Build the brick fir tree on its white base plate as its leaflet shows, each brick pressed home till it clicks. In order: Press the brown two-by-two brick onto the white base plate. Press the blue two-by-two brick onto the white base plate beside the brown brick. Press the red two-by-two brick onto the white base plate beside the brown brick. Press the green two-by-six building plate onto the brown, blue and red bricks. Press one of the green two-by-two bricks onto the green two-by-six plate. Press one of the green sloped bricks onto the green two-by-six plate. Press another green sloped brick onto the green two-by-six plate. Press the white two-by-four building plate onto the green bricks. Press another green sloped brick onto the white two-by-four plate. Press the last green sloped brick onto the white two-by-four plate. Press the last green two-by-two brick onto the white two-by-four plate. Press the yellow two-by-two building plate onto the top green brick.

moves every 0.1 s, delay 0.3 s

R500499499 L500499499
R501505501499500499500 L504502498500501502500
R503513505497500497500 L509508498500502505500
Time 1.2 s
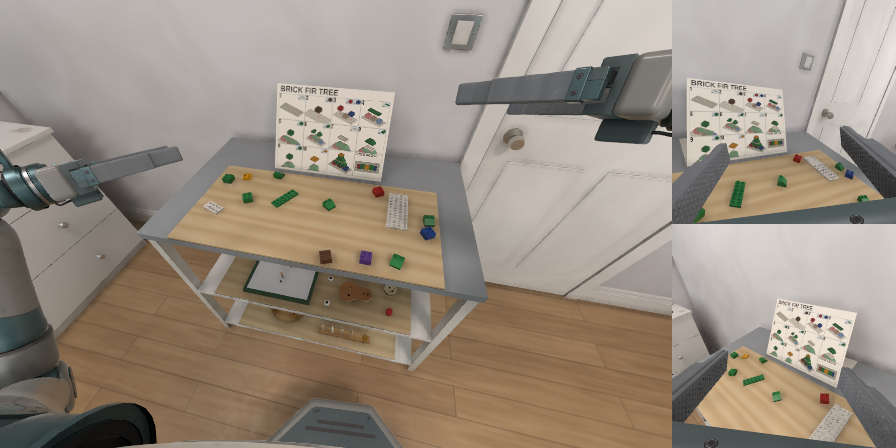C547 R558535348447534578585528545128e646578294 L423564361575509565563462433128e372628269

R506528510494501494500 L518516497499503510500
R508543515491502492500 L527525496498505515500
R509556517489502489500 L535531494498507520500
R509565517487502488500 L539535493498508522500
R508570515487502487500 L540537493498509523500
R508572512486502487500 L541538493498510523500
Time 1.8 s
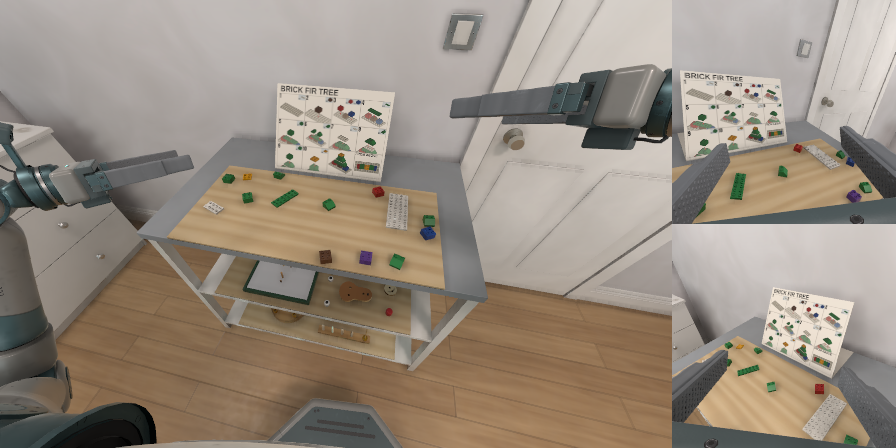C547 R559542351450540576586526543128e646580293 L428569361576517563564467431128e371626269

R507572511486502487500 L541539493497511522500
R507572511486502487460 L541539493497512522500e497481531
R508572512486502487460 L541539493497513521500
R508571513486502487460 L541538493497513521460
R509571514486502487462 L541538493497514521460
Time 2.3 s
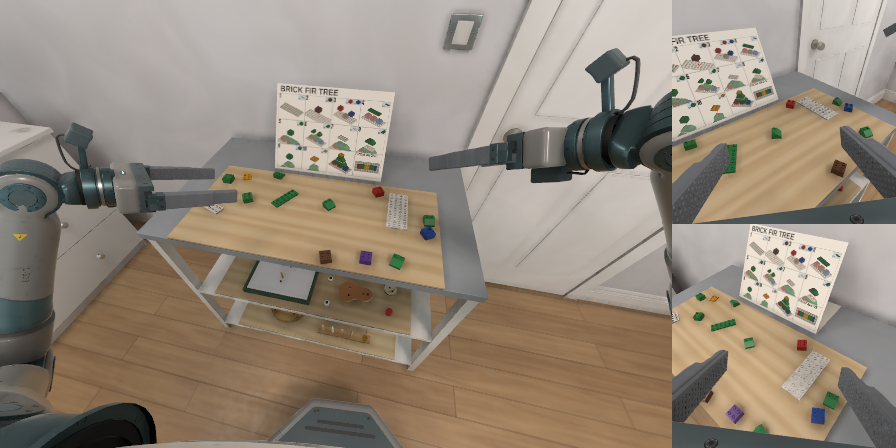C547 R562567357459559569591519537128e645587290 L443582359575539554563483425128e366618274

R509569515486502487500 L542537492496515521460
R510568517486501487500 L542537492496515520462
R510566518486501488500 L543536492496516519500
R510560518488501489500 L543536492496516519500
R510551517491501492500 L544535492495517518500
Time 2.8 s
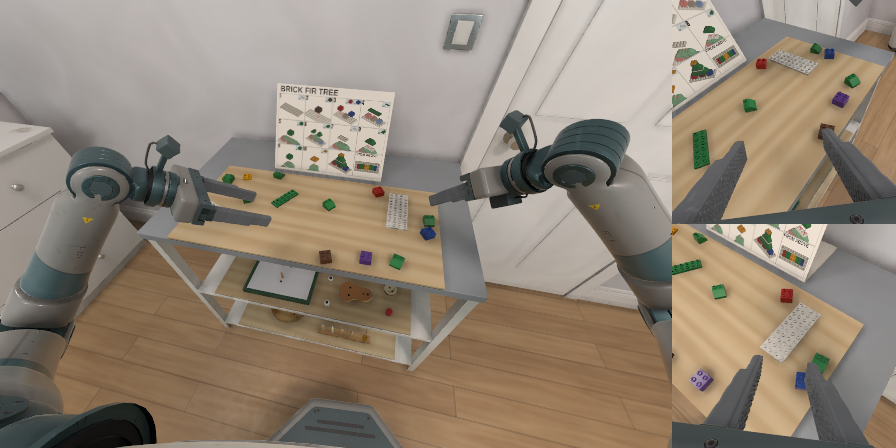C547 R565599363475580555595508532050e641595291 L461600357567565537550498414076e369613290

R509539515495501495500 L545534492495517518500e546496548
R507528511 L545532492494517517500e544490546
R505517508 L542529492495515514500e541490540
L539526492496512511500e532488532
R501503501 L532521493e524489523
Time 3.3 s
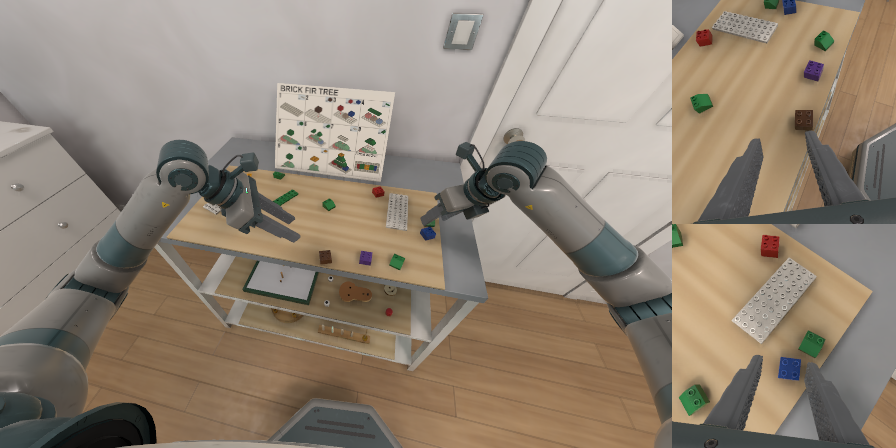C547 R569622371486590542595501530050e636600293 L479615354554582518529502404050e384612309

L525516495
L516510496500501501500
L509505497
hold
hold
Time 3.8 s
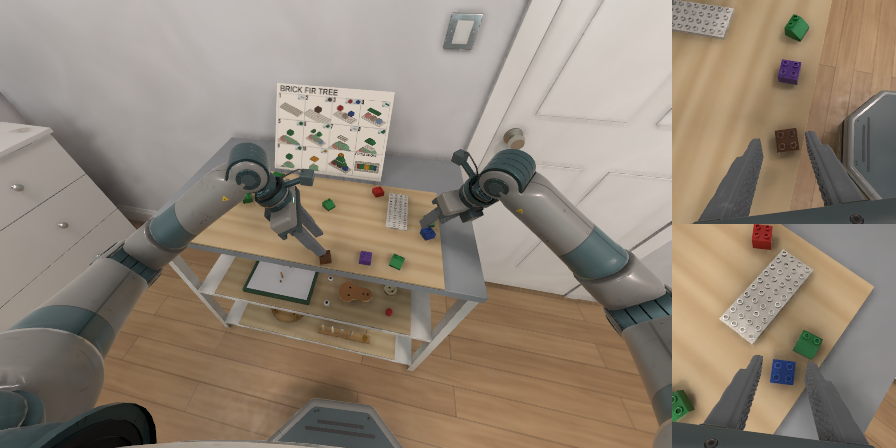C547 R570627373487590541596500529050e635601292 L493625351543590506515500401050e396608322

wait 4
R499498499 L499498499
R499497498
hold
R499498499
hold
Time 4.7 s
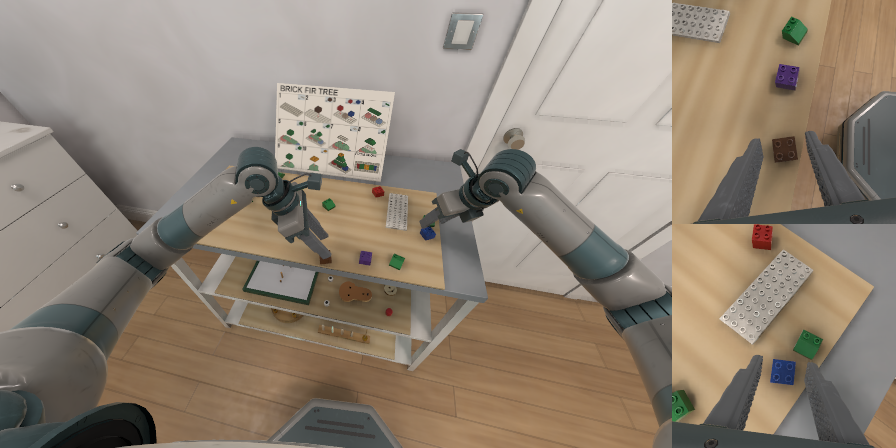C547 R570627373487590541596500529050e635601292 L496627351543590506514500401050e398608322

hold
L500505499
L501512500
L501519500
L501523500
L500523500
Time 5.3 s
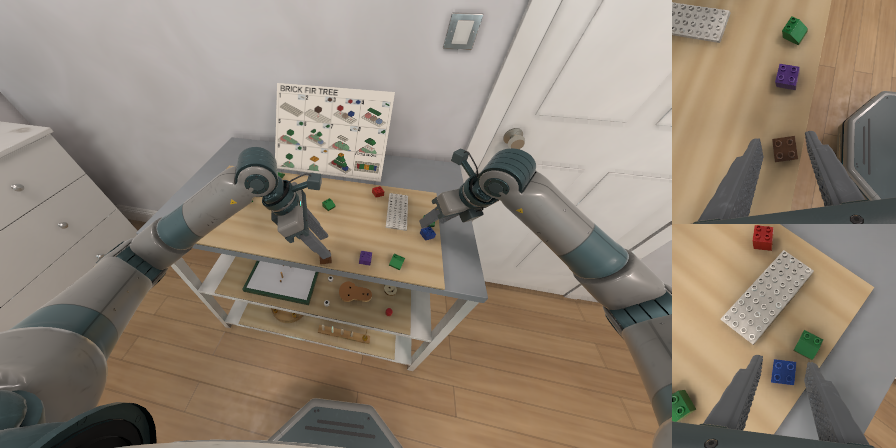C547 R570626373487590541596500529050e635601293 L496627351543590506514500401050e397608322

L500522499
L500517499
L500512499
hold
hold
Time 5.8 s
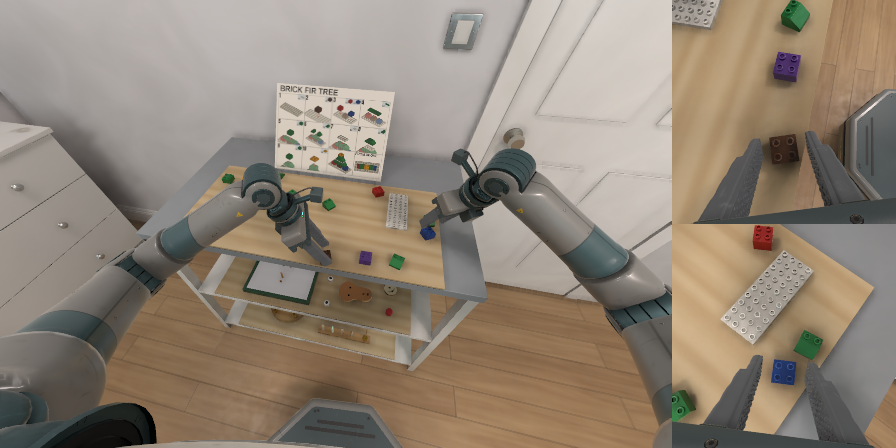C547 R570626373487590541596500529050e635601293 L496636351543590506514500401050e397612319

hold
L499500500500500500460
L499500499500500500460
L500499499500500500460
L500499499500500500490
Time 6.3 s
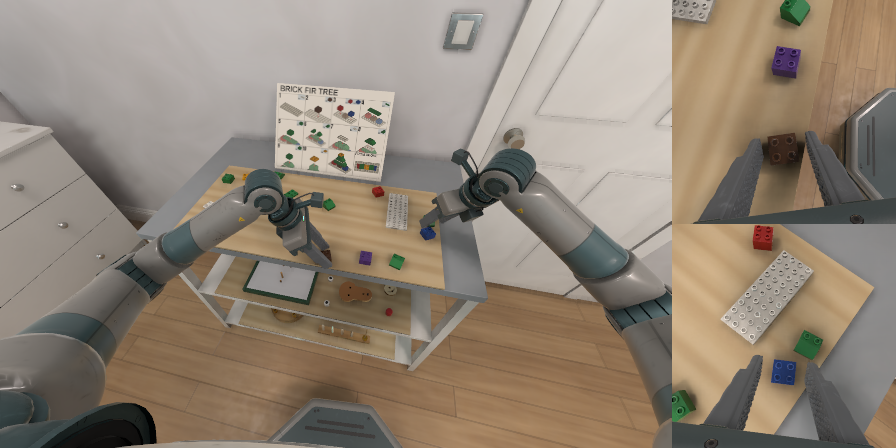C547 R570626373487590541596500529050e635601293 L496638351543590506514500401050e396614317

L500497499500500500490
L500490500500500500490
L503480502
L514473511500503500500
L528471521500506500500
L541477532500508500500
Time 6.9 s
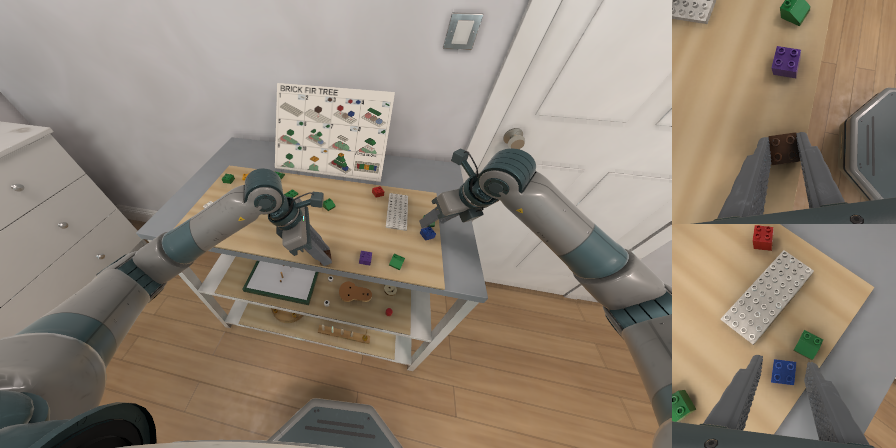C547 R570626373487590541596500529050e635601293 L496638351543590506514500401030e396613318

L550486538500509500500
L554493542501509500500
L555496543501510500500
L556498543501510500500
L556498543501510499500e563480522
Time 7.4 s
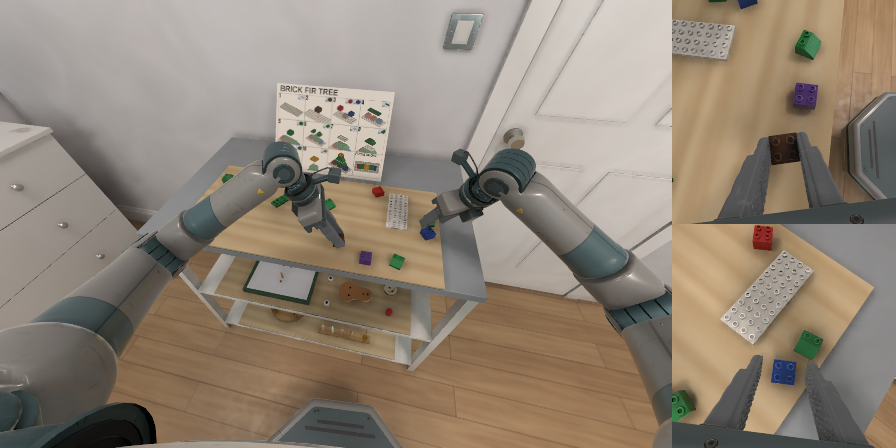C547 R570626373487590541596500529050e635601293 L505629359543590503508499400030e409607329

L556499544502509499500e565478519
L555499544502509499500e567474517
L555500543502509500500e569468515
L553501542502509500500e571465511
L547504537502508500500
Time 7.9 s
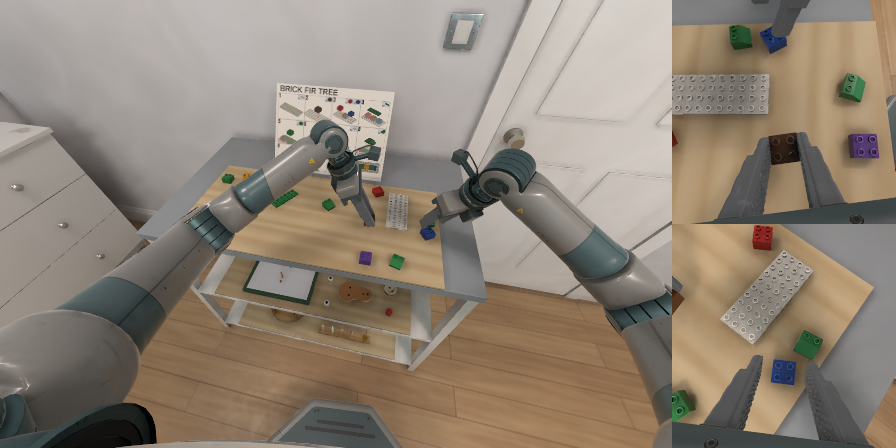C547 R570626373487590541596500529050e635601293 L527628376543590496494498400030e434599339

L538509531502507500500
L525513521
L514514512
L505511505
L500506502501500499500
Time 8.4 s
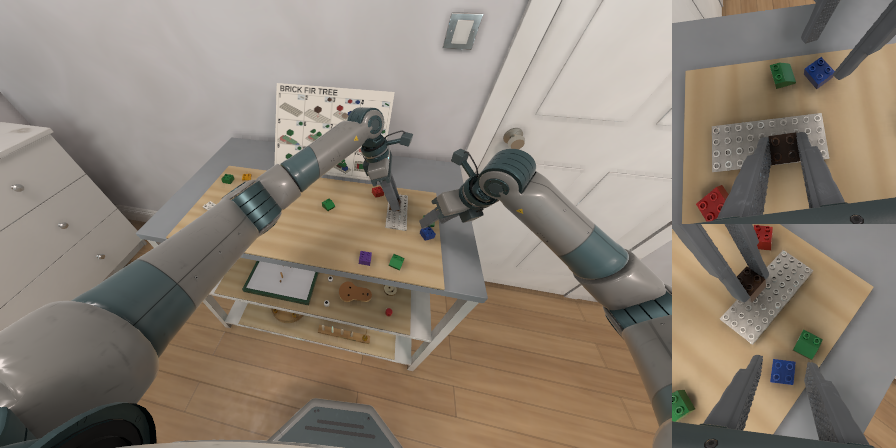C547 R570627372487590541596500529050e635601292 L550630394542590490480498402030e460586343

hold
L499500499
hold
hold
L500504498
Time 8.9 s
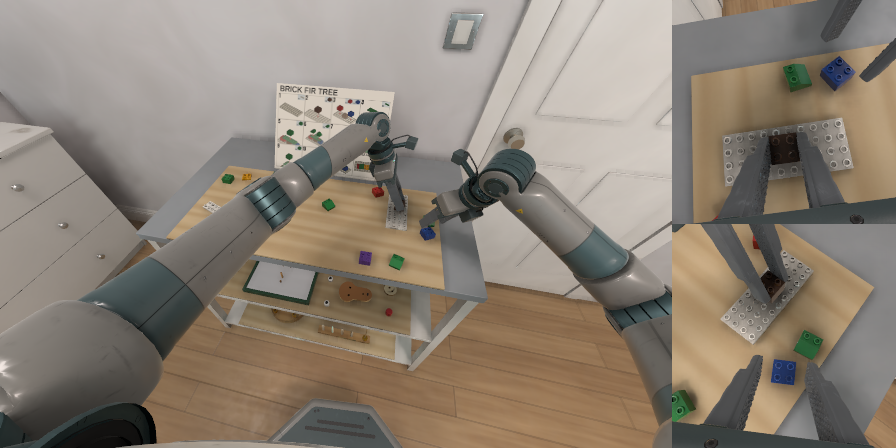C547 R569626372487590541596500529050e635601292 L554634397542590491478500402030e466584343

L500508499500499500500
L498509500
L495506501
L494501500
R499500499 L495500498
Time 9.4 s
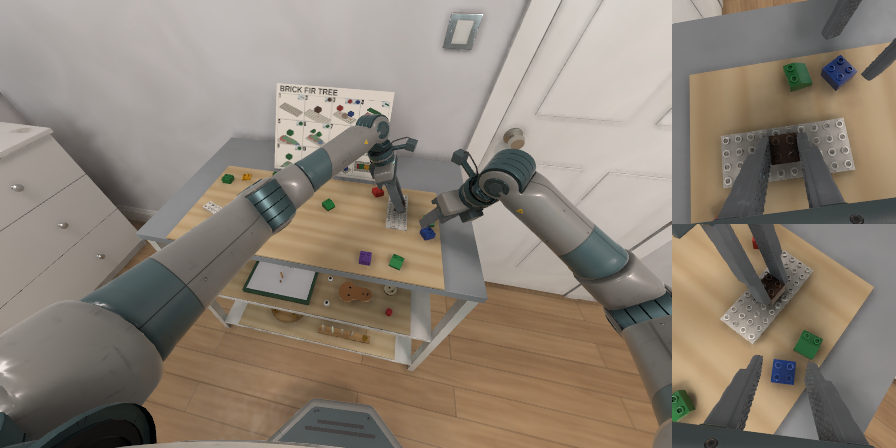C547 R569626372487590541596500529050e635601292 L554635397542590490478500402030e466585343

R499505500500499500500 L499500497
R500511501 L502500497
R500518502500499499500 L502504498
R500522501500499499500 L500509498
R499524501 L500513499
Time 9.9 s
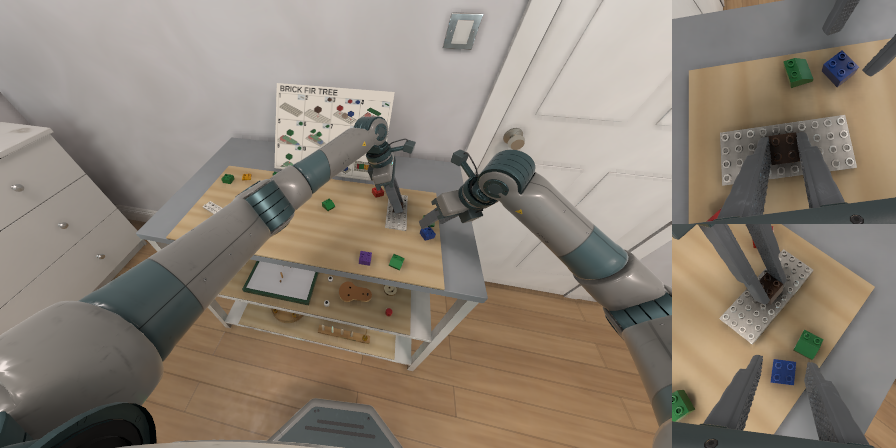C547 R570627373487590541595500530050e635601292 L553636398542590491479500402030e465586342

R500522500 L499515499
R500518500 L499513499
R500513500 L499512499
L500507499
L500501499
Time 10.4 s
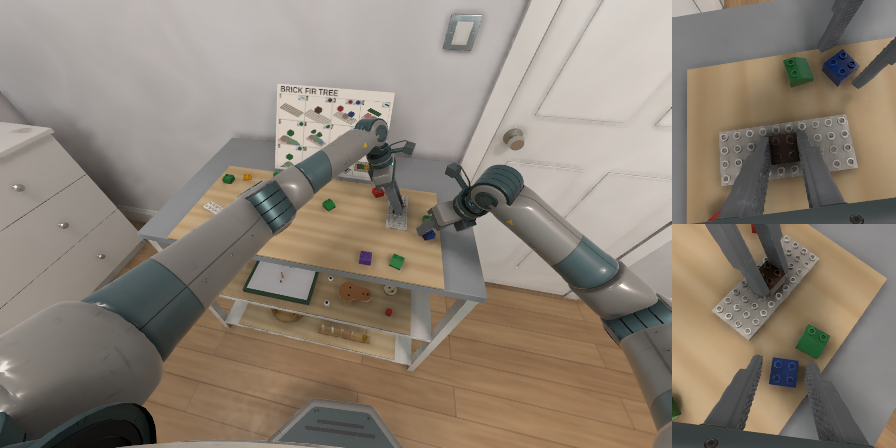C547 R570636374487590541595499531050e635605291 L553637398542590491479500402030e467586343

L500500499
hold
hold
hold
R499499499 L499499498
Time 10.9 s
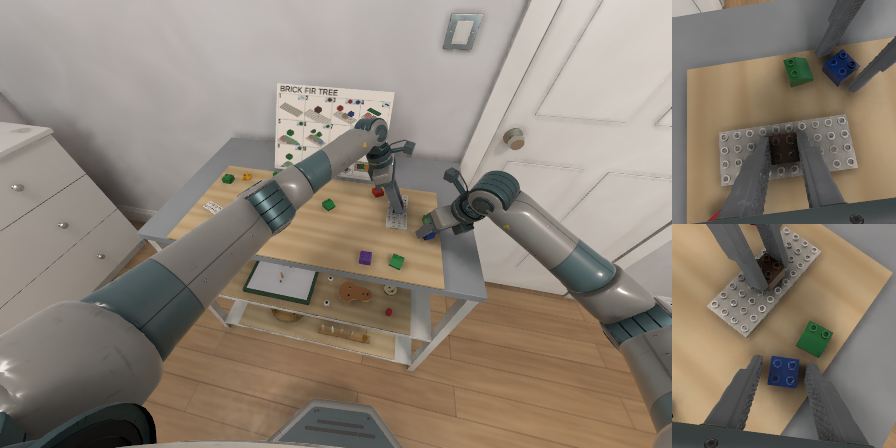C547 R570639374487590541595499531050e635606289 L553637398542590491479500402030e466586343

hold
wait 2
R499499499500500500460 L499499499500500500512
R499499499500500500460
R499499499500500500470
L499498499
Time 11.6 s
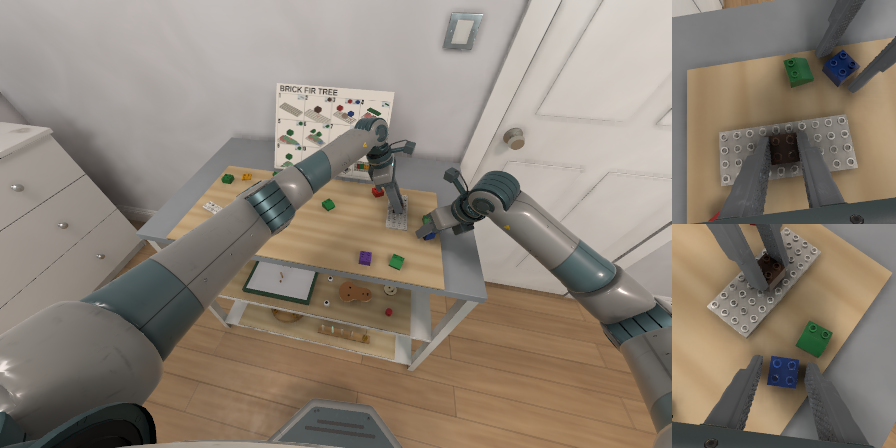C547 R570639373487590541595499531050e634606288 L553637398542590491479500402030e466586342

R499496499 L498495499
R499488499 L497486499
R497478503500502500500 L489478500500498500500
R494467512500507500500 L472474504500492499500
R489464525500513500500 L453476508500486499508
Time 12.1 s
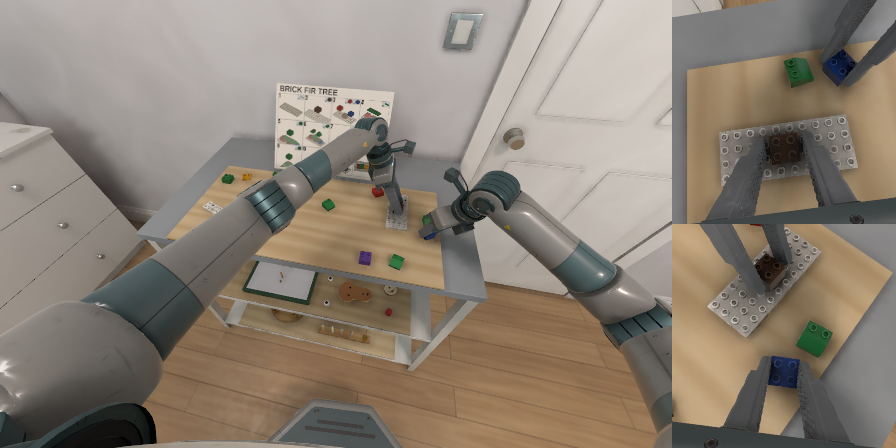C547 R570638373487590541595500531031e634606288 L553637398542590491479500402042e466585342

R482469540500518500500 L437484510500481499500
R477479551500520499500 L429492511500478499500e434520497
R475489556500521499500e450487550 L426498512500477499500e434521493
R475496558501521499500e452481547 L426499512499477499500e437519490
R476501557501521499500e452481543 L425500512500477499500e439516487
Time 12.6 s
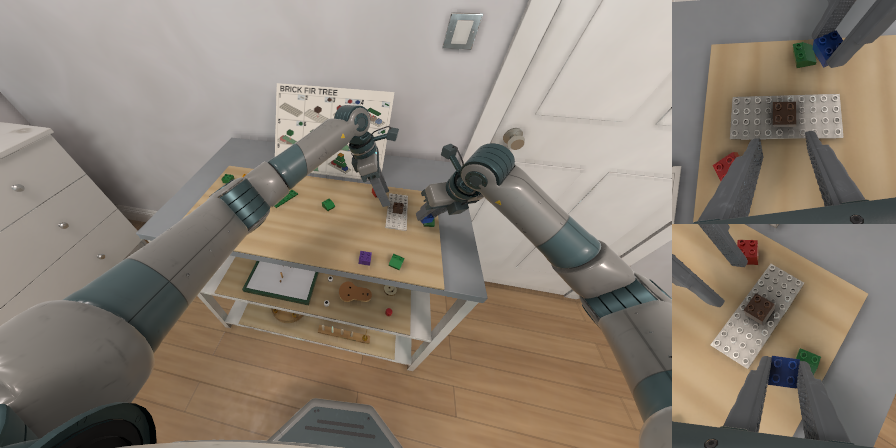C547 R567628380491590542598500520031e629602298 L541629400543590496491500400050e452586344

R479506553502520500500 L425500512500477499500
R483514542501518500500 L425500513500477499500
R488520529501514500500 L424501513500477499500
R493521516 L425500512500476499500
R497517507 L425501512500476499500
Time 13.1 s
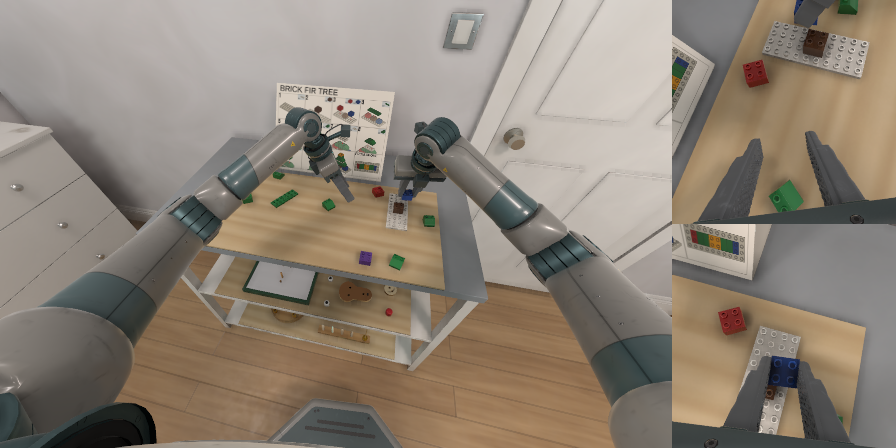C547 R557627404505591542599500489031e610596316 L509629406543589512527500404050e426594340

R500511501 L426500512500476499500e456506479
R500505499501501500500 L429501512500478499500
L436500511501480500500
R500500499 L446501509501483500500
L460502506500487500500
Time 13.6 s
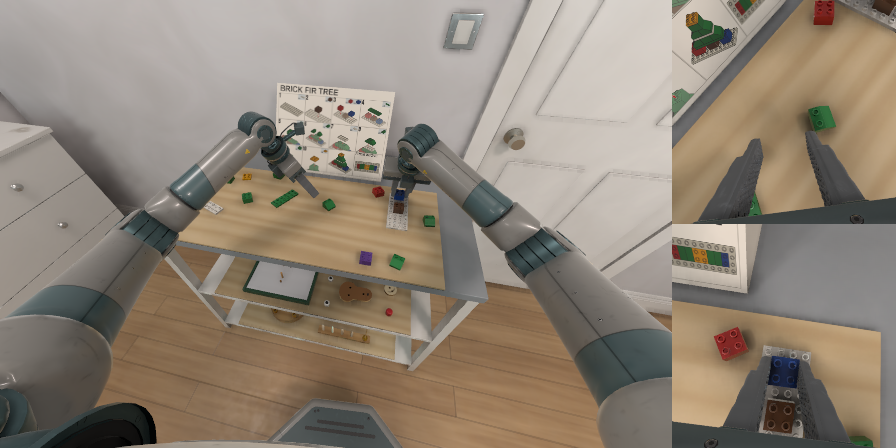C547 R555634410509590542598500479031e602597320 L482629411539589525554500416050e404597332

L473502504500491500500
L485500502
hold
L498499499
hold
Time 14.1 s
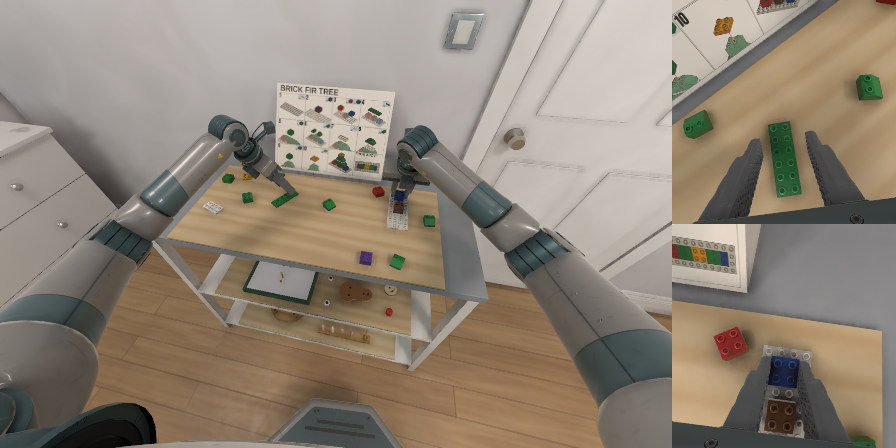C547 R555634410509590542598500479031e602597320 L461630415533588534572499431050e393598326

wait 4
R502499499 L501499499
hold
L502498499
hold
hold
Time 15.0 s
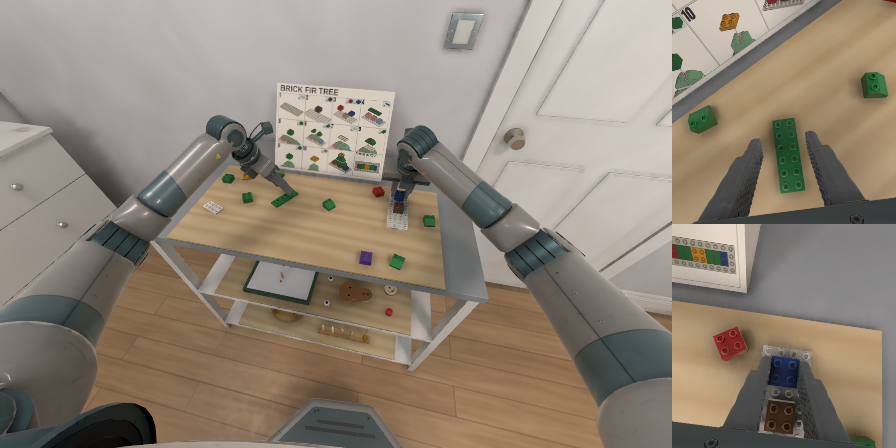C547 R555634410509590542598500479031e602597320 L460630415532588534573500431050e392598325

hold
R500503499
R499507499
R501508498
R503505497
R505501497 L500499498
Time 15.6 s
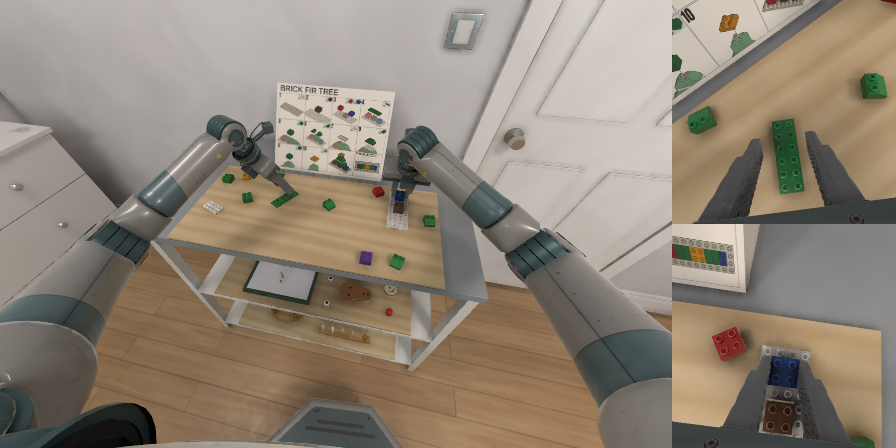C547 R555634410509590542598500479031e602597320 L460630415532588534573500431050e392597325

R504500499
R501500500
R498501501
R498505500
R499510499
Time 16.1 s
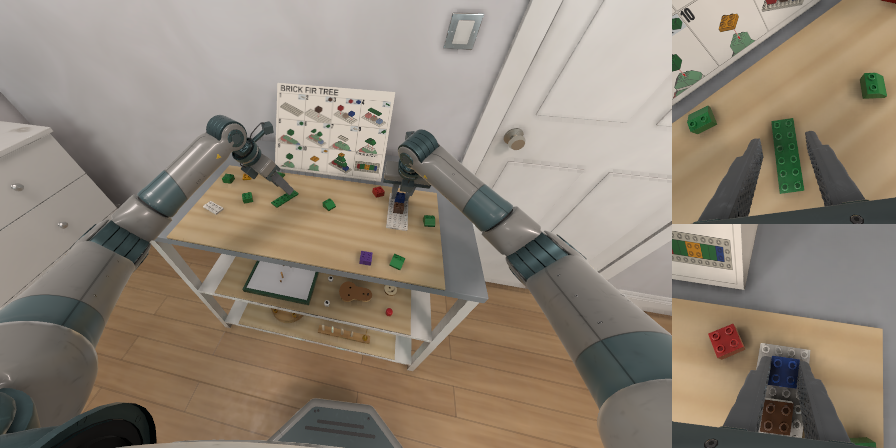C547 R556636410509590542598500479031e603598319 L460630415533588534573500431050e392598325

R500513498
R500515498
R500513498
R500512498
R500507498
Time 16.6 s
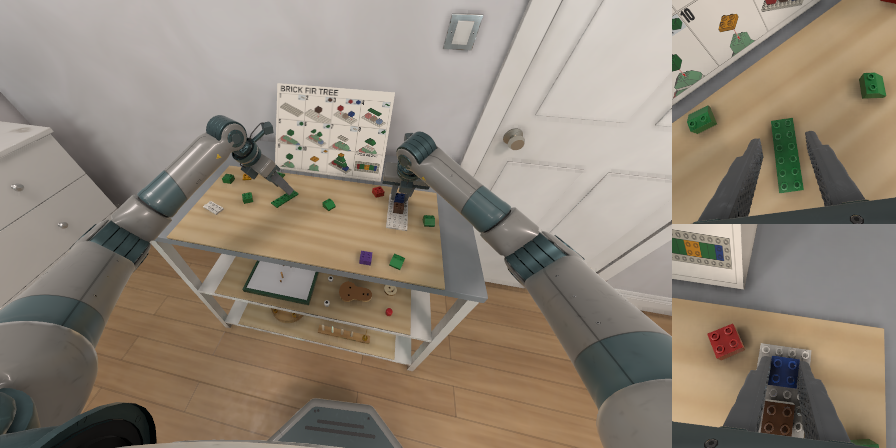C547 R556637411510590543598500479031e602599319 L460630415532588534573500431050e392598326

R500502498
R500500498
hold
hold
hold
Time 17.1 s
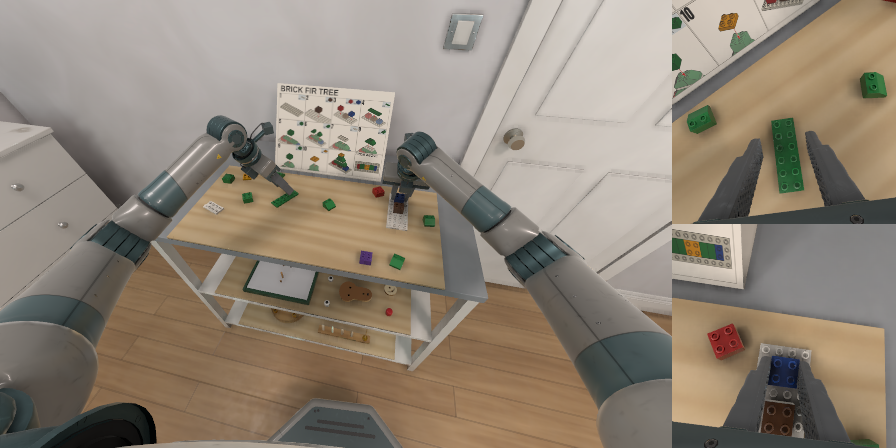C547 R556637411510590543598500479031e602599319 L460631415532588534573500431050e392598325

hold
hold
R500500499499500500511
hold
R500500499
hold
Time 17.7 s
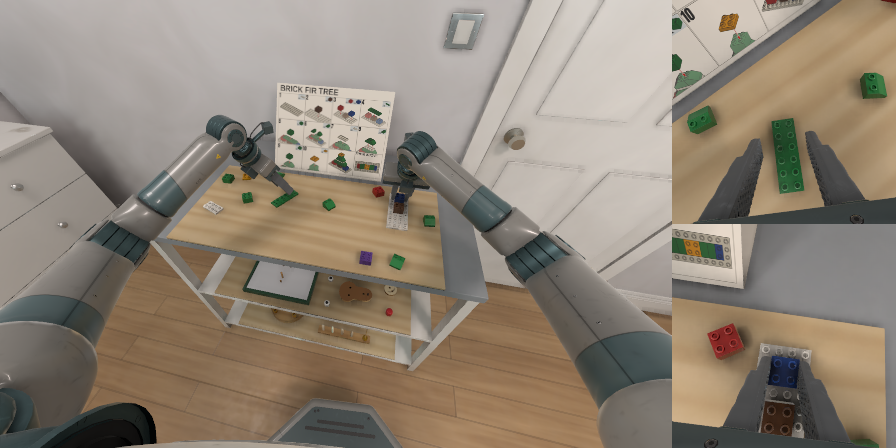C547 R556637410510590542598500479031e602599319 L460630415532588534573500431050e392597325

R500498499
R500492499
R499484500501499500500
R496475502501495500500
R492472505501490500509
R486475508501484500500
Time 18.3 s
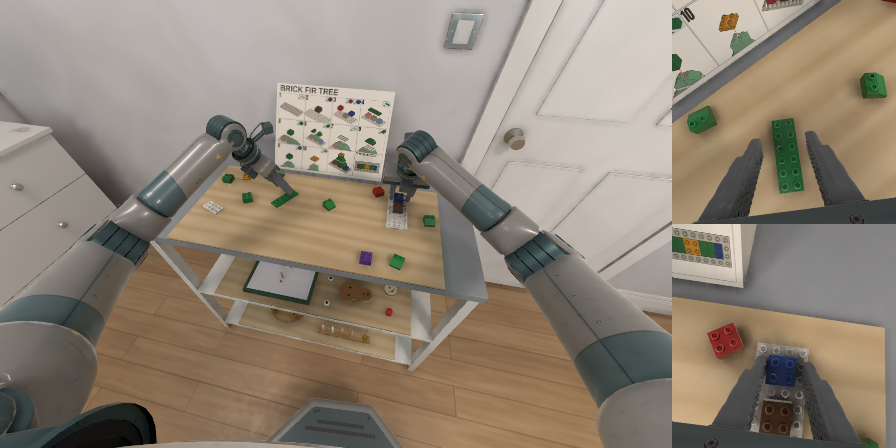C547 R556637410510590541598499479042e602598319 L460630415532588534573500431050e392598325

R481482511502480500500
R477489514502478500500
R476495515502477501500
R475498516502478501500
R477501515502479501500
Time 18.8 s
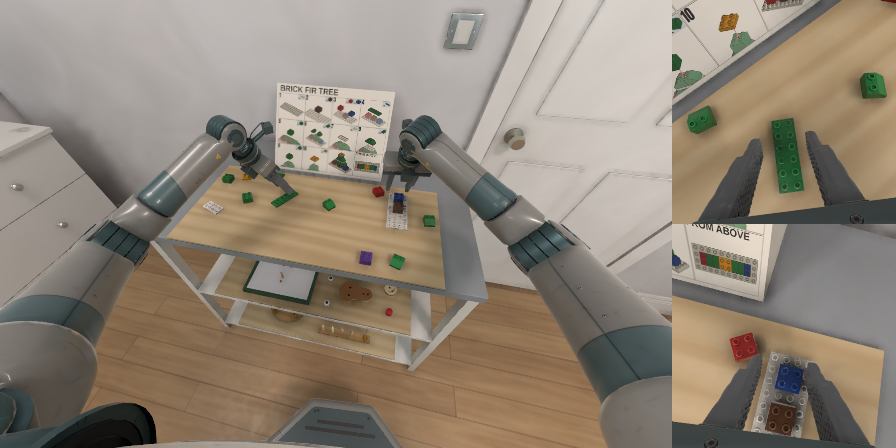C547 R552628413504590544600499493051e602593322 L460630415532588534573500431050e392598325

R480504512502481501500
R484507509502484501500
R489507506501487501500
R493506503501491500500
R496504501
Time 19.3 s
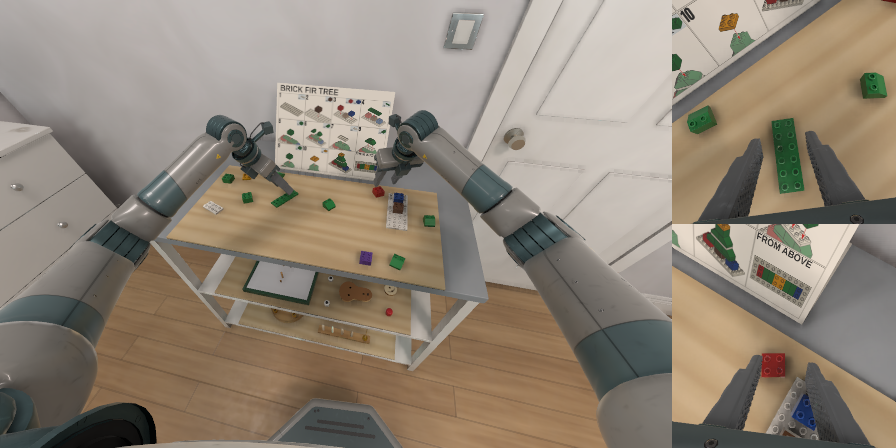C547 R542628419490589545597500523051e599591324 L460630415532588534573500431050e392598325

hold
hold
hold
hold
R501504498
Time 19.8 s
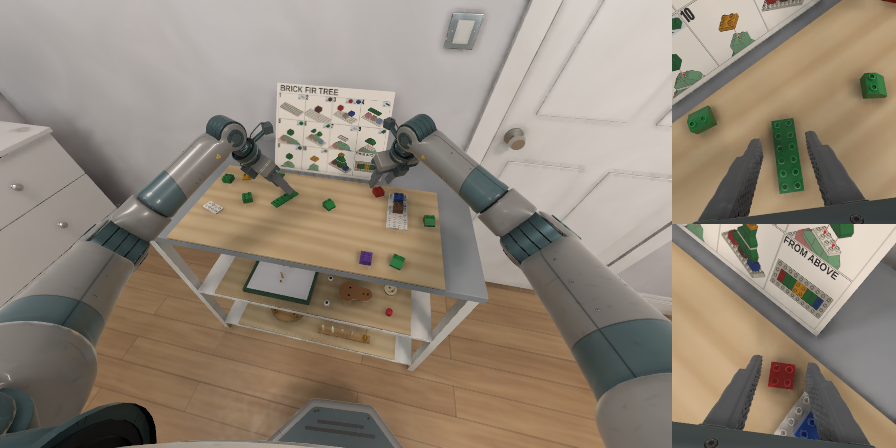C547 R539630421484588544594500535051e598591324 L460630414532588534573500431050e392597325

R502510498
R502516497
R501518498
R501516498500499501500
R500512499
hold
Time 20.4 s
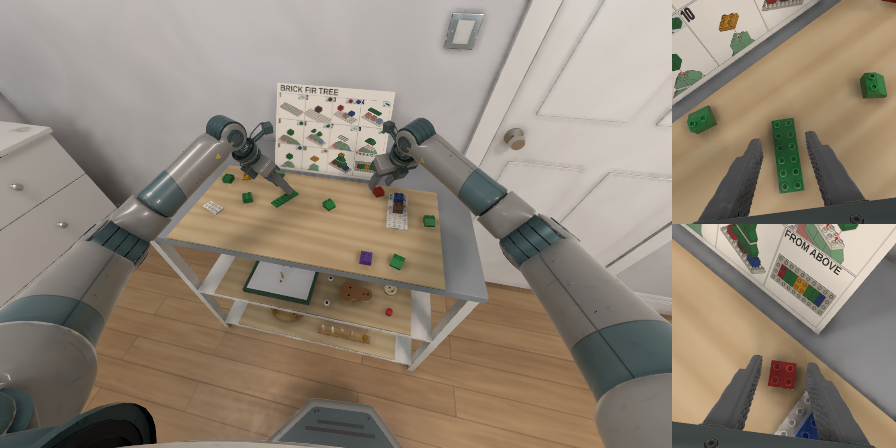C547 R539632421484588544594500535051e598592323 L460630415533588534573500431050e392598325

R500503499
hold
R500500499501500500460
R500499499501500500460
R501499499500500500461
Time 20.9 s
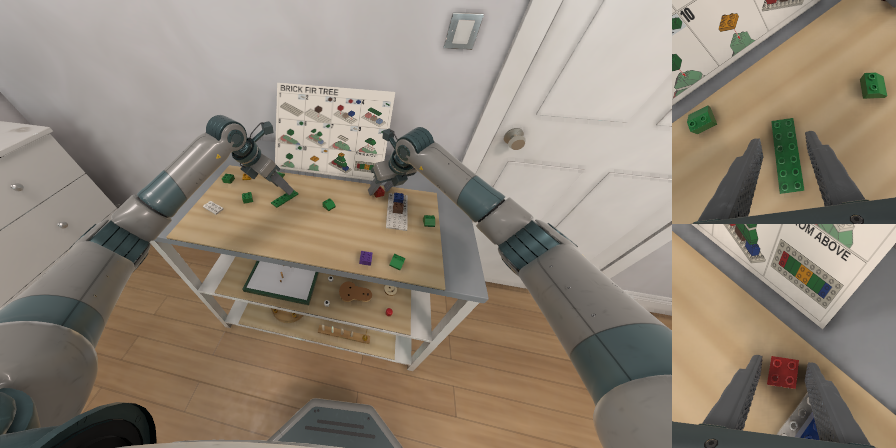C547 R539638421483588544593500536051e598595322 L460630415532588534573500431050e392598325

hold
R501498499
R501491499
R501482497500501500500
R503470490501507500500e502494502
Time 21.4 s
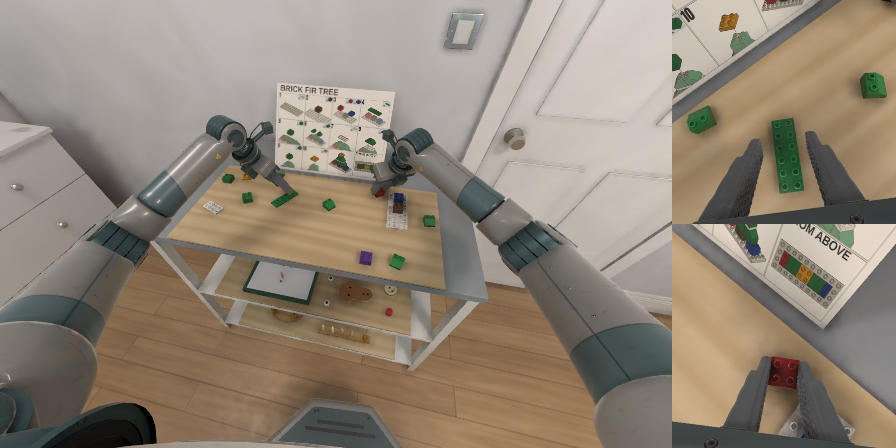C547 R539638421483588544593500536030e599595322 L460630415533588534573500431050e392598325

R506464480500513500500
R511468467500518500500
R516477456500521500500
R519487448499523500500
R520495444499523500500
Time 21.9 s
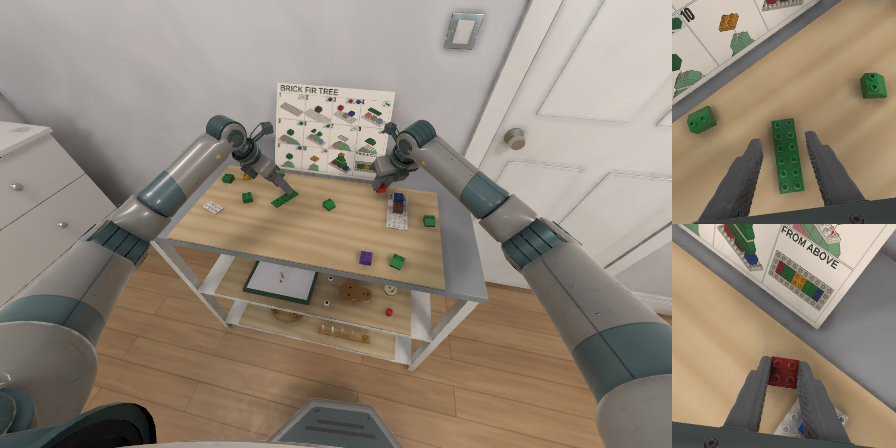C547 R539633419485588545595500532030e600593322 L460630414533588534573500431050e392598325

R520501444499523499500e520509485
R519507446499522499500e522501488
R515514456499520499500e521495491
R512520467499517500500e516494494
R507521480499511500500e510494497
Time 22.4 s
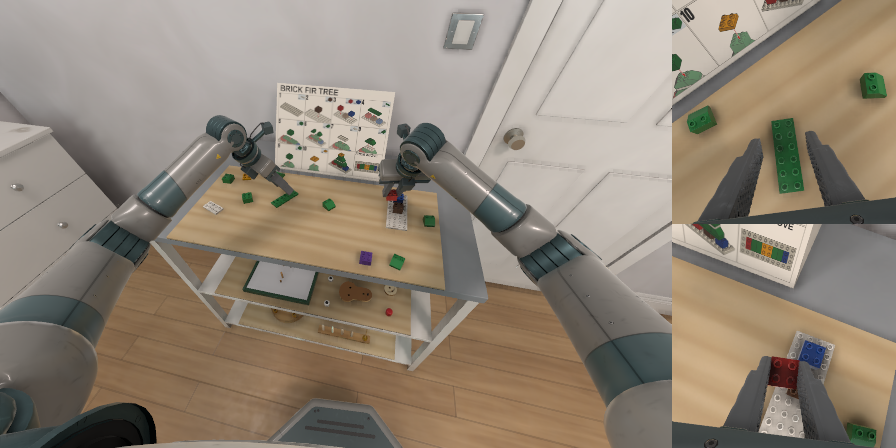C547 R546626399499588548600500501030e608597317 L460630415533588534573500431050e392598325

R505518489e507496498
R502512495e504497499
R501506497500501500500
hold
hold
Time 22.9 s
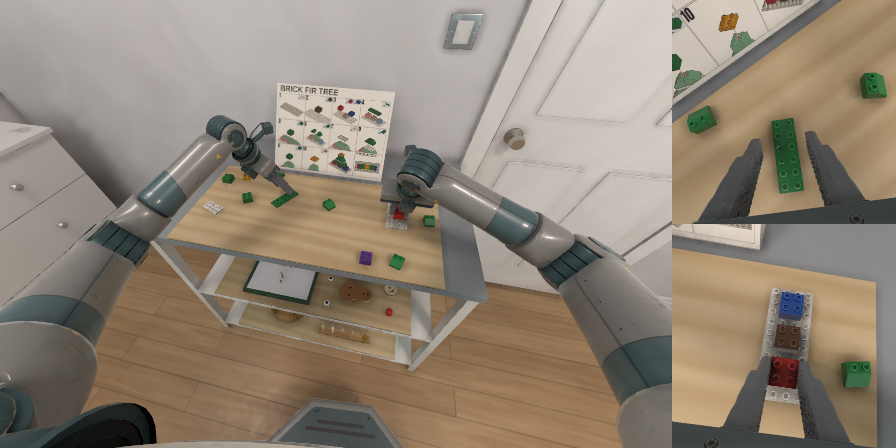C547 R550632387510588546598500480030e614595314 L460630415532588534573500431050e392598325

hold
R501504499500499500500
R501508499500498500500
R500508501
R498505503
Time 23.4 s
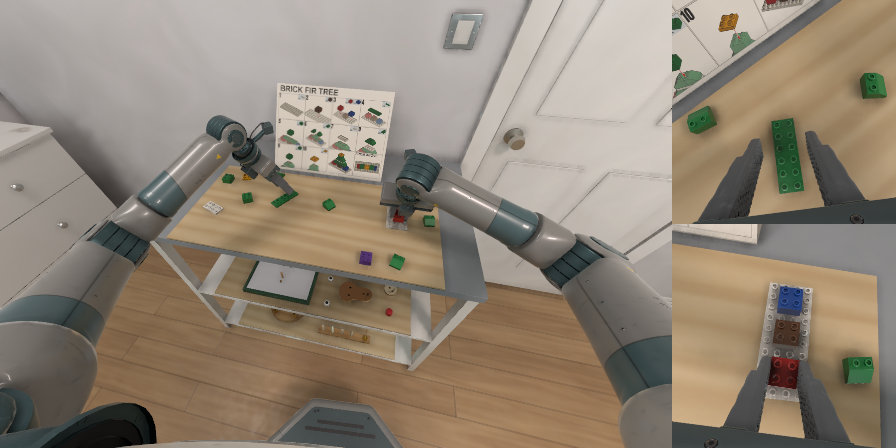C547 R551634387510588546598500479030e615595314 L460630415532588534573500431050e392598325

R497502502
R497501500
R500500498
R502501496 L501500500
R502505497 L501505499
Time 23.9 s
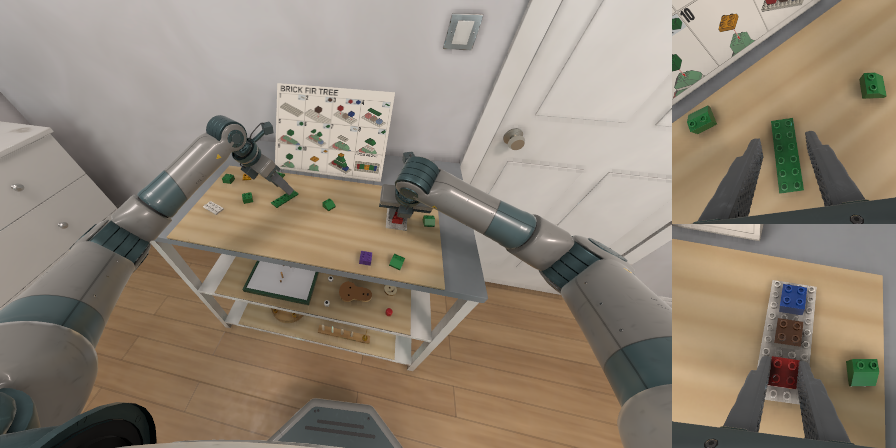C547 R550636388510588546598499481030e615596314 L460630415532588534573500431050e392598325

R501510498 L501511498
R501513499 L501518498
R501515499 L501521499
R501514499 L500520500
R501513499 L500515500
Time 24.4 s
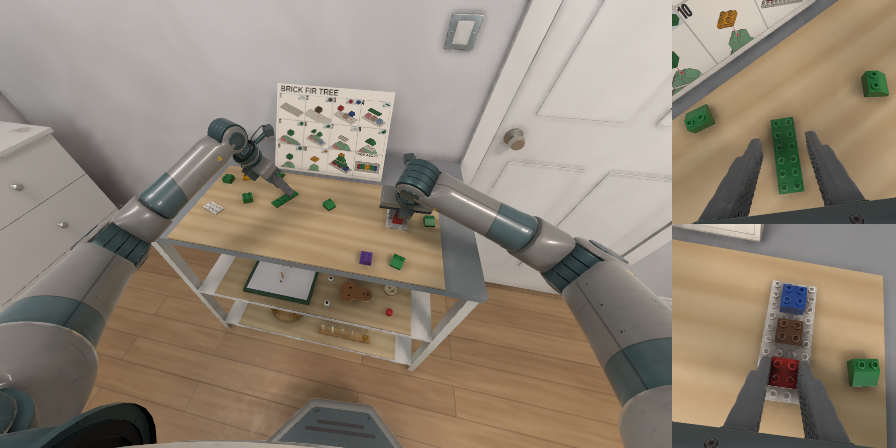C547 R550637388509588547598500481030e615596313 L460633415533588534573500431050e392598325

R501508499 L500510500500499500500
R501503499 L501505500
R501501499
hold
hold
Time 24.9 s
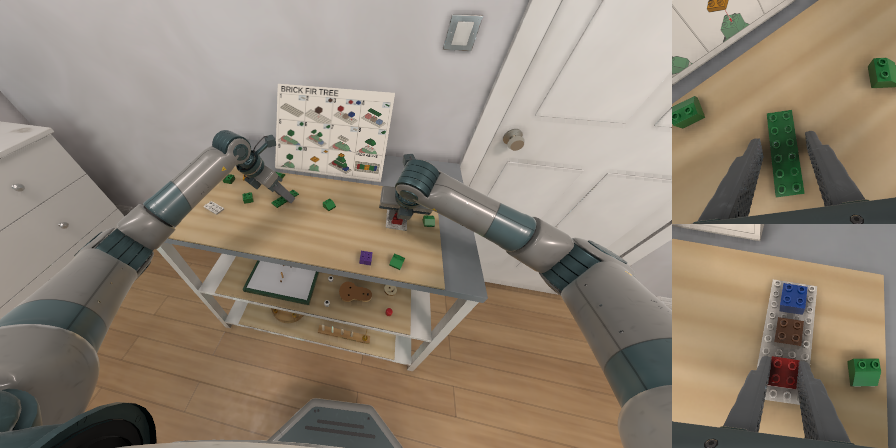C547 R550637388509588547598500481030e615597314 L460639415532588534573500432050e392601324

hold
hold
R500499499500500500500
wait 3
R500499499500500500512 L500499499500500500460
L500499499500500500460
L500499499500500500465
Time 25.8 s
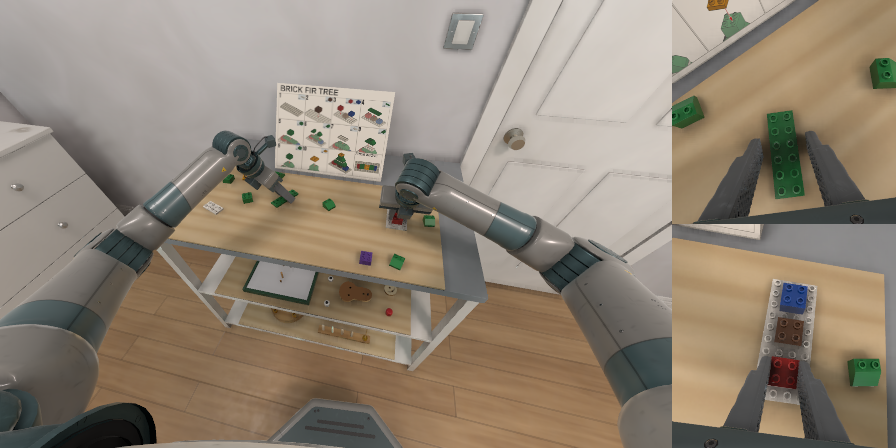C547 R550637387509588546598500481030e615596313 L460640415532588534573500432050e392602323

R501499499
L501498499
R501493498 L501491499
R500486497 L502482499
R498476487500502500500e503483507 L513472497501498500500
R496469475499504500508e506470511 L527467494500494500500
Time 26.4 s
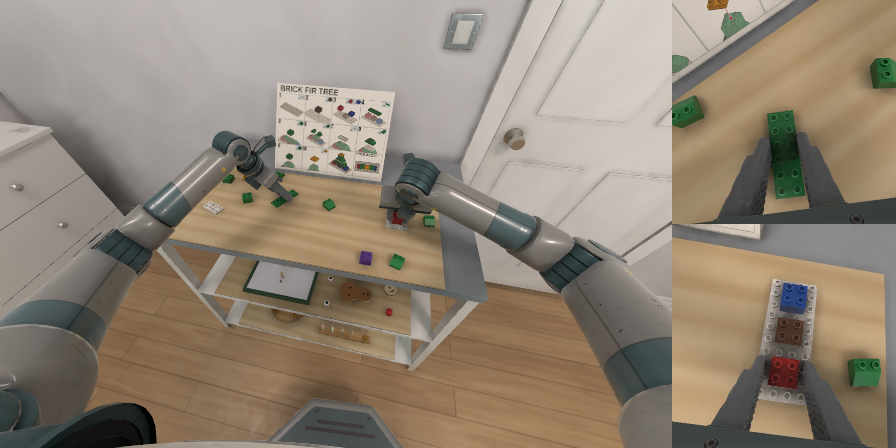C547 R550637387509588546598500481042e615596313 L460640414532588534573500432030e392602323

R493469459499507500500e508460513 L545471491500491500500
R490474448498509500500e508454514 L557479490500490500500
R489480439498510501500e506453513 L565489489500489501500
R489484436497511501500e502451514 L568494489500489500500
R489486434497511501500e496451515 L569496488500488500500
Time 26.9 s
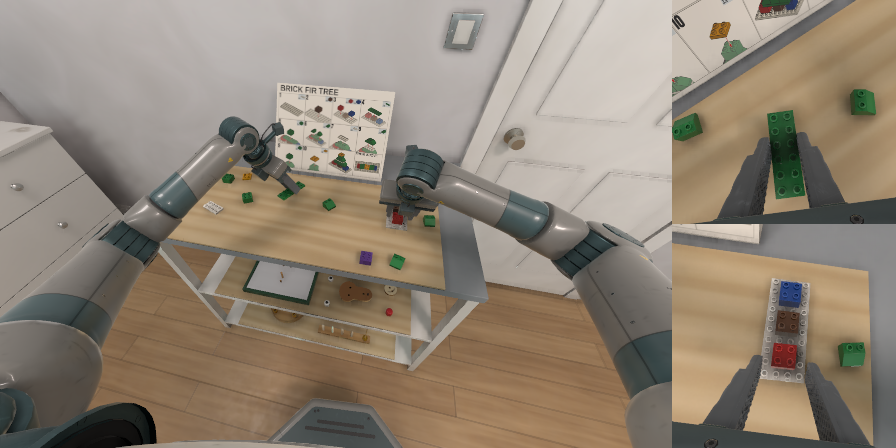C547 R549627379511588546597500476050e617588316 L469629413530588536577499437030e396599327

R489487433497511500500e488446518 L569497487501488500500
R488487434497511500500e484444519 L569497487501488500500
R489487436497511500500e478442519 L569498487501489500500
R491488443497510500500e477447517 L568498488500489500500
R493490451497509500500e477455513 L569498488500489500500e561490512
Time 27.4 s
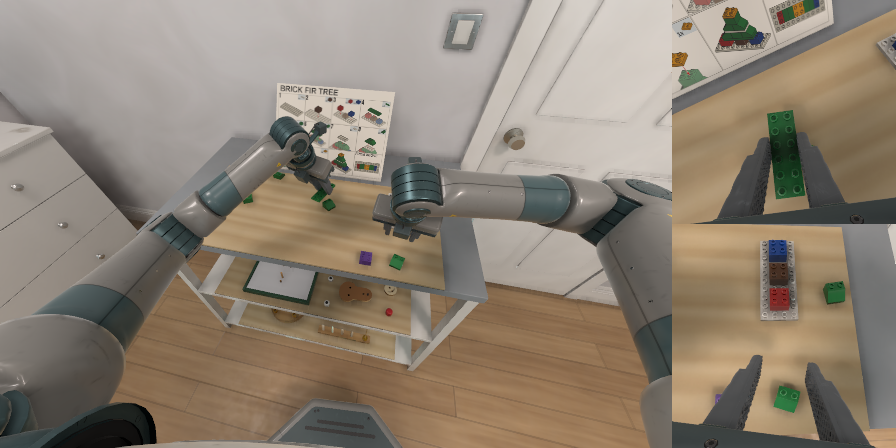C547 R544621357516589543593501464050e617569322 L493628409524588540586500448030e415601334

R494493461497507500500e481466509 L569498487500488500500e558481513
R495495471498505500500e484475507 L569497488501488500500e557473514
R496496482e490484504 L567498487501489500500e557473511
R498498490e496492501 L565498488501489499500e558472508
L559500489500490499500
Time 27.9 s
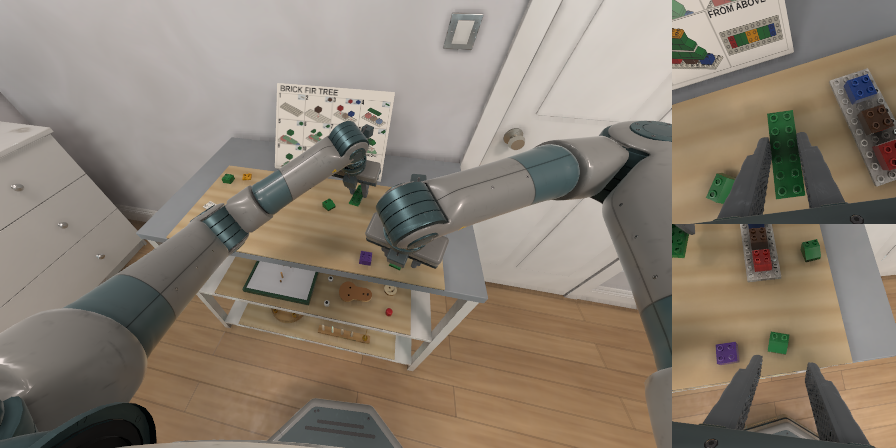C547 R540617336520590538588500452050e608549328 L521627405517588543593500463030e439599339

L552502490500492499500e551481499
L538505492500494500500e537485498
L524508494e523489499
L512507497e511494500
hold
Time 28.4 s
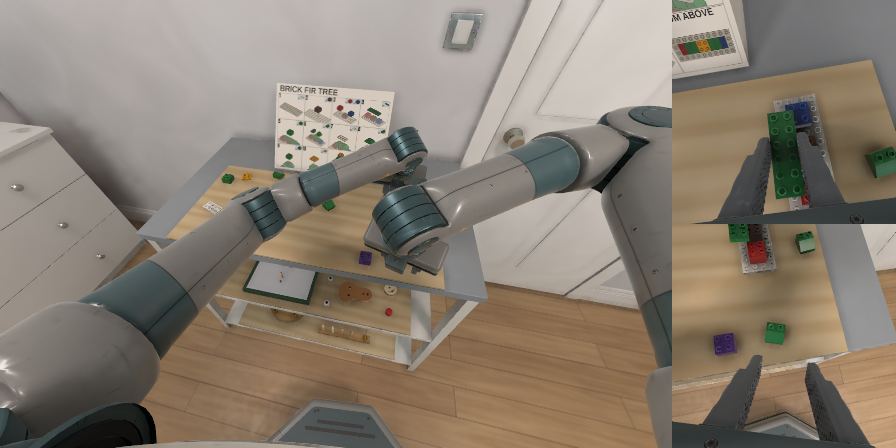C547 R539616331521590537587500450050e605545329 L546628401511588546597500477030e461589342

L501501499500500499500
hold
hold
hold
hold
R498499499 L498499499
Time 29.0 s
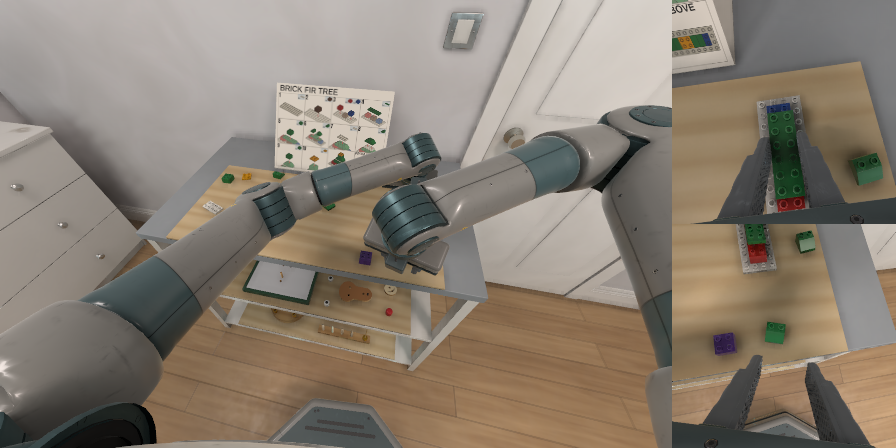C547 R539616331521591537587500450050e605545329 L553630400509588546598500480030e467586342

R497499499
L497499499
L498499499
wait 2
L499503498
L500507498500499500500
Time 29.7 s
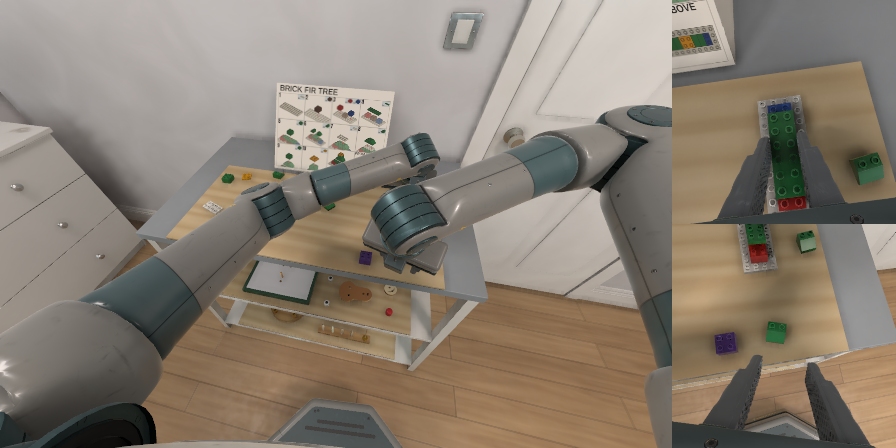C547 R539616331521591537587500450050e604545330 L552630400510588546598500480030e466587342

L499508500
L498505503
L497501503
L496500501
L498499498
L500501496
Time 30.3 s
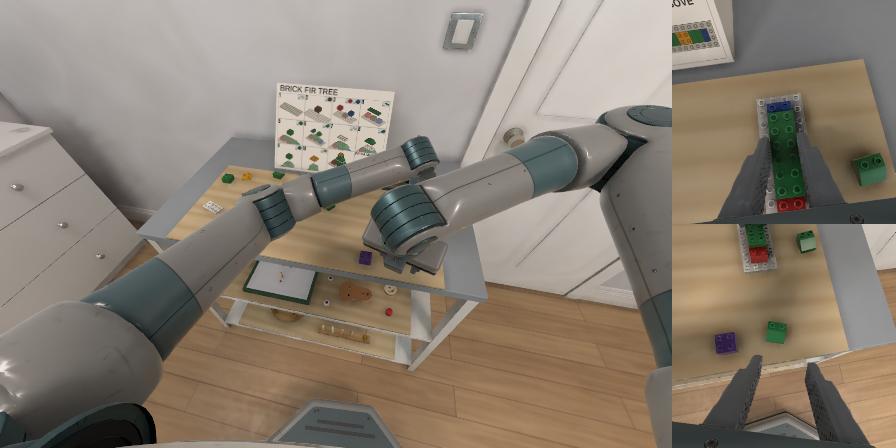C547 R539616332521591537587500450050e604545330 L552632400509588546598500481030e467587342

L500505496
L500511498
L500515498
L500518498
hold
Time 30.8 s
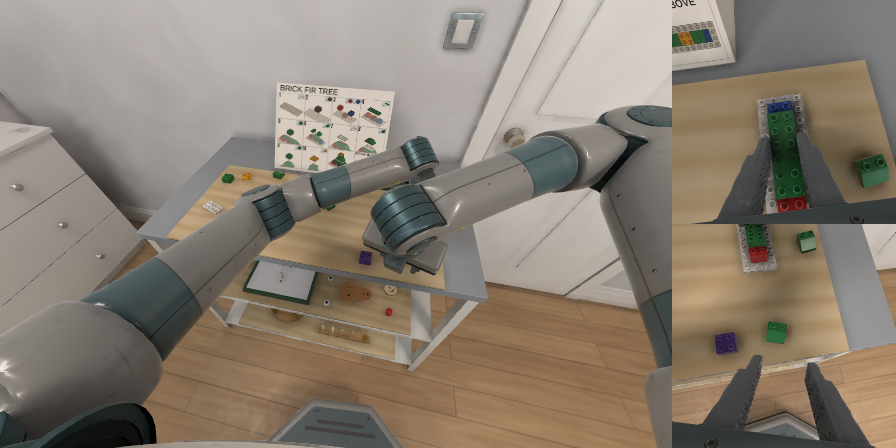C547 R539616331521591537587500450050e604545330 L552632400509588547598500481030e466588342

hold
L499508498
L500502498
L500500498
hold
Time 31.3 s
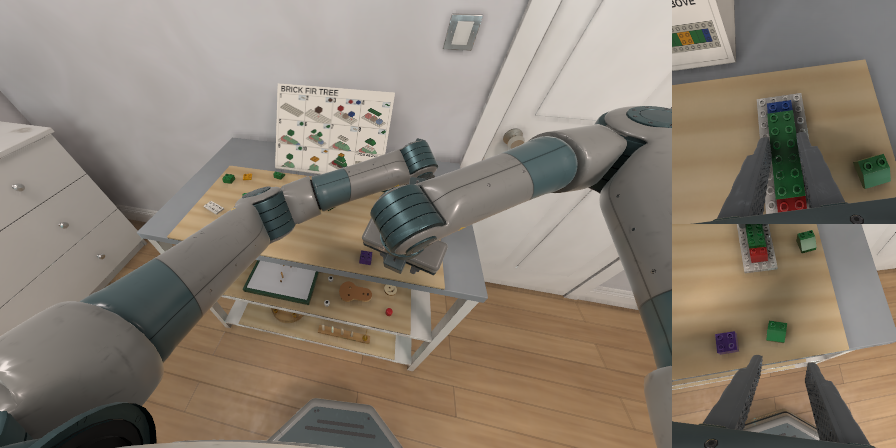C547 R539616332521590537587500450050e605545331 L552633401509587548598500481030e467589342

L500500498
hold
hold
hold
L500500498499501500511
hold
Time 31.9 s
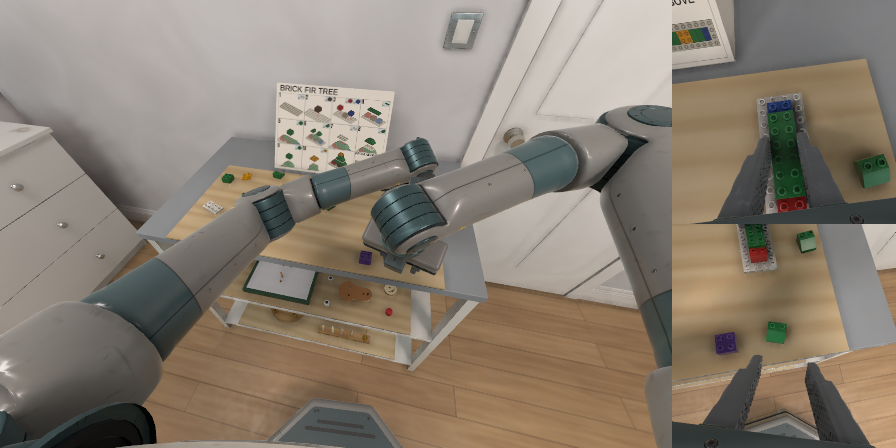C547 R539616332521591537587500450050e604545330 L552633400509588547598500481030e466588342

hold
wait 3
R500502502e505497499 L498493499500500500500
R502507508e505491497 L497483500
R505515518e511493495 L486476503
R508523529499500500500e517505493 L468474508
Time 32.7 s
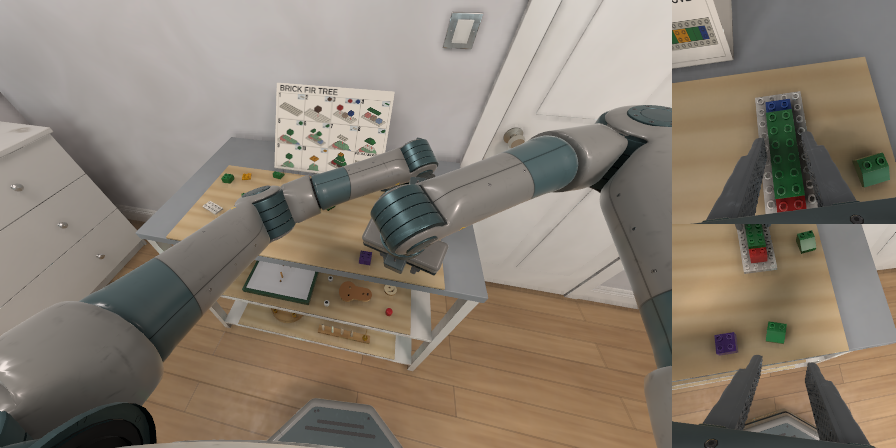C547 R539616331521591537587500450050e604545330 L552633400509588546598500481041e466588341

R510527535e520514492 L449478513500500500509
R510528535e519517493 L436486516
R508524529500500501500e514515494 L430495517
R506518521 L428499518
R504512512 L427501518
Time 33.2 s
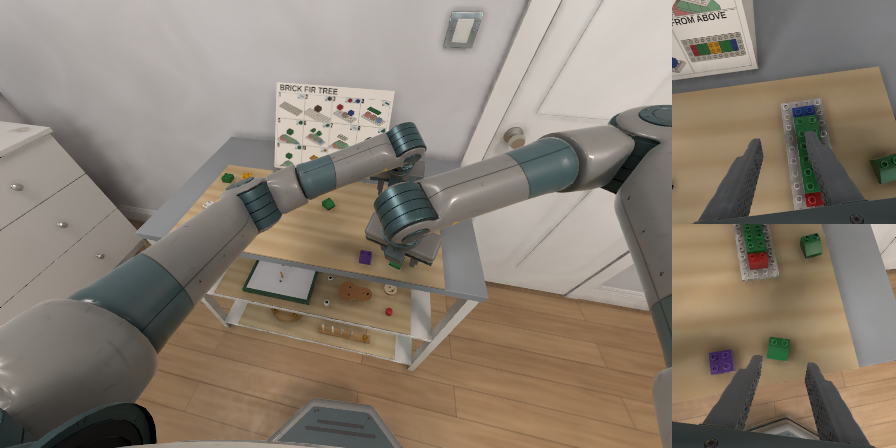C547 R541623341521591536587499450050e608544328 L542625403509588547598500481050e459585344

R502507506 L427501518
L426502518
L427502518500499500500
L427502518
R500499499 L427501518
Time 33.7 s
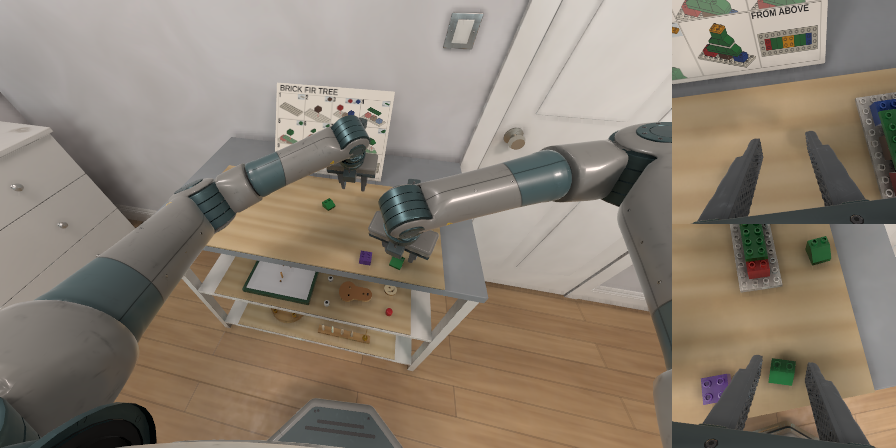C547 R544630348521591535587500450050e612549326 L513625410509588547598500481050e434586344

L427501518
L427501518
L428502518
L427502518
L428501518501500500500
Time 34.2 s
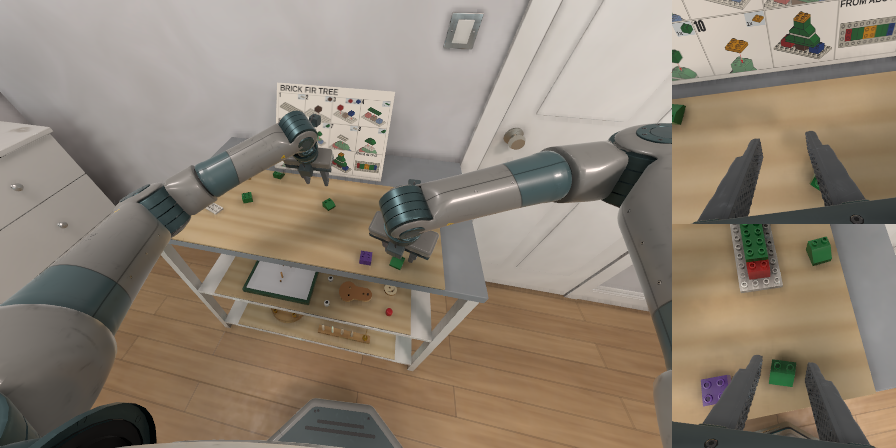C547 R544631348521591536587500450050e612549326 L484626418509588547598500481050e412586340

L427501518
L428501518
L427501518
L428501518
L428501518
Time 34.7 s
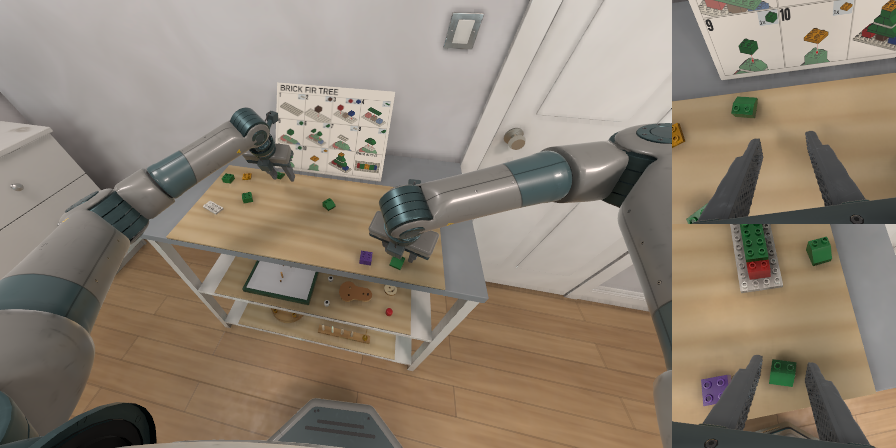C547 R544630348521591536587500450050e613549326 L458627425509588547598500481050e394584333

L428501518
L428501518
L433501517501499501500
L440500515
L452501512
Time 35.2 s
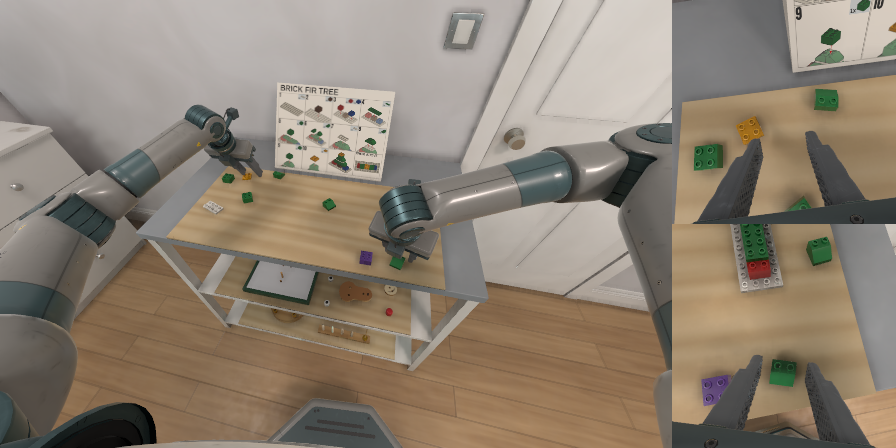C547 R544630348521591536587500450050e613549326 L426629434510588547598499481050e383581326

L463501509
L476501505
L487500502
hold
hold
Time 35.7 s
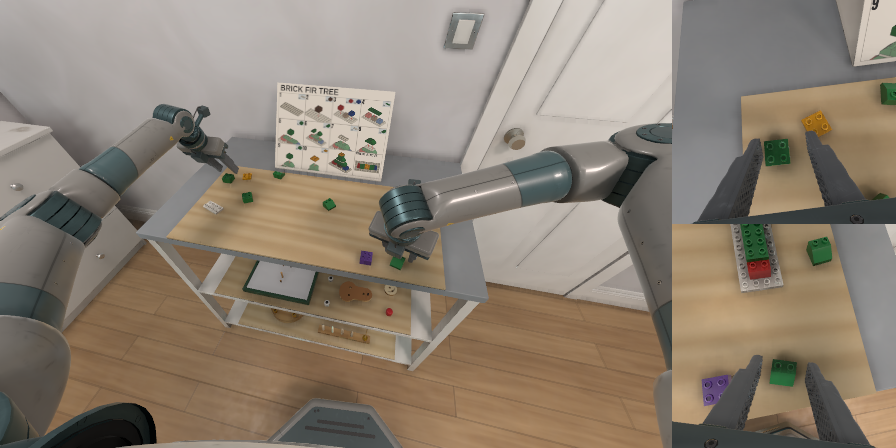C547 R544630348521591536587500450050e613549326 L406630439509588547598500482050e379579324

hold
hold
hold
R501499499
R502499499 L502498498
L503498498
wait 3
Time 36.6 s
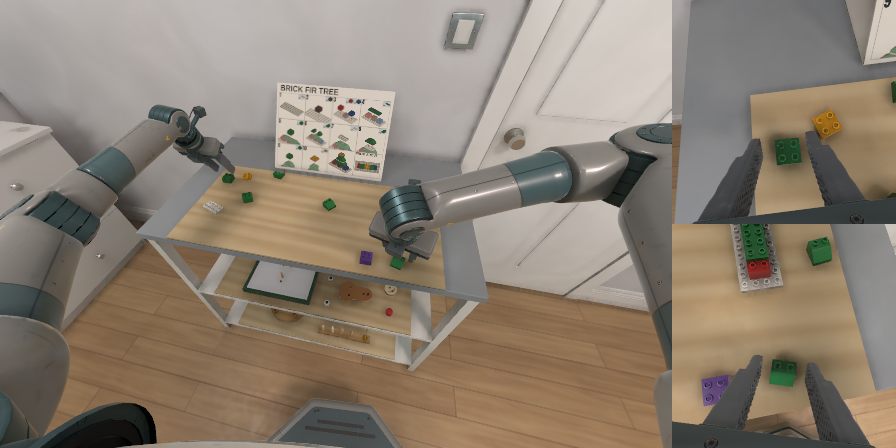C547 R544630348521591536587500450050e613549326 L403630440509588548598500482050e379579324

L501504499500502499500
L502510499500503499500
L501515499
L501517498
L501516498
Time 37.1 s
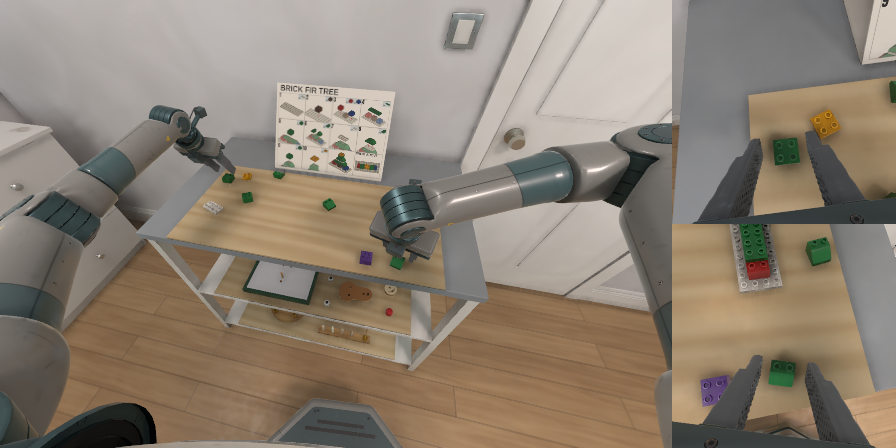C547 R545630348521591536587500450050e613549326 L403631440509588547598500481050e379579324

L501512498
L501507499
hold
hold
L501499499500500500460
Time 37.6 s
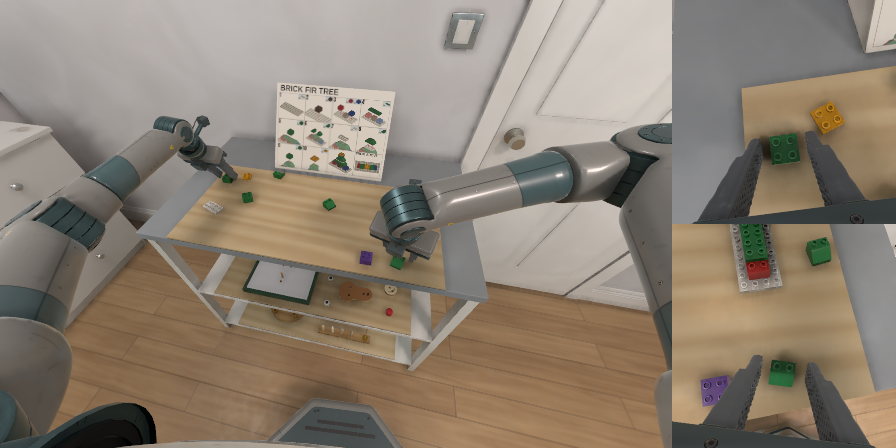C547 R545630348521591536587500450050e613549326 L403637439511588547598499479050e380582324

L501498498500500500460
L501498498500500500461
hold
L501497499
L502488499
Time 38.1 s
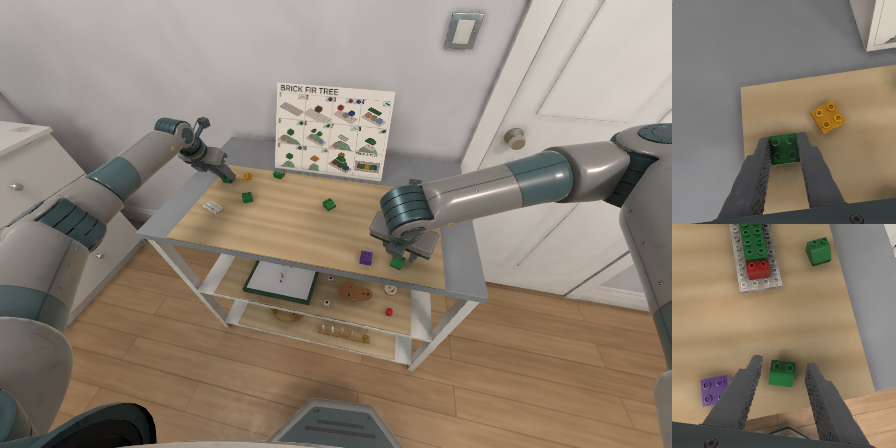C547 R545630348521591536587500450050e613549326 L403638439511588547598499479030e380582324

L506478498501502500500
L522470493501507500500
L540469488500513500500
L557476483500518500500
L567485480500521501500
L573492478500522500500
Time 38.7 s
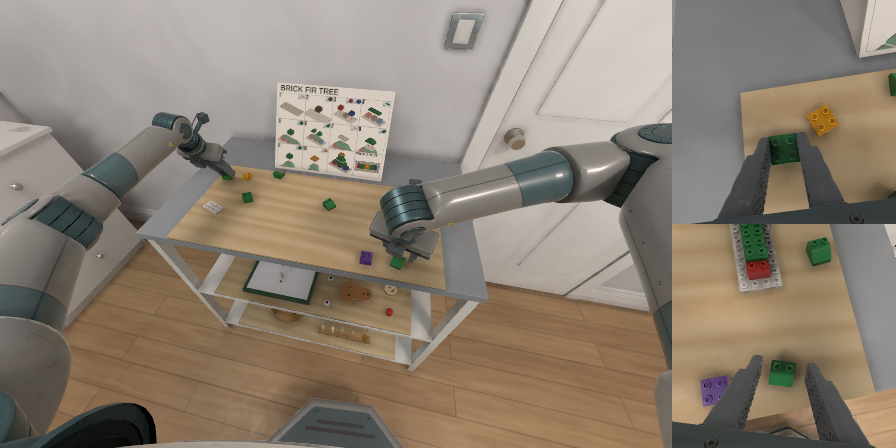C547 R545630348521591536587500450050e613549326 L405633439512587547597499477030e379580324

L575495478499523500500
L575496477499523500500
L576496478500523500500
L575496477500522500500
L576496478500522499500
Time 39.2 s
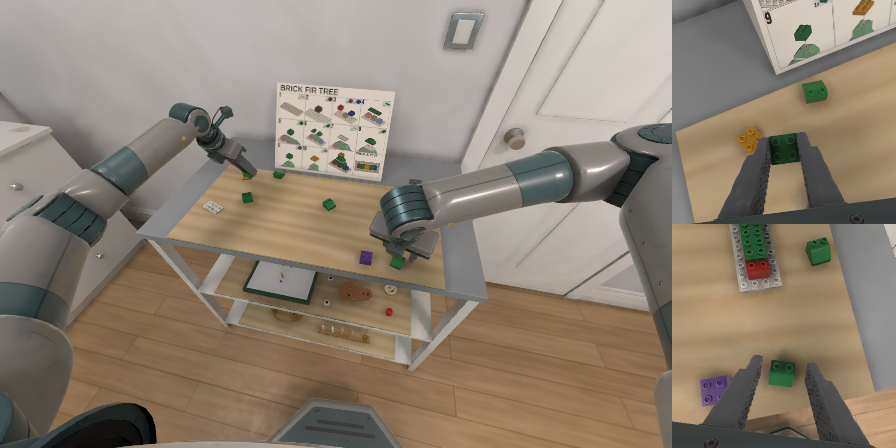C547 R545630348521591536587500450050e613549326 L431627432523587543588500452030e381580326

L575496478500522499500
L575497478500522500500
L575497477500522500500
L575497477500522500500
L574496478500522500500
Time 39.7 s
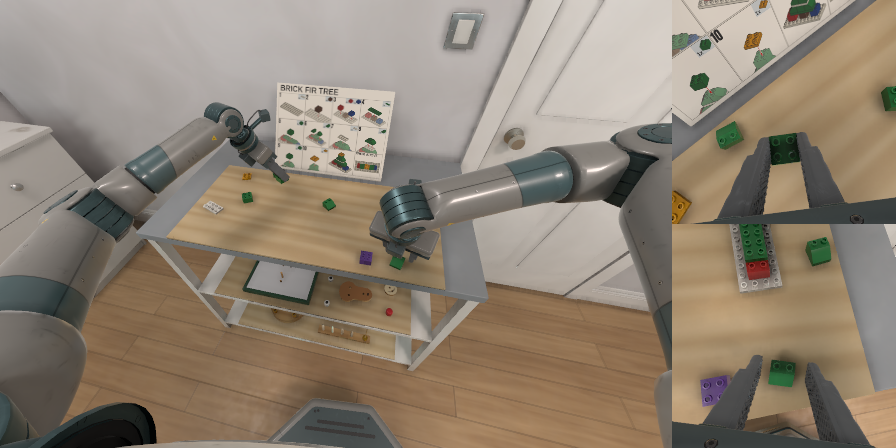C547 R544630348521591536587500450050e613549326 L461626424535587533569500427030e390582331

L574496478500522500500
L574496478500522500500
L574497478500522499500
L573497478500522499500
L573497478500521499500
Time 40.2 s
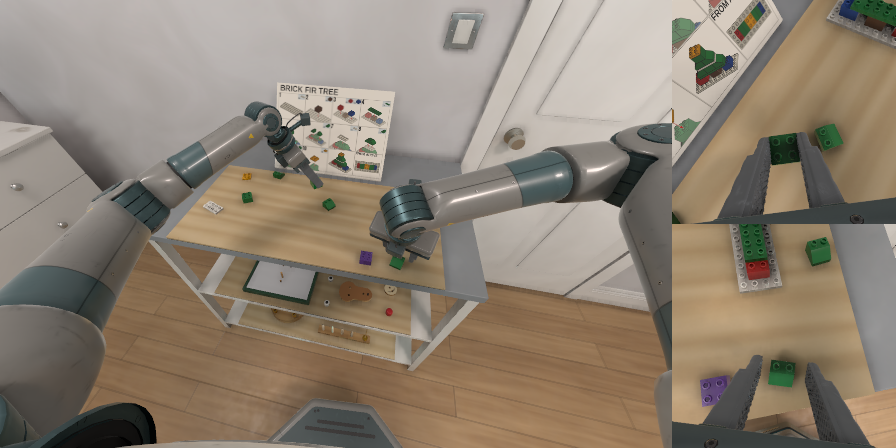C547 R544630348521591536587500450050e613549326 L490625416543588521544500410030e405582339

L573496478500521500500
L573496478500521500500
L572497479501521500500
L570497479501521500500
L563499481501519500500
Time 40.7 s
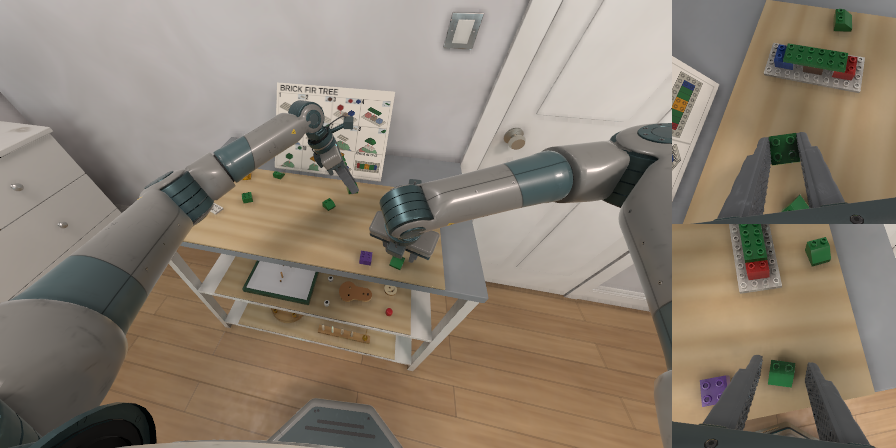C547 R544630348521591536587500450050e613549326 L520625407548587507515499401030e426581345

L554501483501516500500
L539505487501511500500
L525509491
L513507495500503499500
hold
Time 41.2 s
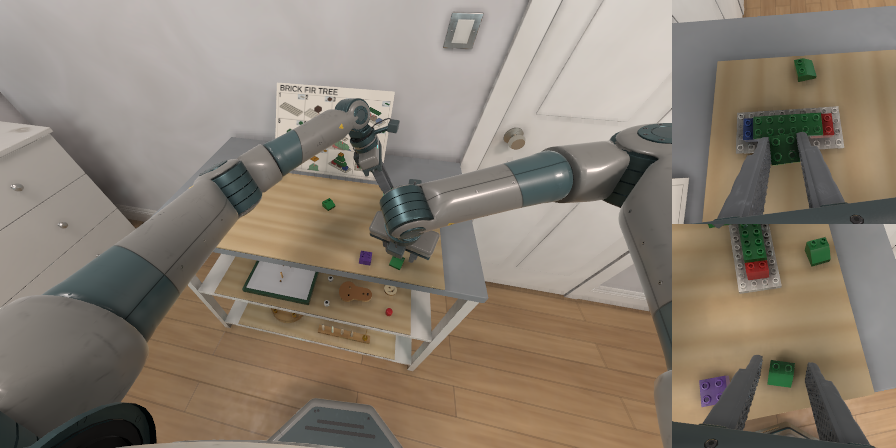C547 R544630348521591536587500450050e612549326 L546624400548588493487500401030e451577347

hold
L500500498500500500500
hold
hold
hold
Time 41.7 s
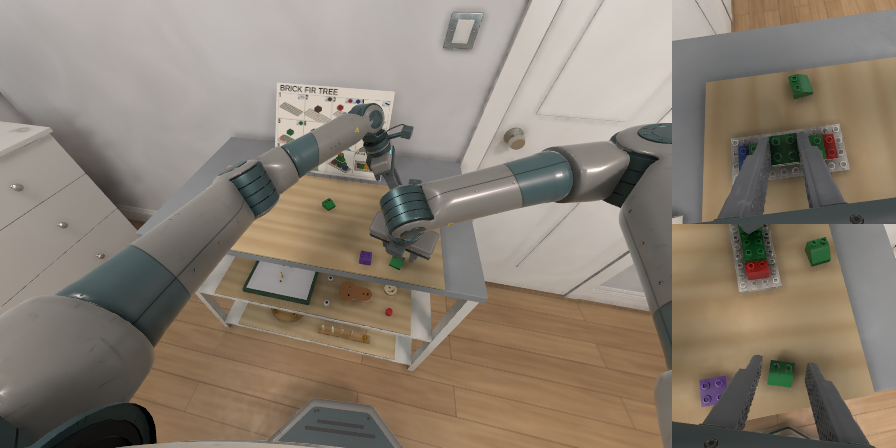C547 R544630348521591536587500450050e612549326 L553627398548587491481500402030e459577346

hold
L498499499
L497499499
hold
hold
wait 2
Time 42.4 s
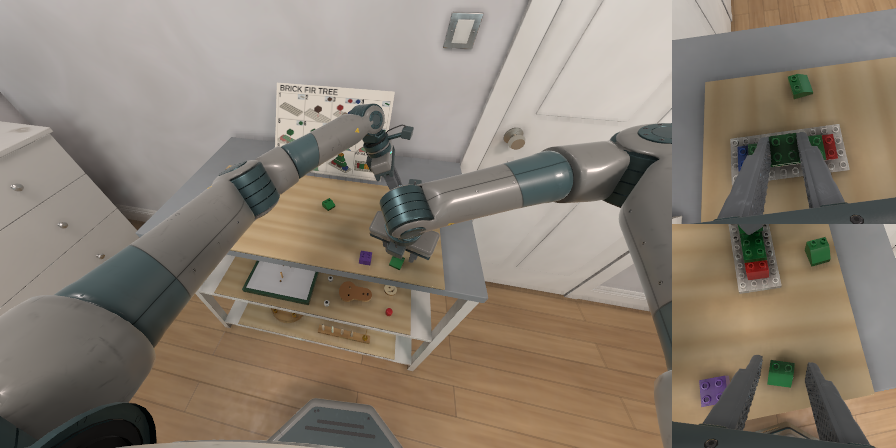C547 R544630348521591536587500450050e612549326 L553627398548587491481500402030e458577346

L498503500
L498506500
L499507498
L501504495
L502501496
L502500498
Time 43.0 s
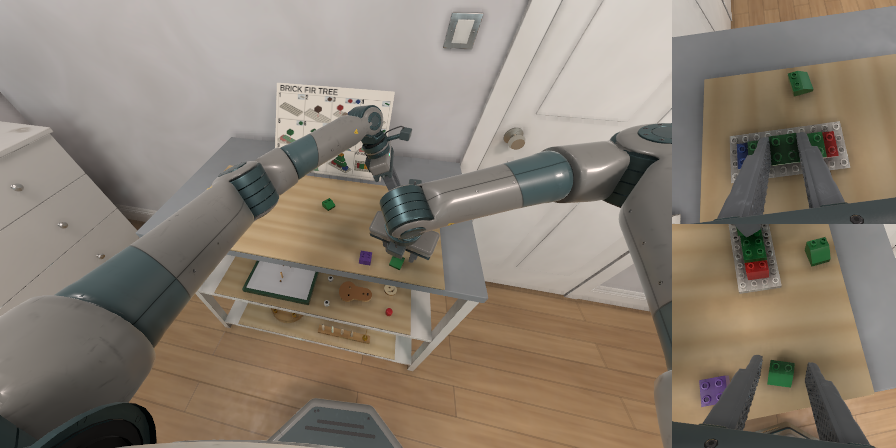C547 R544630348521591536587500450050e612549326 L552628398548587491481500402030e458577346

L500500500
R500500499 L498501501
R499505499 L497505500
R498511499 L498509499
R498517499 L499513499
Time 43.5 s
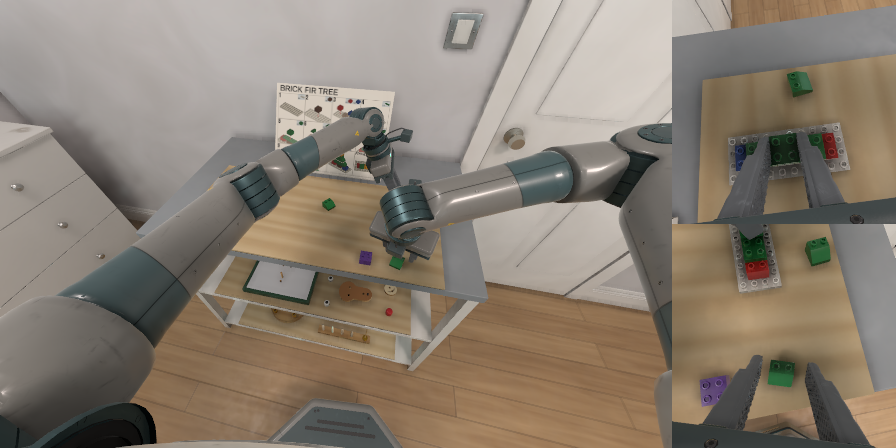C547 R544630348521591536587500450050e612549326 L553629398548587491481500402030e459578346

R498519500 L499515499
R499517500
R500514500 L499512499
R500509500 L499507499
L499502499
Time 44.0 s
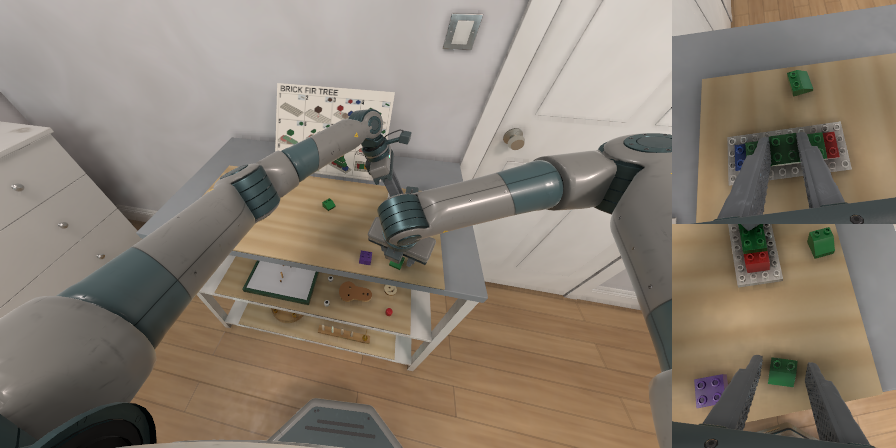C547 R544636349521591536587500450050e612553327 L553630399548587490481500402030e459579347

L499501499
hold
L499500499
hold
hold
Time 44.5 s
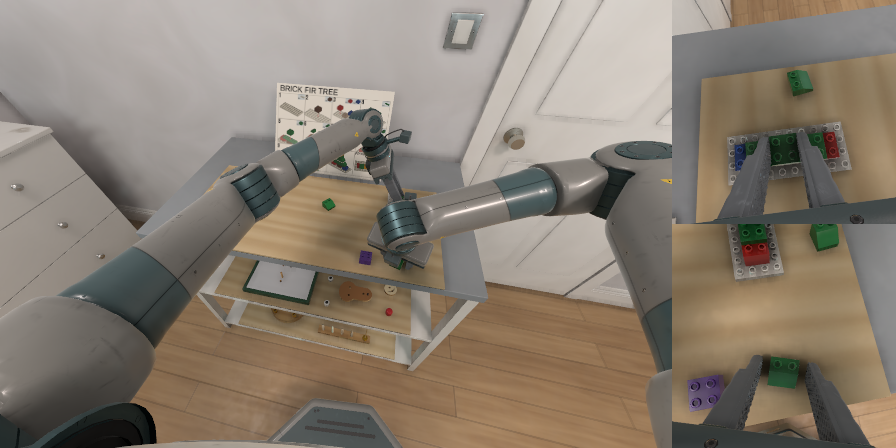C547 R544639348521591536587500450050e612556327 L553630398548587490481499402030e459578346

hold
hold
R499499499
R498499499
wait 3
R499500500500500500460 L499500499500500500512
R499499500500500500460
R499499499500500500461
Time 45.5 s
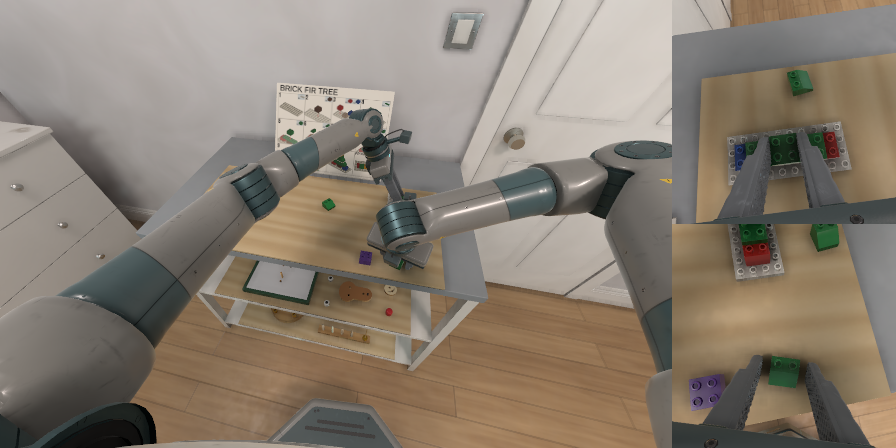C547 R544639348521591536587500450050e611556326 L553630398548587490481500402030e459578346

R499499499
R500498499 L499497498
R500490500e500491500 L498489499
R500480503500499500500 L493481499501501500500
R502470517500495500500 L477477501501507500500
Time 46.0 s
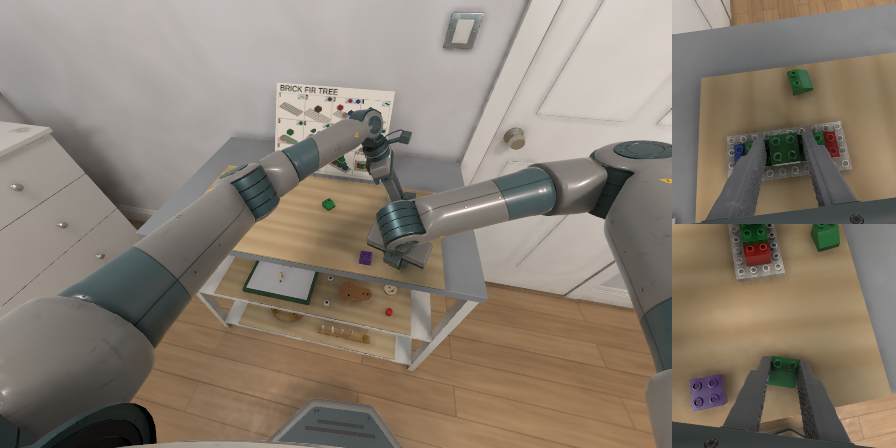C547 R544639348521591536587500450031e611556326 L553630398548587490481499402042e459579346

R505466534500491500500 L458479502500514501508
R508471552500487500500e516476491 L442488504500520501500e480493503
R509479564501485500500e514482491 L433498505500523501500
R510487570501484500500e511488493 L429506505500525500500
R511491570501484500500 L427509505500525500500
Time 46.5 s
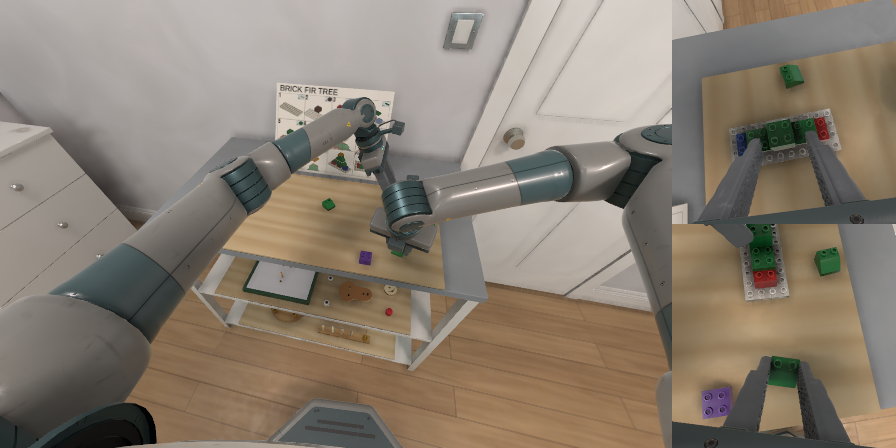C547 R545630355518591536589500455031e613549326 L545624399546588487473500404050e455576347

R510495564501485500500 L427509505500525500500
R509499555501488500500 L429509504500525501500
R507504539502492500500 L436509503500522501500
R505508525502495500500 L445508502500519501500
R502507512 L458507501500515501500
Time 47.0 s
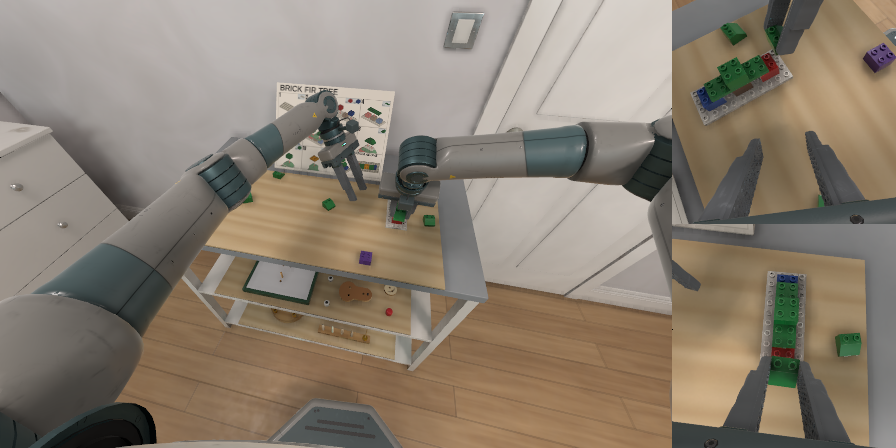C547 R548626379511592539596499473031e617544323 L520626401540588474445501417050e444574348

L471505500500511501500
L483502499
hold
hold
hold
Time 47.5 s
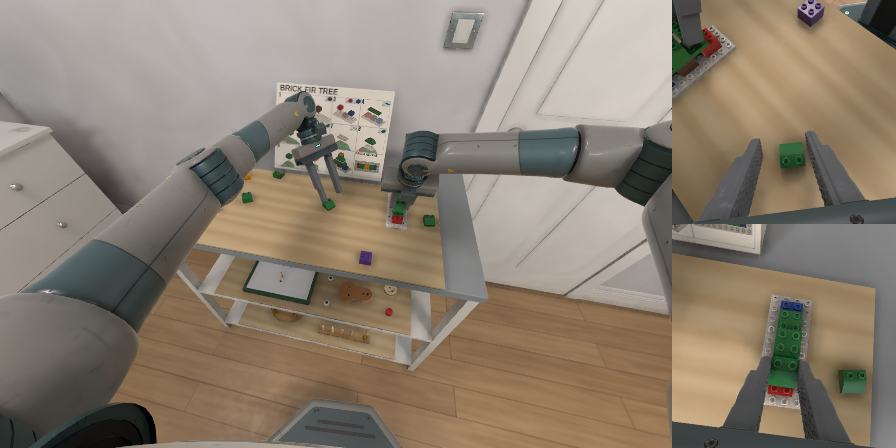C547 R550628390508591541598500481031e617546323 L499630402532588464425500434050e441572348

hold
hold
hold
hold
L500500497
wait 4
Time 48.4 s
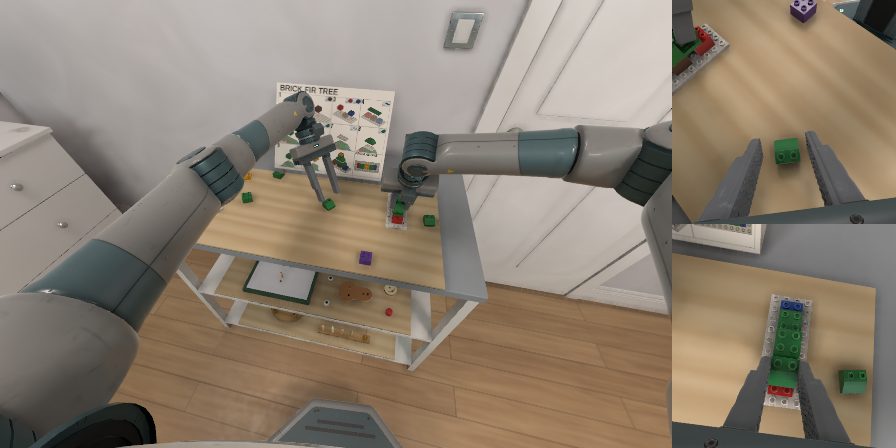C547 R550628390508591541598500481031e617546323 L497630403531588464424500435050e442571348

R499501502
R499504504
R500506503
R501506501
R503502499
R503499498
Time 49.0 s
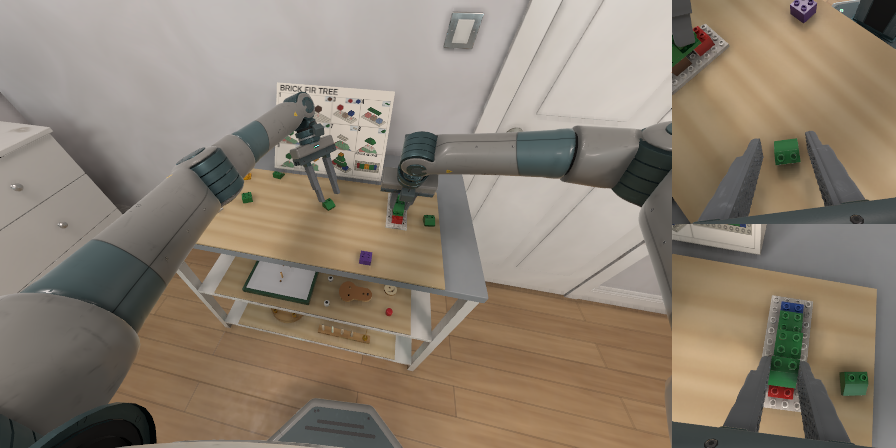C547 R550629391508591541598500481031e617547323 L497630402531588464424500435050e441571348

R500500499
R497501499 L500500498
R497505499 L500504498501501500500
R498509499e497505502 L499510497
R499512499e497506502 L499516497
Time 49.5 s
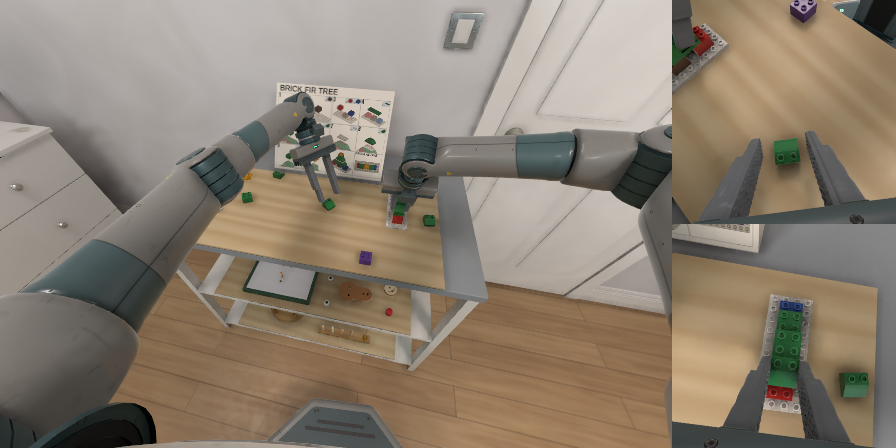C547 R551630391508591541598500481031e617548323 L497630402531588464424500435050e441571348

R499514499 L499519498
R499513499 L499518499
R499512499 L499515500
R499507499 L499509500
R499501499
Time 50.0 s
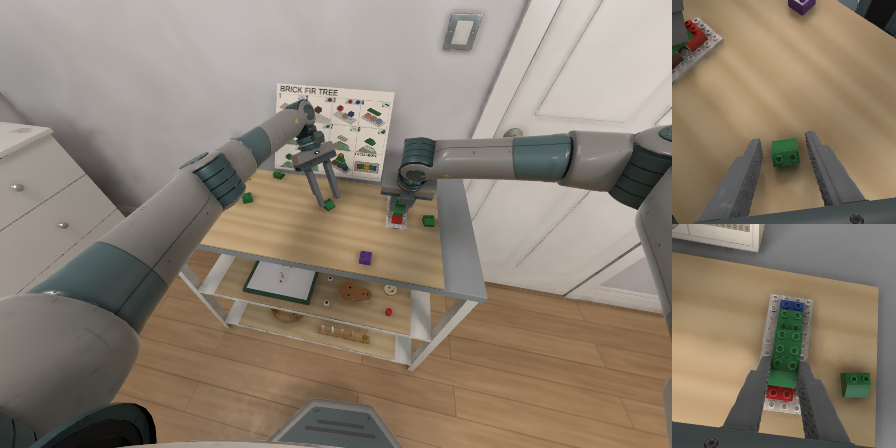C547 R551631392508591542598500481031e617548324 L497635403530588464424500436050e442574349

R499500499
hold
hold
hold
hold
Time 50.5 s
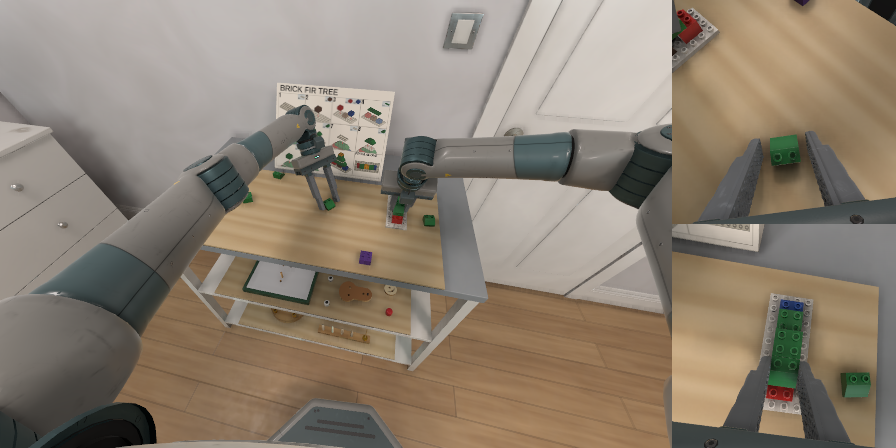C547 R551631391508591541598500481031e617548324 L497639403530588464423500436050e443575348

R499500499500500500511 L499499498500500500460
L499499498500500500460
L500499498500500500469
hold
R499497499 L500498498
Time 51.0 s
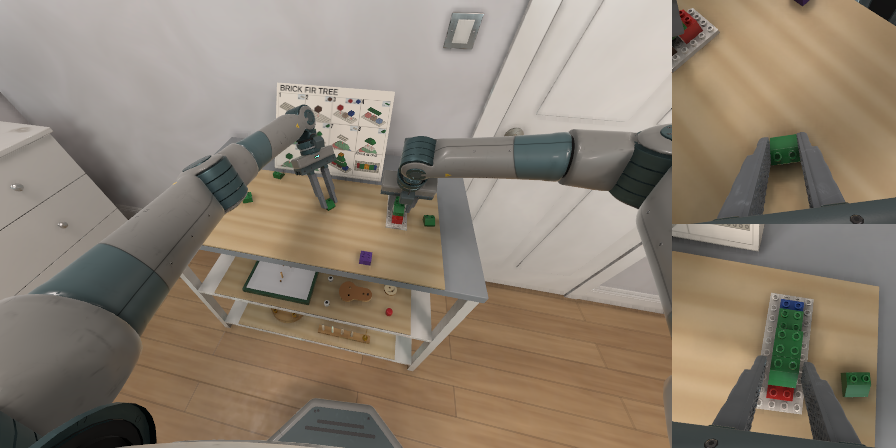C547 R551631391508591541598500481042e617548323 L497638402530588464424500436030e442575348

R499489499 L500490498
R500477498 L499480498500499500500
R503461495500498500500 L499473498500493500500
R508449490500497500509e514471489 L500471497500485500500
R520449479500496500500e527470479 L502471497500479499500
R531457467500495500500e539474469 L504471498500476499500
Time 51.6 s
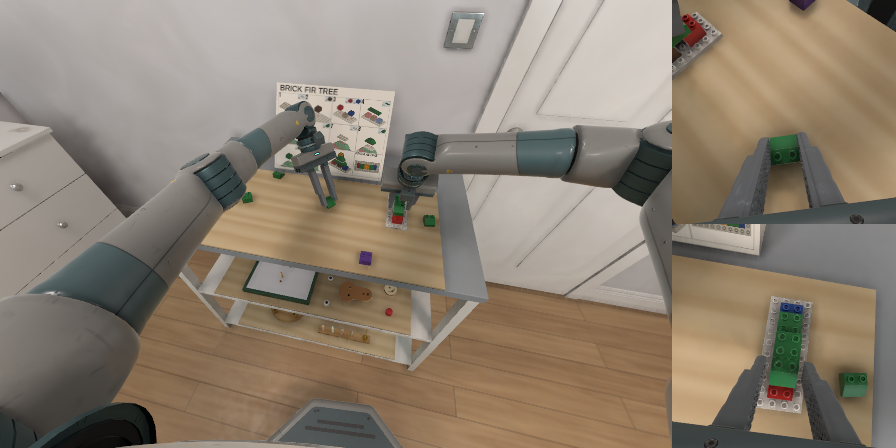C547 R550629391508591541598500481042e617547323 L497636402530588464424500435030e442574348

R541473456500495500500 L508472498499475499500
R548485450500494500500 L512473499499475499500
R550496447500494500500 L517477500499475499500
R549502448499495500500 L520480501500474499500
R543508453499495500500 L523484501500474499500
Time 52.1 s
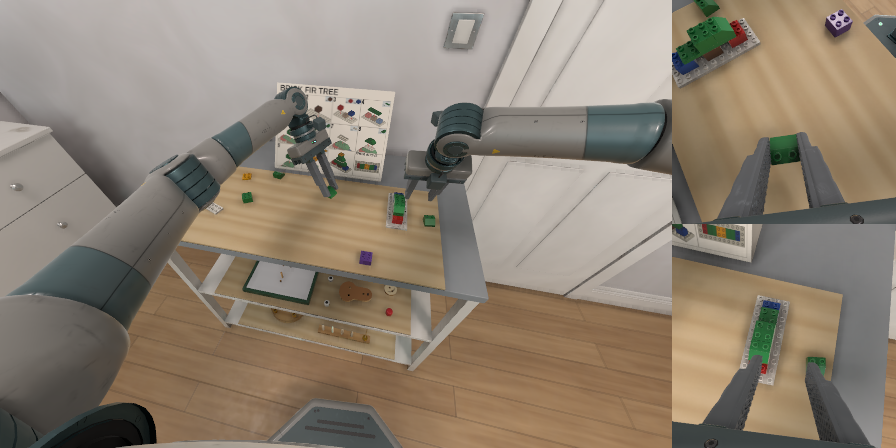C547 R561611381506591542599500487051e629536314 L499624402539589475446500416030e429574347

R536512461e534510458 L525488501500474499500
R525515471500497500500e522508470 L527492501500474499500
R516515481e515508480 L528495501500474500500
L528498502500475500500
R503506495 L528499502500475499500
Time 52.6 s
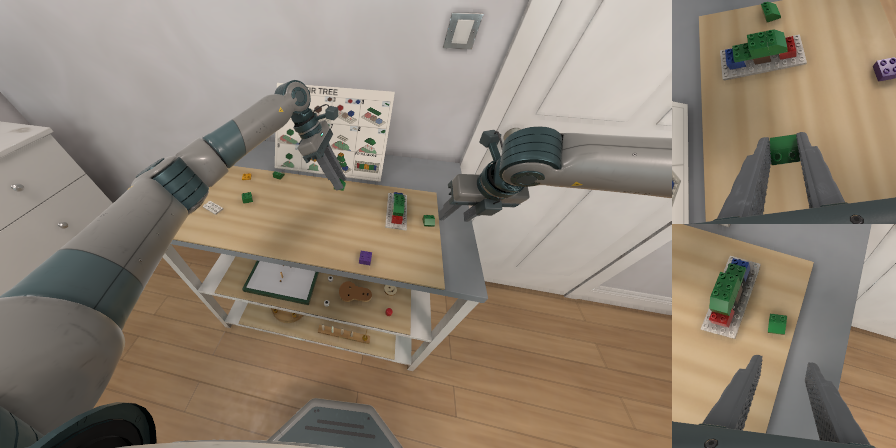C547 R578613363502591542600500494051e648539294 L507617403546588490479500402030e423575346

L528499501500475499500
L528498501500474499500
L528498501501474500500e517506501
L527498502501474500500
L528499502501474500500
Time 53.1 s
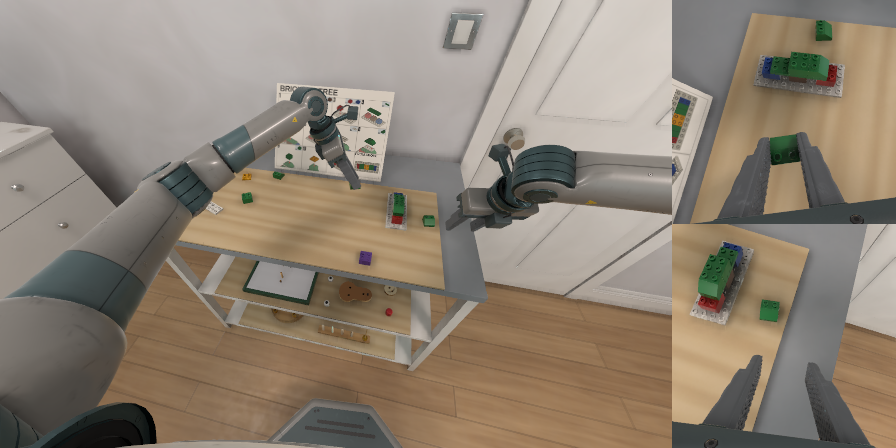C547 R582617359502591542600500495051e653541288 L519617404546588506514500401030e424577346

L528499502500474499500
L528499501500474499500
L528498501500475499500
L528498501501475500500
L527499502501474500500
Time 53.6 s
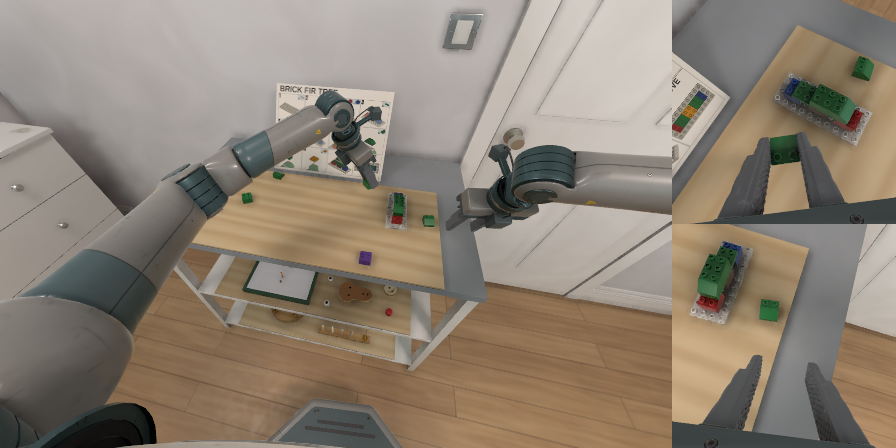C547 R582617359502591542600500495051e652541288 L530617406541588523549500413030e432579346

L528500502501474500500
L527501502500474500500
L527503502500474500500
L526505502500474500500
L524510501501475500500
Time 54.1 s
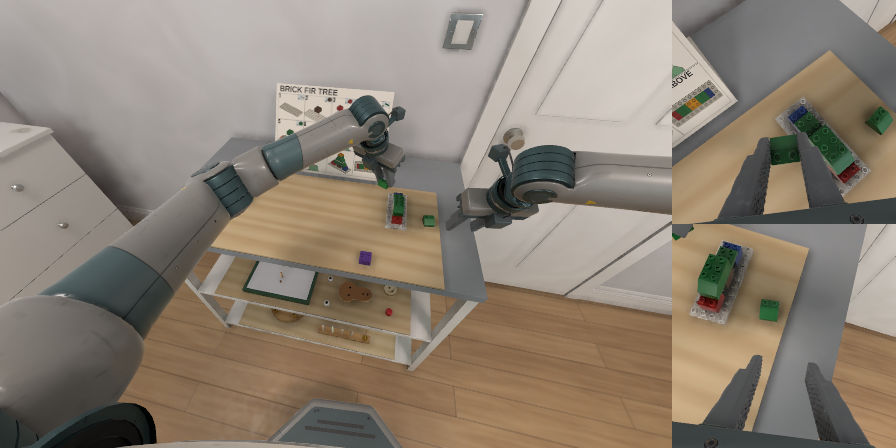C547 R581617359502591542600500495051e652541288 L542618407530588536576500435030e445578347

L521513500501476500500
L514516500501478500500
L509516499501481500500
L504517499501486500500
L501516499
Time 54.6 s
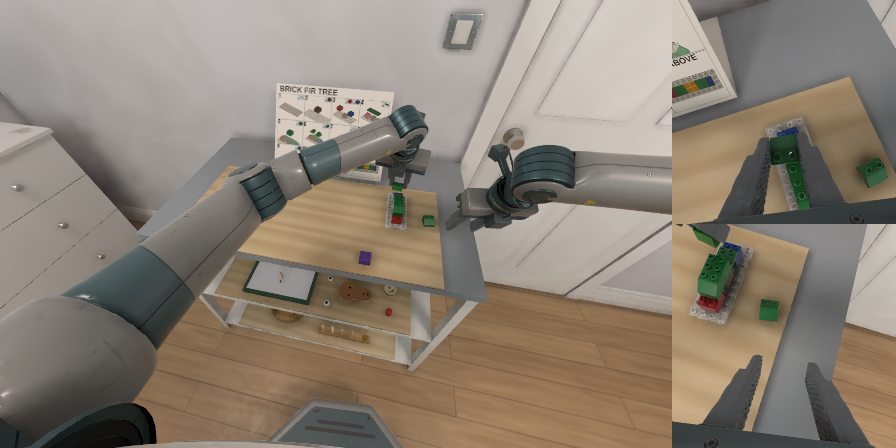C547 R581617359502591542600500495051e652541289 L552621408516589544594500465030e462578346

L499511499500496500500
hold
hold
hold
hold
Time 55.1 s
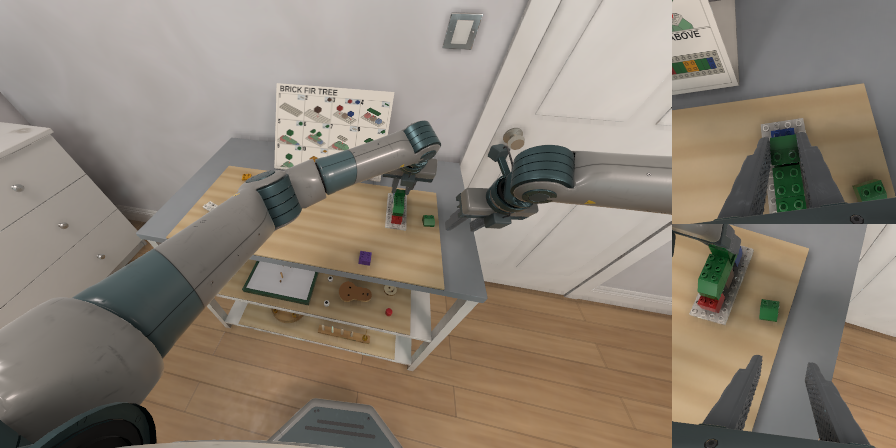C547 R581617359502591542600500495051e652541289 L554628408509588546598501480030e470580343

hold
hold
L498499500
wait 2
L499501498
L499504496
L498506496
L497506498
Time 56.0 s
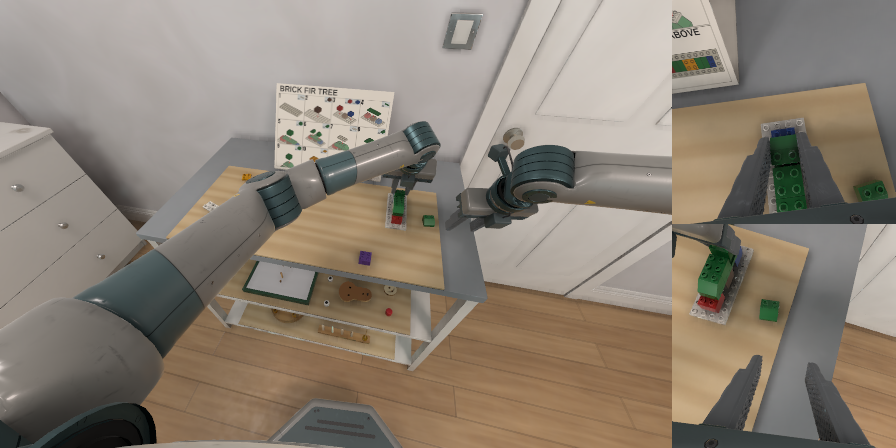C547 R581617359502591542600500495051e652541289 L553628408509588546598500480030e470580343

L496502499
L495500500
R499499499 L498501500
L500502500
L500506500
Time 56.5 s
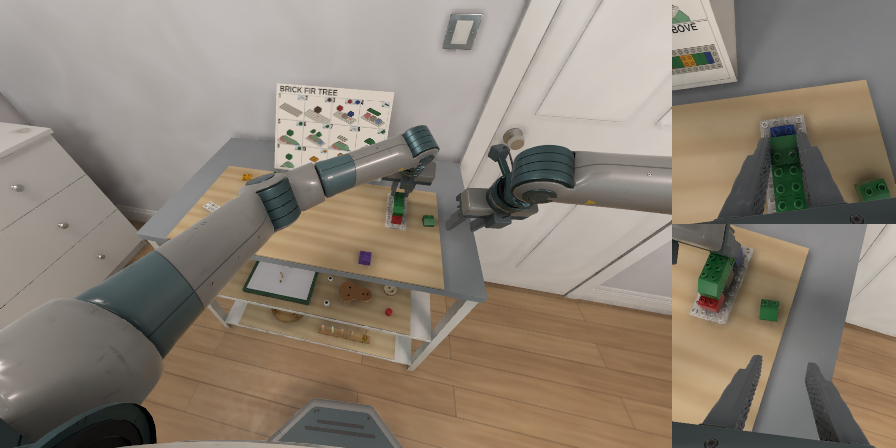C547 R581617359502591542600500495051e652541289 L553630408509588546598500481030e469582343

L499510500
L499513500
L499514500
hold
hold
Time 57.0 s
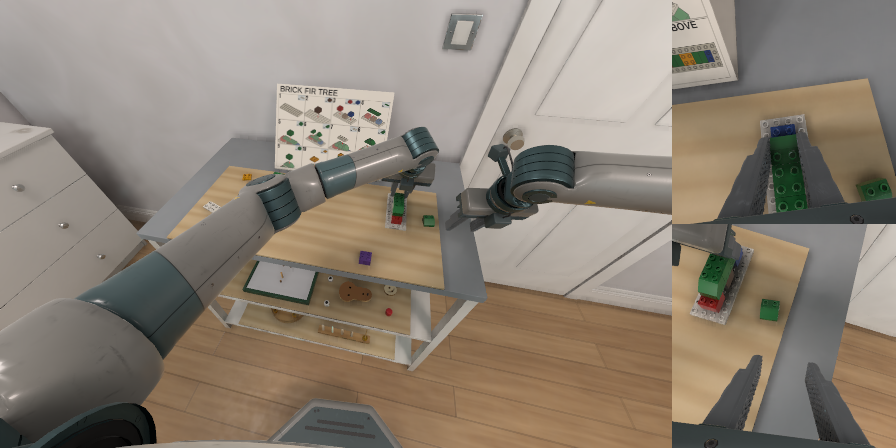C547 R581617359502590543600500495051e652541289 L553631408509588546598500481030e470582343

L499507500
L499502500
L499501500
hold
hold
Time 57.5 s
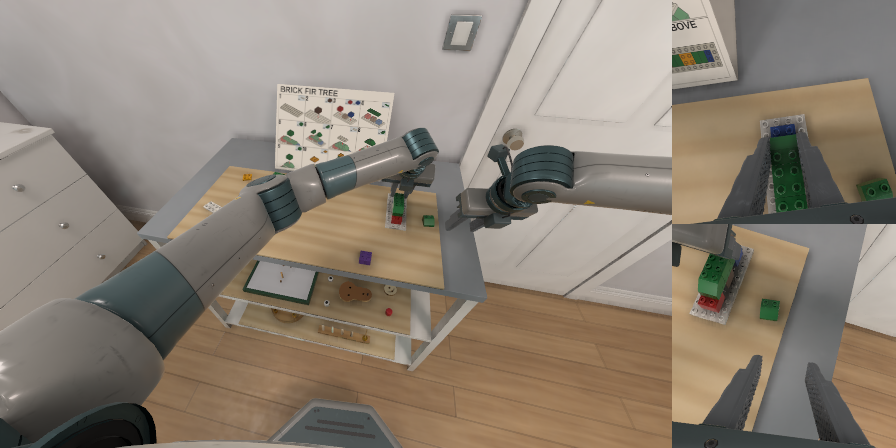C547 R582617360502591542600500495051e652541290 L553631408509588546598501481030e470582343

hold
hold
L499499499
hold
hold
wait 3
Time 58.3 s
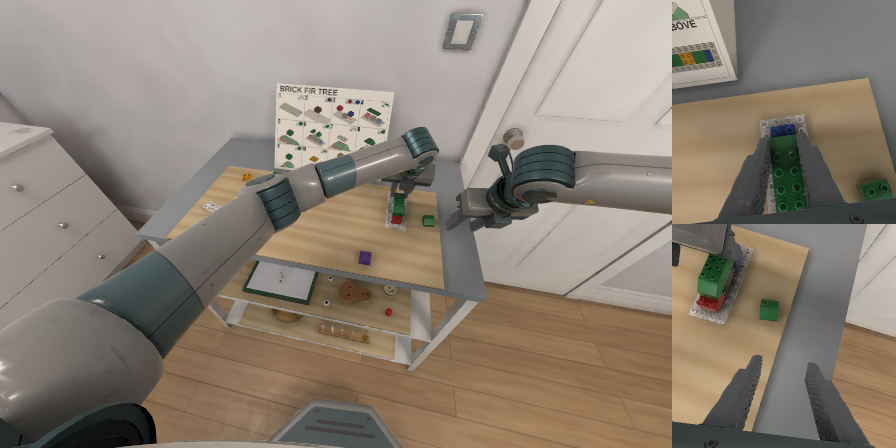C547 R581617359502591542600500495051e652541289 L553631408509588546598501481030e469582343

hold
hold
L499499499500500500512
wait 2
L499499499
hold
L499492499
L499483500
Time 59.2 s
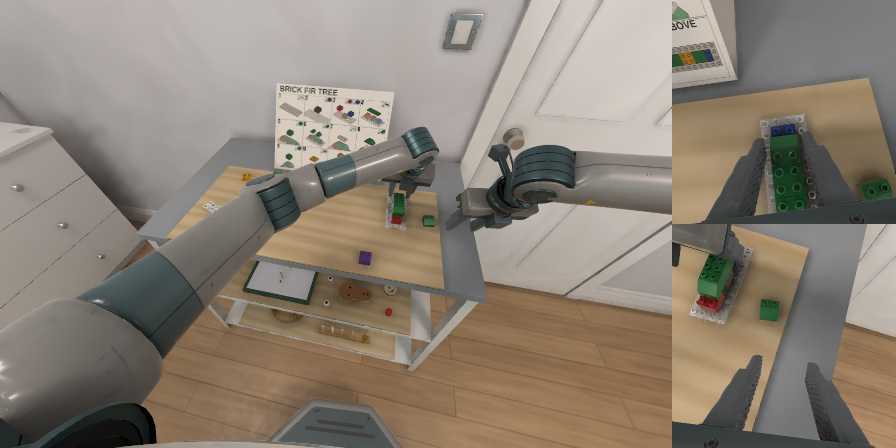C547 R581617359502591542600500495051e652541289 L553631407508588546598501481042e469582343

L498467500500498499500
L497451500500494499508
L487441499500490500500
L473440498500488500500
L455451498500487500500
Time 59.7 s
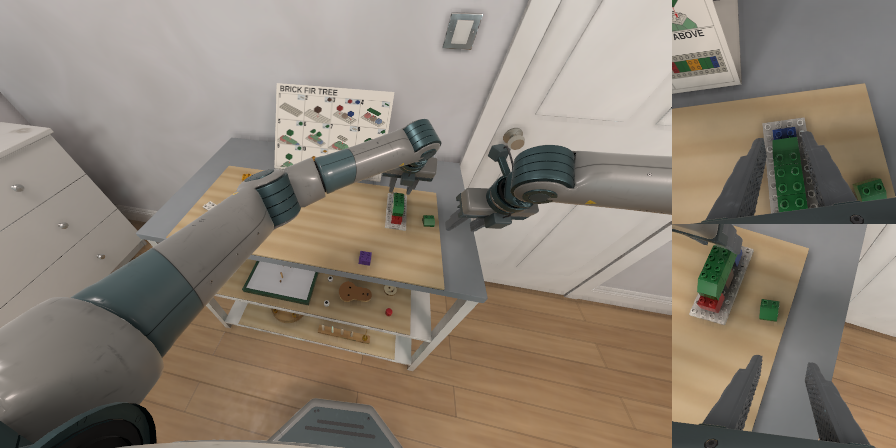C547 R581617359502591542600500495051e652541289 L553625408508588546598500482047e469580343

L440468498500486500500e459482512
L429484497500486500500e448490511
L424493497500486500500e440490509
L422497496499485501500e440490506
L422499496499485501500e437485503
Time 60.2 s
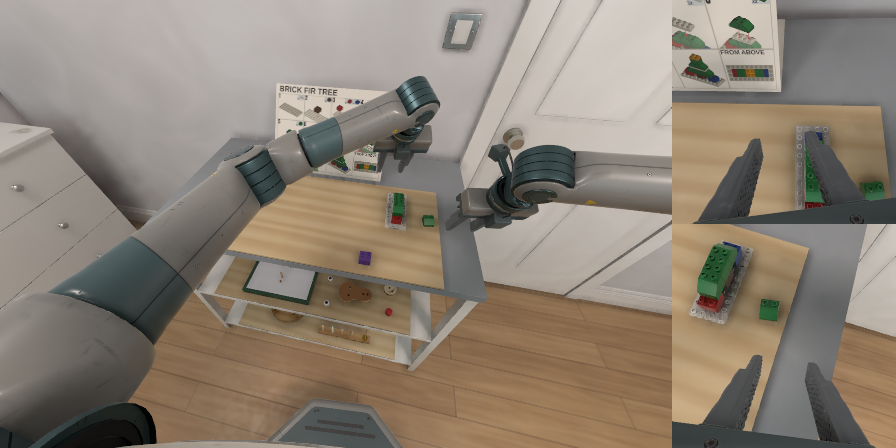C547 R581617359502591542600500495051e652541289 L539606407501588547600500498050e463569347

L422500496499485501500e438487500
L422500497499486500500e438488497
L421501496499486500500e438486494
L421500496499486500500e442487492
L422500496499486500500e444491489
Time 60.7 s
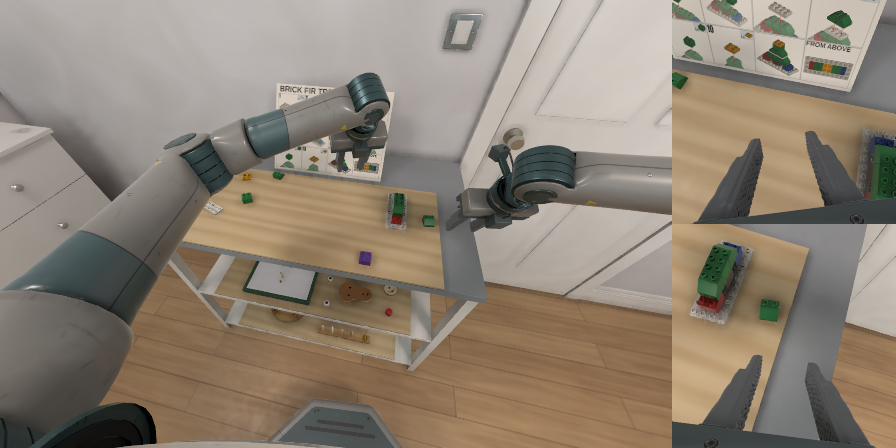C547 R581617359502591542600500495051e652541288 L512605406492588547599500516050e438565350

L422500496499486500500e446488487
L422500496499485500500e445485484
L422499497499485500500
L423499496499485500500
L423499496500486500500
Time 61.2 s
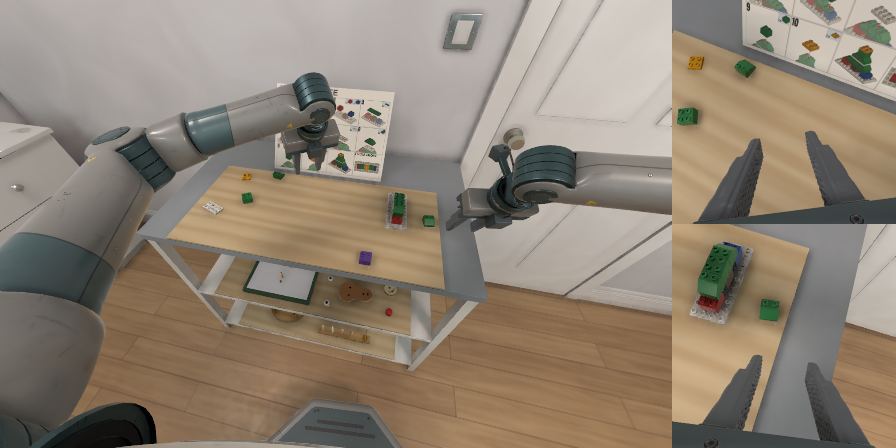C547 R582617359502591542600500495051e653541288 L478605405483588544593500537050e413560346

L423499496500486501500
L423499496500486501500
L424500497500486501500
L424502497500486500500
L425509497500486500500e465501475
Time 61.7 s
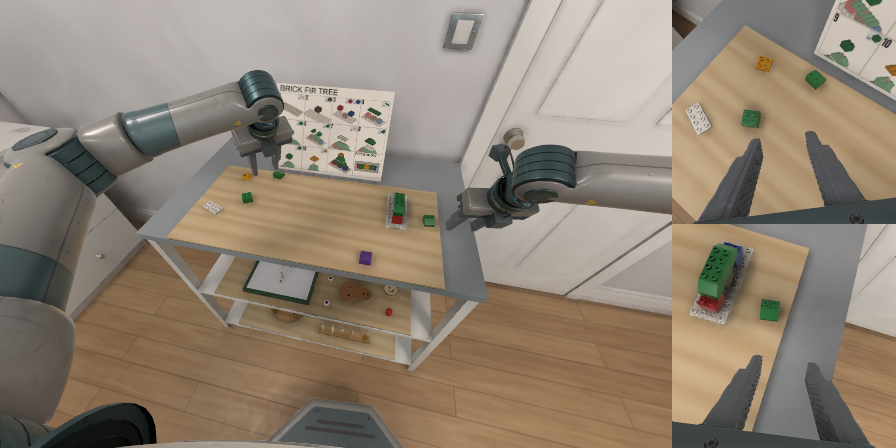C547 R582616359502591542600500495051e653541288 L447605405475588540584500554050e392557338

L428518496500486500500
L435530496500486500500
L444542497500486500500
L454548497500487501500
L463548498500488501500
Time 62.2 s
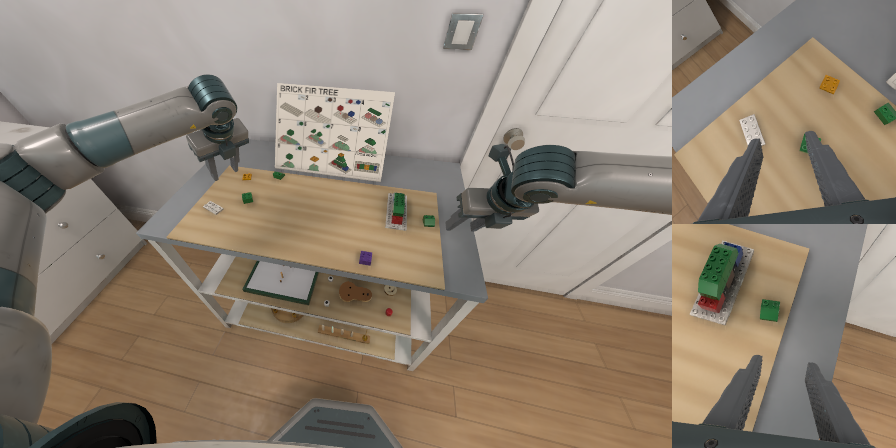C547 R582617359502591542600500495051e653541288 L418608404468588534572500570050e376558327

L472540498500491501500
L480531498500493500500
L487520498
hold
hold
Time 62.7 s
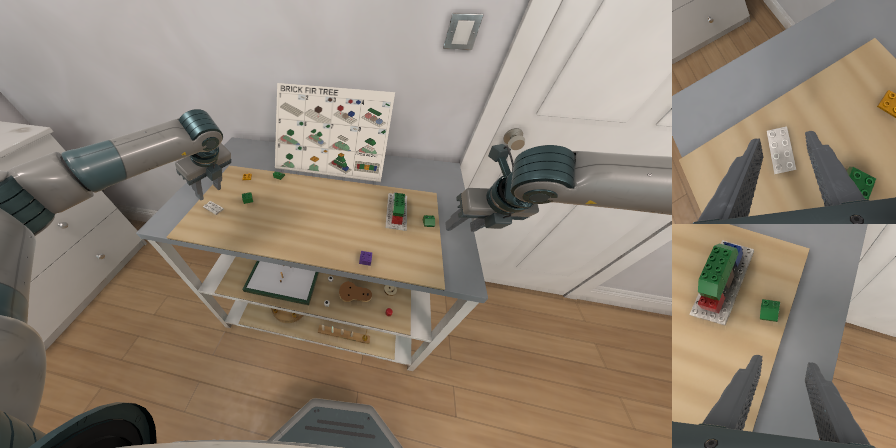C547 R582617359502591542600500495051e653541288 L402625403463588528560500580050e370565321

R500499499
hold
L500499499500499500500
hold
hold
hold
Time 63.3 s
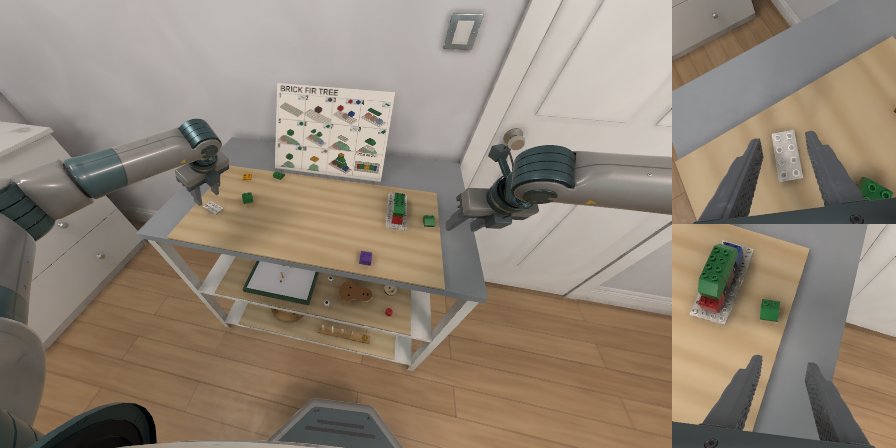C547 R582617359502591542600500495051e653541289 L399630403462589527557500582050e370568320

hold
hold
L502499499
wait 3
L500500499
L500505499501499500500
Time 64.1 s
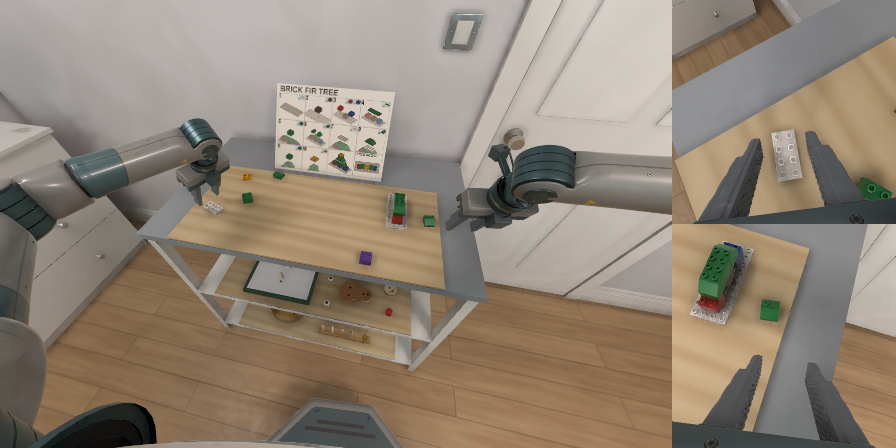C547 R582617359502591542600500495051e653541289 L399630403462589526557500582050e370568320

L500511498501497500500
L500518498
L500521498500498500500
L500519498
L500515499
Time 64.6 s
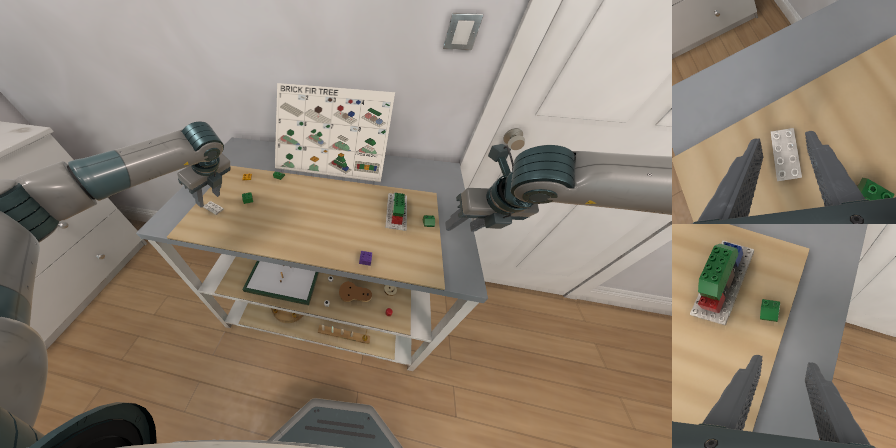C547 R582617359502591542600500495051e653541289 L399633403461588526555500583050e370568320

hold
hold
hold
L500500499500500500460
L500499499500500500460
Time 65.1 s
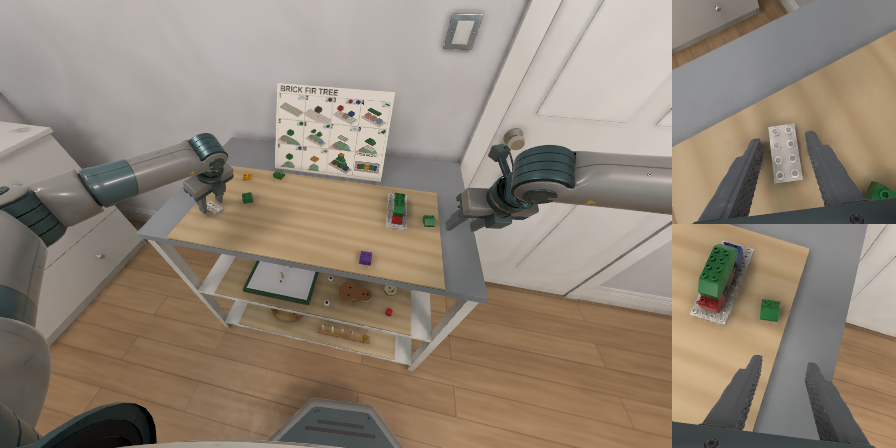C547 R582617359502591542600500495051e653541289 L399639403461588525554500584050e371572320

L500499499500500500465
hold
L501497499
L501489499
L504478499500501500500e501488504
L518469499500505500500
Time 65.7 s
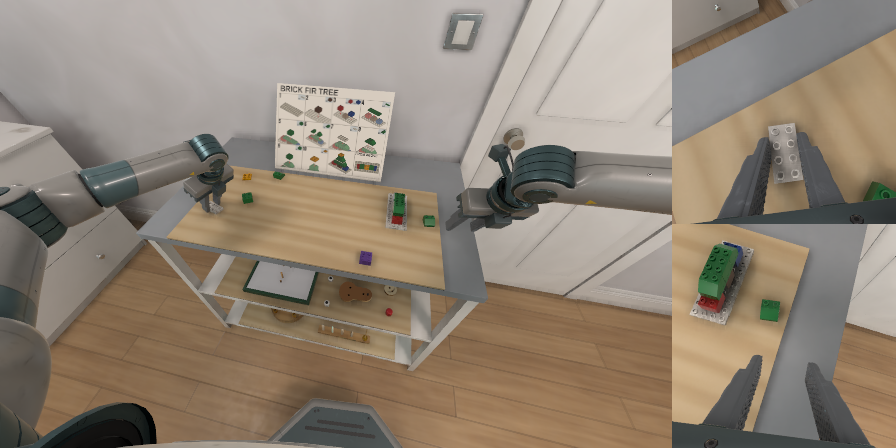C547 R582617359502591542600500495051e653541289 L399640403461589525554500584030e371572320

L535465498500510500500
L554471498500513500500
L565480498500515500500
L572489497500516500500
L575493497500517500500
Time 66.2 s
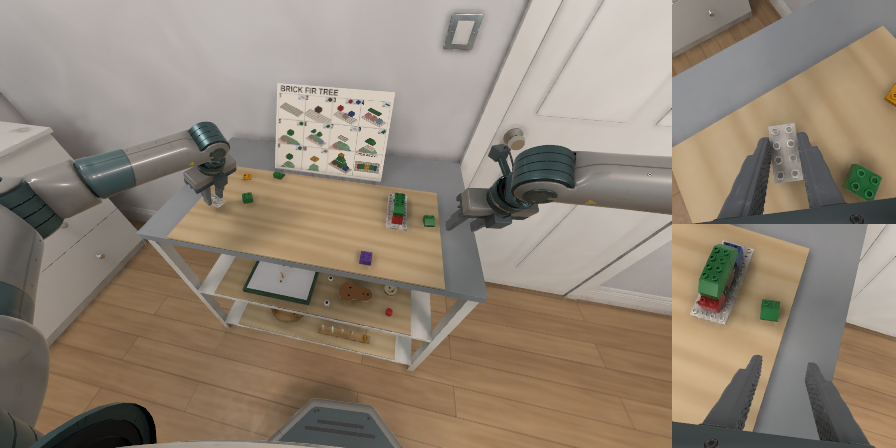C547 R582617359502591542600500495051e653541289 L404632403462589527558500581030e372568321

L575494497500517500500
L575495497500517500500e539500526
L576495498500517500500
L576495498500517500500
L576496497500517499500
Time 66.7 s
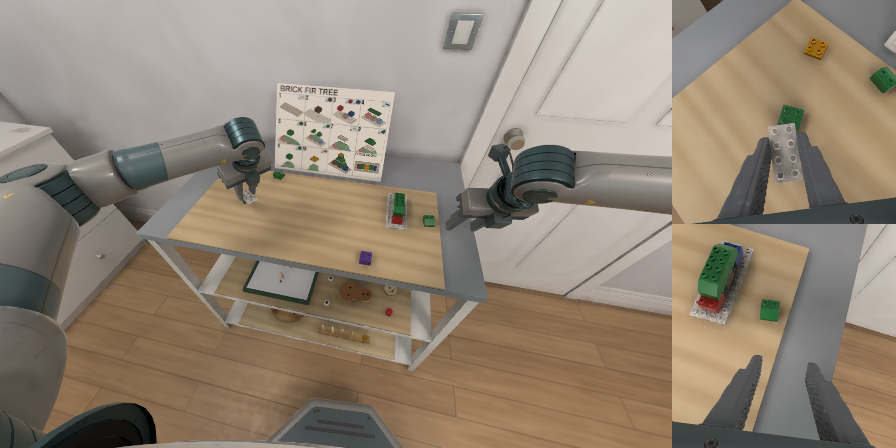C547 R582617359502591542600500495051e653541288 L434626402469588536576500565030e382568330

L576495497500517499500
L576495497500517499500
L576495498500517500500
L576495498500517500500e552497518
L576495497501517500500e552495516
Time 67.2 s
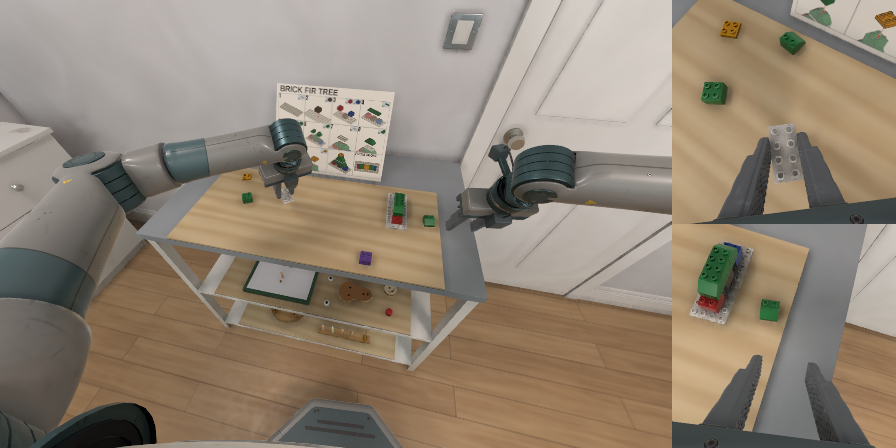C547 R582617359502591542600500495051e653541288 L462625402478588541588500548030e399568340

L575495497501517499500
L575495497500517499500
L575495497500517499500
L576495497500517499500
L576495497501517499500
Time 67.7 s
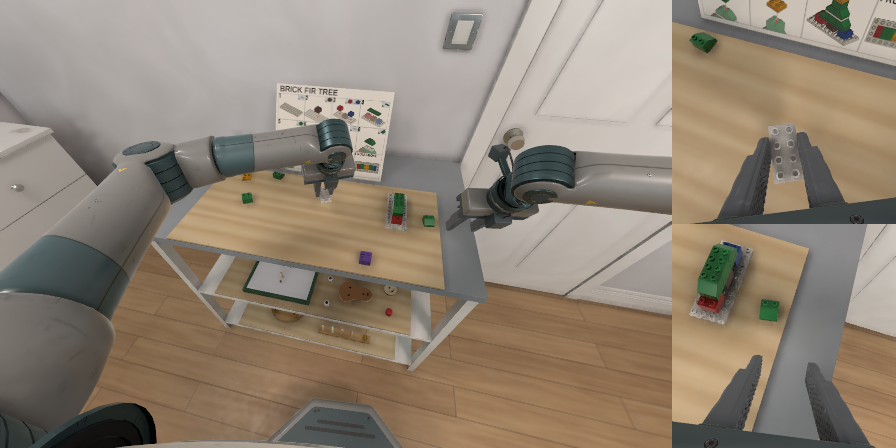C547 R582617359502591542600500495051e652541288 L492624401487588545597501526030e419567347

L575495497501517499500
L574495497501517499500
L573496497500517499500
L566498498500515499500
L557500498501513499500
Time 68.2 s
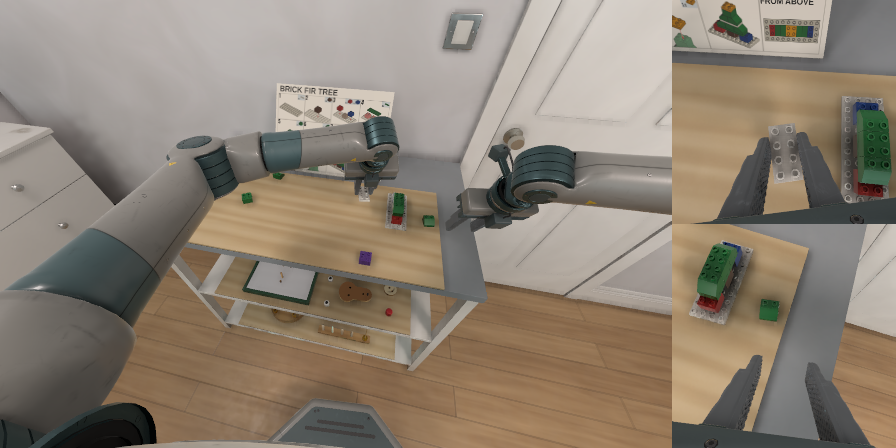C547 R581617359502591542600500495051e652541288 L526622401499589546600500500030e441566350

L541504499501509499500
L526507499
L512507499501503500500
hold
L501501499
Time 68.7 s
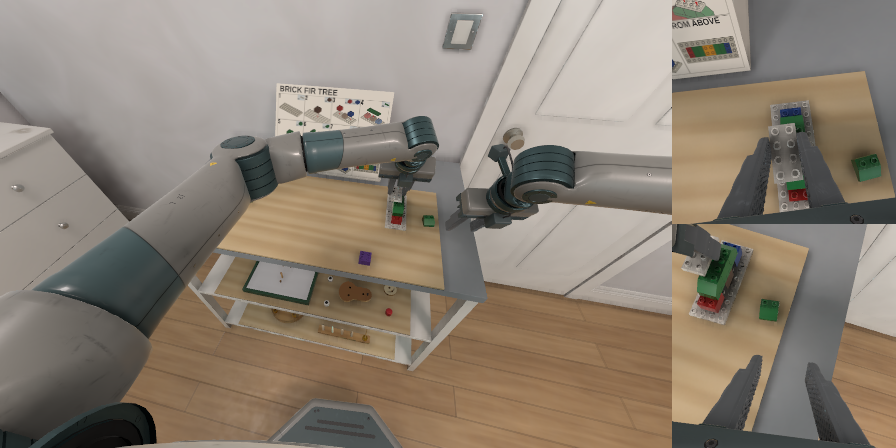C547 R581617359502591542600500495051e652541289 L548622400508589546599500483030e460565348

hold
hold
hold
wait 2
L498499499
L497499499
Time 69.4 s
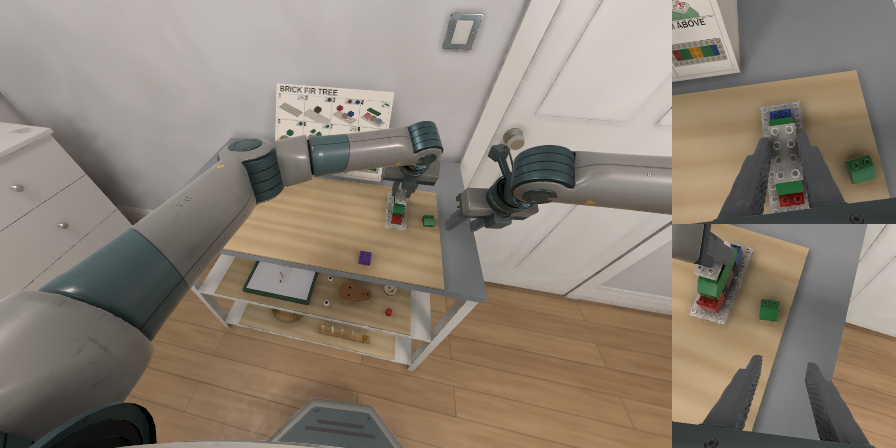C547 R581617359502591542600500495051e652541289 L552624400509588546598500481030e463566348

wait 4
L498503498
L498507497
L499507499
L501505502
L501501503
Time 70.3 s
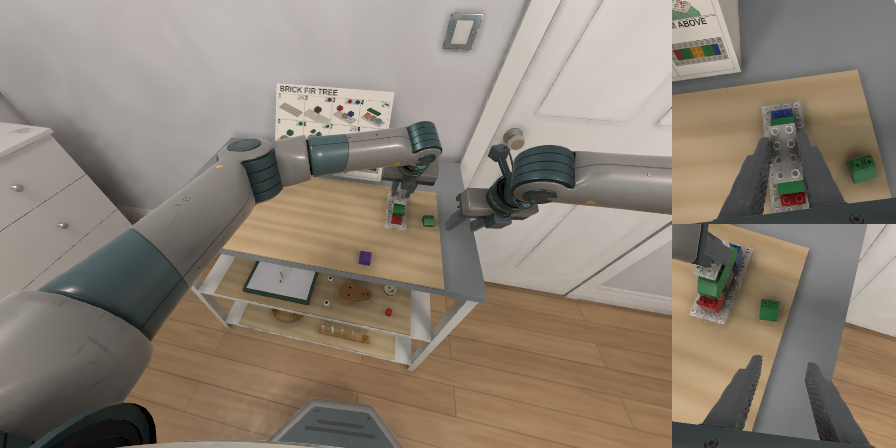C547 R581617359502591542600500495051e652541289 L552624400509588546598500481030e463566348

L499500502
L498499500
L497500497
L497505497
L498510498
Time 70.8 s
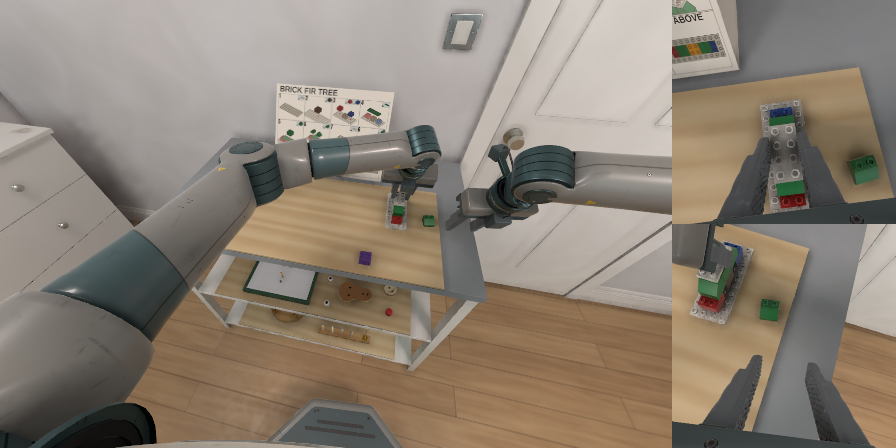C547 R581617359502591542600500495051e652541289 L552626401509588546598500481030e463568348

L499515499
L499518499
hold
L499514499
L499508499
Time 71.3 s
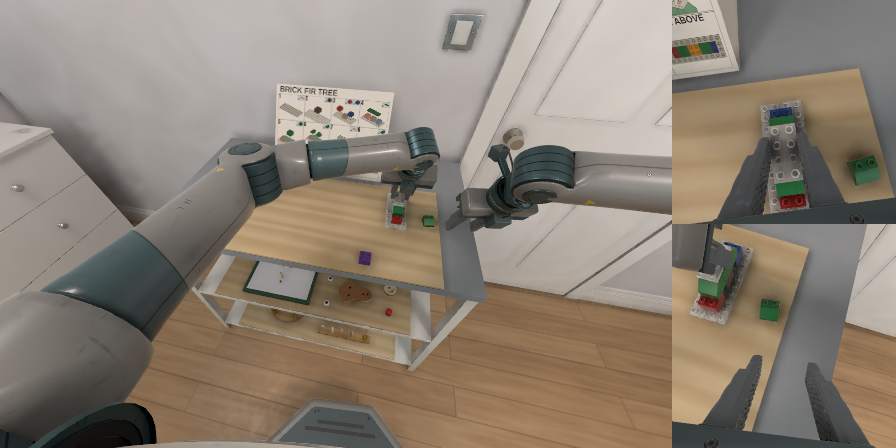C547 R581617359502590543600500495051e652541289 L552627401509588547598500481030e463568348

L499502499
L498500499
hold
hold
hold
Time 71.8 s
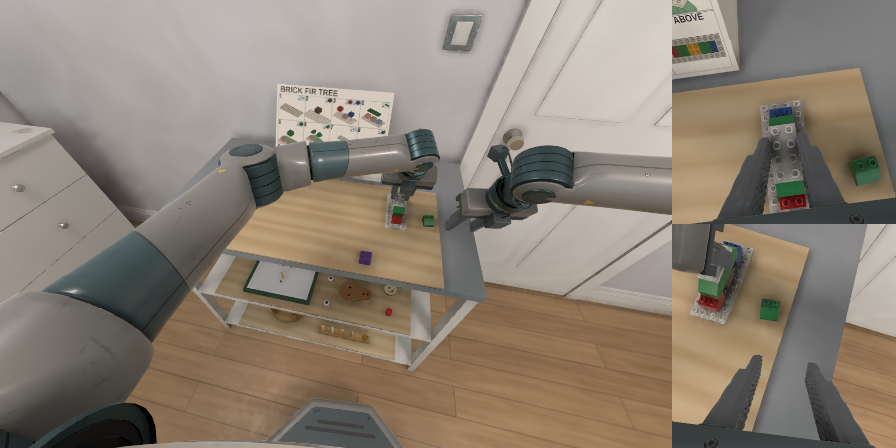C547 R582617360502591542600500495051e652541290 L552627401509587547598500481030e463569348

L499498499500500500500
hold
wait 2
L499499499500500500511
hold
hold
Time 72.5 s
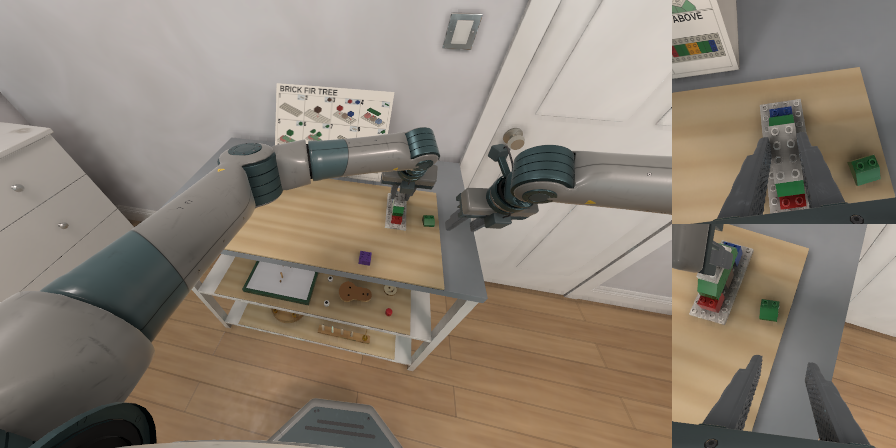C547 R581617359502591542600500495051e652541289 L552627400509588547598500481030e463568347

hold
L499495499
L498487499
R498500502 L493478501
R497503508 L480470507500501500500
R494508518 L466469514499502500508
R491514531 L451476521499503500500
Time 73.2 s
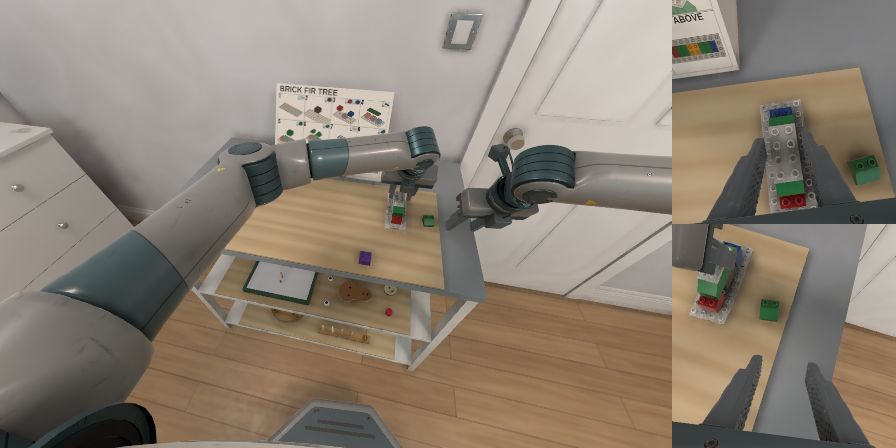C547 R581617359502591542600500495051e652541289 L552626400509588546598500481041e463568348

R488519541501500499500 L442486525500503500500
R486523547e475511534 L437494526500503500500
R486523547502499500500e475512532 L436497527500503500500
R488521543 L435498527500504500500
R491517535502500500500 L435498527
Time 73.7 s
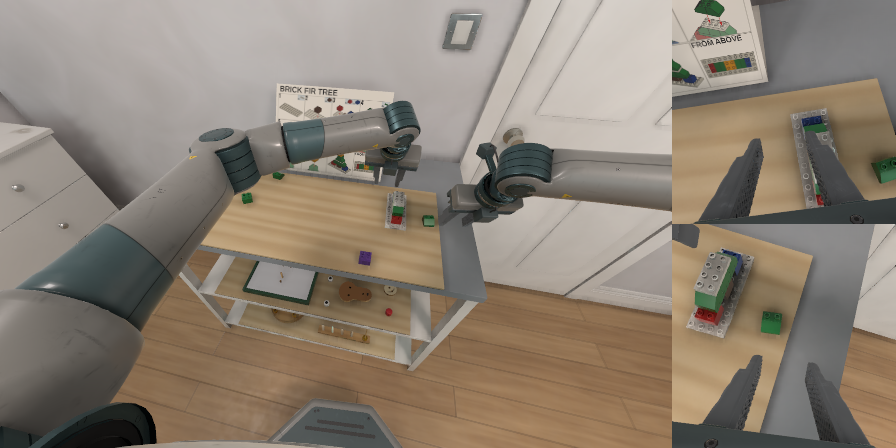C547 R579621368502591542600500495051e648543295 L538616407510588546598500478049e450562350

R493514525 L435499527501504500500
R495509516 L435499527
L435499527501504500500
L435499527500503500500
L435499528500504500500
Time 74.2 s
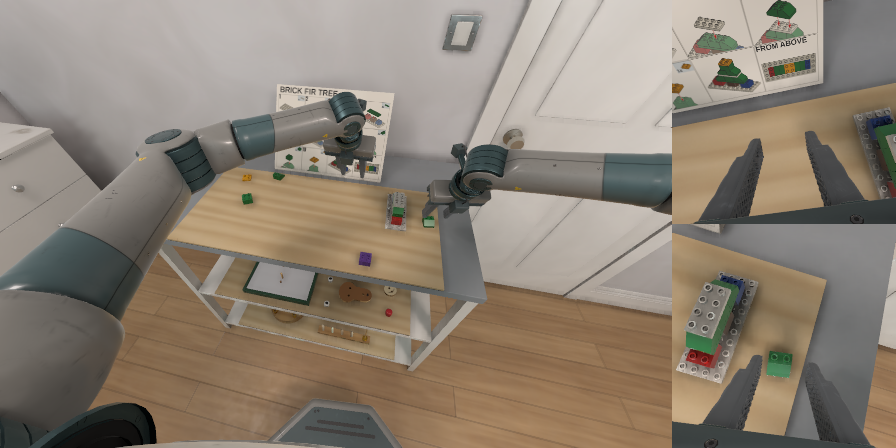C547 R575630384502590543600500495051e640548305 L513617418512588546596500473049e428563349

L435499528500503500500
L435498528501503499500
L435499527501503499500
L435502527501503500500
L436506527501504500500
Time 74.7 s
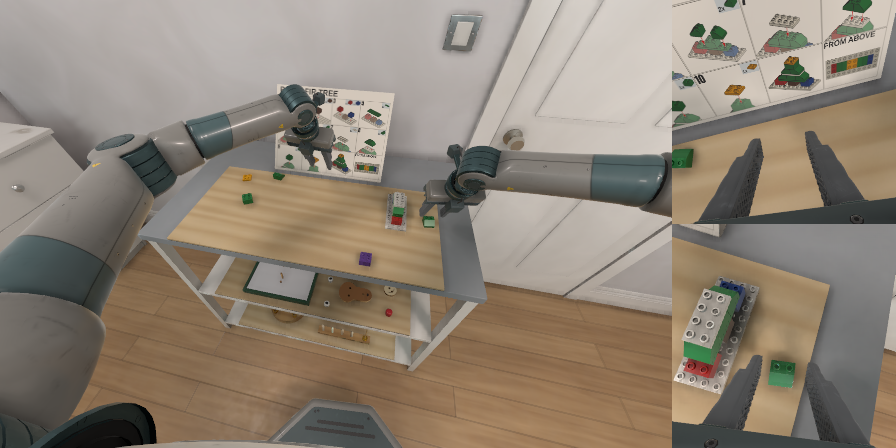C547 R575632386502590544600500495051e639549306 L488617429515588545595500468049e411563345

R500500499 L440515525
L447524522501503500500
L457530518501503500500
L468530513
L478526508
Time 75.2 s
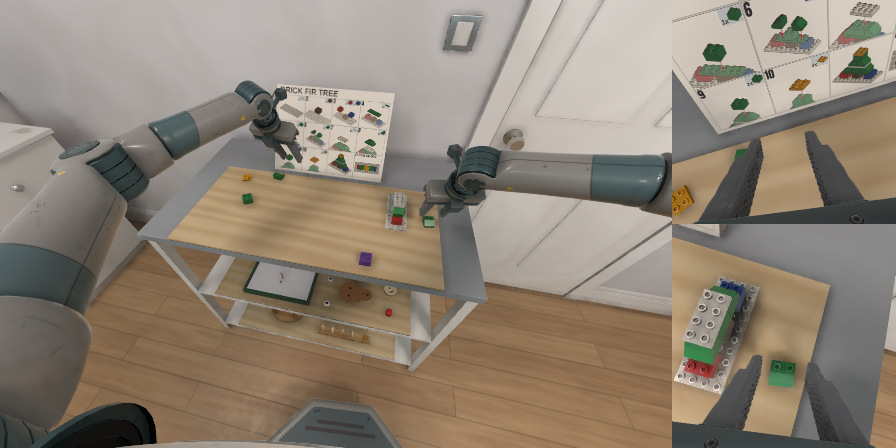C547 R575632386502590544600500495051e639549306 L462619440518588545593500464049e400564341

L486518505501501500500
hold
L497504500
hold
hold
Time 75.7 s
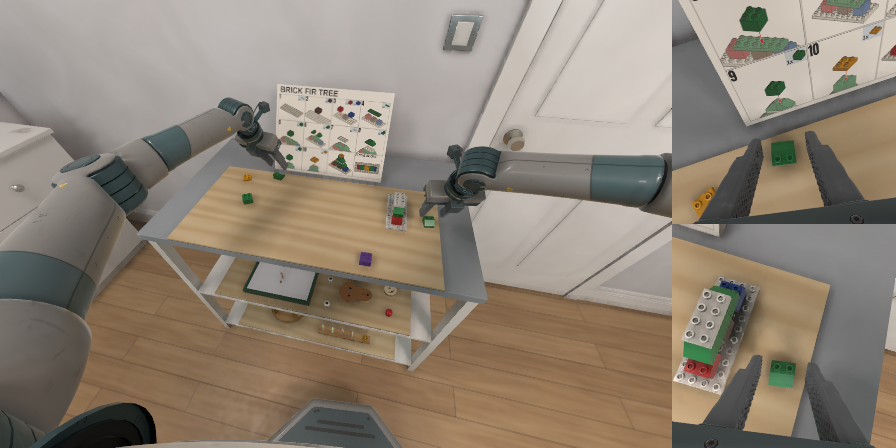C547 R575632386502590544600500495051e639550306 L449630446519588544592499461049e398570339

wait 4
L501498499
hold
hold
hold
R500504499 L501499498
R499510499
R499516499
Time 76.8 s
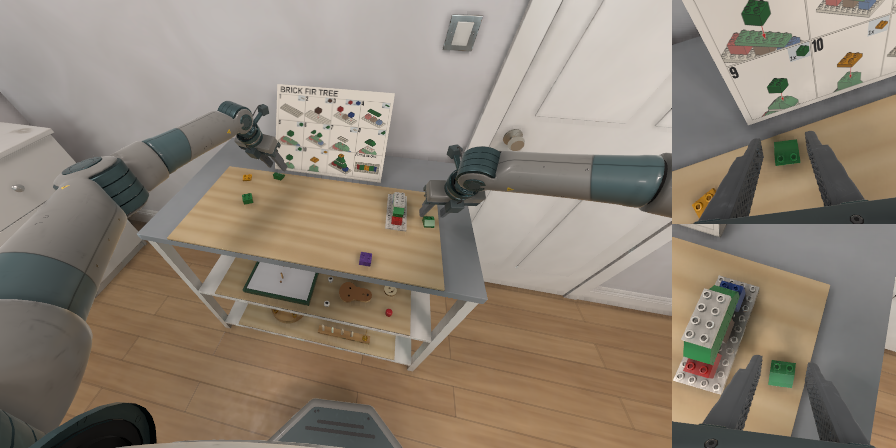C547 R575632386502590544600500495051e639549306 L449631446519587545592500461049e398570339

R500519499
R500517499
R500513499
R500508499
hold
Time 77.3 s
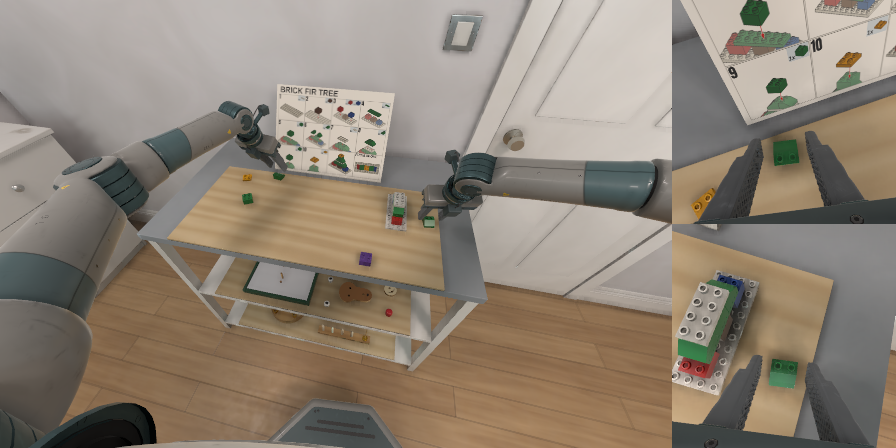C547 R575636386502590544600500495051e638552307 L449631446519587545592500461049e398570339

hold
R500499499501500500460
R500499499501500500460
R500499499500500500469
Re497497503 Le504501503
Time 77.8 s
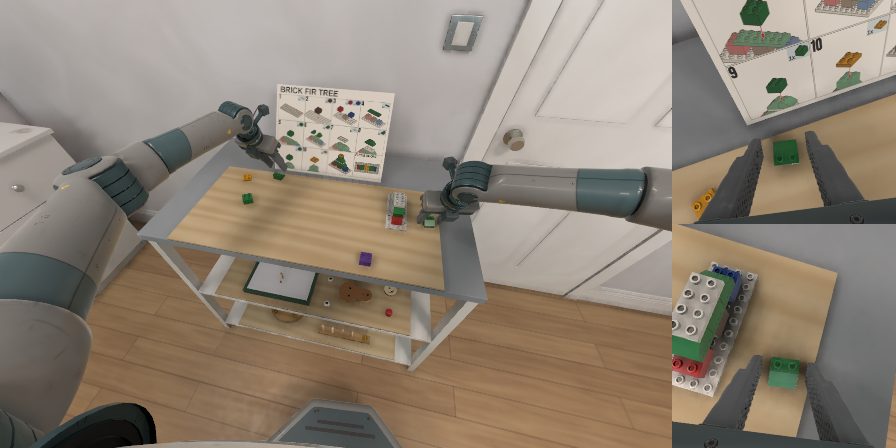C547 R575640386502590544600500495051e638554307 L449631446519587545592500461049e398570339

R500497499
R499489499
R498479500
R489465503500503500500
R478455507500505500500
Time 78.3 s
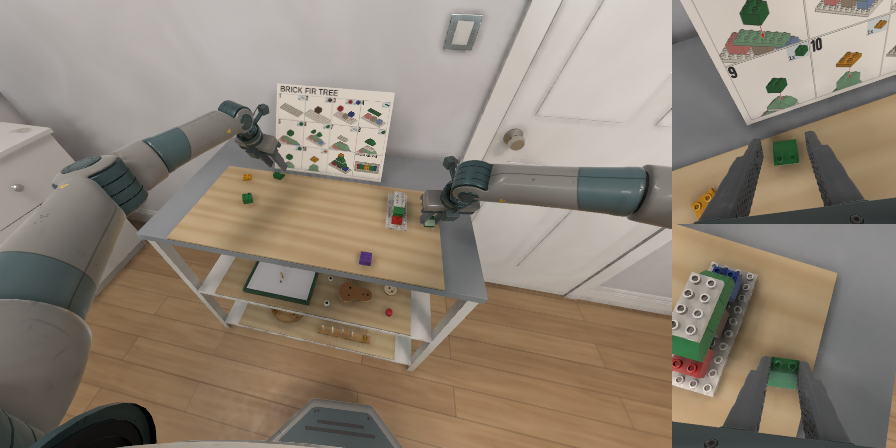C547 R575639386502590544600500495031e638553307 L449631446519587545592500461049e398570339

R463456513500508500500e466477529
R452464518500509499500e454480537
R449476519500509499500e450487538
R453485517500507500500e453493533
R466495513501505500500
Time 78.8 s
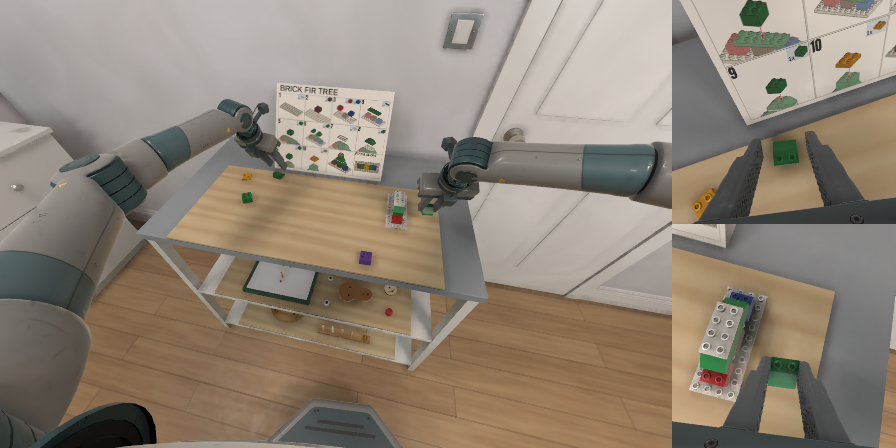C547 R569626389504590544600500491031e634546311 L449630446519587545592500461049e398569339

R478502508
R489504503
hold
L500498499
hold
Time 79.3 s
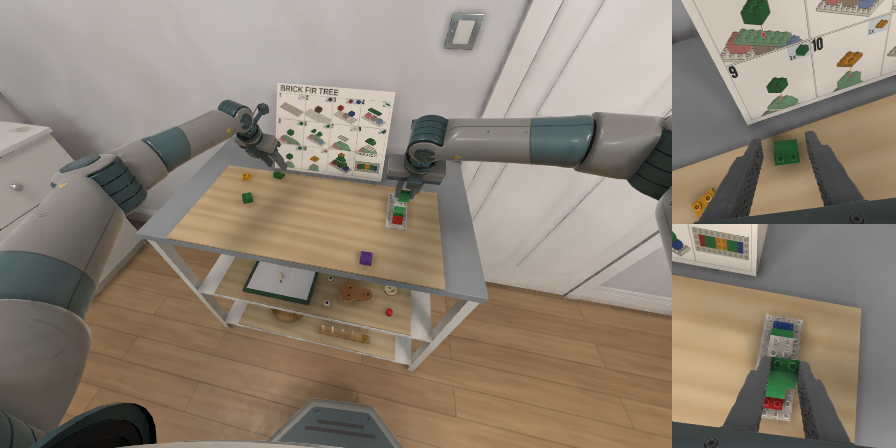C547 R553621395509590543598499481031e618543322 L449631446519587545592500461049e398569339

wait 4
R501499499
hold
R502499499
hold
hold
hold
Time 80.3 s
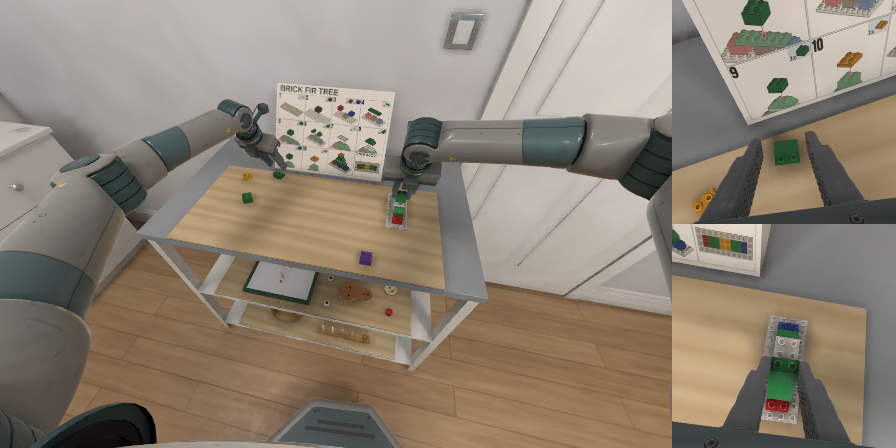C547 R551622395509590544598500481031e617544323 L449630446519587545592500461049e398569339

R501503500
R501507500
R500508498
R498505496
R498502495
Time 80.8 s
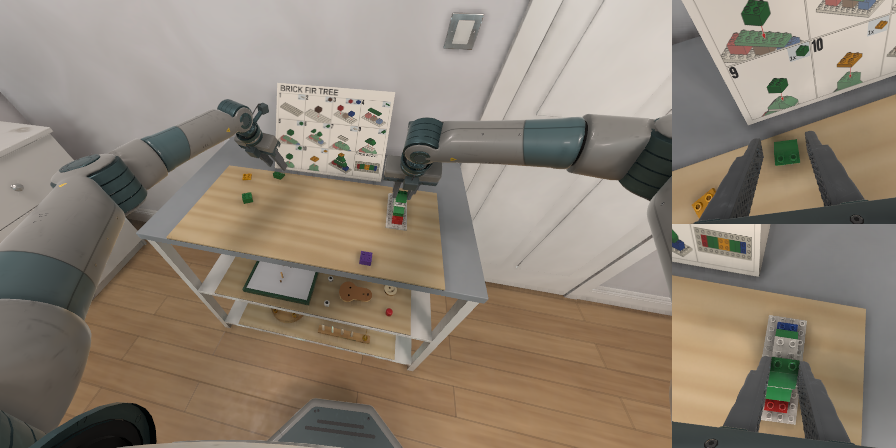C547 R552622395509590544598500481031e617544323 L449630446519587545592500461049e398569339

R500501495
R501500499
R502501501 L501500498
R502505501 L501504498
R501510500 L501510498
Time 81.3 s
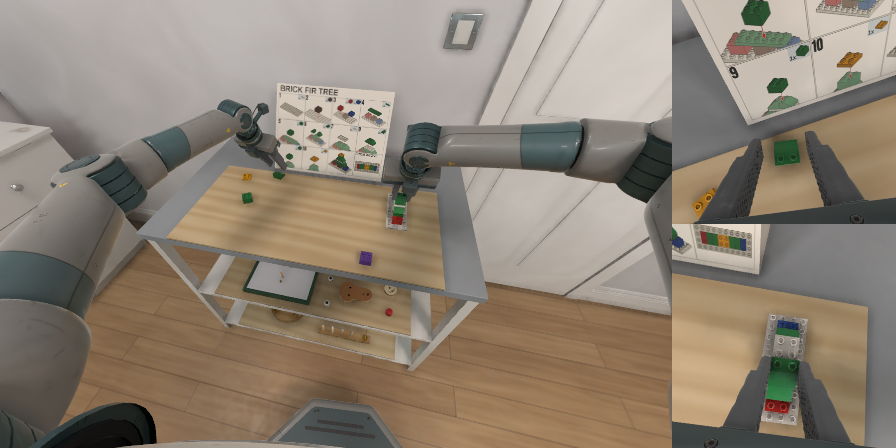C547 R552624395509589544598500481031e617545323 L449630446519587545592500461049e398569339

R501514500 L501516499
R501516500 L501519500
L501517500
R501513500 L500515500
R501508500 L500510500499500501500
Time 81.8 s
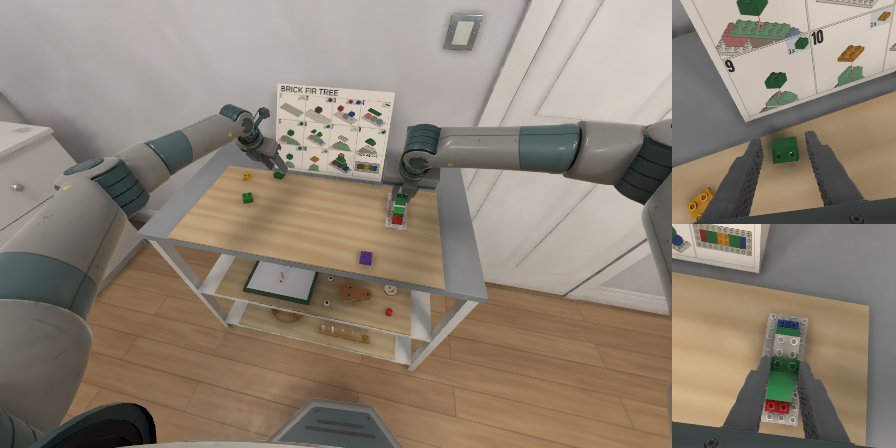C547 R552625396508589544598500481031e617546324 L449634446519587545592500461049e399571339

R501502500
R501501499
hold
hold
hold
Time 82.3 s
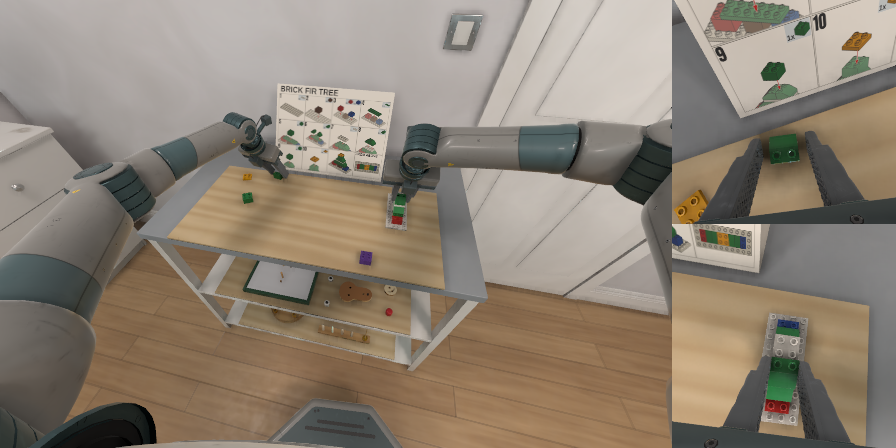C547 R552625396509589544598500481031e617546324 L449639446519588544592500461049e400573340

hold
hold
R500499499
hold
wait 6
R500499499500500500511 L501499499500500500460
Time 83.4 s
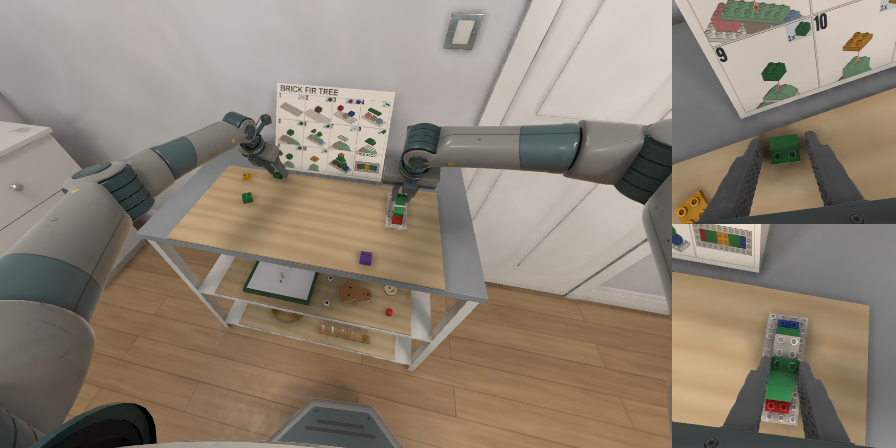C547 R551625395509590544598500481031e617546323 L449639446519588544592500461049e400573339

L501499499500500500460
L501499499500500500465
R501499499
R501497499 L500496498
R501490499 L501487498
R501479500 L505477497
R503461501 L519469491501499500500
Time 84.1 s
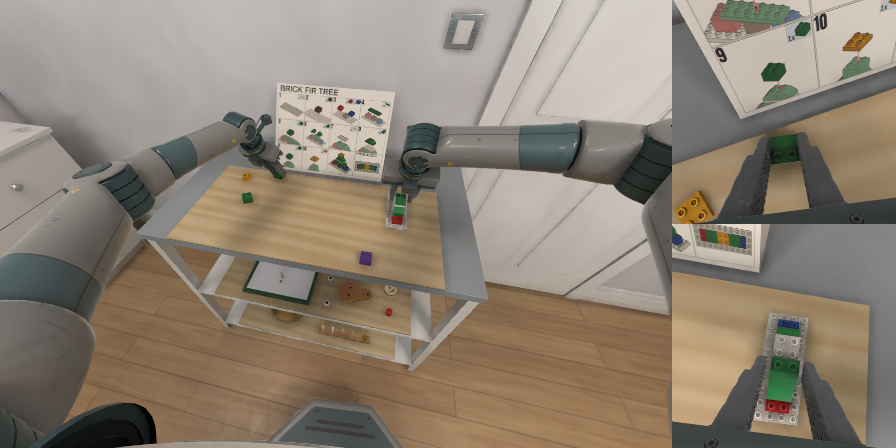C547 R551625395509590543598500481042e617546323 L449639446519588544592500461030e400573339

R508449504500500500509 L535467484500498500500
R521446511 L551472478500497500500
R535452520499501500500 L561480474500496500500
R548468529e513486489 L566487472500496500500
R555482534499500501500 L567490472500496500500
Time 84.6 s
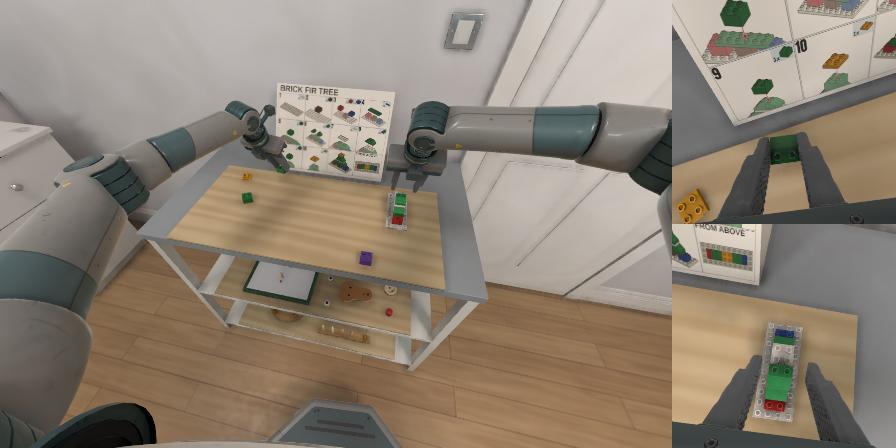C547 R553612396509590544598500481051e618541322 L456630443518588545592500462030e399570339

R559491537 L568492472500496500500
R561496538 L568493471500496500500
R561500537500500500500 L568492471500496500500
R559504536 L568492471500497499500
R551509531 L567492471499497499500
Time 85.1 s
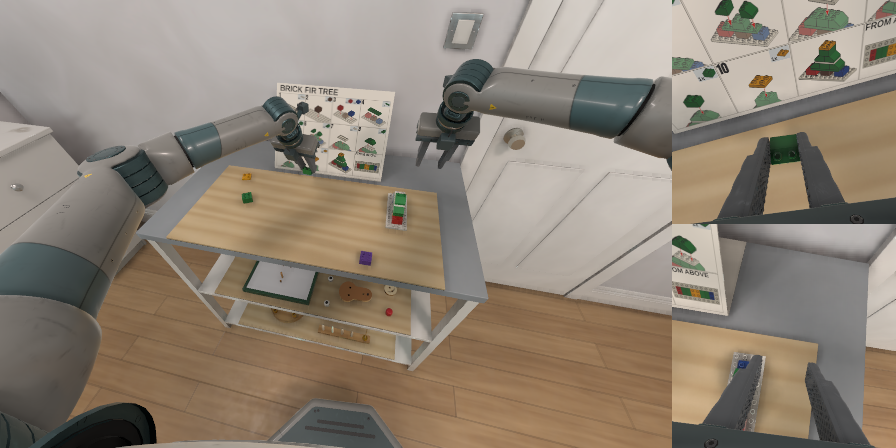C547 R572602409508590542598500481051e624535318 L482625433515588546594500467030e407567343

R542514525 L567492471500496500500
R529516517 L567492471500496500500
R518515510 L567492471500496500500e556496507
R508510505 L567492470500496500500e558494505
L566492471500496500500
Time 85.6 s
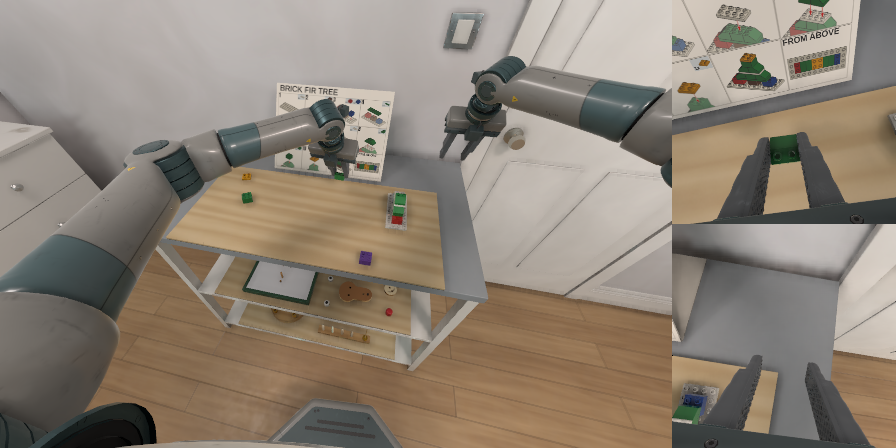C547 R593605422508591541598500481051e625540317 L509622422513588546596500472030e424567347

L566493471500496500500
L564494472500496500500
L558496475
L549498478501497499500
L534503484
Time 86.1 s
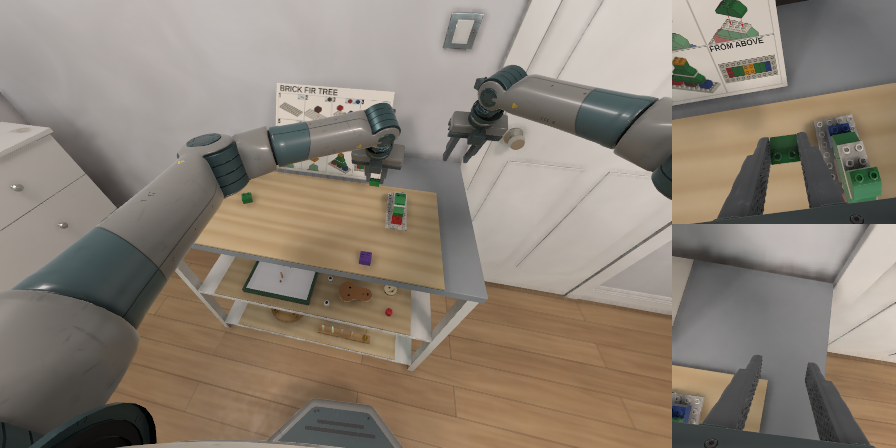C547 R596609424508590542598500481051e625543317 L536620411511588547598500478030e446565349

L521507489
L510506494
hold
hold
hold
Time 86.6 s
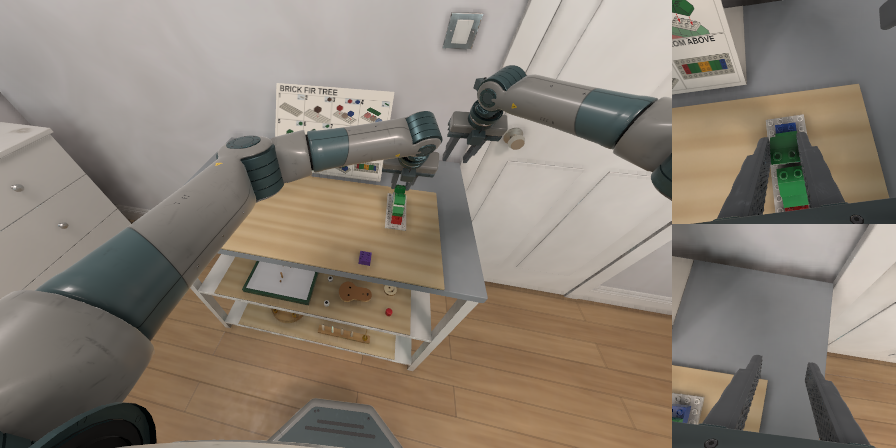C547 R596609424508590542598500481051e625543318 L552621404509587548598500481030e463565348

hold
hold
hold
R498498499 L498500499
R497498499
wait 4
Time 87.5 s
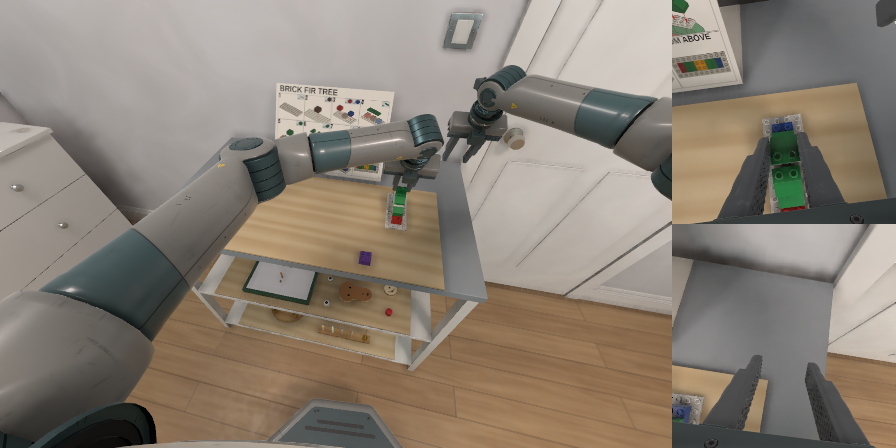C547 R596609424508590542598500481051e625543318 L553621404510587548598500481030e464566347

L499501497
L499503495500499500500
L498505495
L497506497
L496503499
L495499499
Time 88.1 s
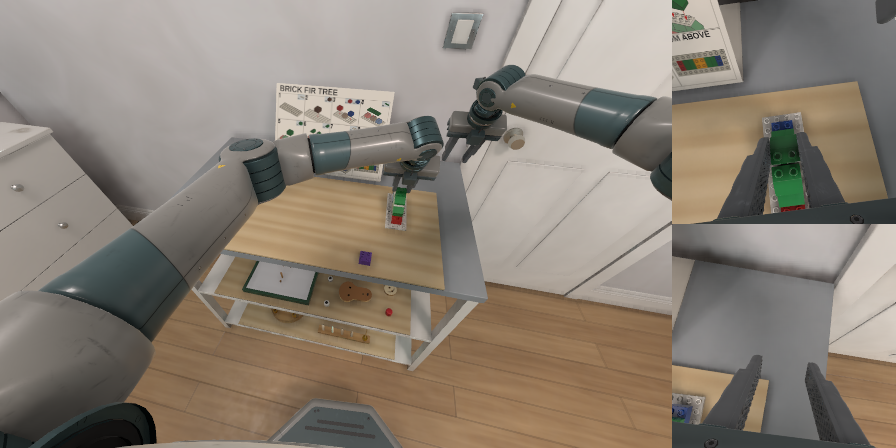C547 R596609424508590542598500481051e625543318 L553622403509587548598500481030e464566347

L498500499
L501501499
L501505499
L500509499
R499499499499500500500 L499512500
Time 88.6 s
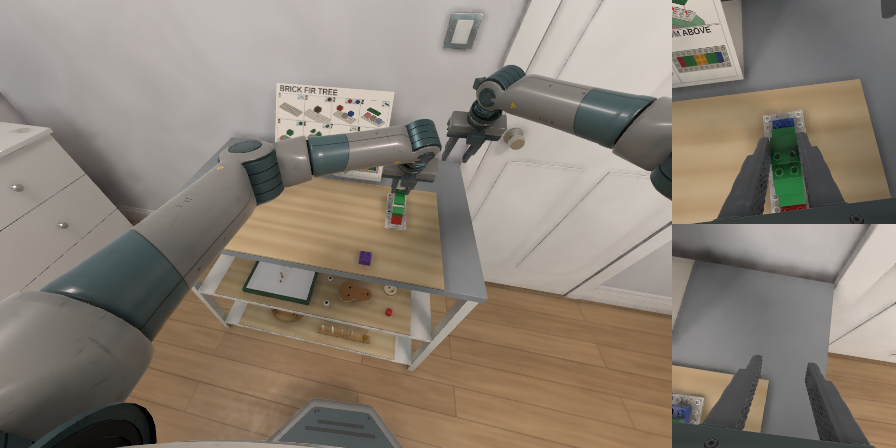C547 R596609424508590542598500481051e625543318 L552623403509587548598500482030e463567347

L499514500
L499513500
L499512500
L499506500
L499501500
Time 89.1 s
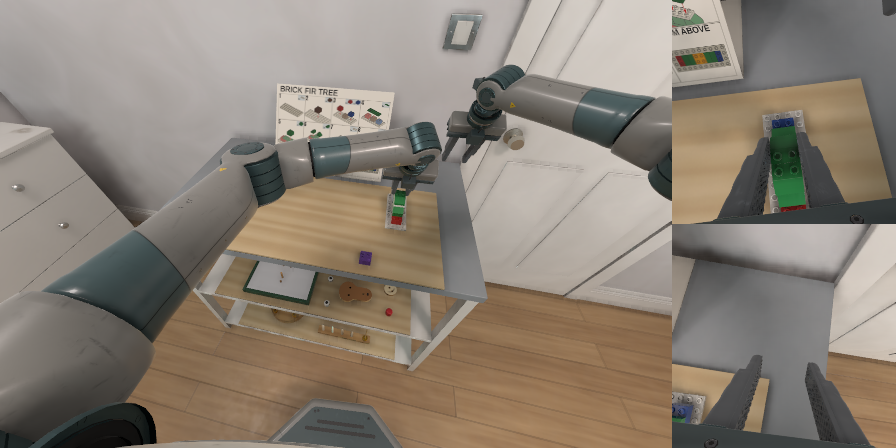C547 R596609425508591541598500481051e624543319 L552624404509587548598500482030e464568348

R500500500 L499500500
hold
hold
hold
hold
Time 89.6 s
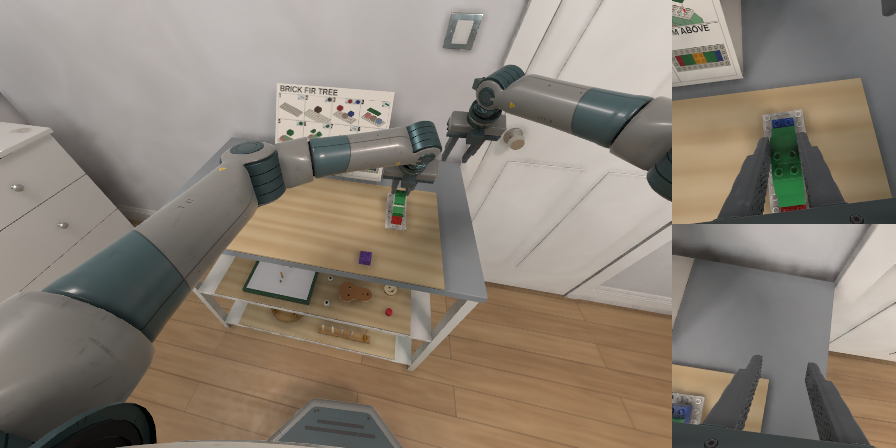C547 R596609425508591541598500481051e624543318 L552624403509588548598500482030e464567347

hold
L499500499500500500511
hold
hold
L499498499
L499492499
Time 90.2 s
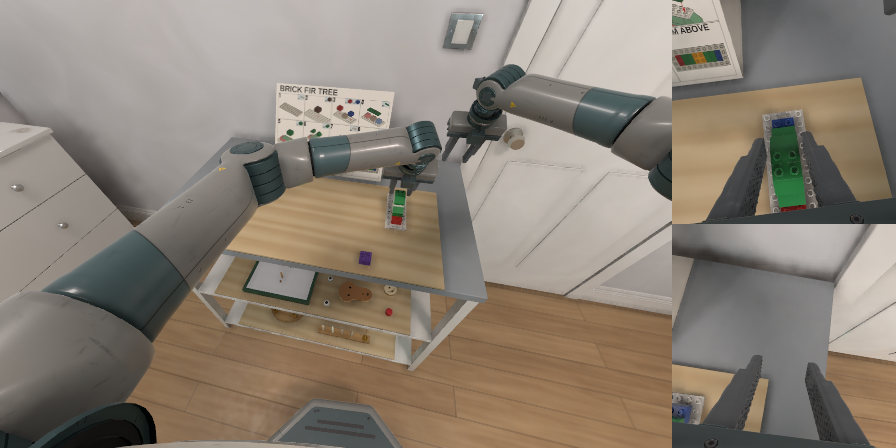C547 R596609424508591541598500481051e624543318 L552624403509588547598500482041e464568347

L499483499
L498468499500499500500
L497451499500497500500
L488442500500495500508
L473441501500494500500
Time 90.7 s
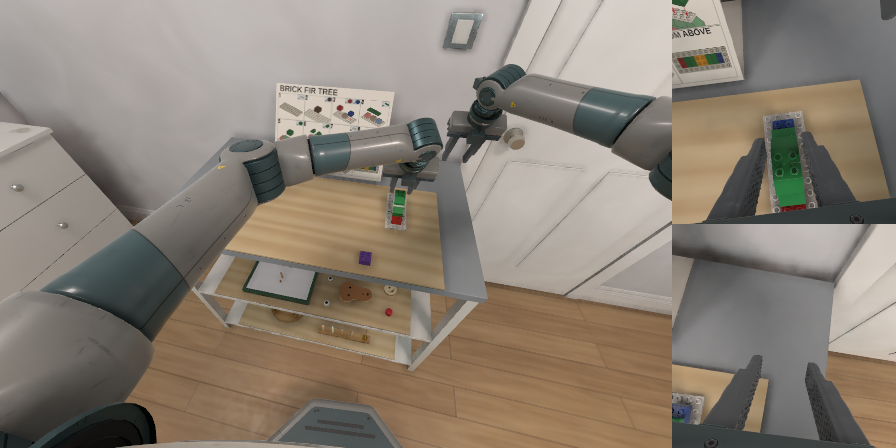C547 R596609424508591541598500481051e624543318 L552623403509588548598500482041e464567347

L455453503500493500500
L439469504500492500500
L430484505500492500500
L426493505499492500500
L424497505499492500500
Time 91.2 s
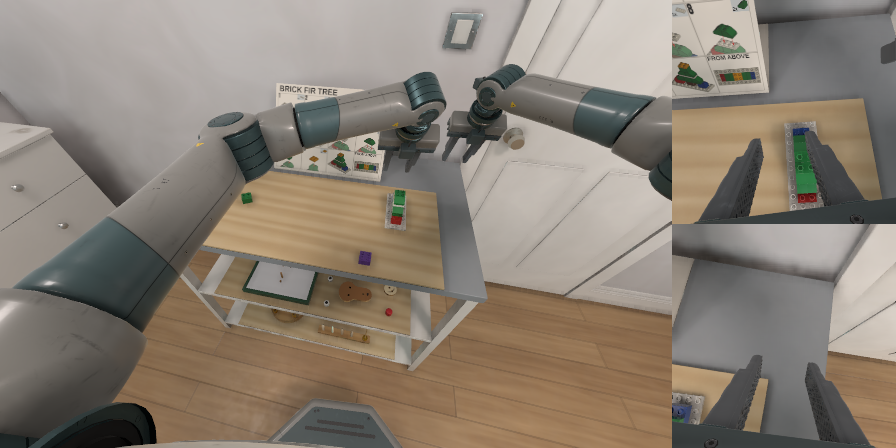C547 R596609424508591541598500481051e624543318 L543602404505587548599500489049e459555349

L424499504499492500500
L423499504500492500500
L423499504500493501500
L423499505499493501500
L424499505499492501500
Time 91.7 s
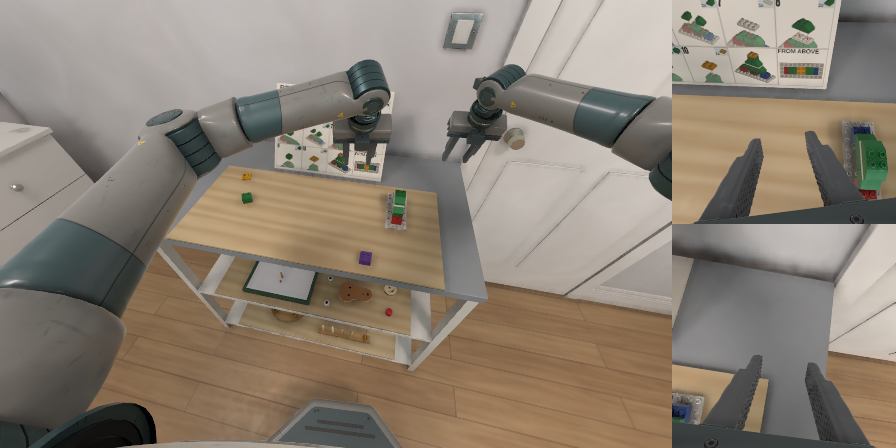C547 R596609424508591541598500481051e624543318 L517599406501588548600499499049e436555350

L424500505499492500500
L424500504499492500500
L424499504500492500500
L424499504500492500500
L425502504500492501500e452499477
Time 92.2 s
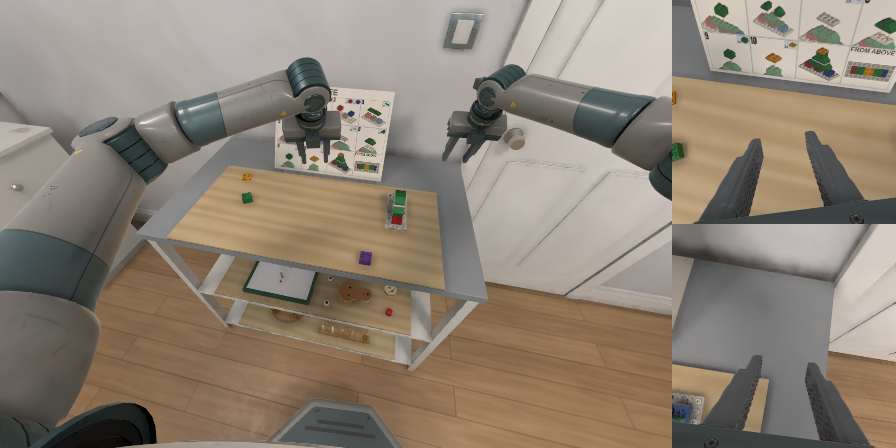C547 R596609424508591541598500481051e625543318 L487599408496588548600500509049e412556346

L426508504499492501500
L430518504499492500500
L435531504500492500500
L443544503500492500500
L451552503500493500500
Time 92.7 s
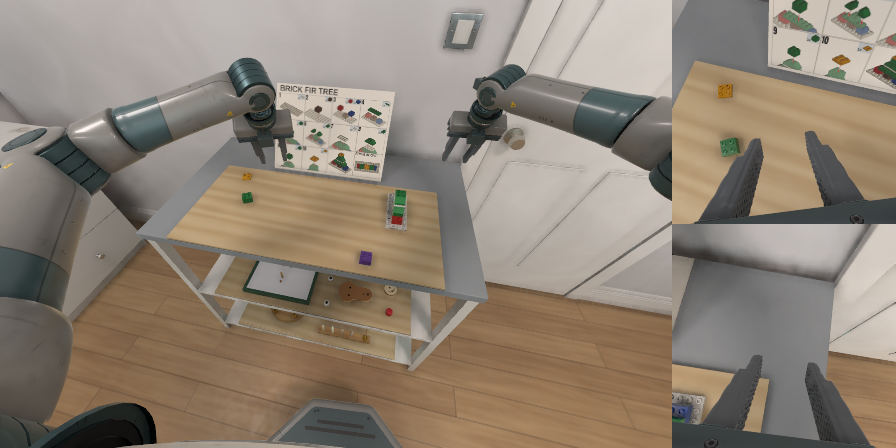C547 R596609424508591541598500481051e625543318 L454601411490588546598500521049e391556337

L460554502500493500500
L466551501500494500500
L474542500500495501500
L480532500500496501500
L487520500
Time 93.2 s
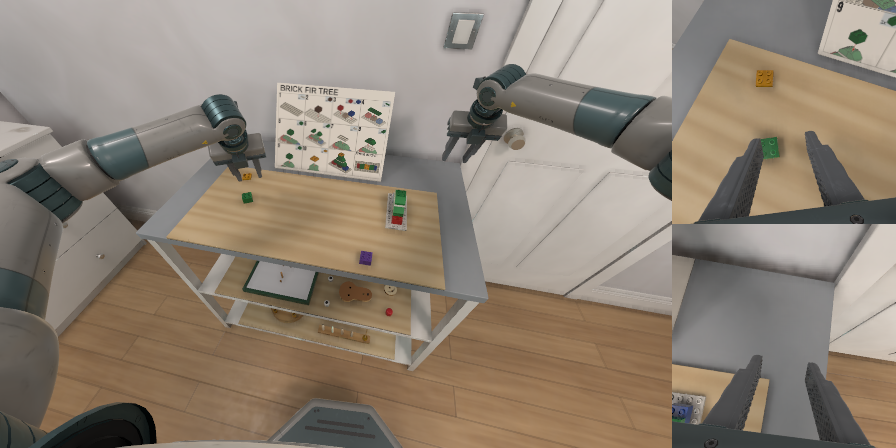C547 R596609424508591541598500481051e625543318 L433619412486588545595499531049e378564327

L493511499
L497504499501499500500
hold
hold
hold
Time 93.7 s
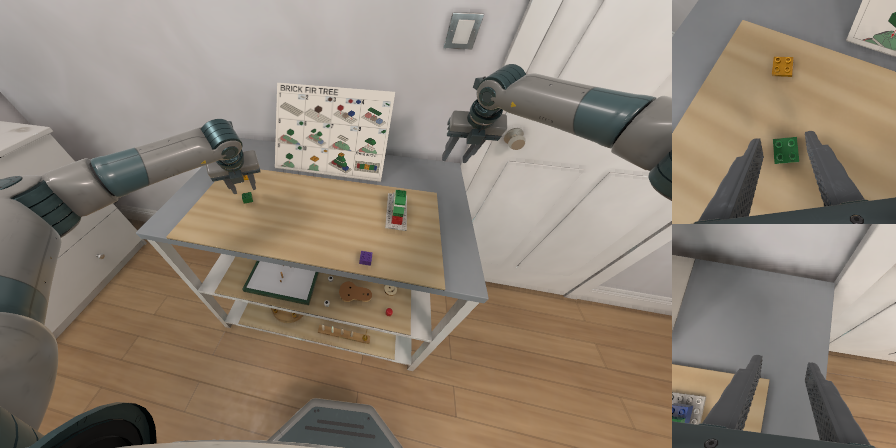C547 R596609424508591541598500481051e625543318 L427630413484588544594500535049e376570324

hold
hold
L501498499
L502498499
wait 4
L500505499500502500500
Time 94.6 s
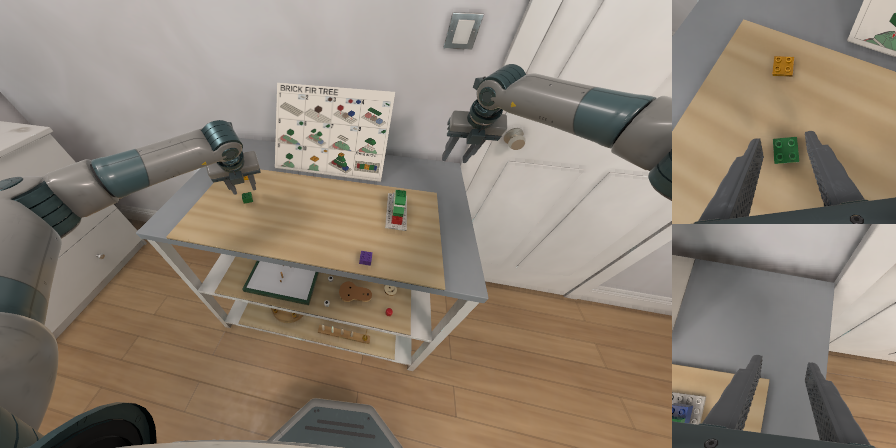C547 R596609424508591541598500481051e625543318 L427630413483588544594500535049e376570324

L500510500500504500500
L499516500500505500500
L499518500e501506499
L500516499
L500513499
hold
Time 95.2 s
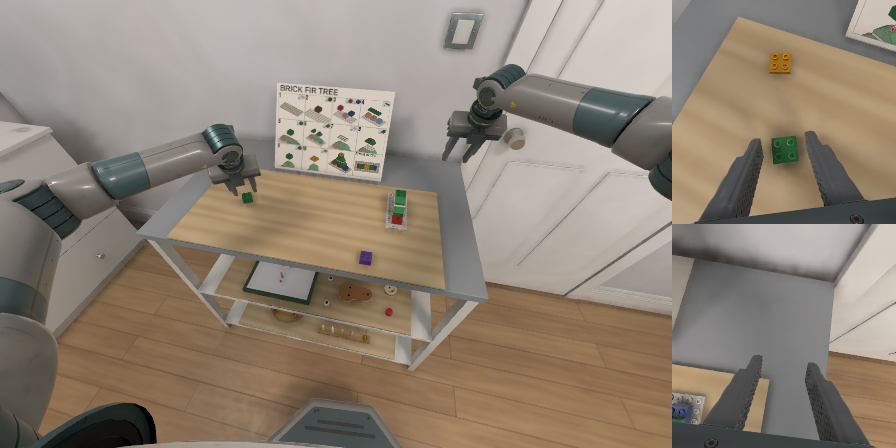C547 R596609424508591541598500481051e625543318 L427632413484588544594500533049e375571324

hold
hold
L500499499500500500460
L500499499500500500460
L500499499500500500465
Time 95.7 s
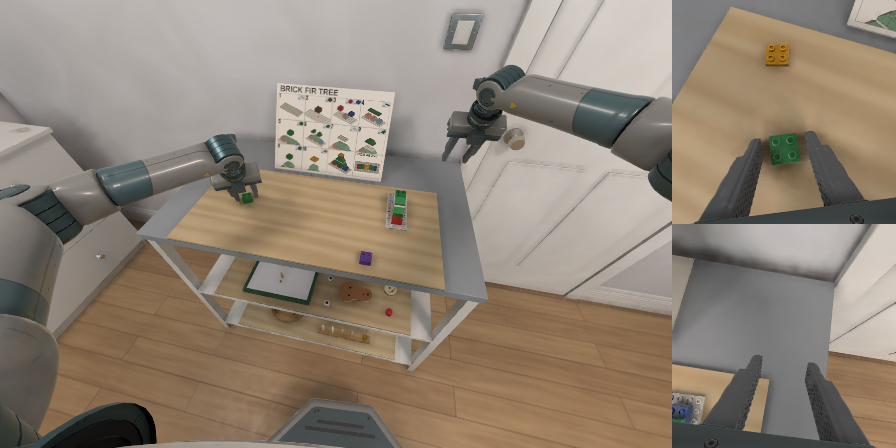C547 R596609424508591541598500481051e625543318 L427638413485588545595500531049e375573323

hold
L501497499
L502489499
L505479498
L519470497500503500500
L536466495500505500500
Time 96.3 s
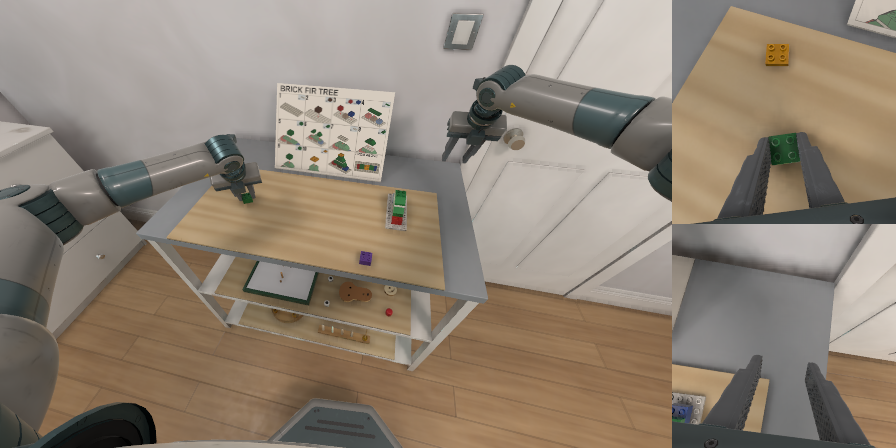C547 R596609424508591541598500481051e625543318 L427639413485588545595500531030e375573323

L554470493500507500500
L565478492500508500500e533493526
L570485491500508500500
L573488491500508500500
L573489490500508500500
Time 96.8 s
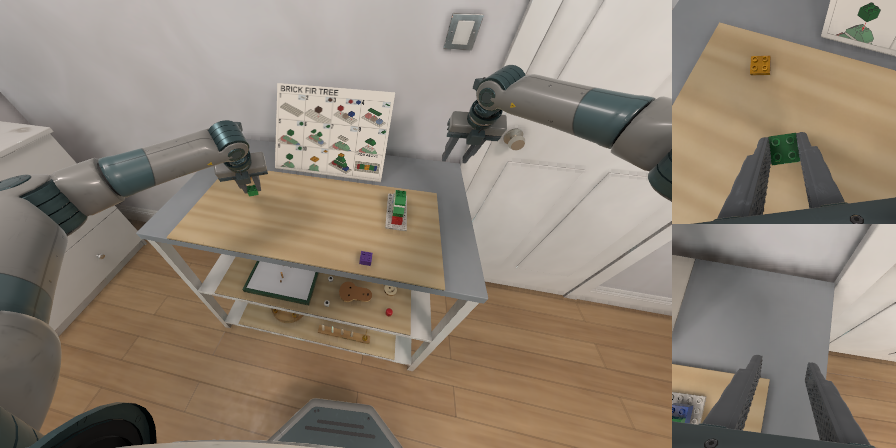C547 R596609424508591541598500481051e625543318 L434630412487588546596500528030e379570327

L574489490500509500500
L574490490500509500500
L574490490500509500500
L573490490500508499500
L573490490500508499500e554496519
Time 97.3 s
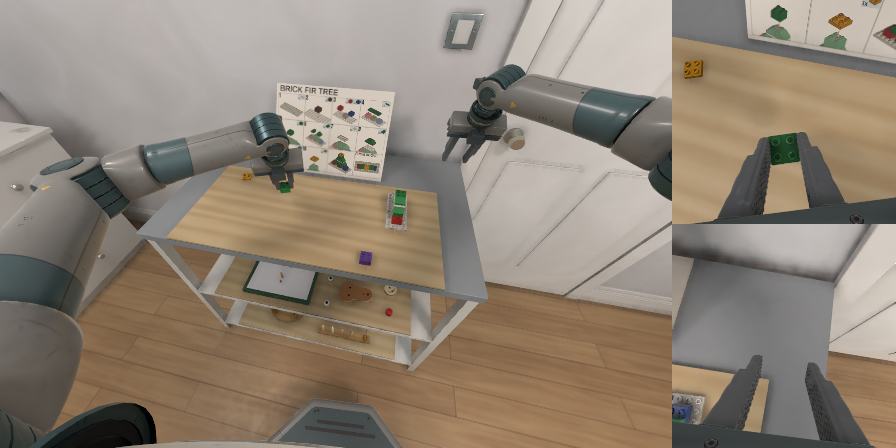C547 R596609424508591541598500481051e625543318 L464623409493588547599500516030e394569337

L573490490500509499500e558494518
L574490490500509500500
L574490490500509500500
L574489490501509500500
L573489491501508499500
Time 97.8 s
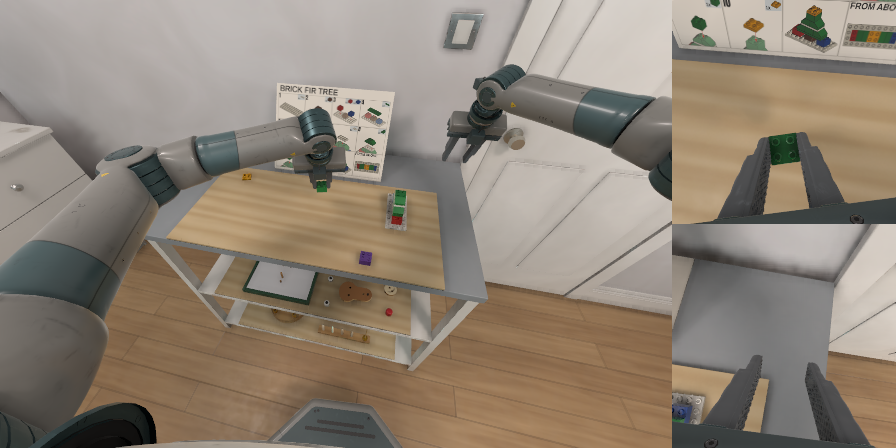C547 R596609424508591541598500481051e625543318 L494620406498588547600500504030e415568345

L573489490501508499500
L572490490500508499500
L570491490500509499500
L564493491501508500500
L555496492501507500500
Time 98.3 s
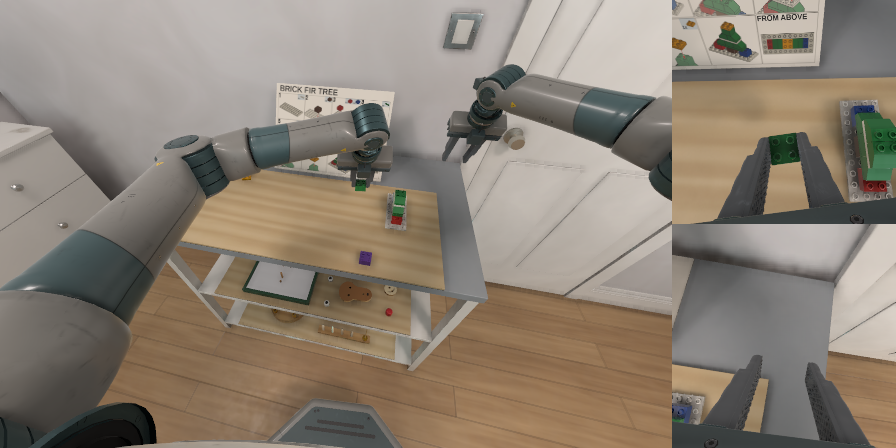C547 R596609424508591541598500481051e624543318 L524616402504588547600500492030e439565349

L540501494
L525506496
L512506498
L505504498500501499500
hold
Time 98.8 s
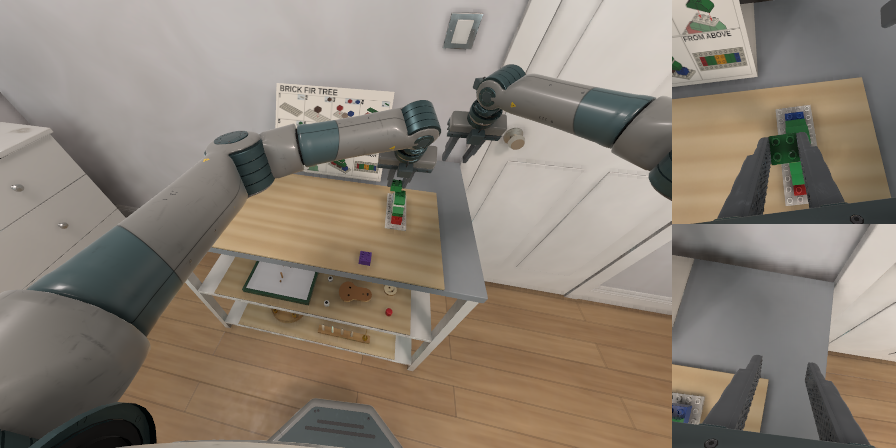C547 R596609424508591541598500481051e624543318 L548614399508588546598500482030e460563348

hold
hold
hold
hold
L497499499
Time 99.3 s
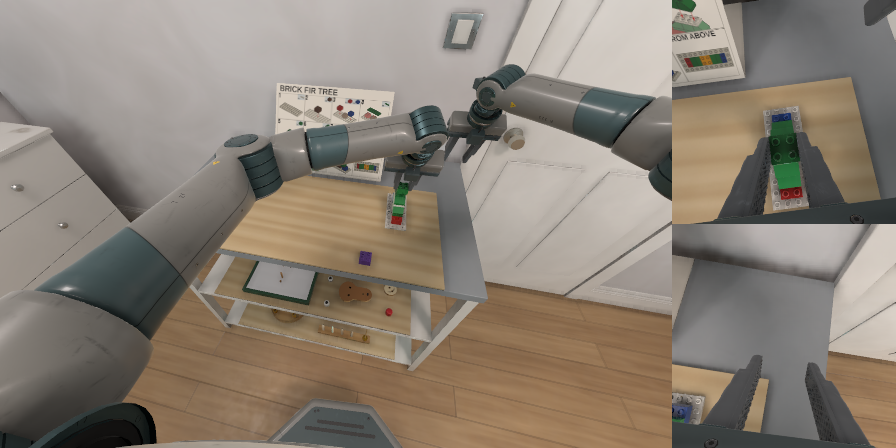C547 R596609424508591541598500481051e624543318 L552616399509588546598500481030e463564348

hold
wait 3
L499503498
L500506498
L499507500
L498504502
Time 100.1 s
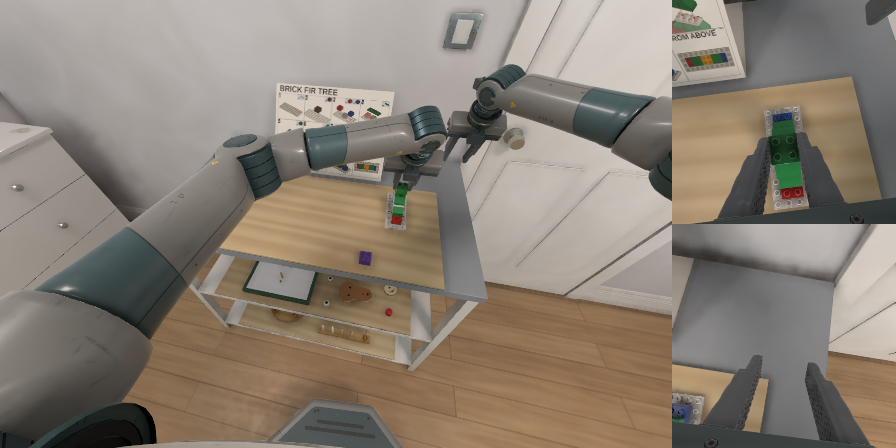C547 R596609424508591541598500481051e624543318 L551616399509588546598500481030e462564348

L496501502
L496500501
L498499498
L500500497
L500505497
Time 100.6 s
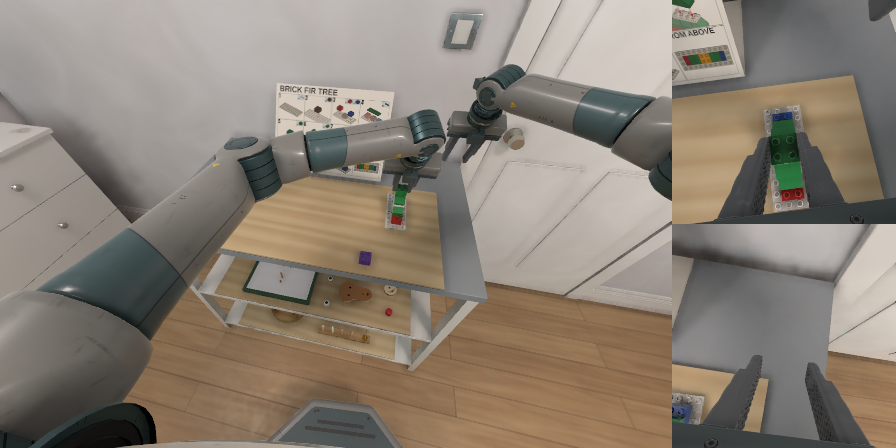C547 R596609424508591541598500481051e624543318 L551618399509588546598500481030e462565348

L500509498
L499512499
L499515499
hold
L499512499
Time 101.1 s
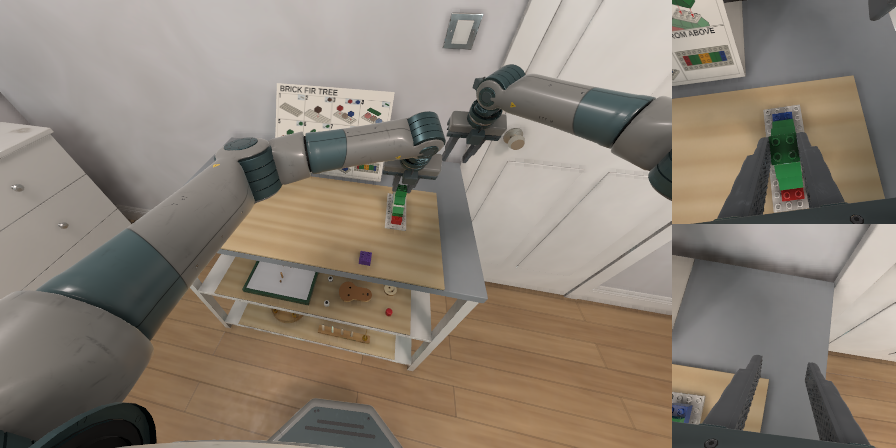C547 R596609424508591541598500481051e624543318 L551619399509588547598500481030e462566348

L499507499
L499501499
L499500499
hold
hold
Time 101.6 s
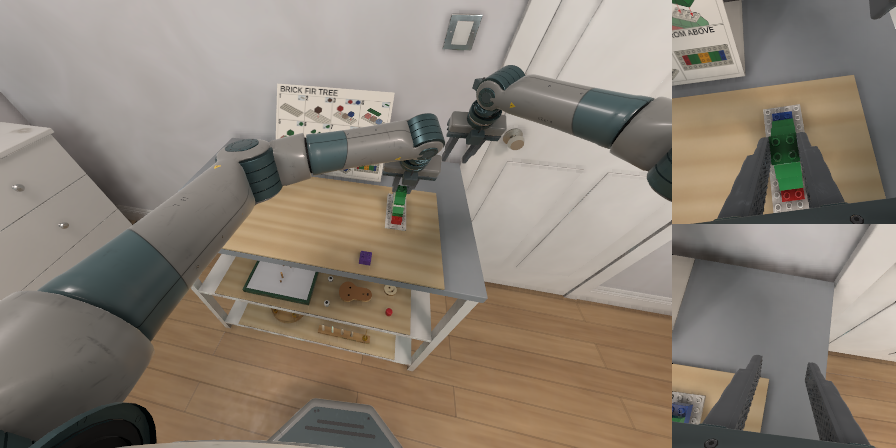C547 R596609425508591541598500481051e624543319 L552619400509588547598500481030e463566348

hold
hold
hold
L499500499500500500512
hold
hold
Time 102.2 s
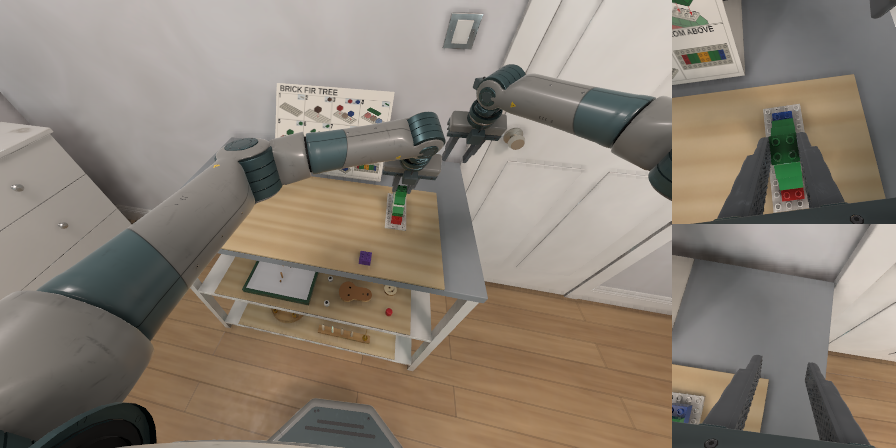C547 R596609424508591541598500481051e624543318 L551619399509588546598500481030e462566348

hold
L499493499
L499482499
L497467499500499500500
L493450501500498500500
L482444504500497500508
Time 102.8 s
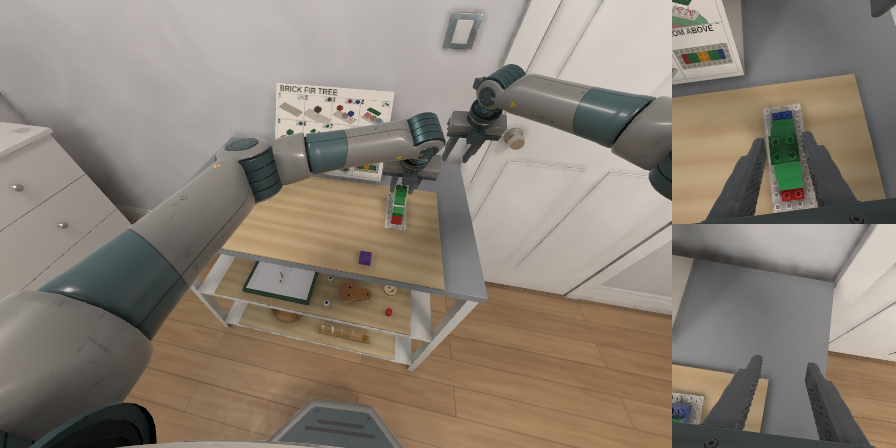C547 R596609424508591541598500481051e624543318 L551619399509588546598500481042e462566348

L466447510500496500500
L450461516500496500500
L438476521500496500500
L431489522500496500500
L428495523500495500500
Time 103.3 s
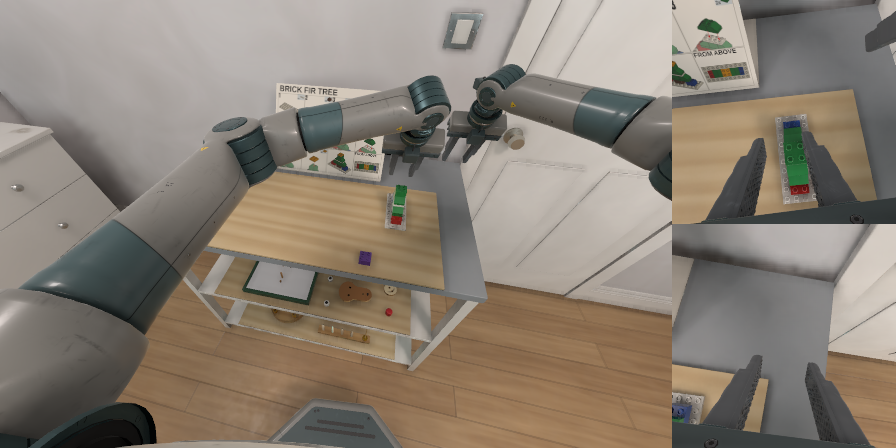C547 R596609424508591541598500481051e624543318 L547602401508588547599500484042e459556349

L427497523500495500500
L427498523500495500500
L427499524500496500500
L427499524500496500500
L427500524500496500500
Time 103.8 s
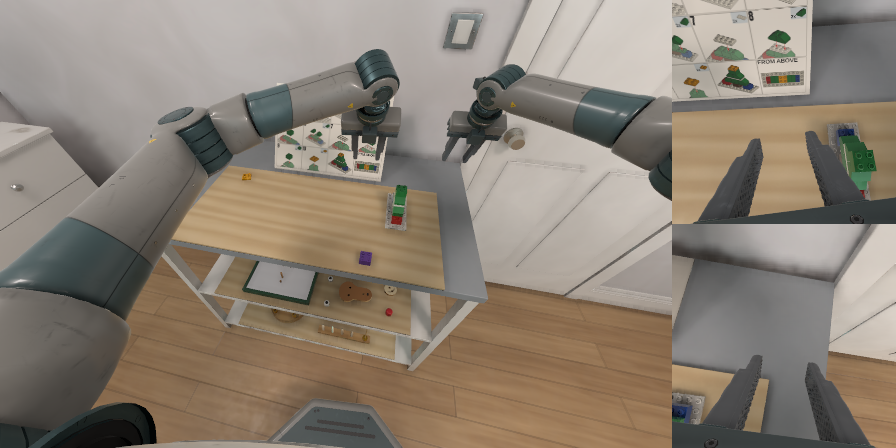C547 R596609424508591541598500481051e624543318 L524597409505588547599500489050e439554350

L427500523500495500500
L427499523501495500500
L427499523501495500500
L427499524501496500500
L427499524500496501500
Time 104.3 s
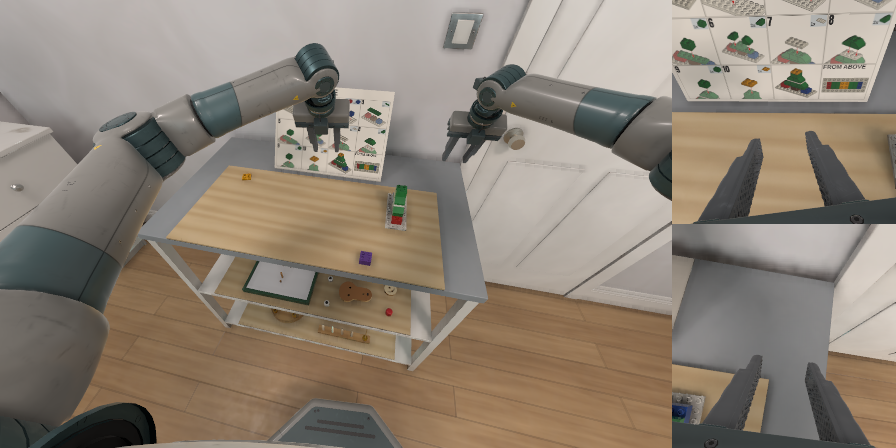C547 R596609424508591541598500481051e625543318 L495596419503588547600499495050e417555347

L427499524500496501500
L428499523500495500500
L429504523501495500500
L430511523501495500500
L435523521501495500500
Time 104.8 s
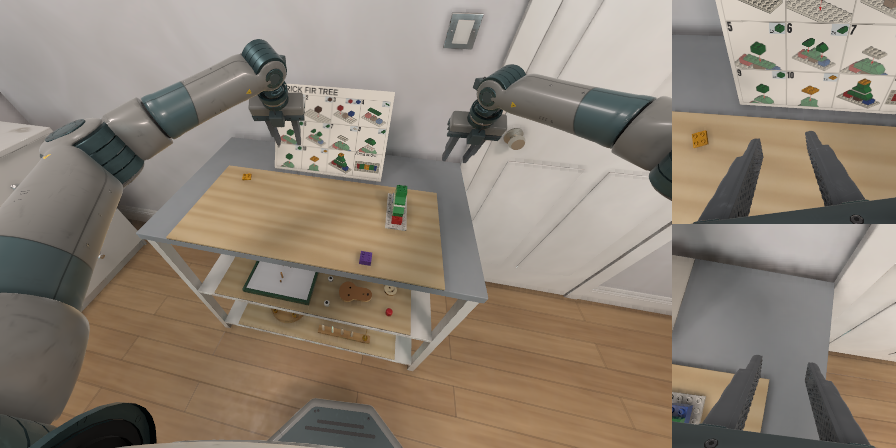C547 R596609424508591541598500481051e625543318 L463597430500588548600500501050e401555342

L442537519501496500500e485516491
L449549516501496501500e489520492
L455556514501496501500
L462556511501496501500
L468552509501496500500
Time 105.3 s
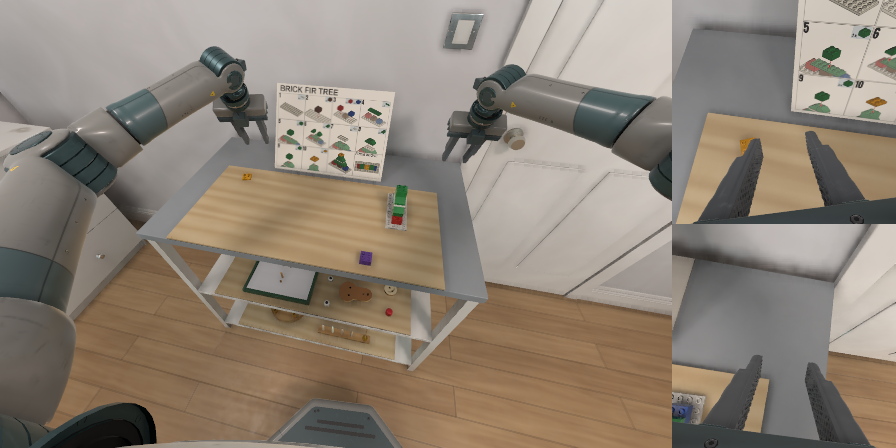C547 R596609424508591541598500481051e625543318 L437603439497588548600499508050e391558337

L475543507501497500500
L481532505
L487521503500498500500
hold
hold
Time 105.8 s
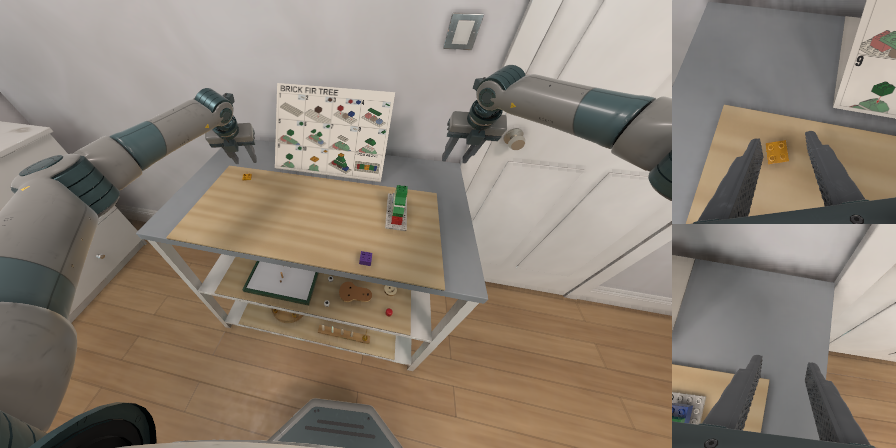C547 R596609424508591541598500481051e625543318 L421625444494588548599500513050e389567334

hold
hold
hold
hold
L501499498
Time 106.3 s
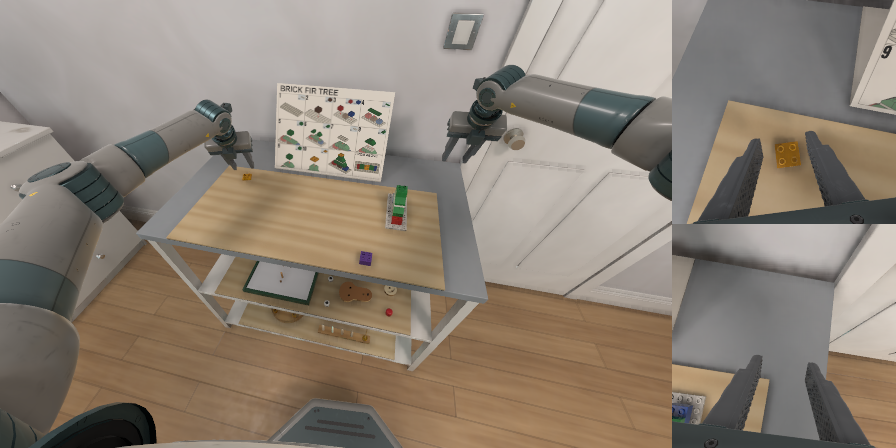C547 R596609424508591541598500481051e625543318 L418630445493588548599500515050e389570334

L502499498
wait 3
L501505499
L501512499
L500518499501500501500
L500521499
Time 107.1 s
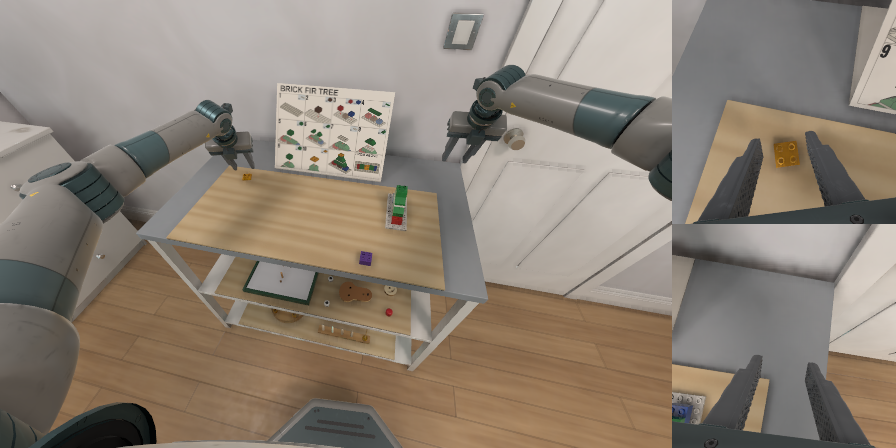C547 R596609424508591541598500481051e625543318 L418631445493588548599500515050e389570334

L500518499
L500514498
L501509498
hold
hold
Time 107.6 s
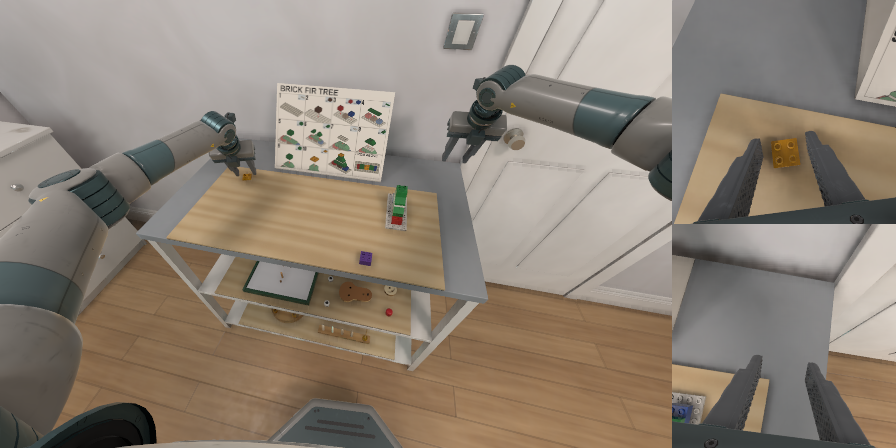C547 R596609424508591541598500481051e625543318 L418637445493587548599500515050e390573333

L500499499500500500460
L500498499500500500460
L500498499500500500462
hold
L500497499
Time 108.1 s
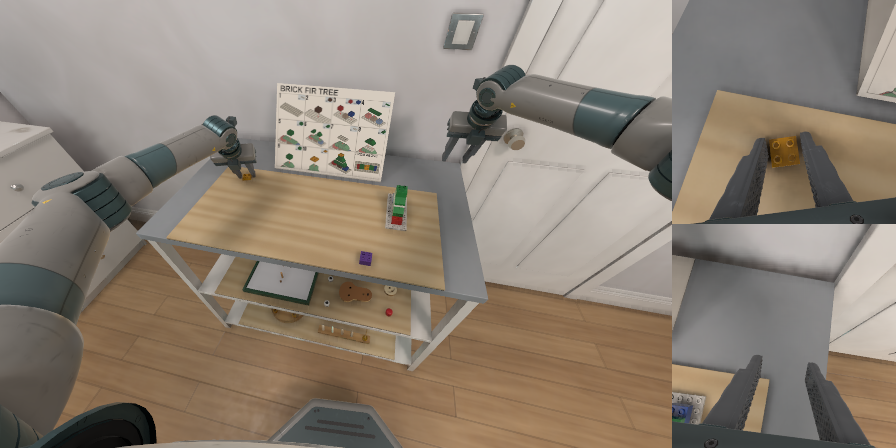C547 R596609424508591541598500481051e625543318 L418640445492587548599500515030e390575333

L501489499
L503479498
L515468494500501500500
L529463489500503499500
L545467483500504500500
L555474480500505500500
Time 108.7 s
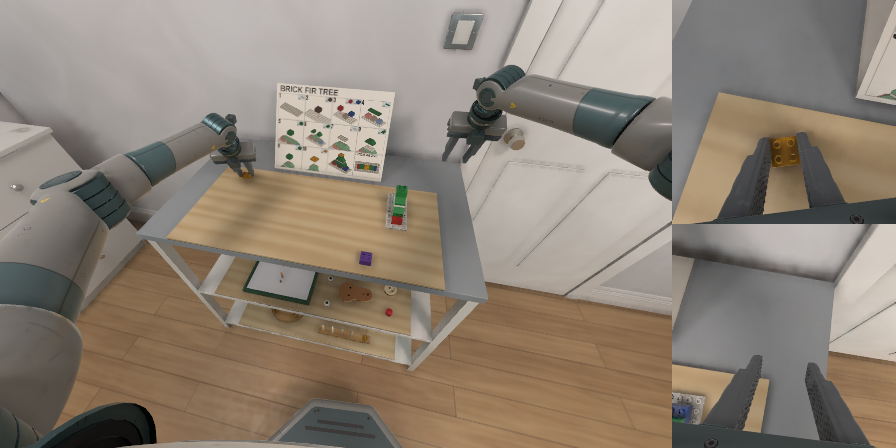C547 R596609424508591541598500481051e625543318 L419637445492587548599500515030e390573333

L563483477499505500500
L566487476499505500500
L567489476499505500500
L567489476500505500500
L567489476500505500500e528497514
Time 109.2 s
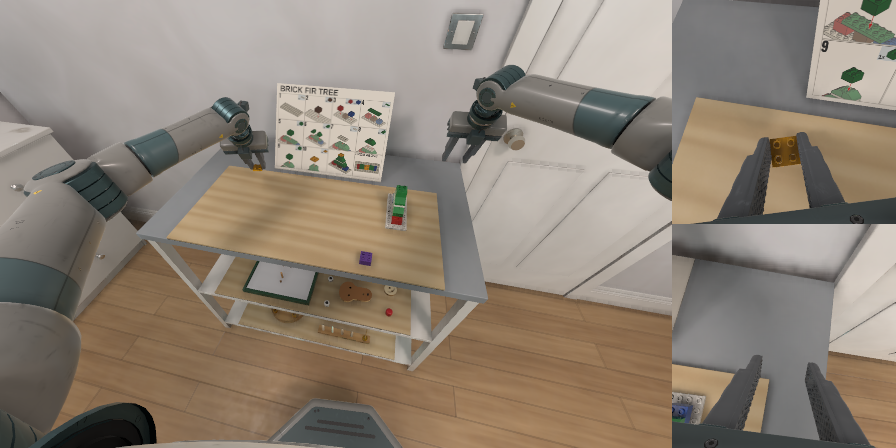C547 R596609424508591541598500481051e625543318 L435626439495587549600500510030e391570335

L567489476500505499500e529495514
L566490476500505500500e533495515
L567490475499505500500e538499515
L567490476500505500500e539499514
L567489476500505500500
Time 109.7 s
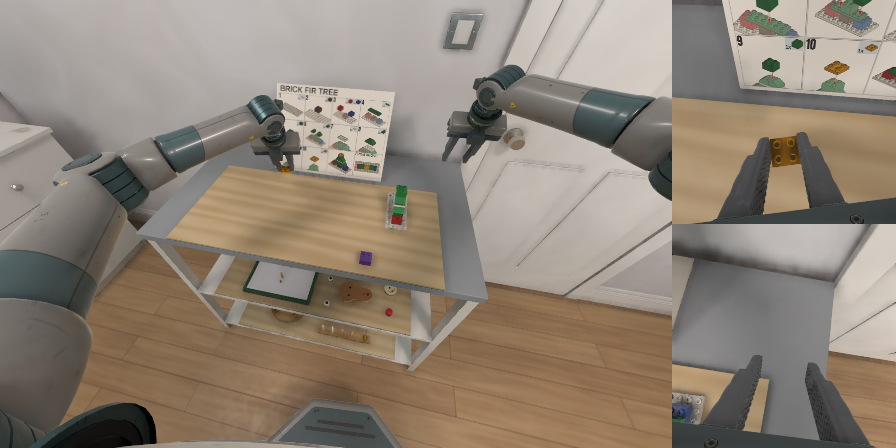C547 R596609424508591541598500481051e625543318 L462622430498587549600500503030e400568340

L567489476500505499500
L566490475500505499500
L567490475500505499500
L566490476500504500500
L566489476500505500500
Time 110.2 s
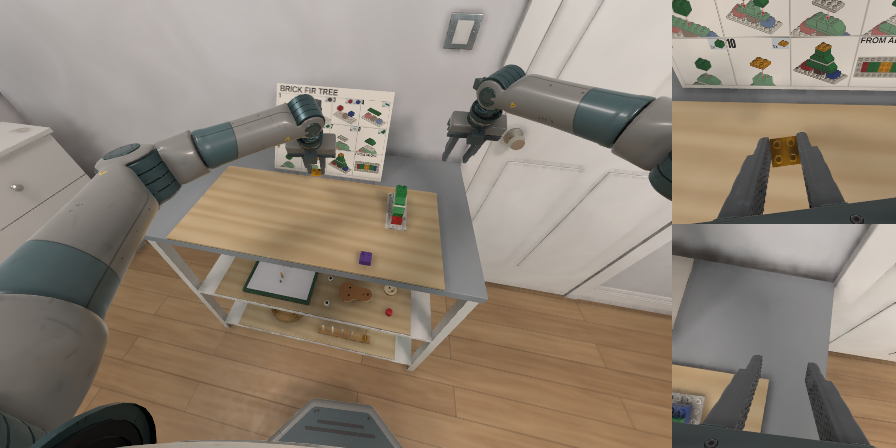C547 R596609424508591541598500481051e625543318 L489618421502587549600500496030e415567345

L566489476500505500500
L567489476500505500500
L566489476500505500500
L565490476500504500500
L563491477500505499500
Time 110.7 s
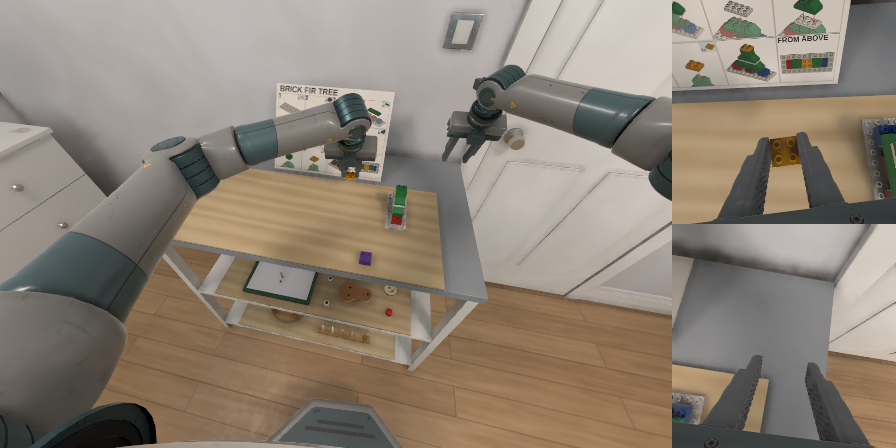C547 R596609424508591541598500481051e624543318 L513615413505587548600500490030e433566349

L557493479
L549496482501504499500
L535501486
L522506490
L510506495
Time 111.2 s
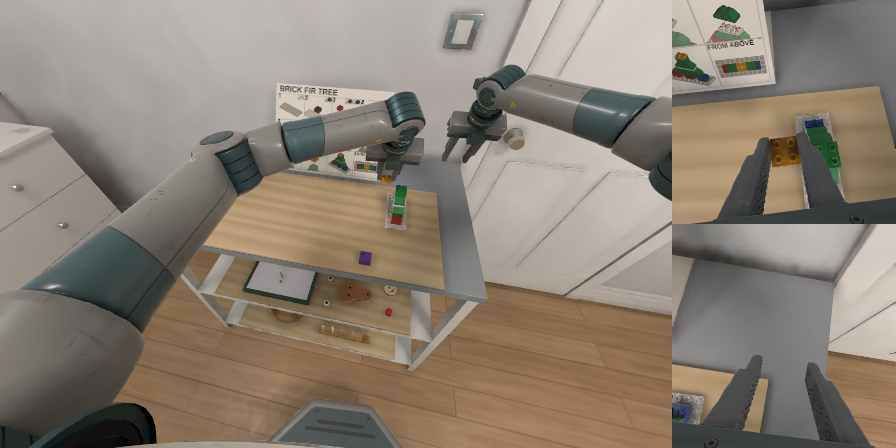C547 R596609424508591541598500481051e624543318 L542611403508588547599500484030e455563349

hold
hold
hold
hold
hold
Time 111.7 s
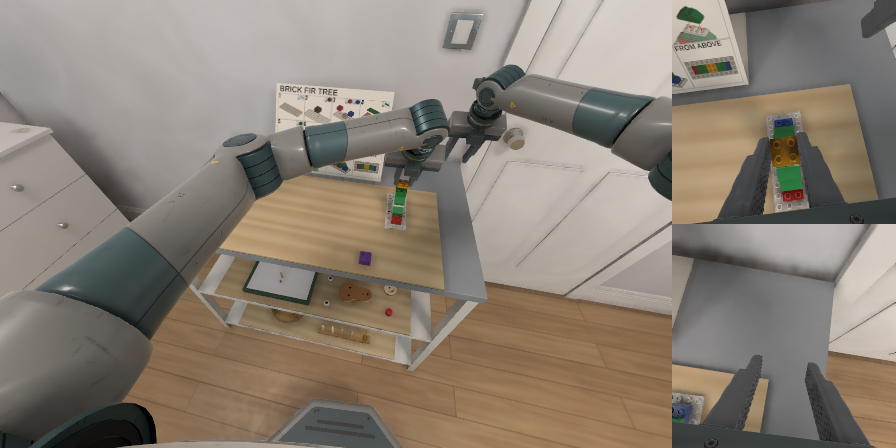C547 R596609424508591541598500481051e624543318 L552613400509587548598500481030e463564348

hold
L498499499
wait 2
L499503499
L500507499
L497508500
L495505500
L494501499
L496499497
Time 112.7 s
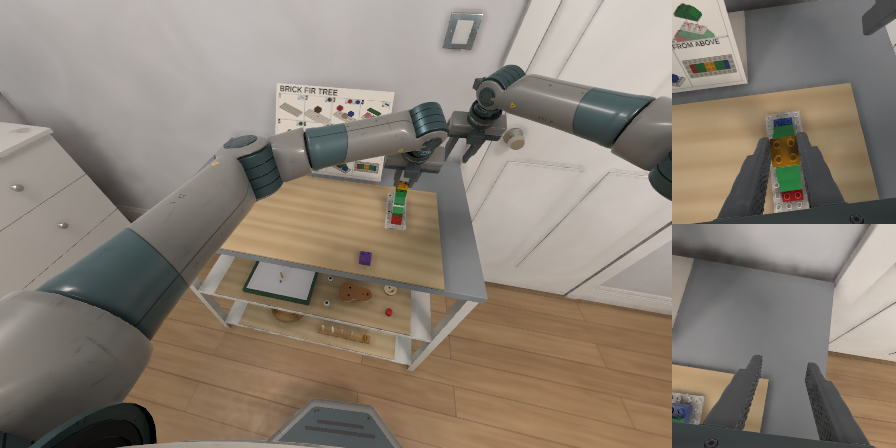C547 R596609424508591541598500481051e624543318 L552614400509587548598500481030e463565348

L500499498
L503500499
L502504499
L499509499
L498512499500500500500
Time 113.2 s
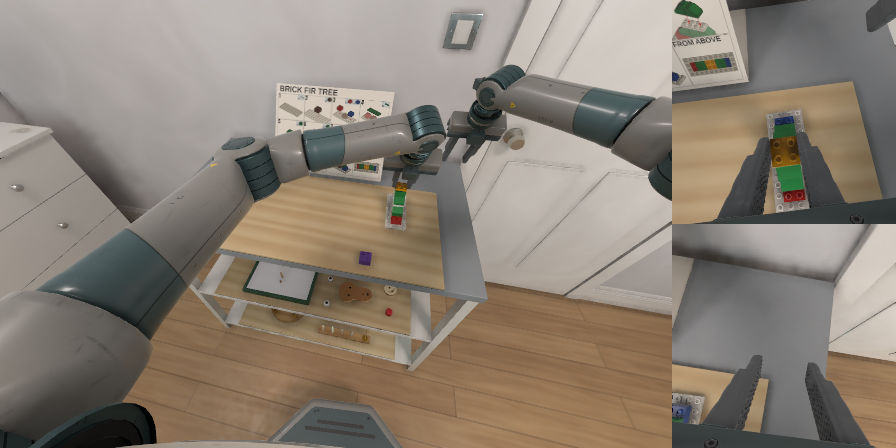C547 R596609424508591541598500481051e624543318 L551615400510587548598499481030e462566348

L498514499
hold
L498512500
L498507500
L498501500
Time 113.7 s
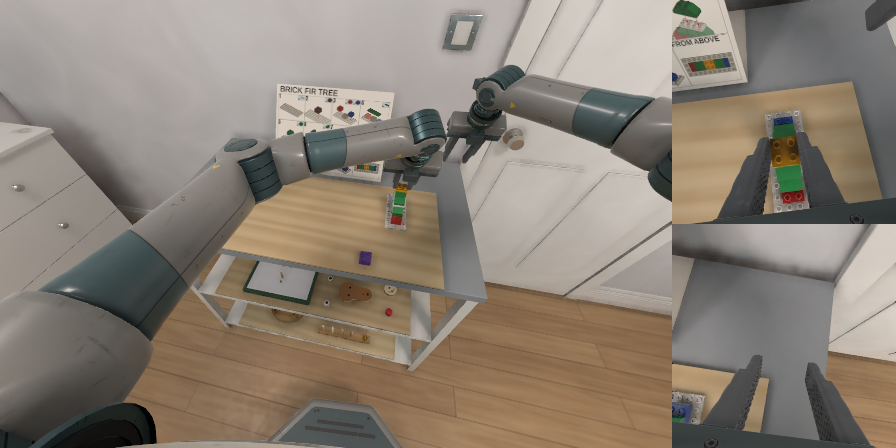C547 R596609425508591541598500481051e624543319 L552616400510587549598500481030e463567348

L498500499
hold
hold
hold
L499504499
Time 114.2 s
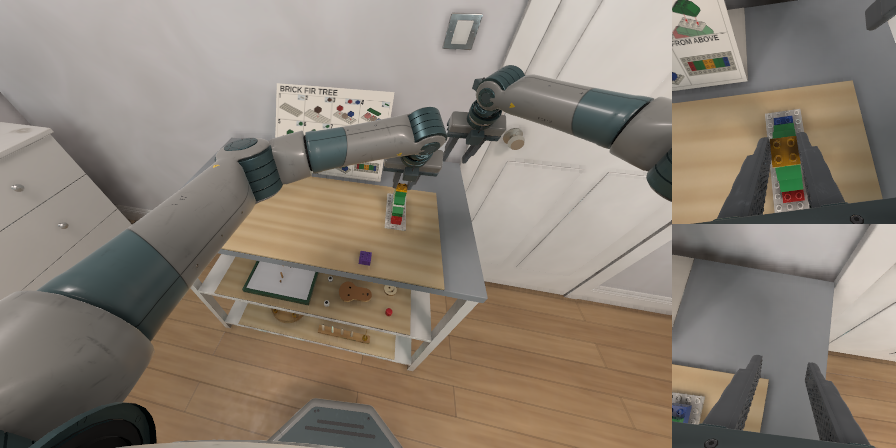C547 R596609425508591541598500481051e624543318 L551616400509587548598500481030e463566348

L499508499
L499512499
L498515499
L498516499
hold
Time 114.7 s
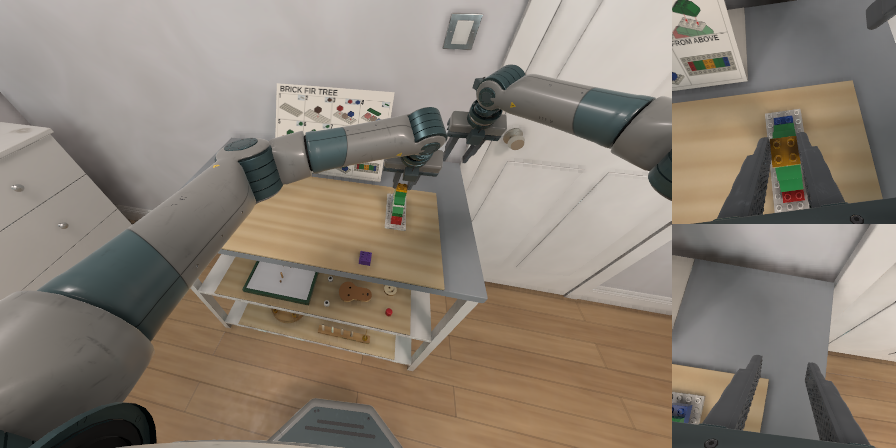C547 R596609424508591541598500481051e624543318 L551616400509587548598500481030e463566348

hold
L498515500
L498508500
L498501500
L498500499
hold
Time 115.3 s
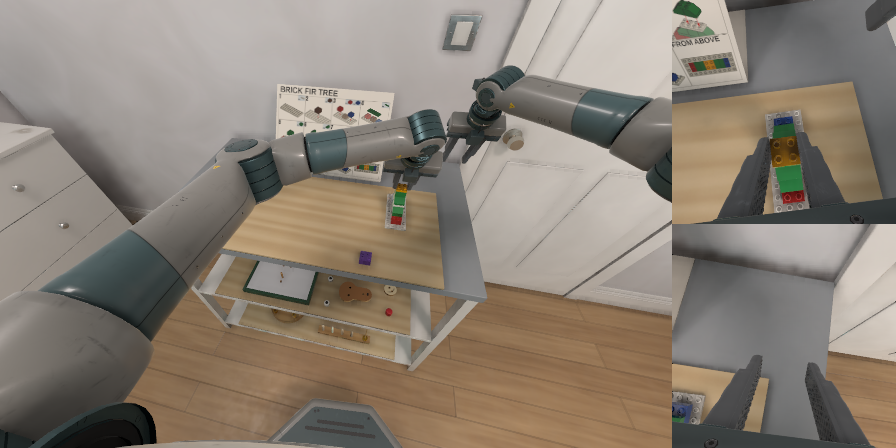C547 R596609425508591541598500481051e624543319 L552616401510587549598500481030e463567349

hold
hold
hold
L499500499
L499500499500500500511
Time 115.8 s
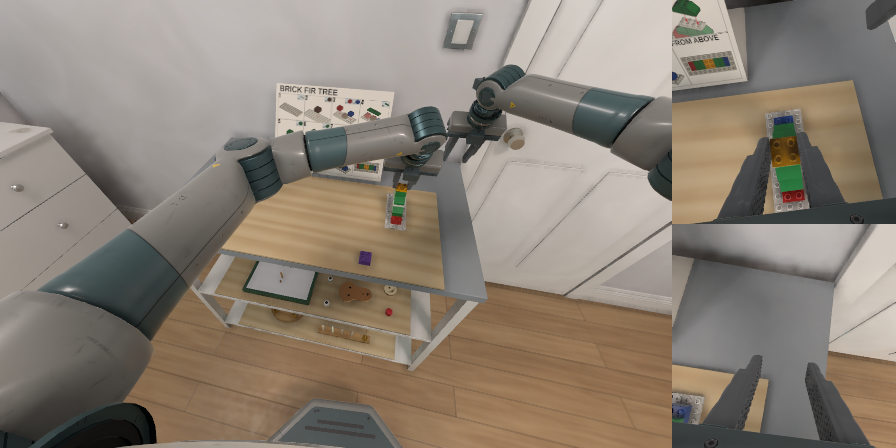C547 R596609424508591541598500481051e624543318 L551616400509587548598500481030e462566348

hold
hold
hold
L499497499
L499492499
L499486499
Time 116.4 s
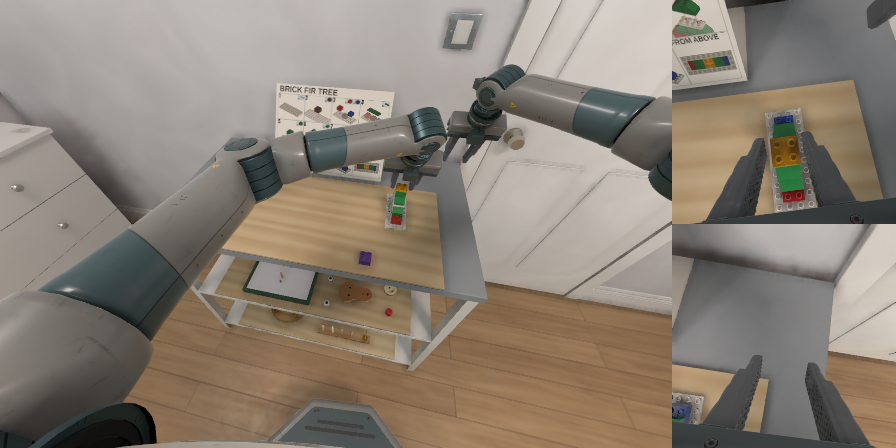C547 R596609424508591541598500481051e624543318 L551616400509587548598500481041e463566348

L499483500
L499484500
L499488500
hold
hold
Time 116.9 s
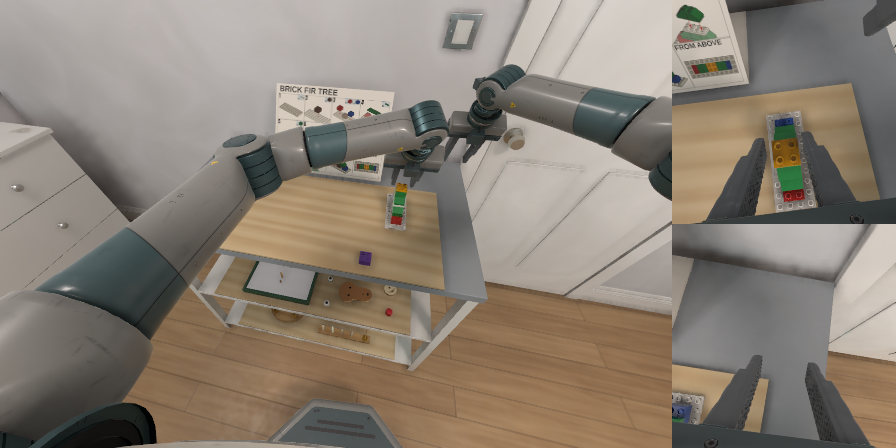C547 R596609424508591541598500481051e624543318 L551613400509587548598500481041e463564348

L499499499500500500460
L499499499500500500460
L499499499500500500476
hold
hold
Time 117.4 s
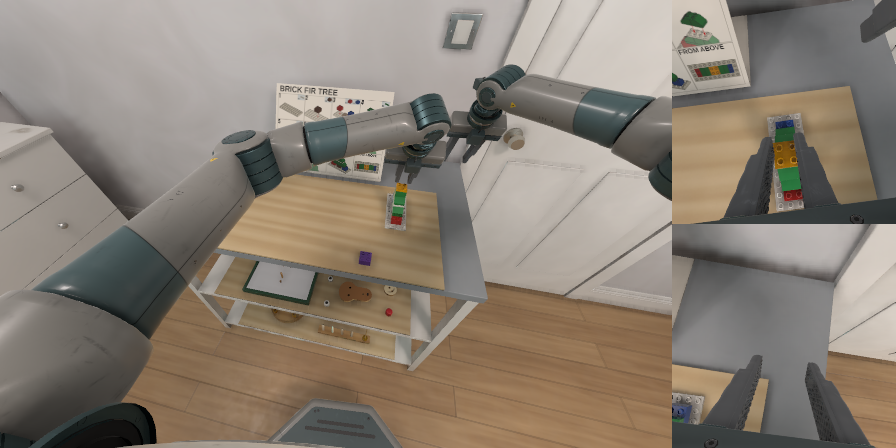C547 R596609424508591541598500481051e624543318 L551611400509587548598500481008e463563348

L499503499
L499507499
L499512498
L499514499
L498513499
L498512499
L499512499
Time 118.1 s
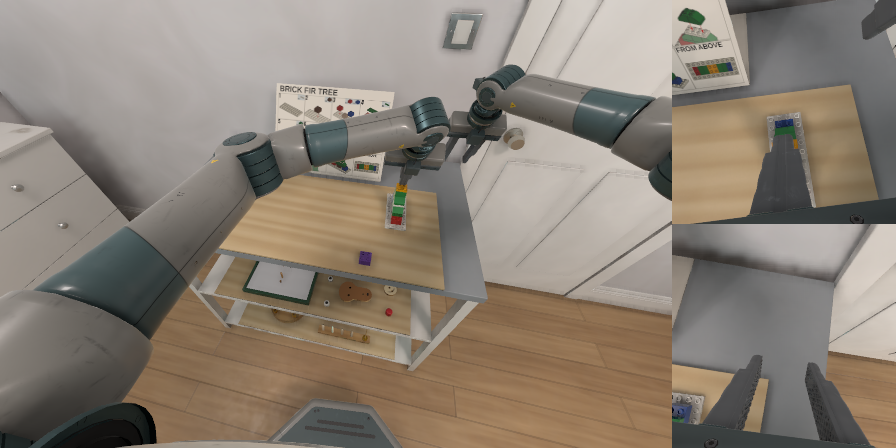C547 R596609424508591541598500481051e624543318 L551612400509587548598500481000e463564348

L499511499
L499503499
L499495499
L499490499
L499485499
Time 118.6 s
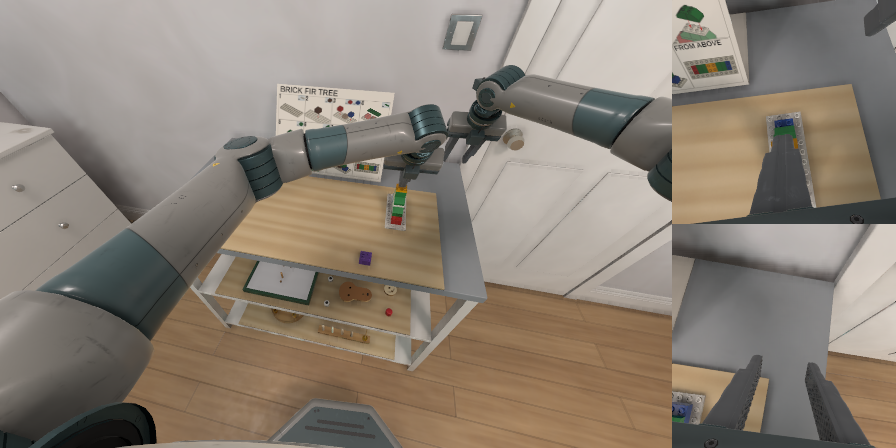C547 R596609425508591541598500481051e624543319 L552614401509587549598500481000e463565348

hold
L498490497
hold
hold
L499499500
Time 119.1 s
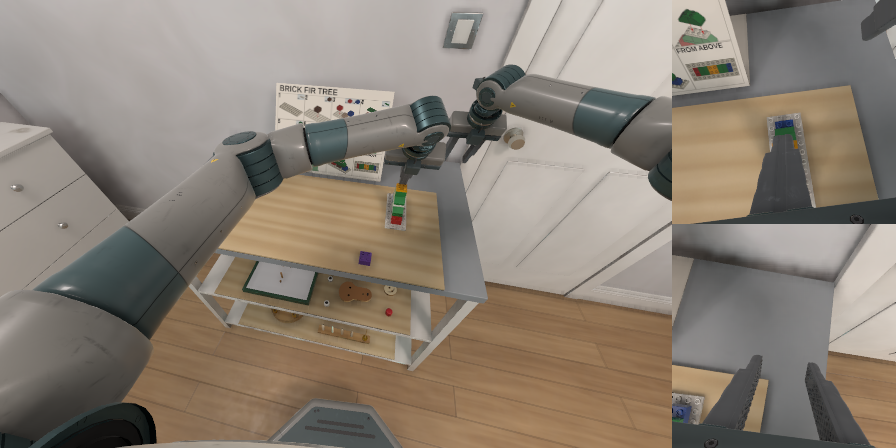C547 R596609424508591541598500481051e624543318 L551611400509587548598500481000e463563348

hold
L499498499
L499491498
L496484497
L486476492
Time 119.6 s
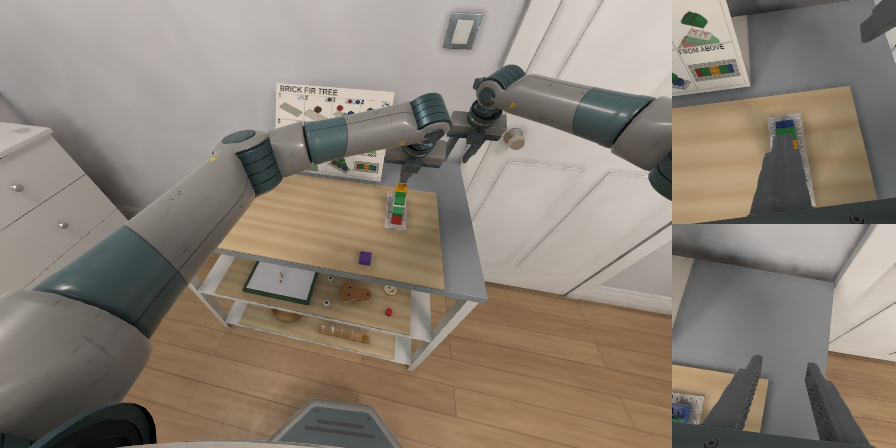C547 R596609424508591541598500481051e624543318 L551610400509587548598500481000e463562348

L473472486500500500540
L459475479500500500540
L450481475500500500540
L446487472500500500531
L447491472
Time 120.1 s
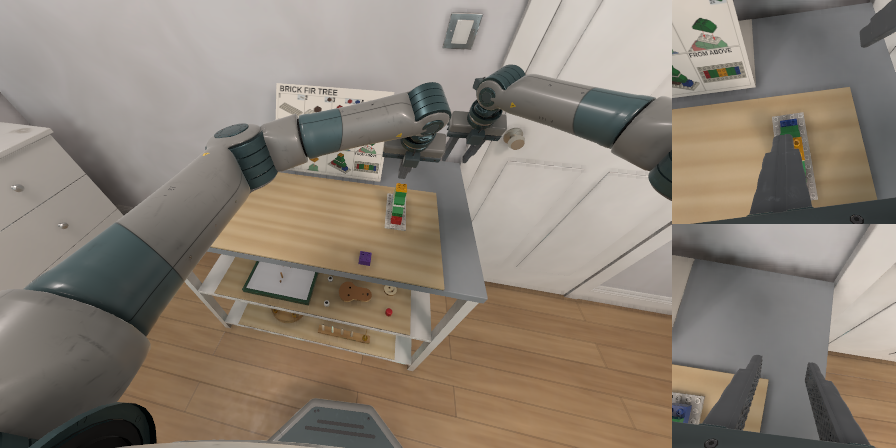C547 R596609424508591541598500481051e624543318 L548604398509587548598500481009e459560349

L453493475
L460495479
L469497484
L478498488
L487498492
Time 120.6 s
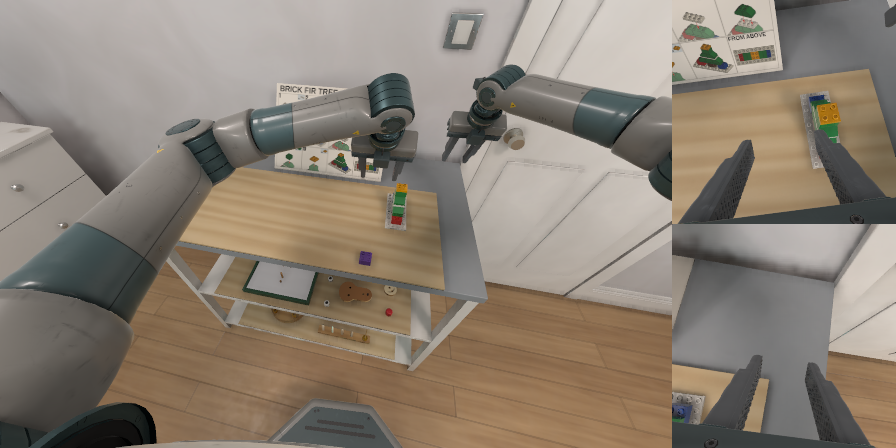C547 R596609424508591541598500481051e624543318 L529599388510587549598499481070e440559350

hold
L497499498
hold
hold
hold
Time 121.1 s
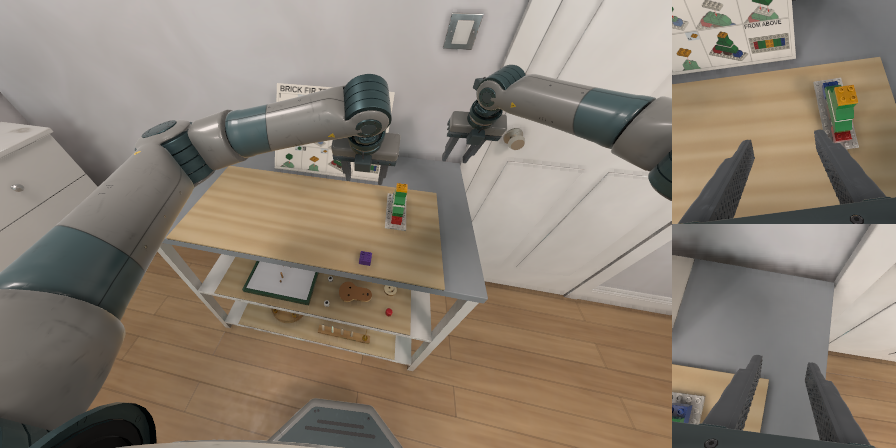C547 R596609424508591541598500481051e625543318 L521598384509587548598500481070e432559350

hold
hold
hold
hold
hold
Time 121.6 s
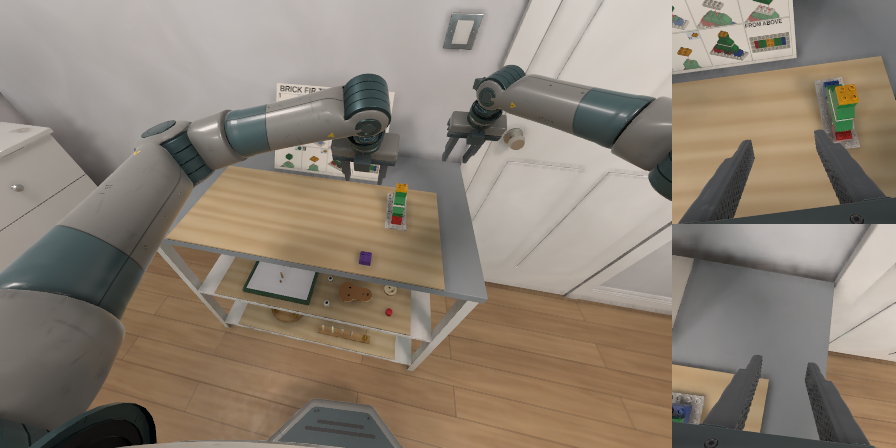C547 R596609424508591541598500481051e624543318 L520598384509587548598500481070e432559350

hold
hold
hold
hold
hold
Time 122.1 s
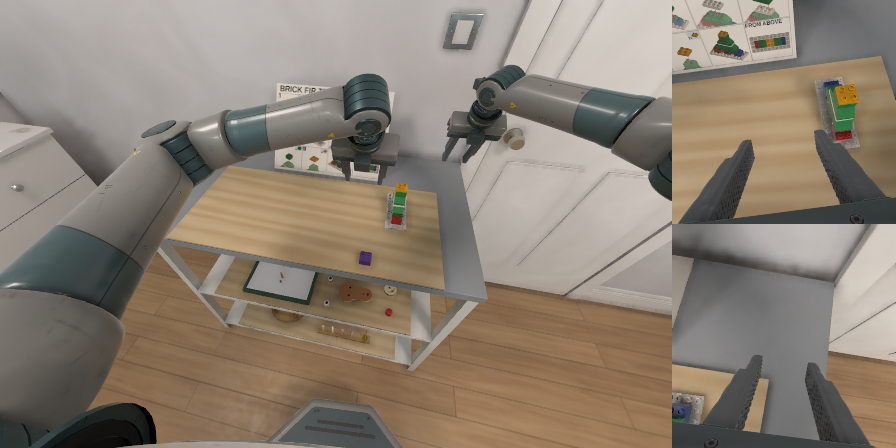C547 R596609424508591541598500481051e624543318 L520598384509587548598500481070e432559350

done
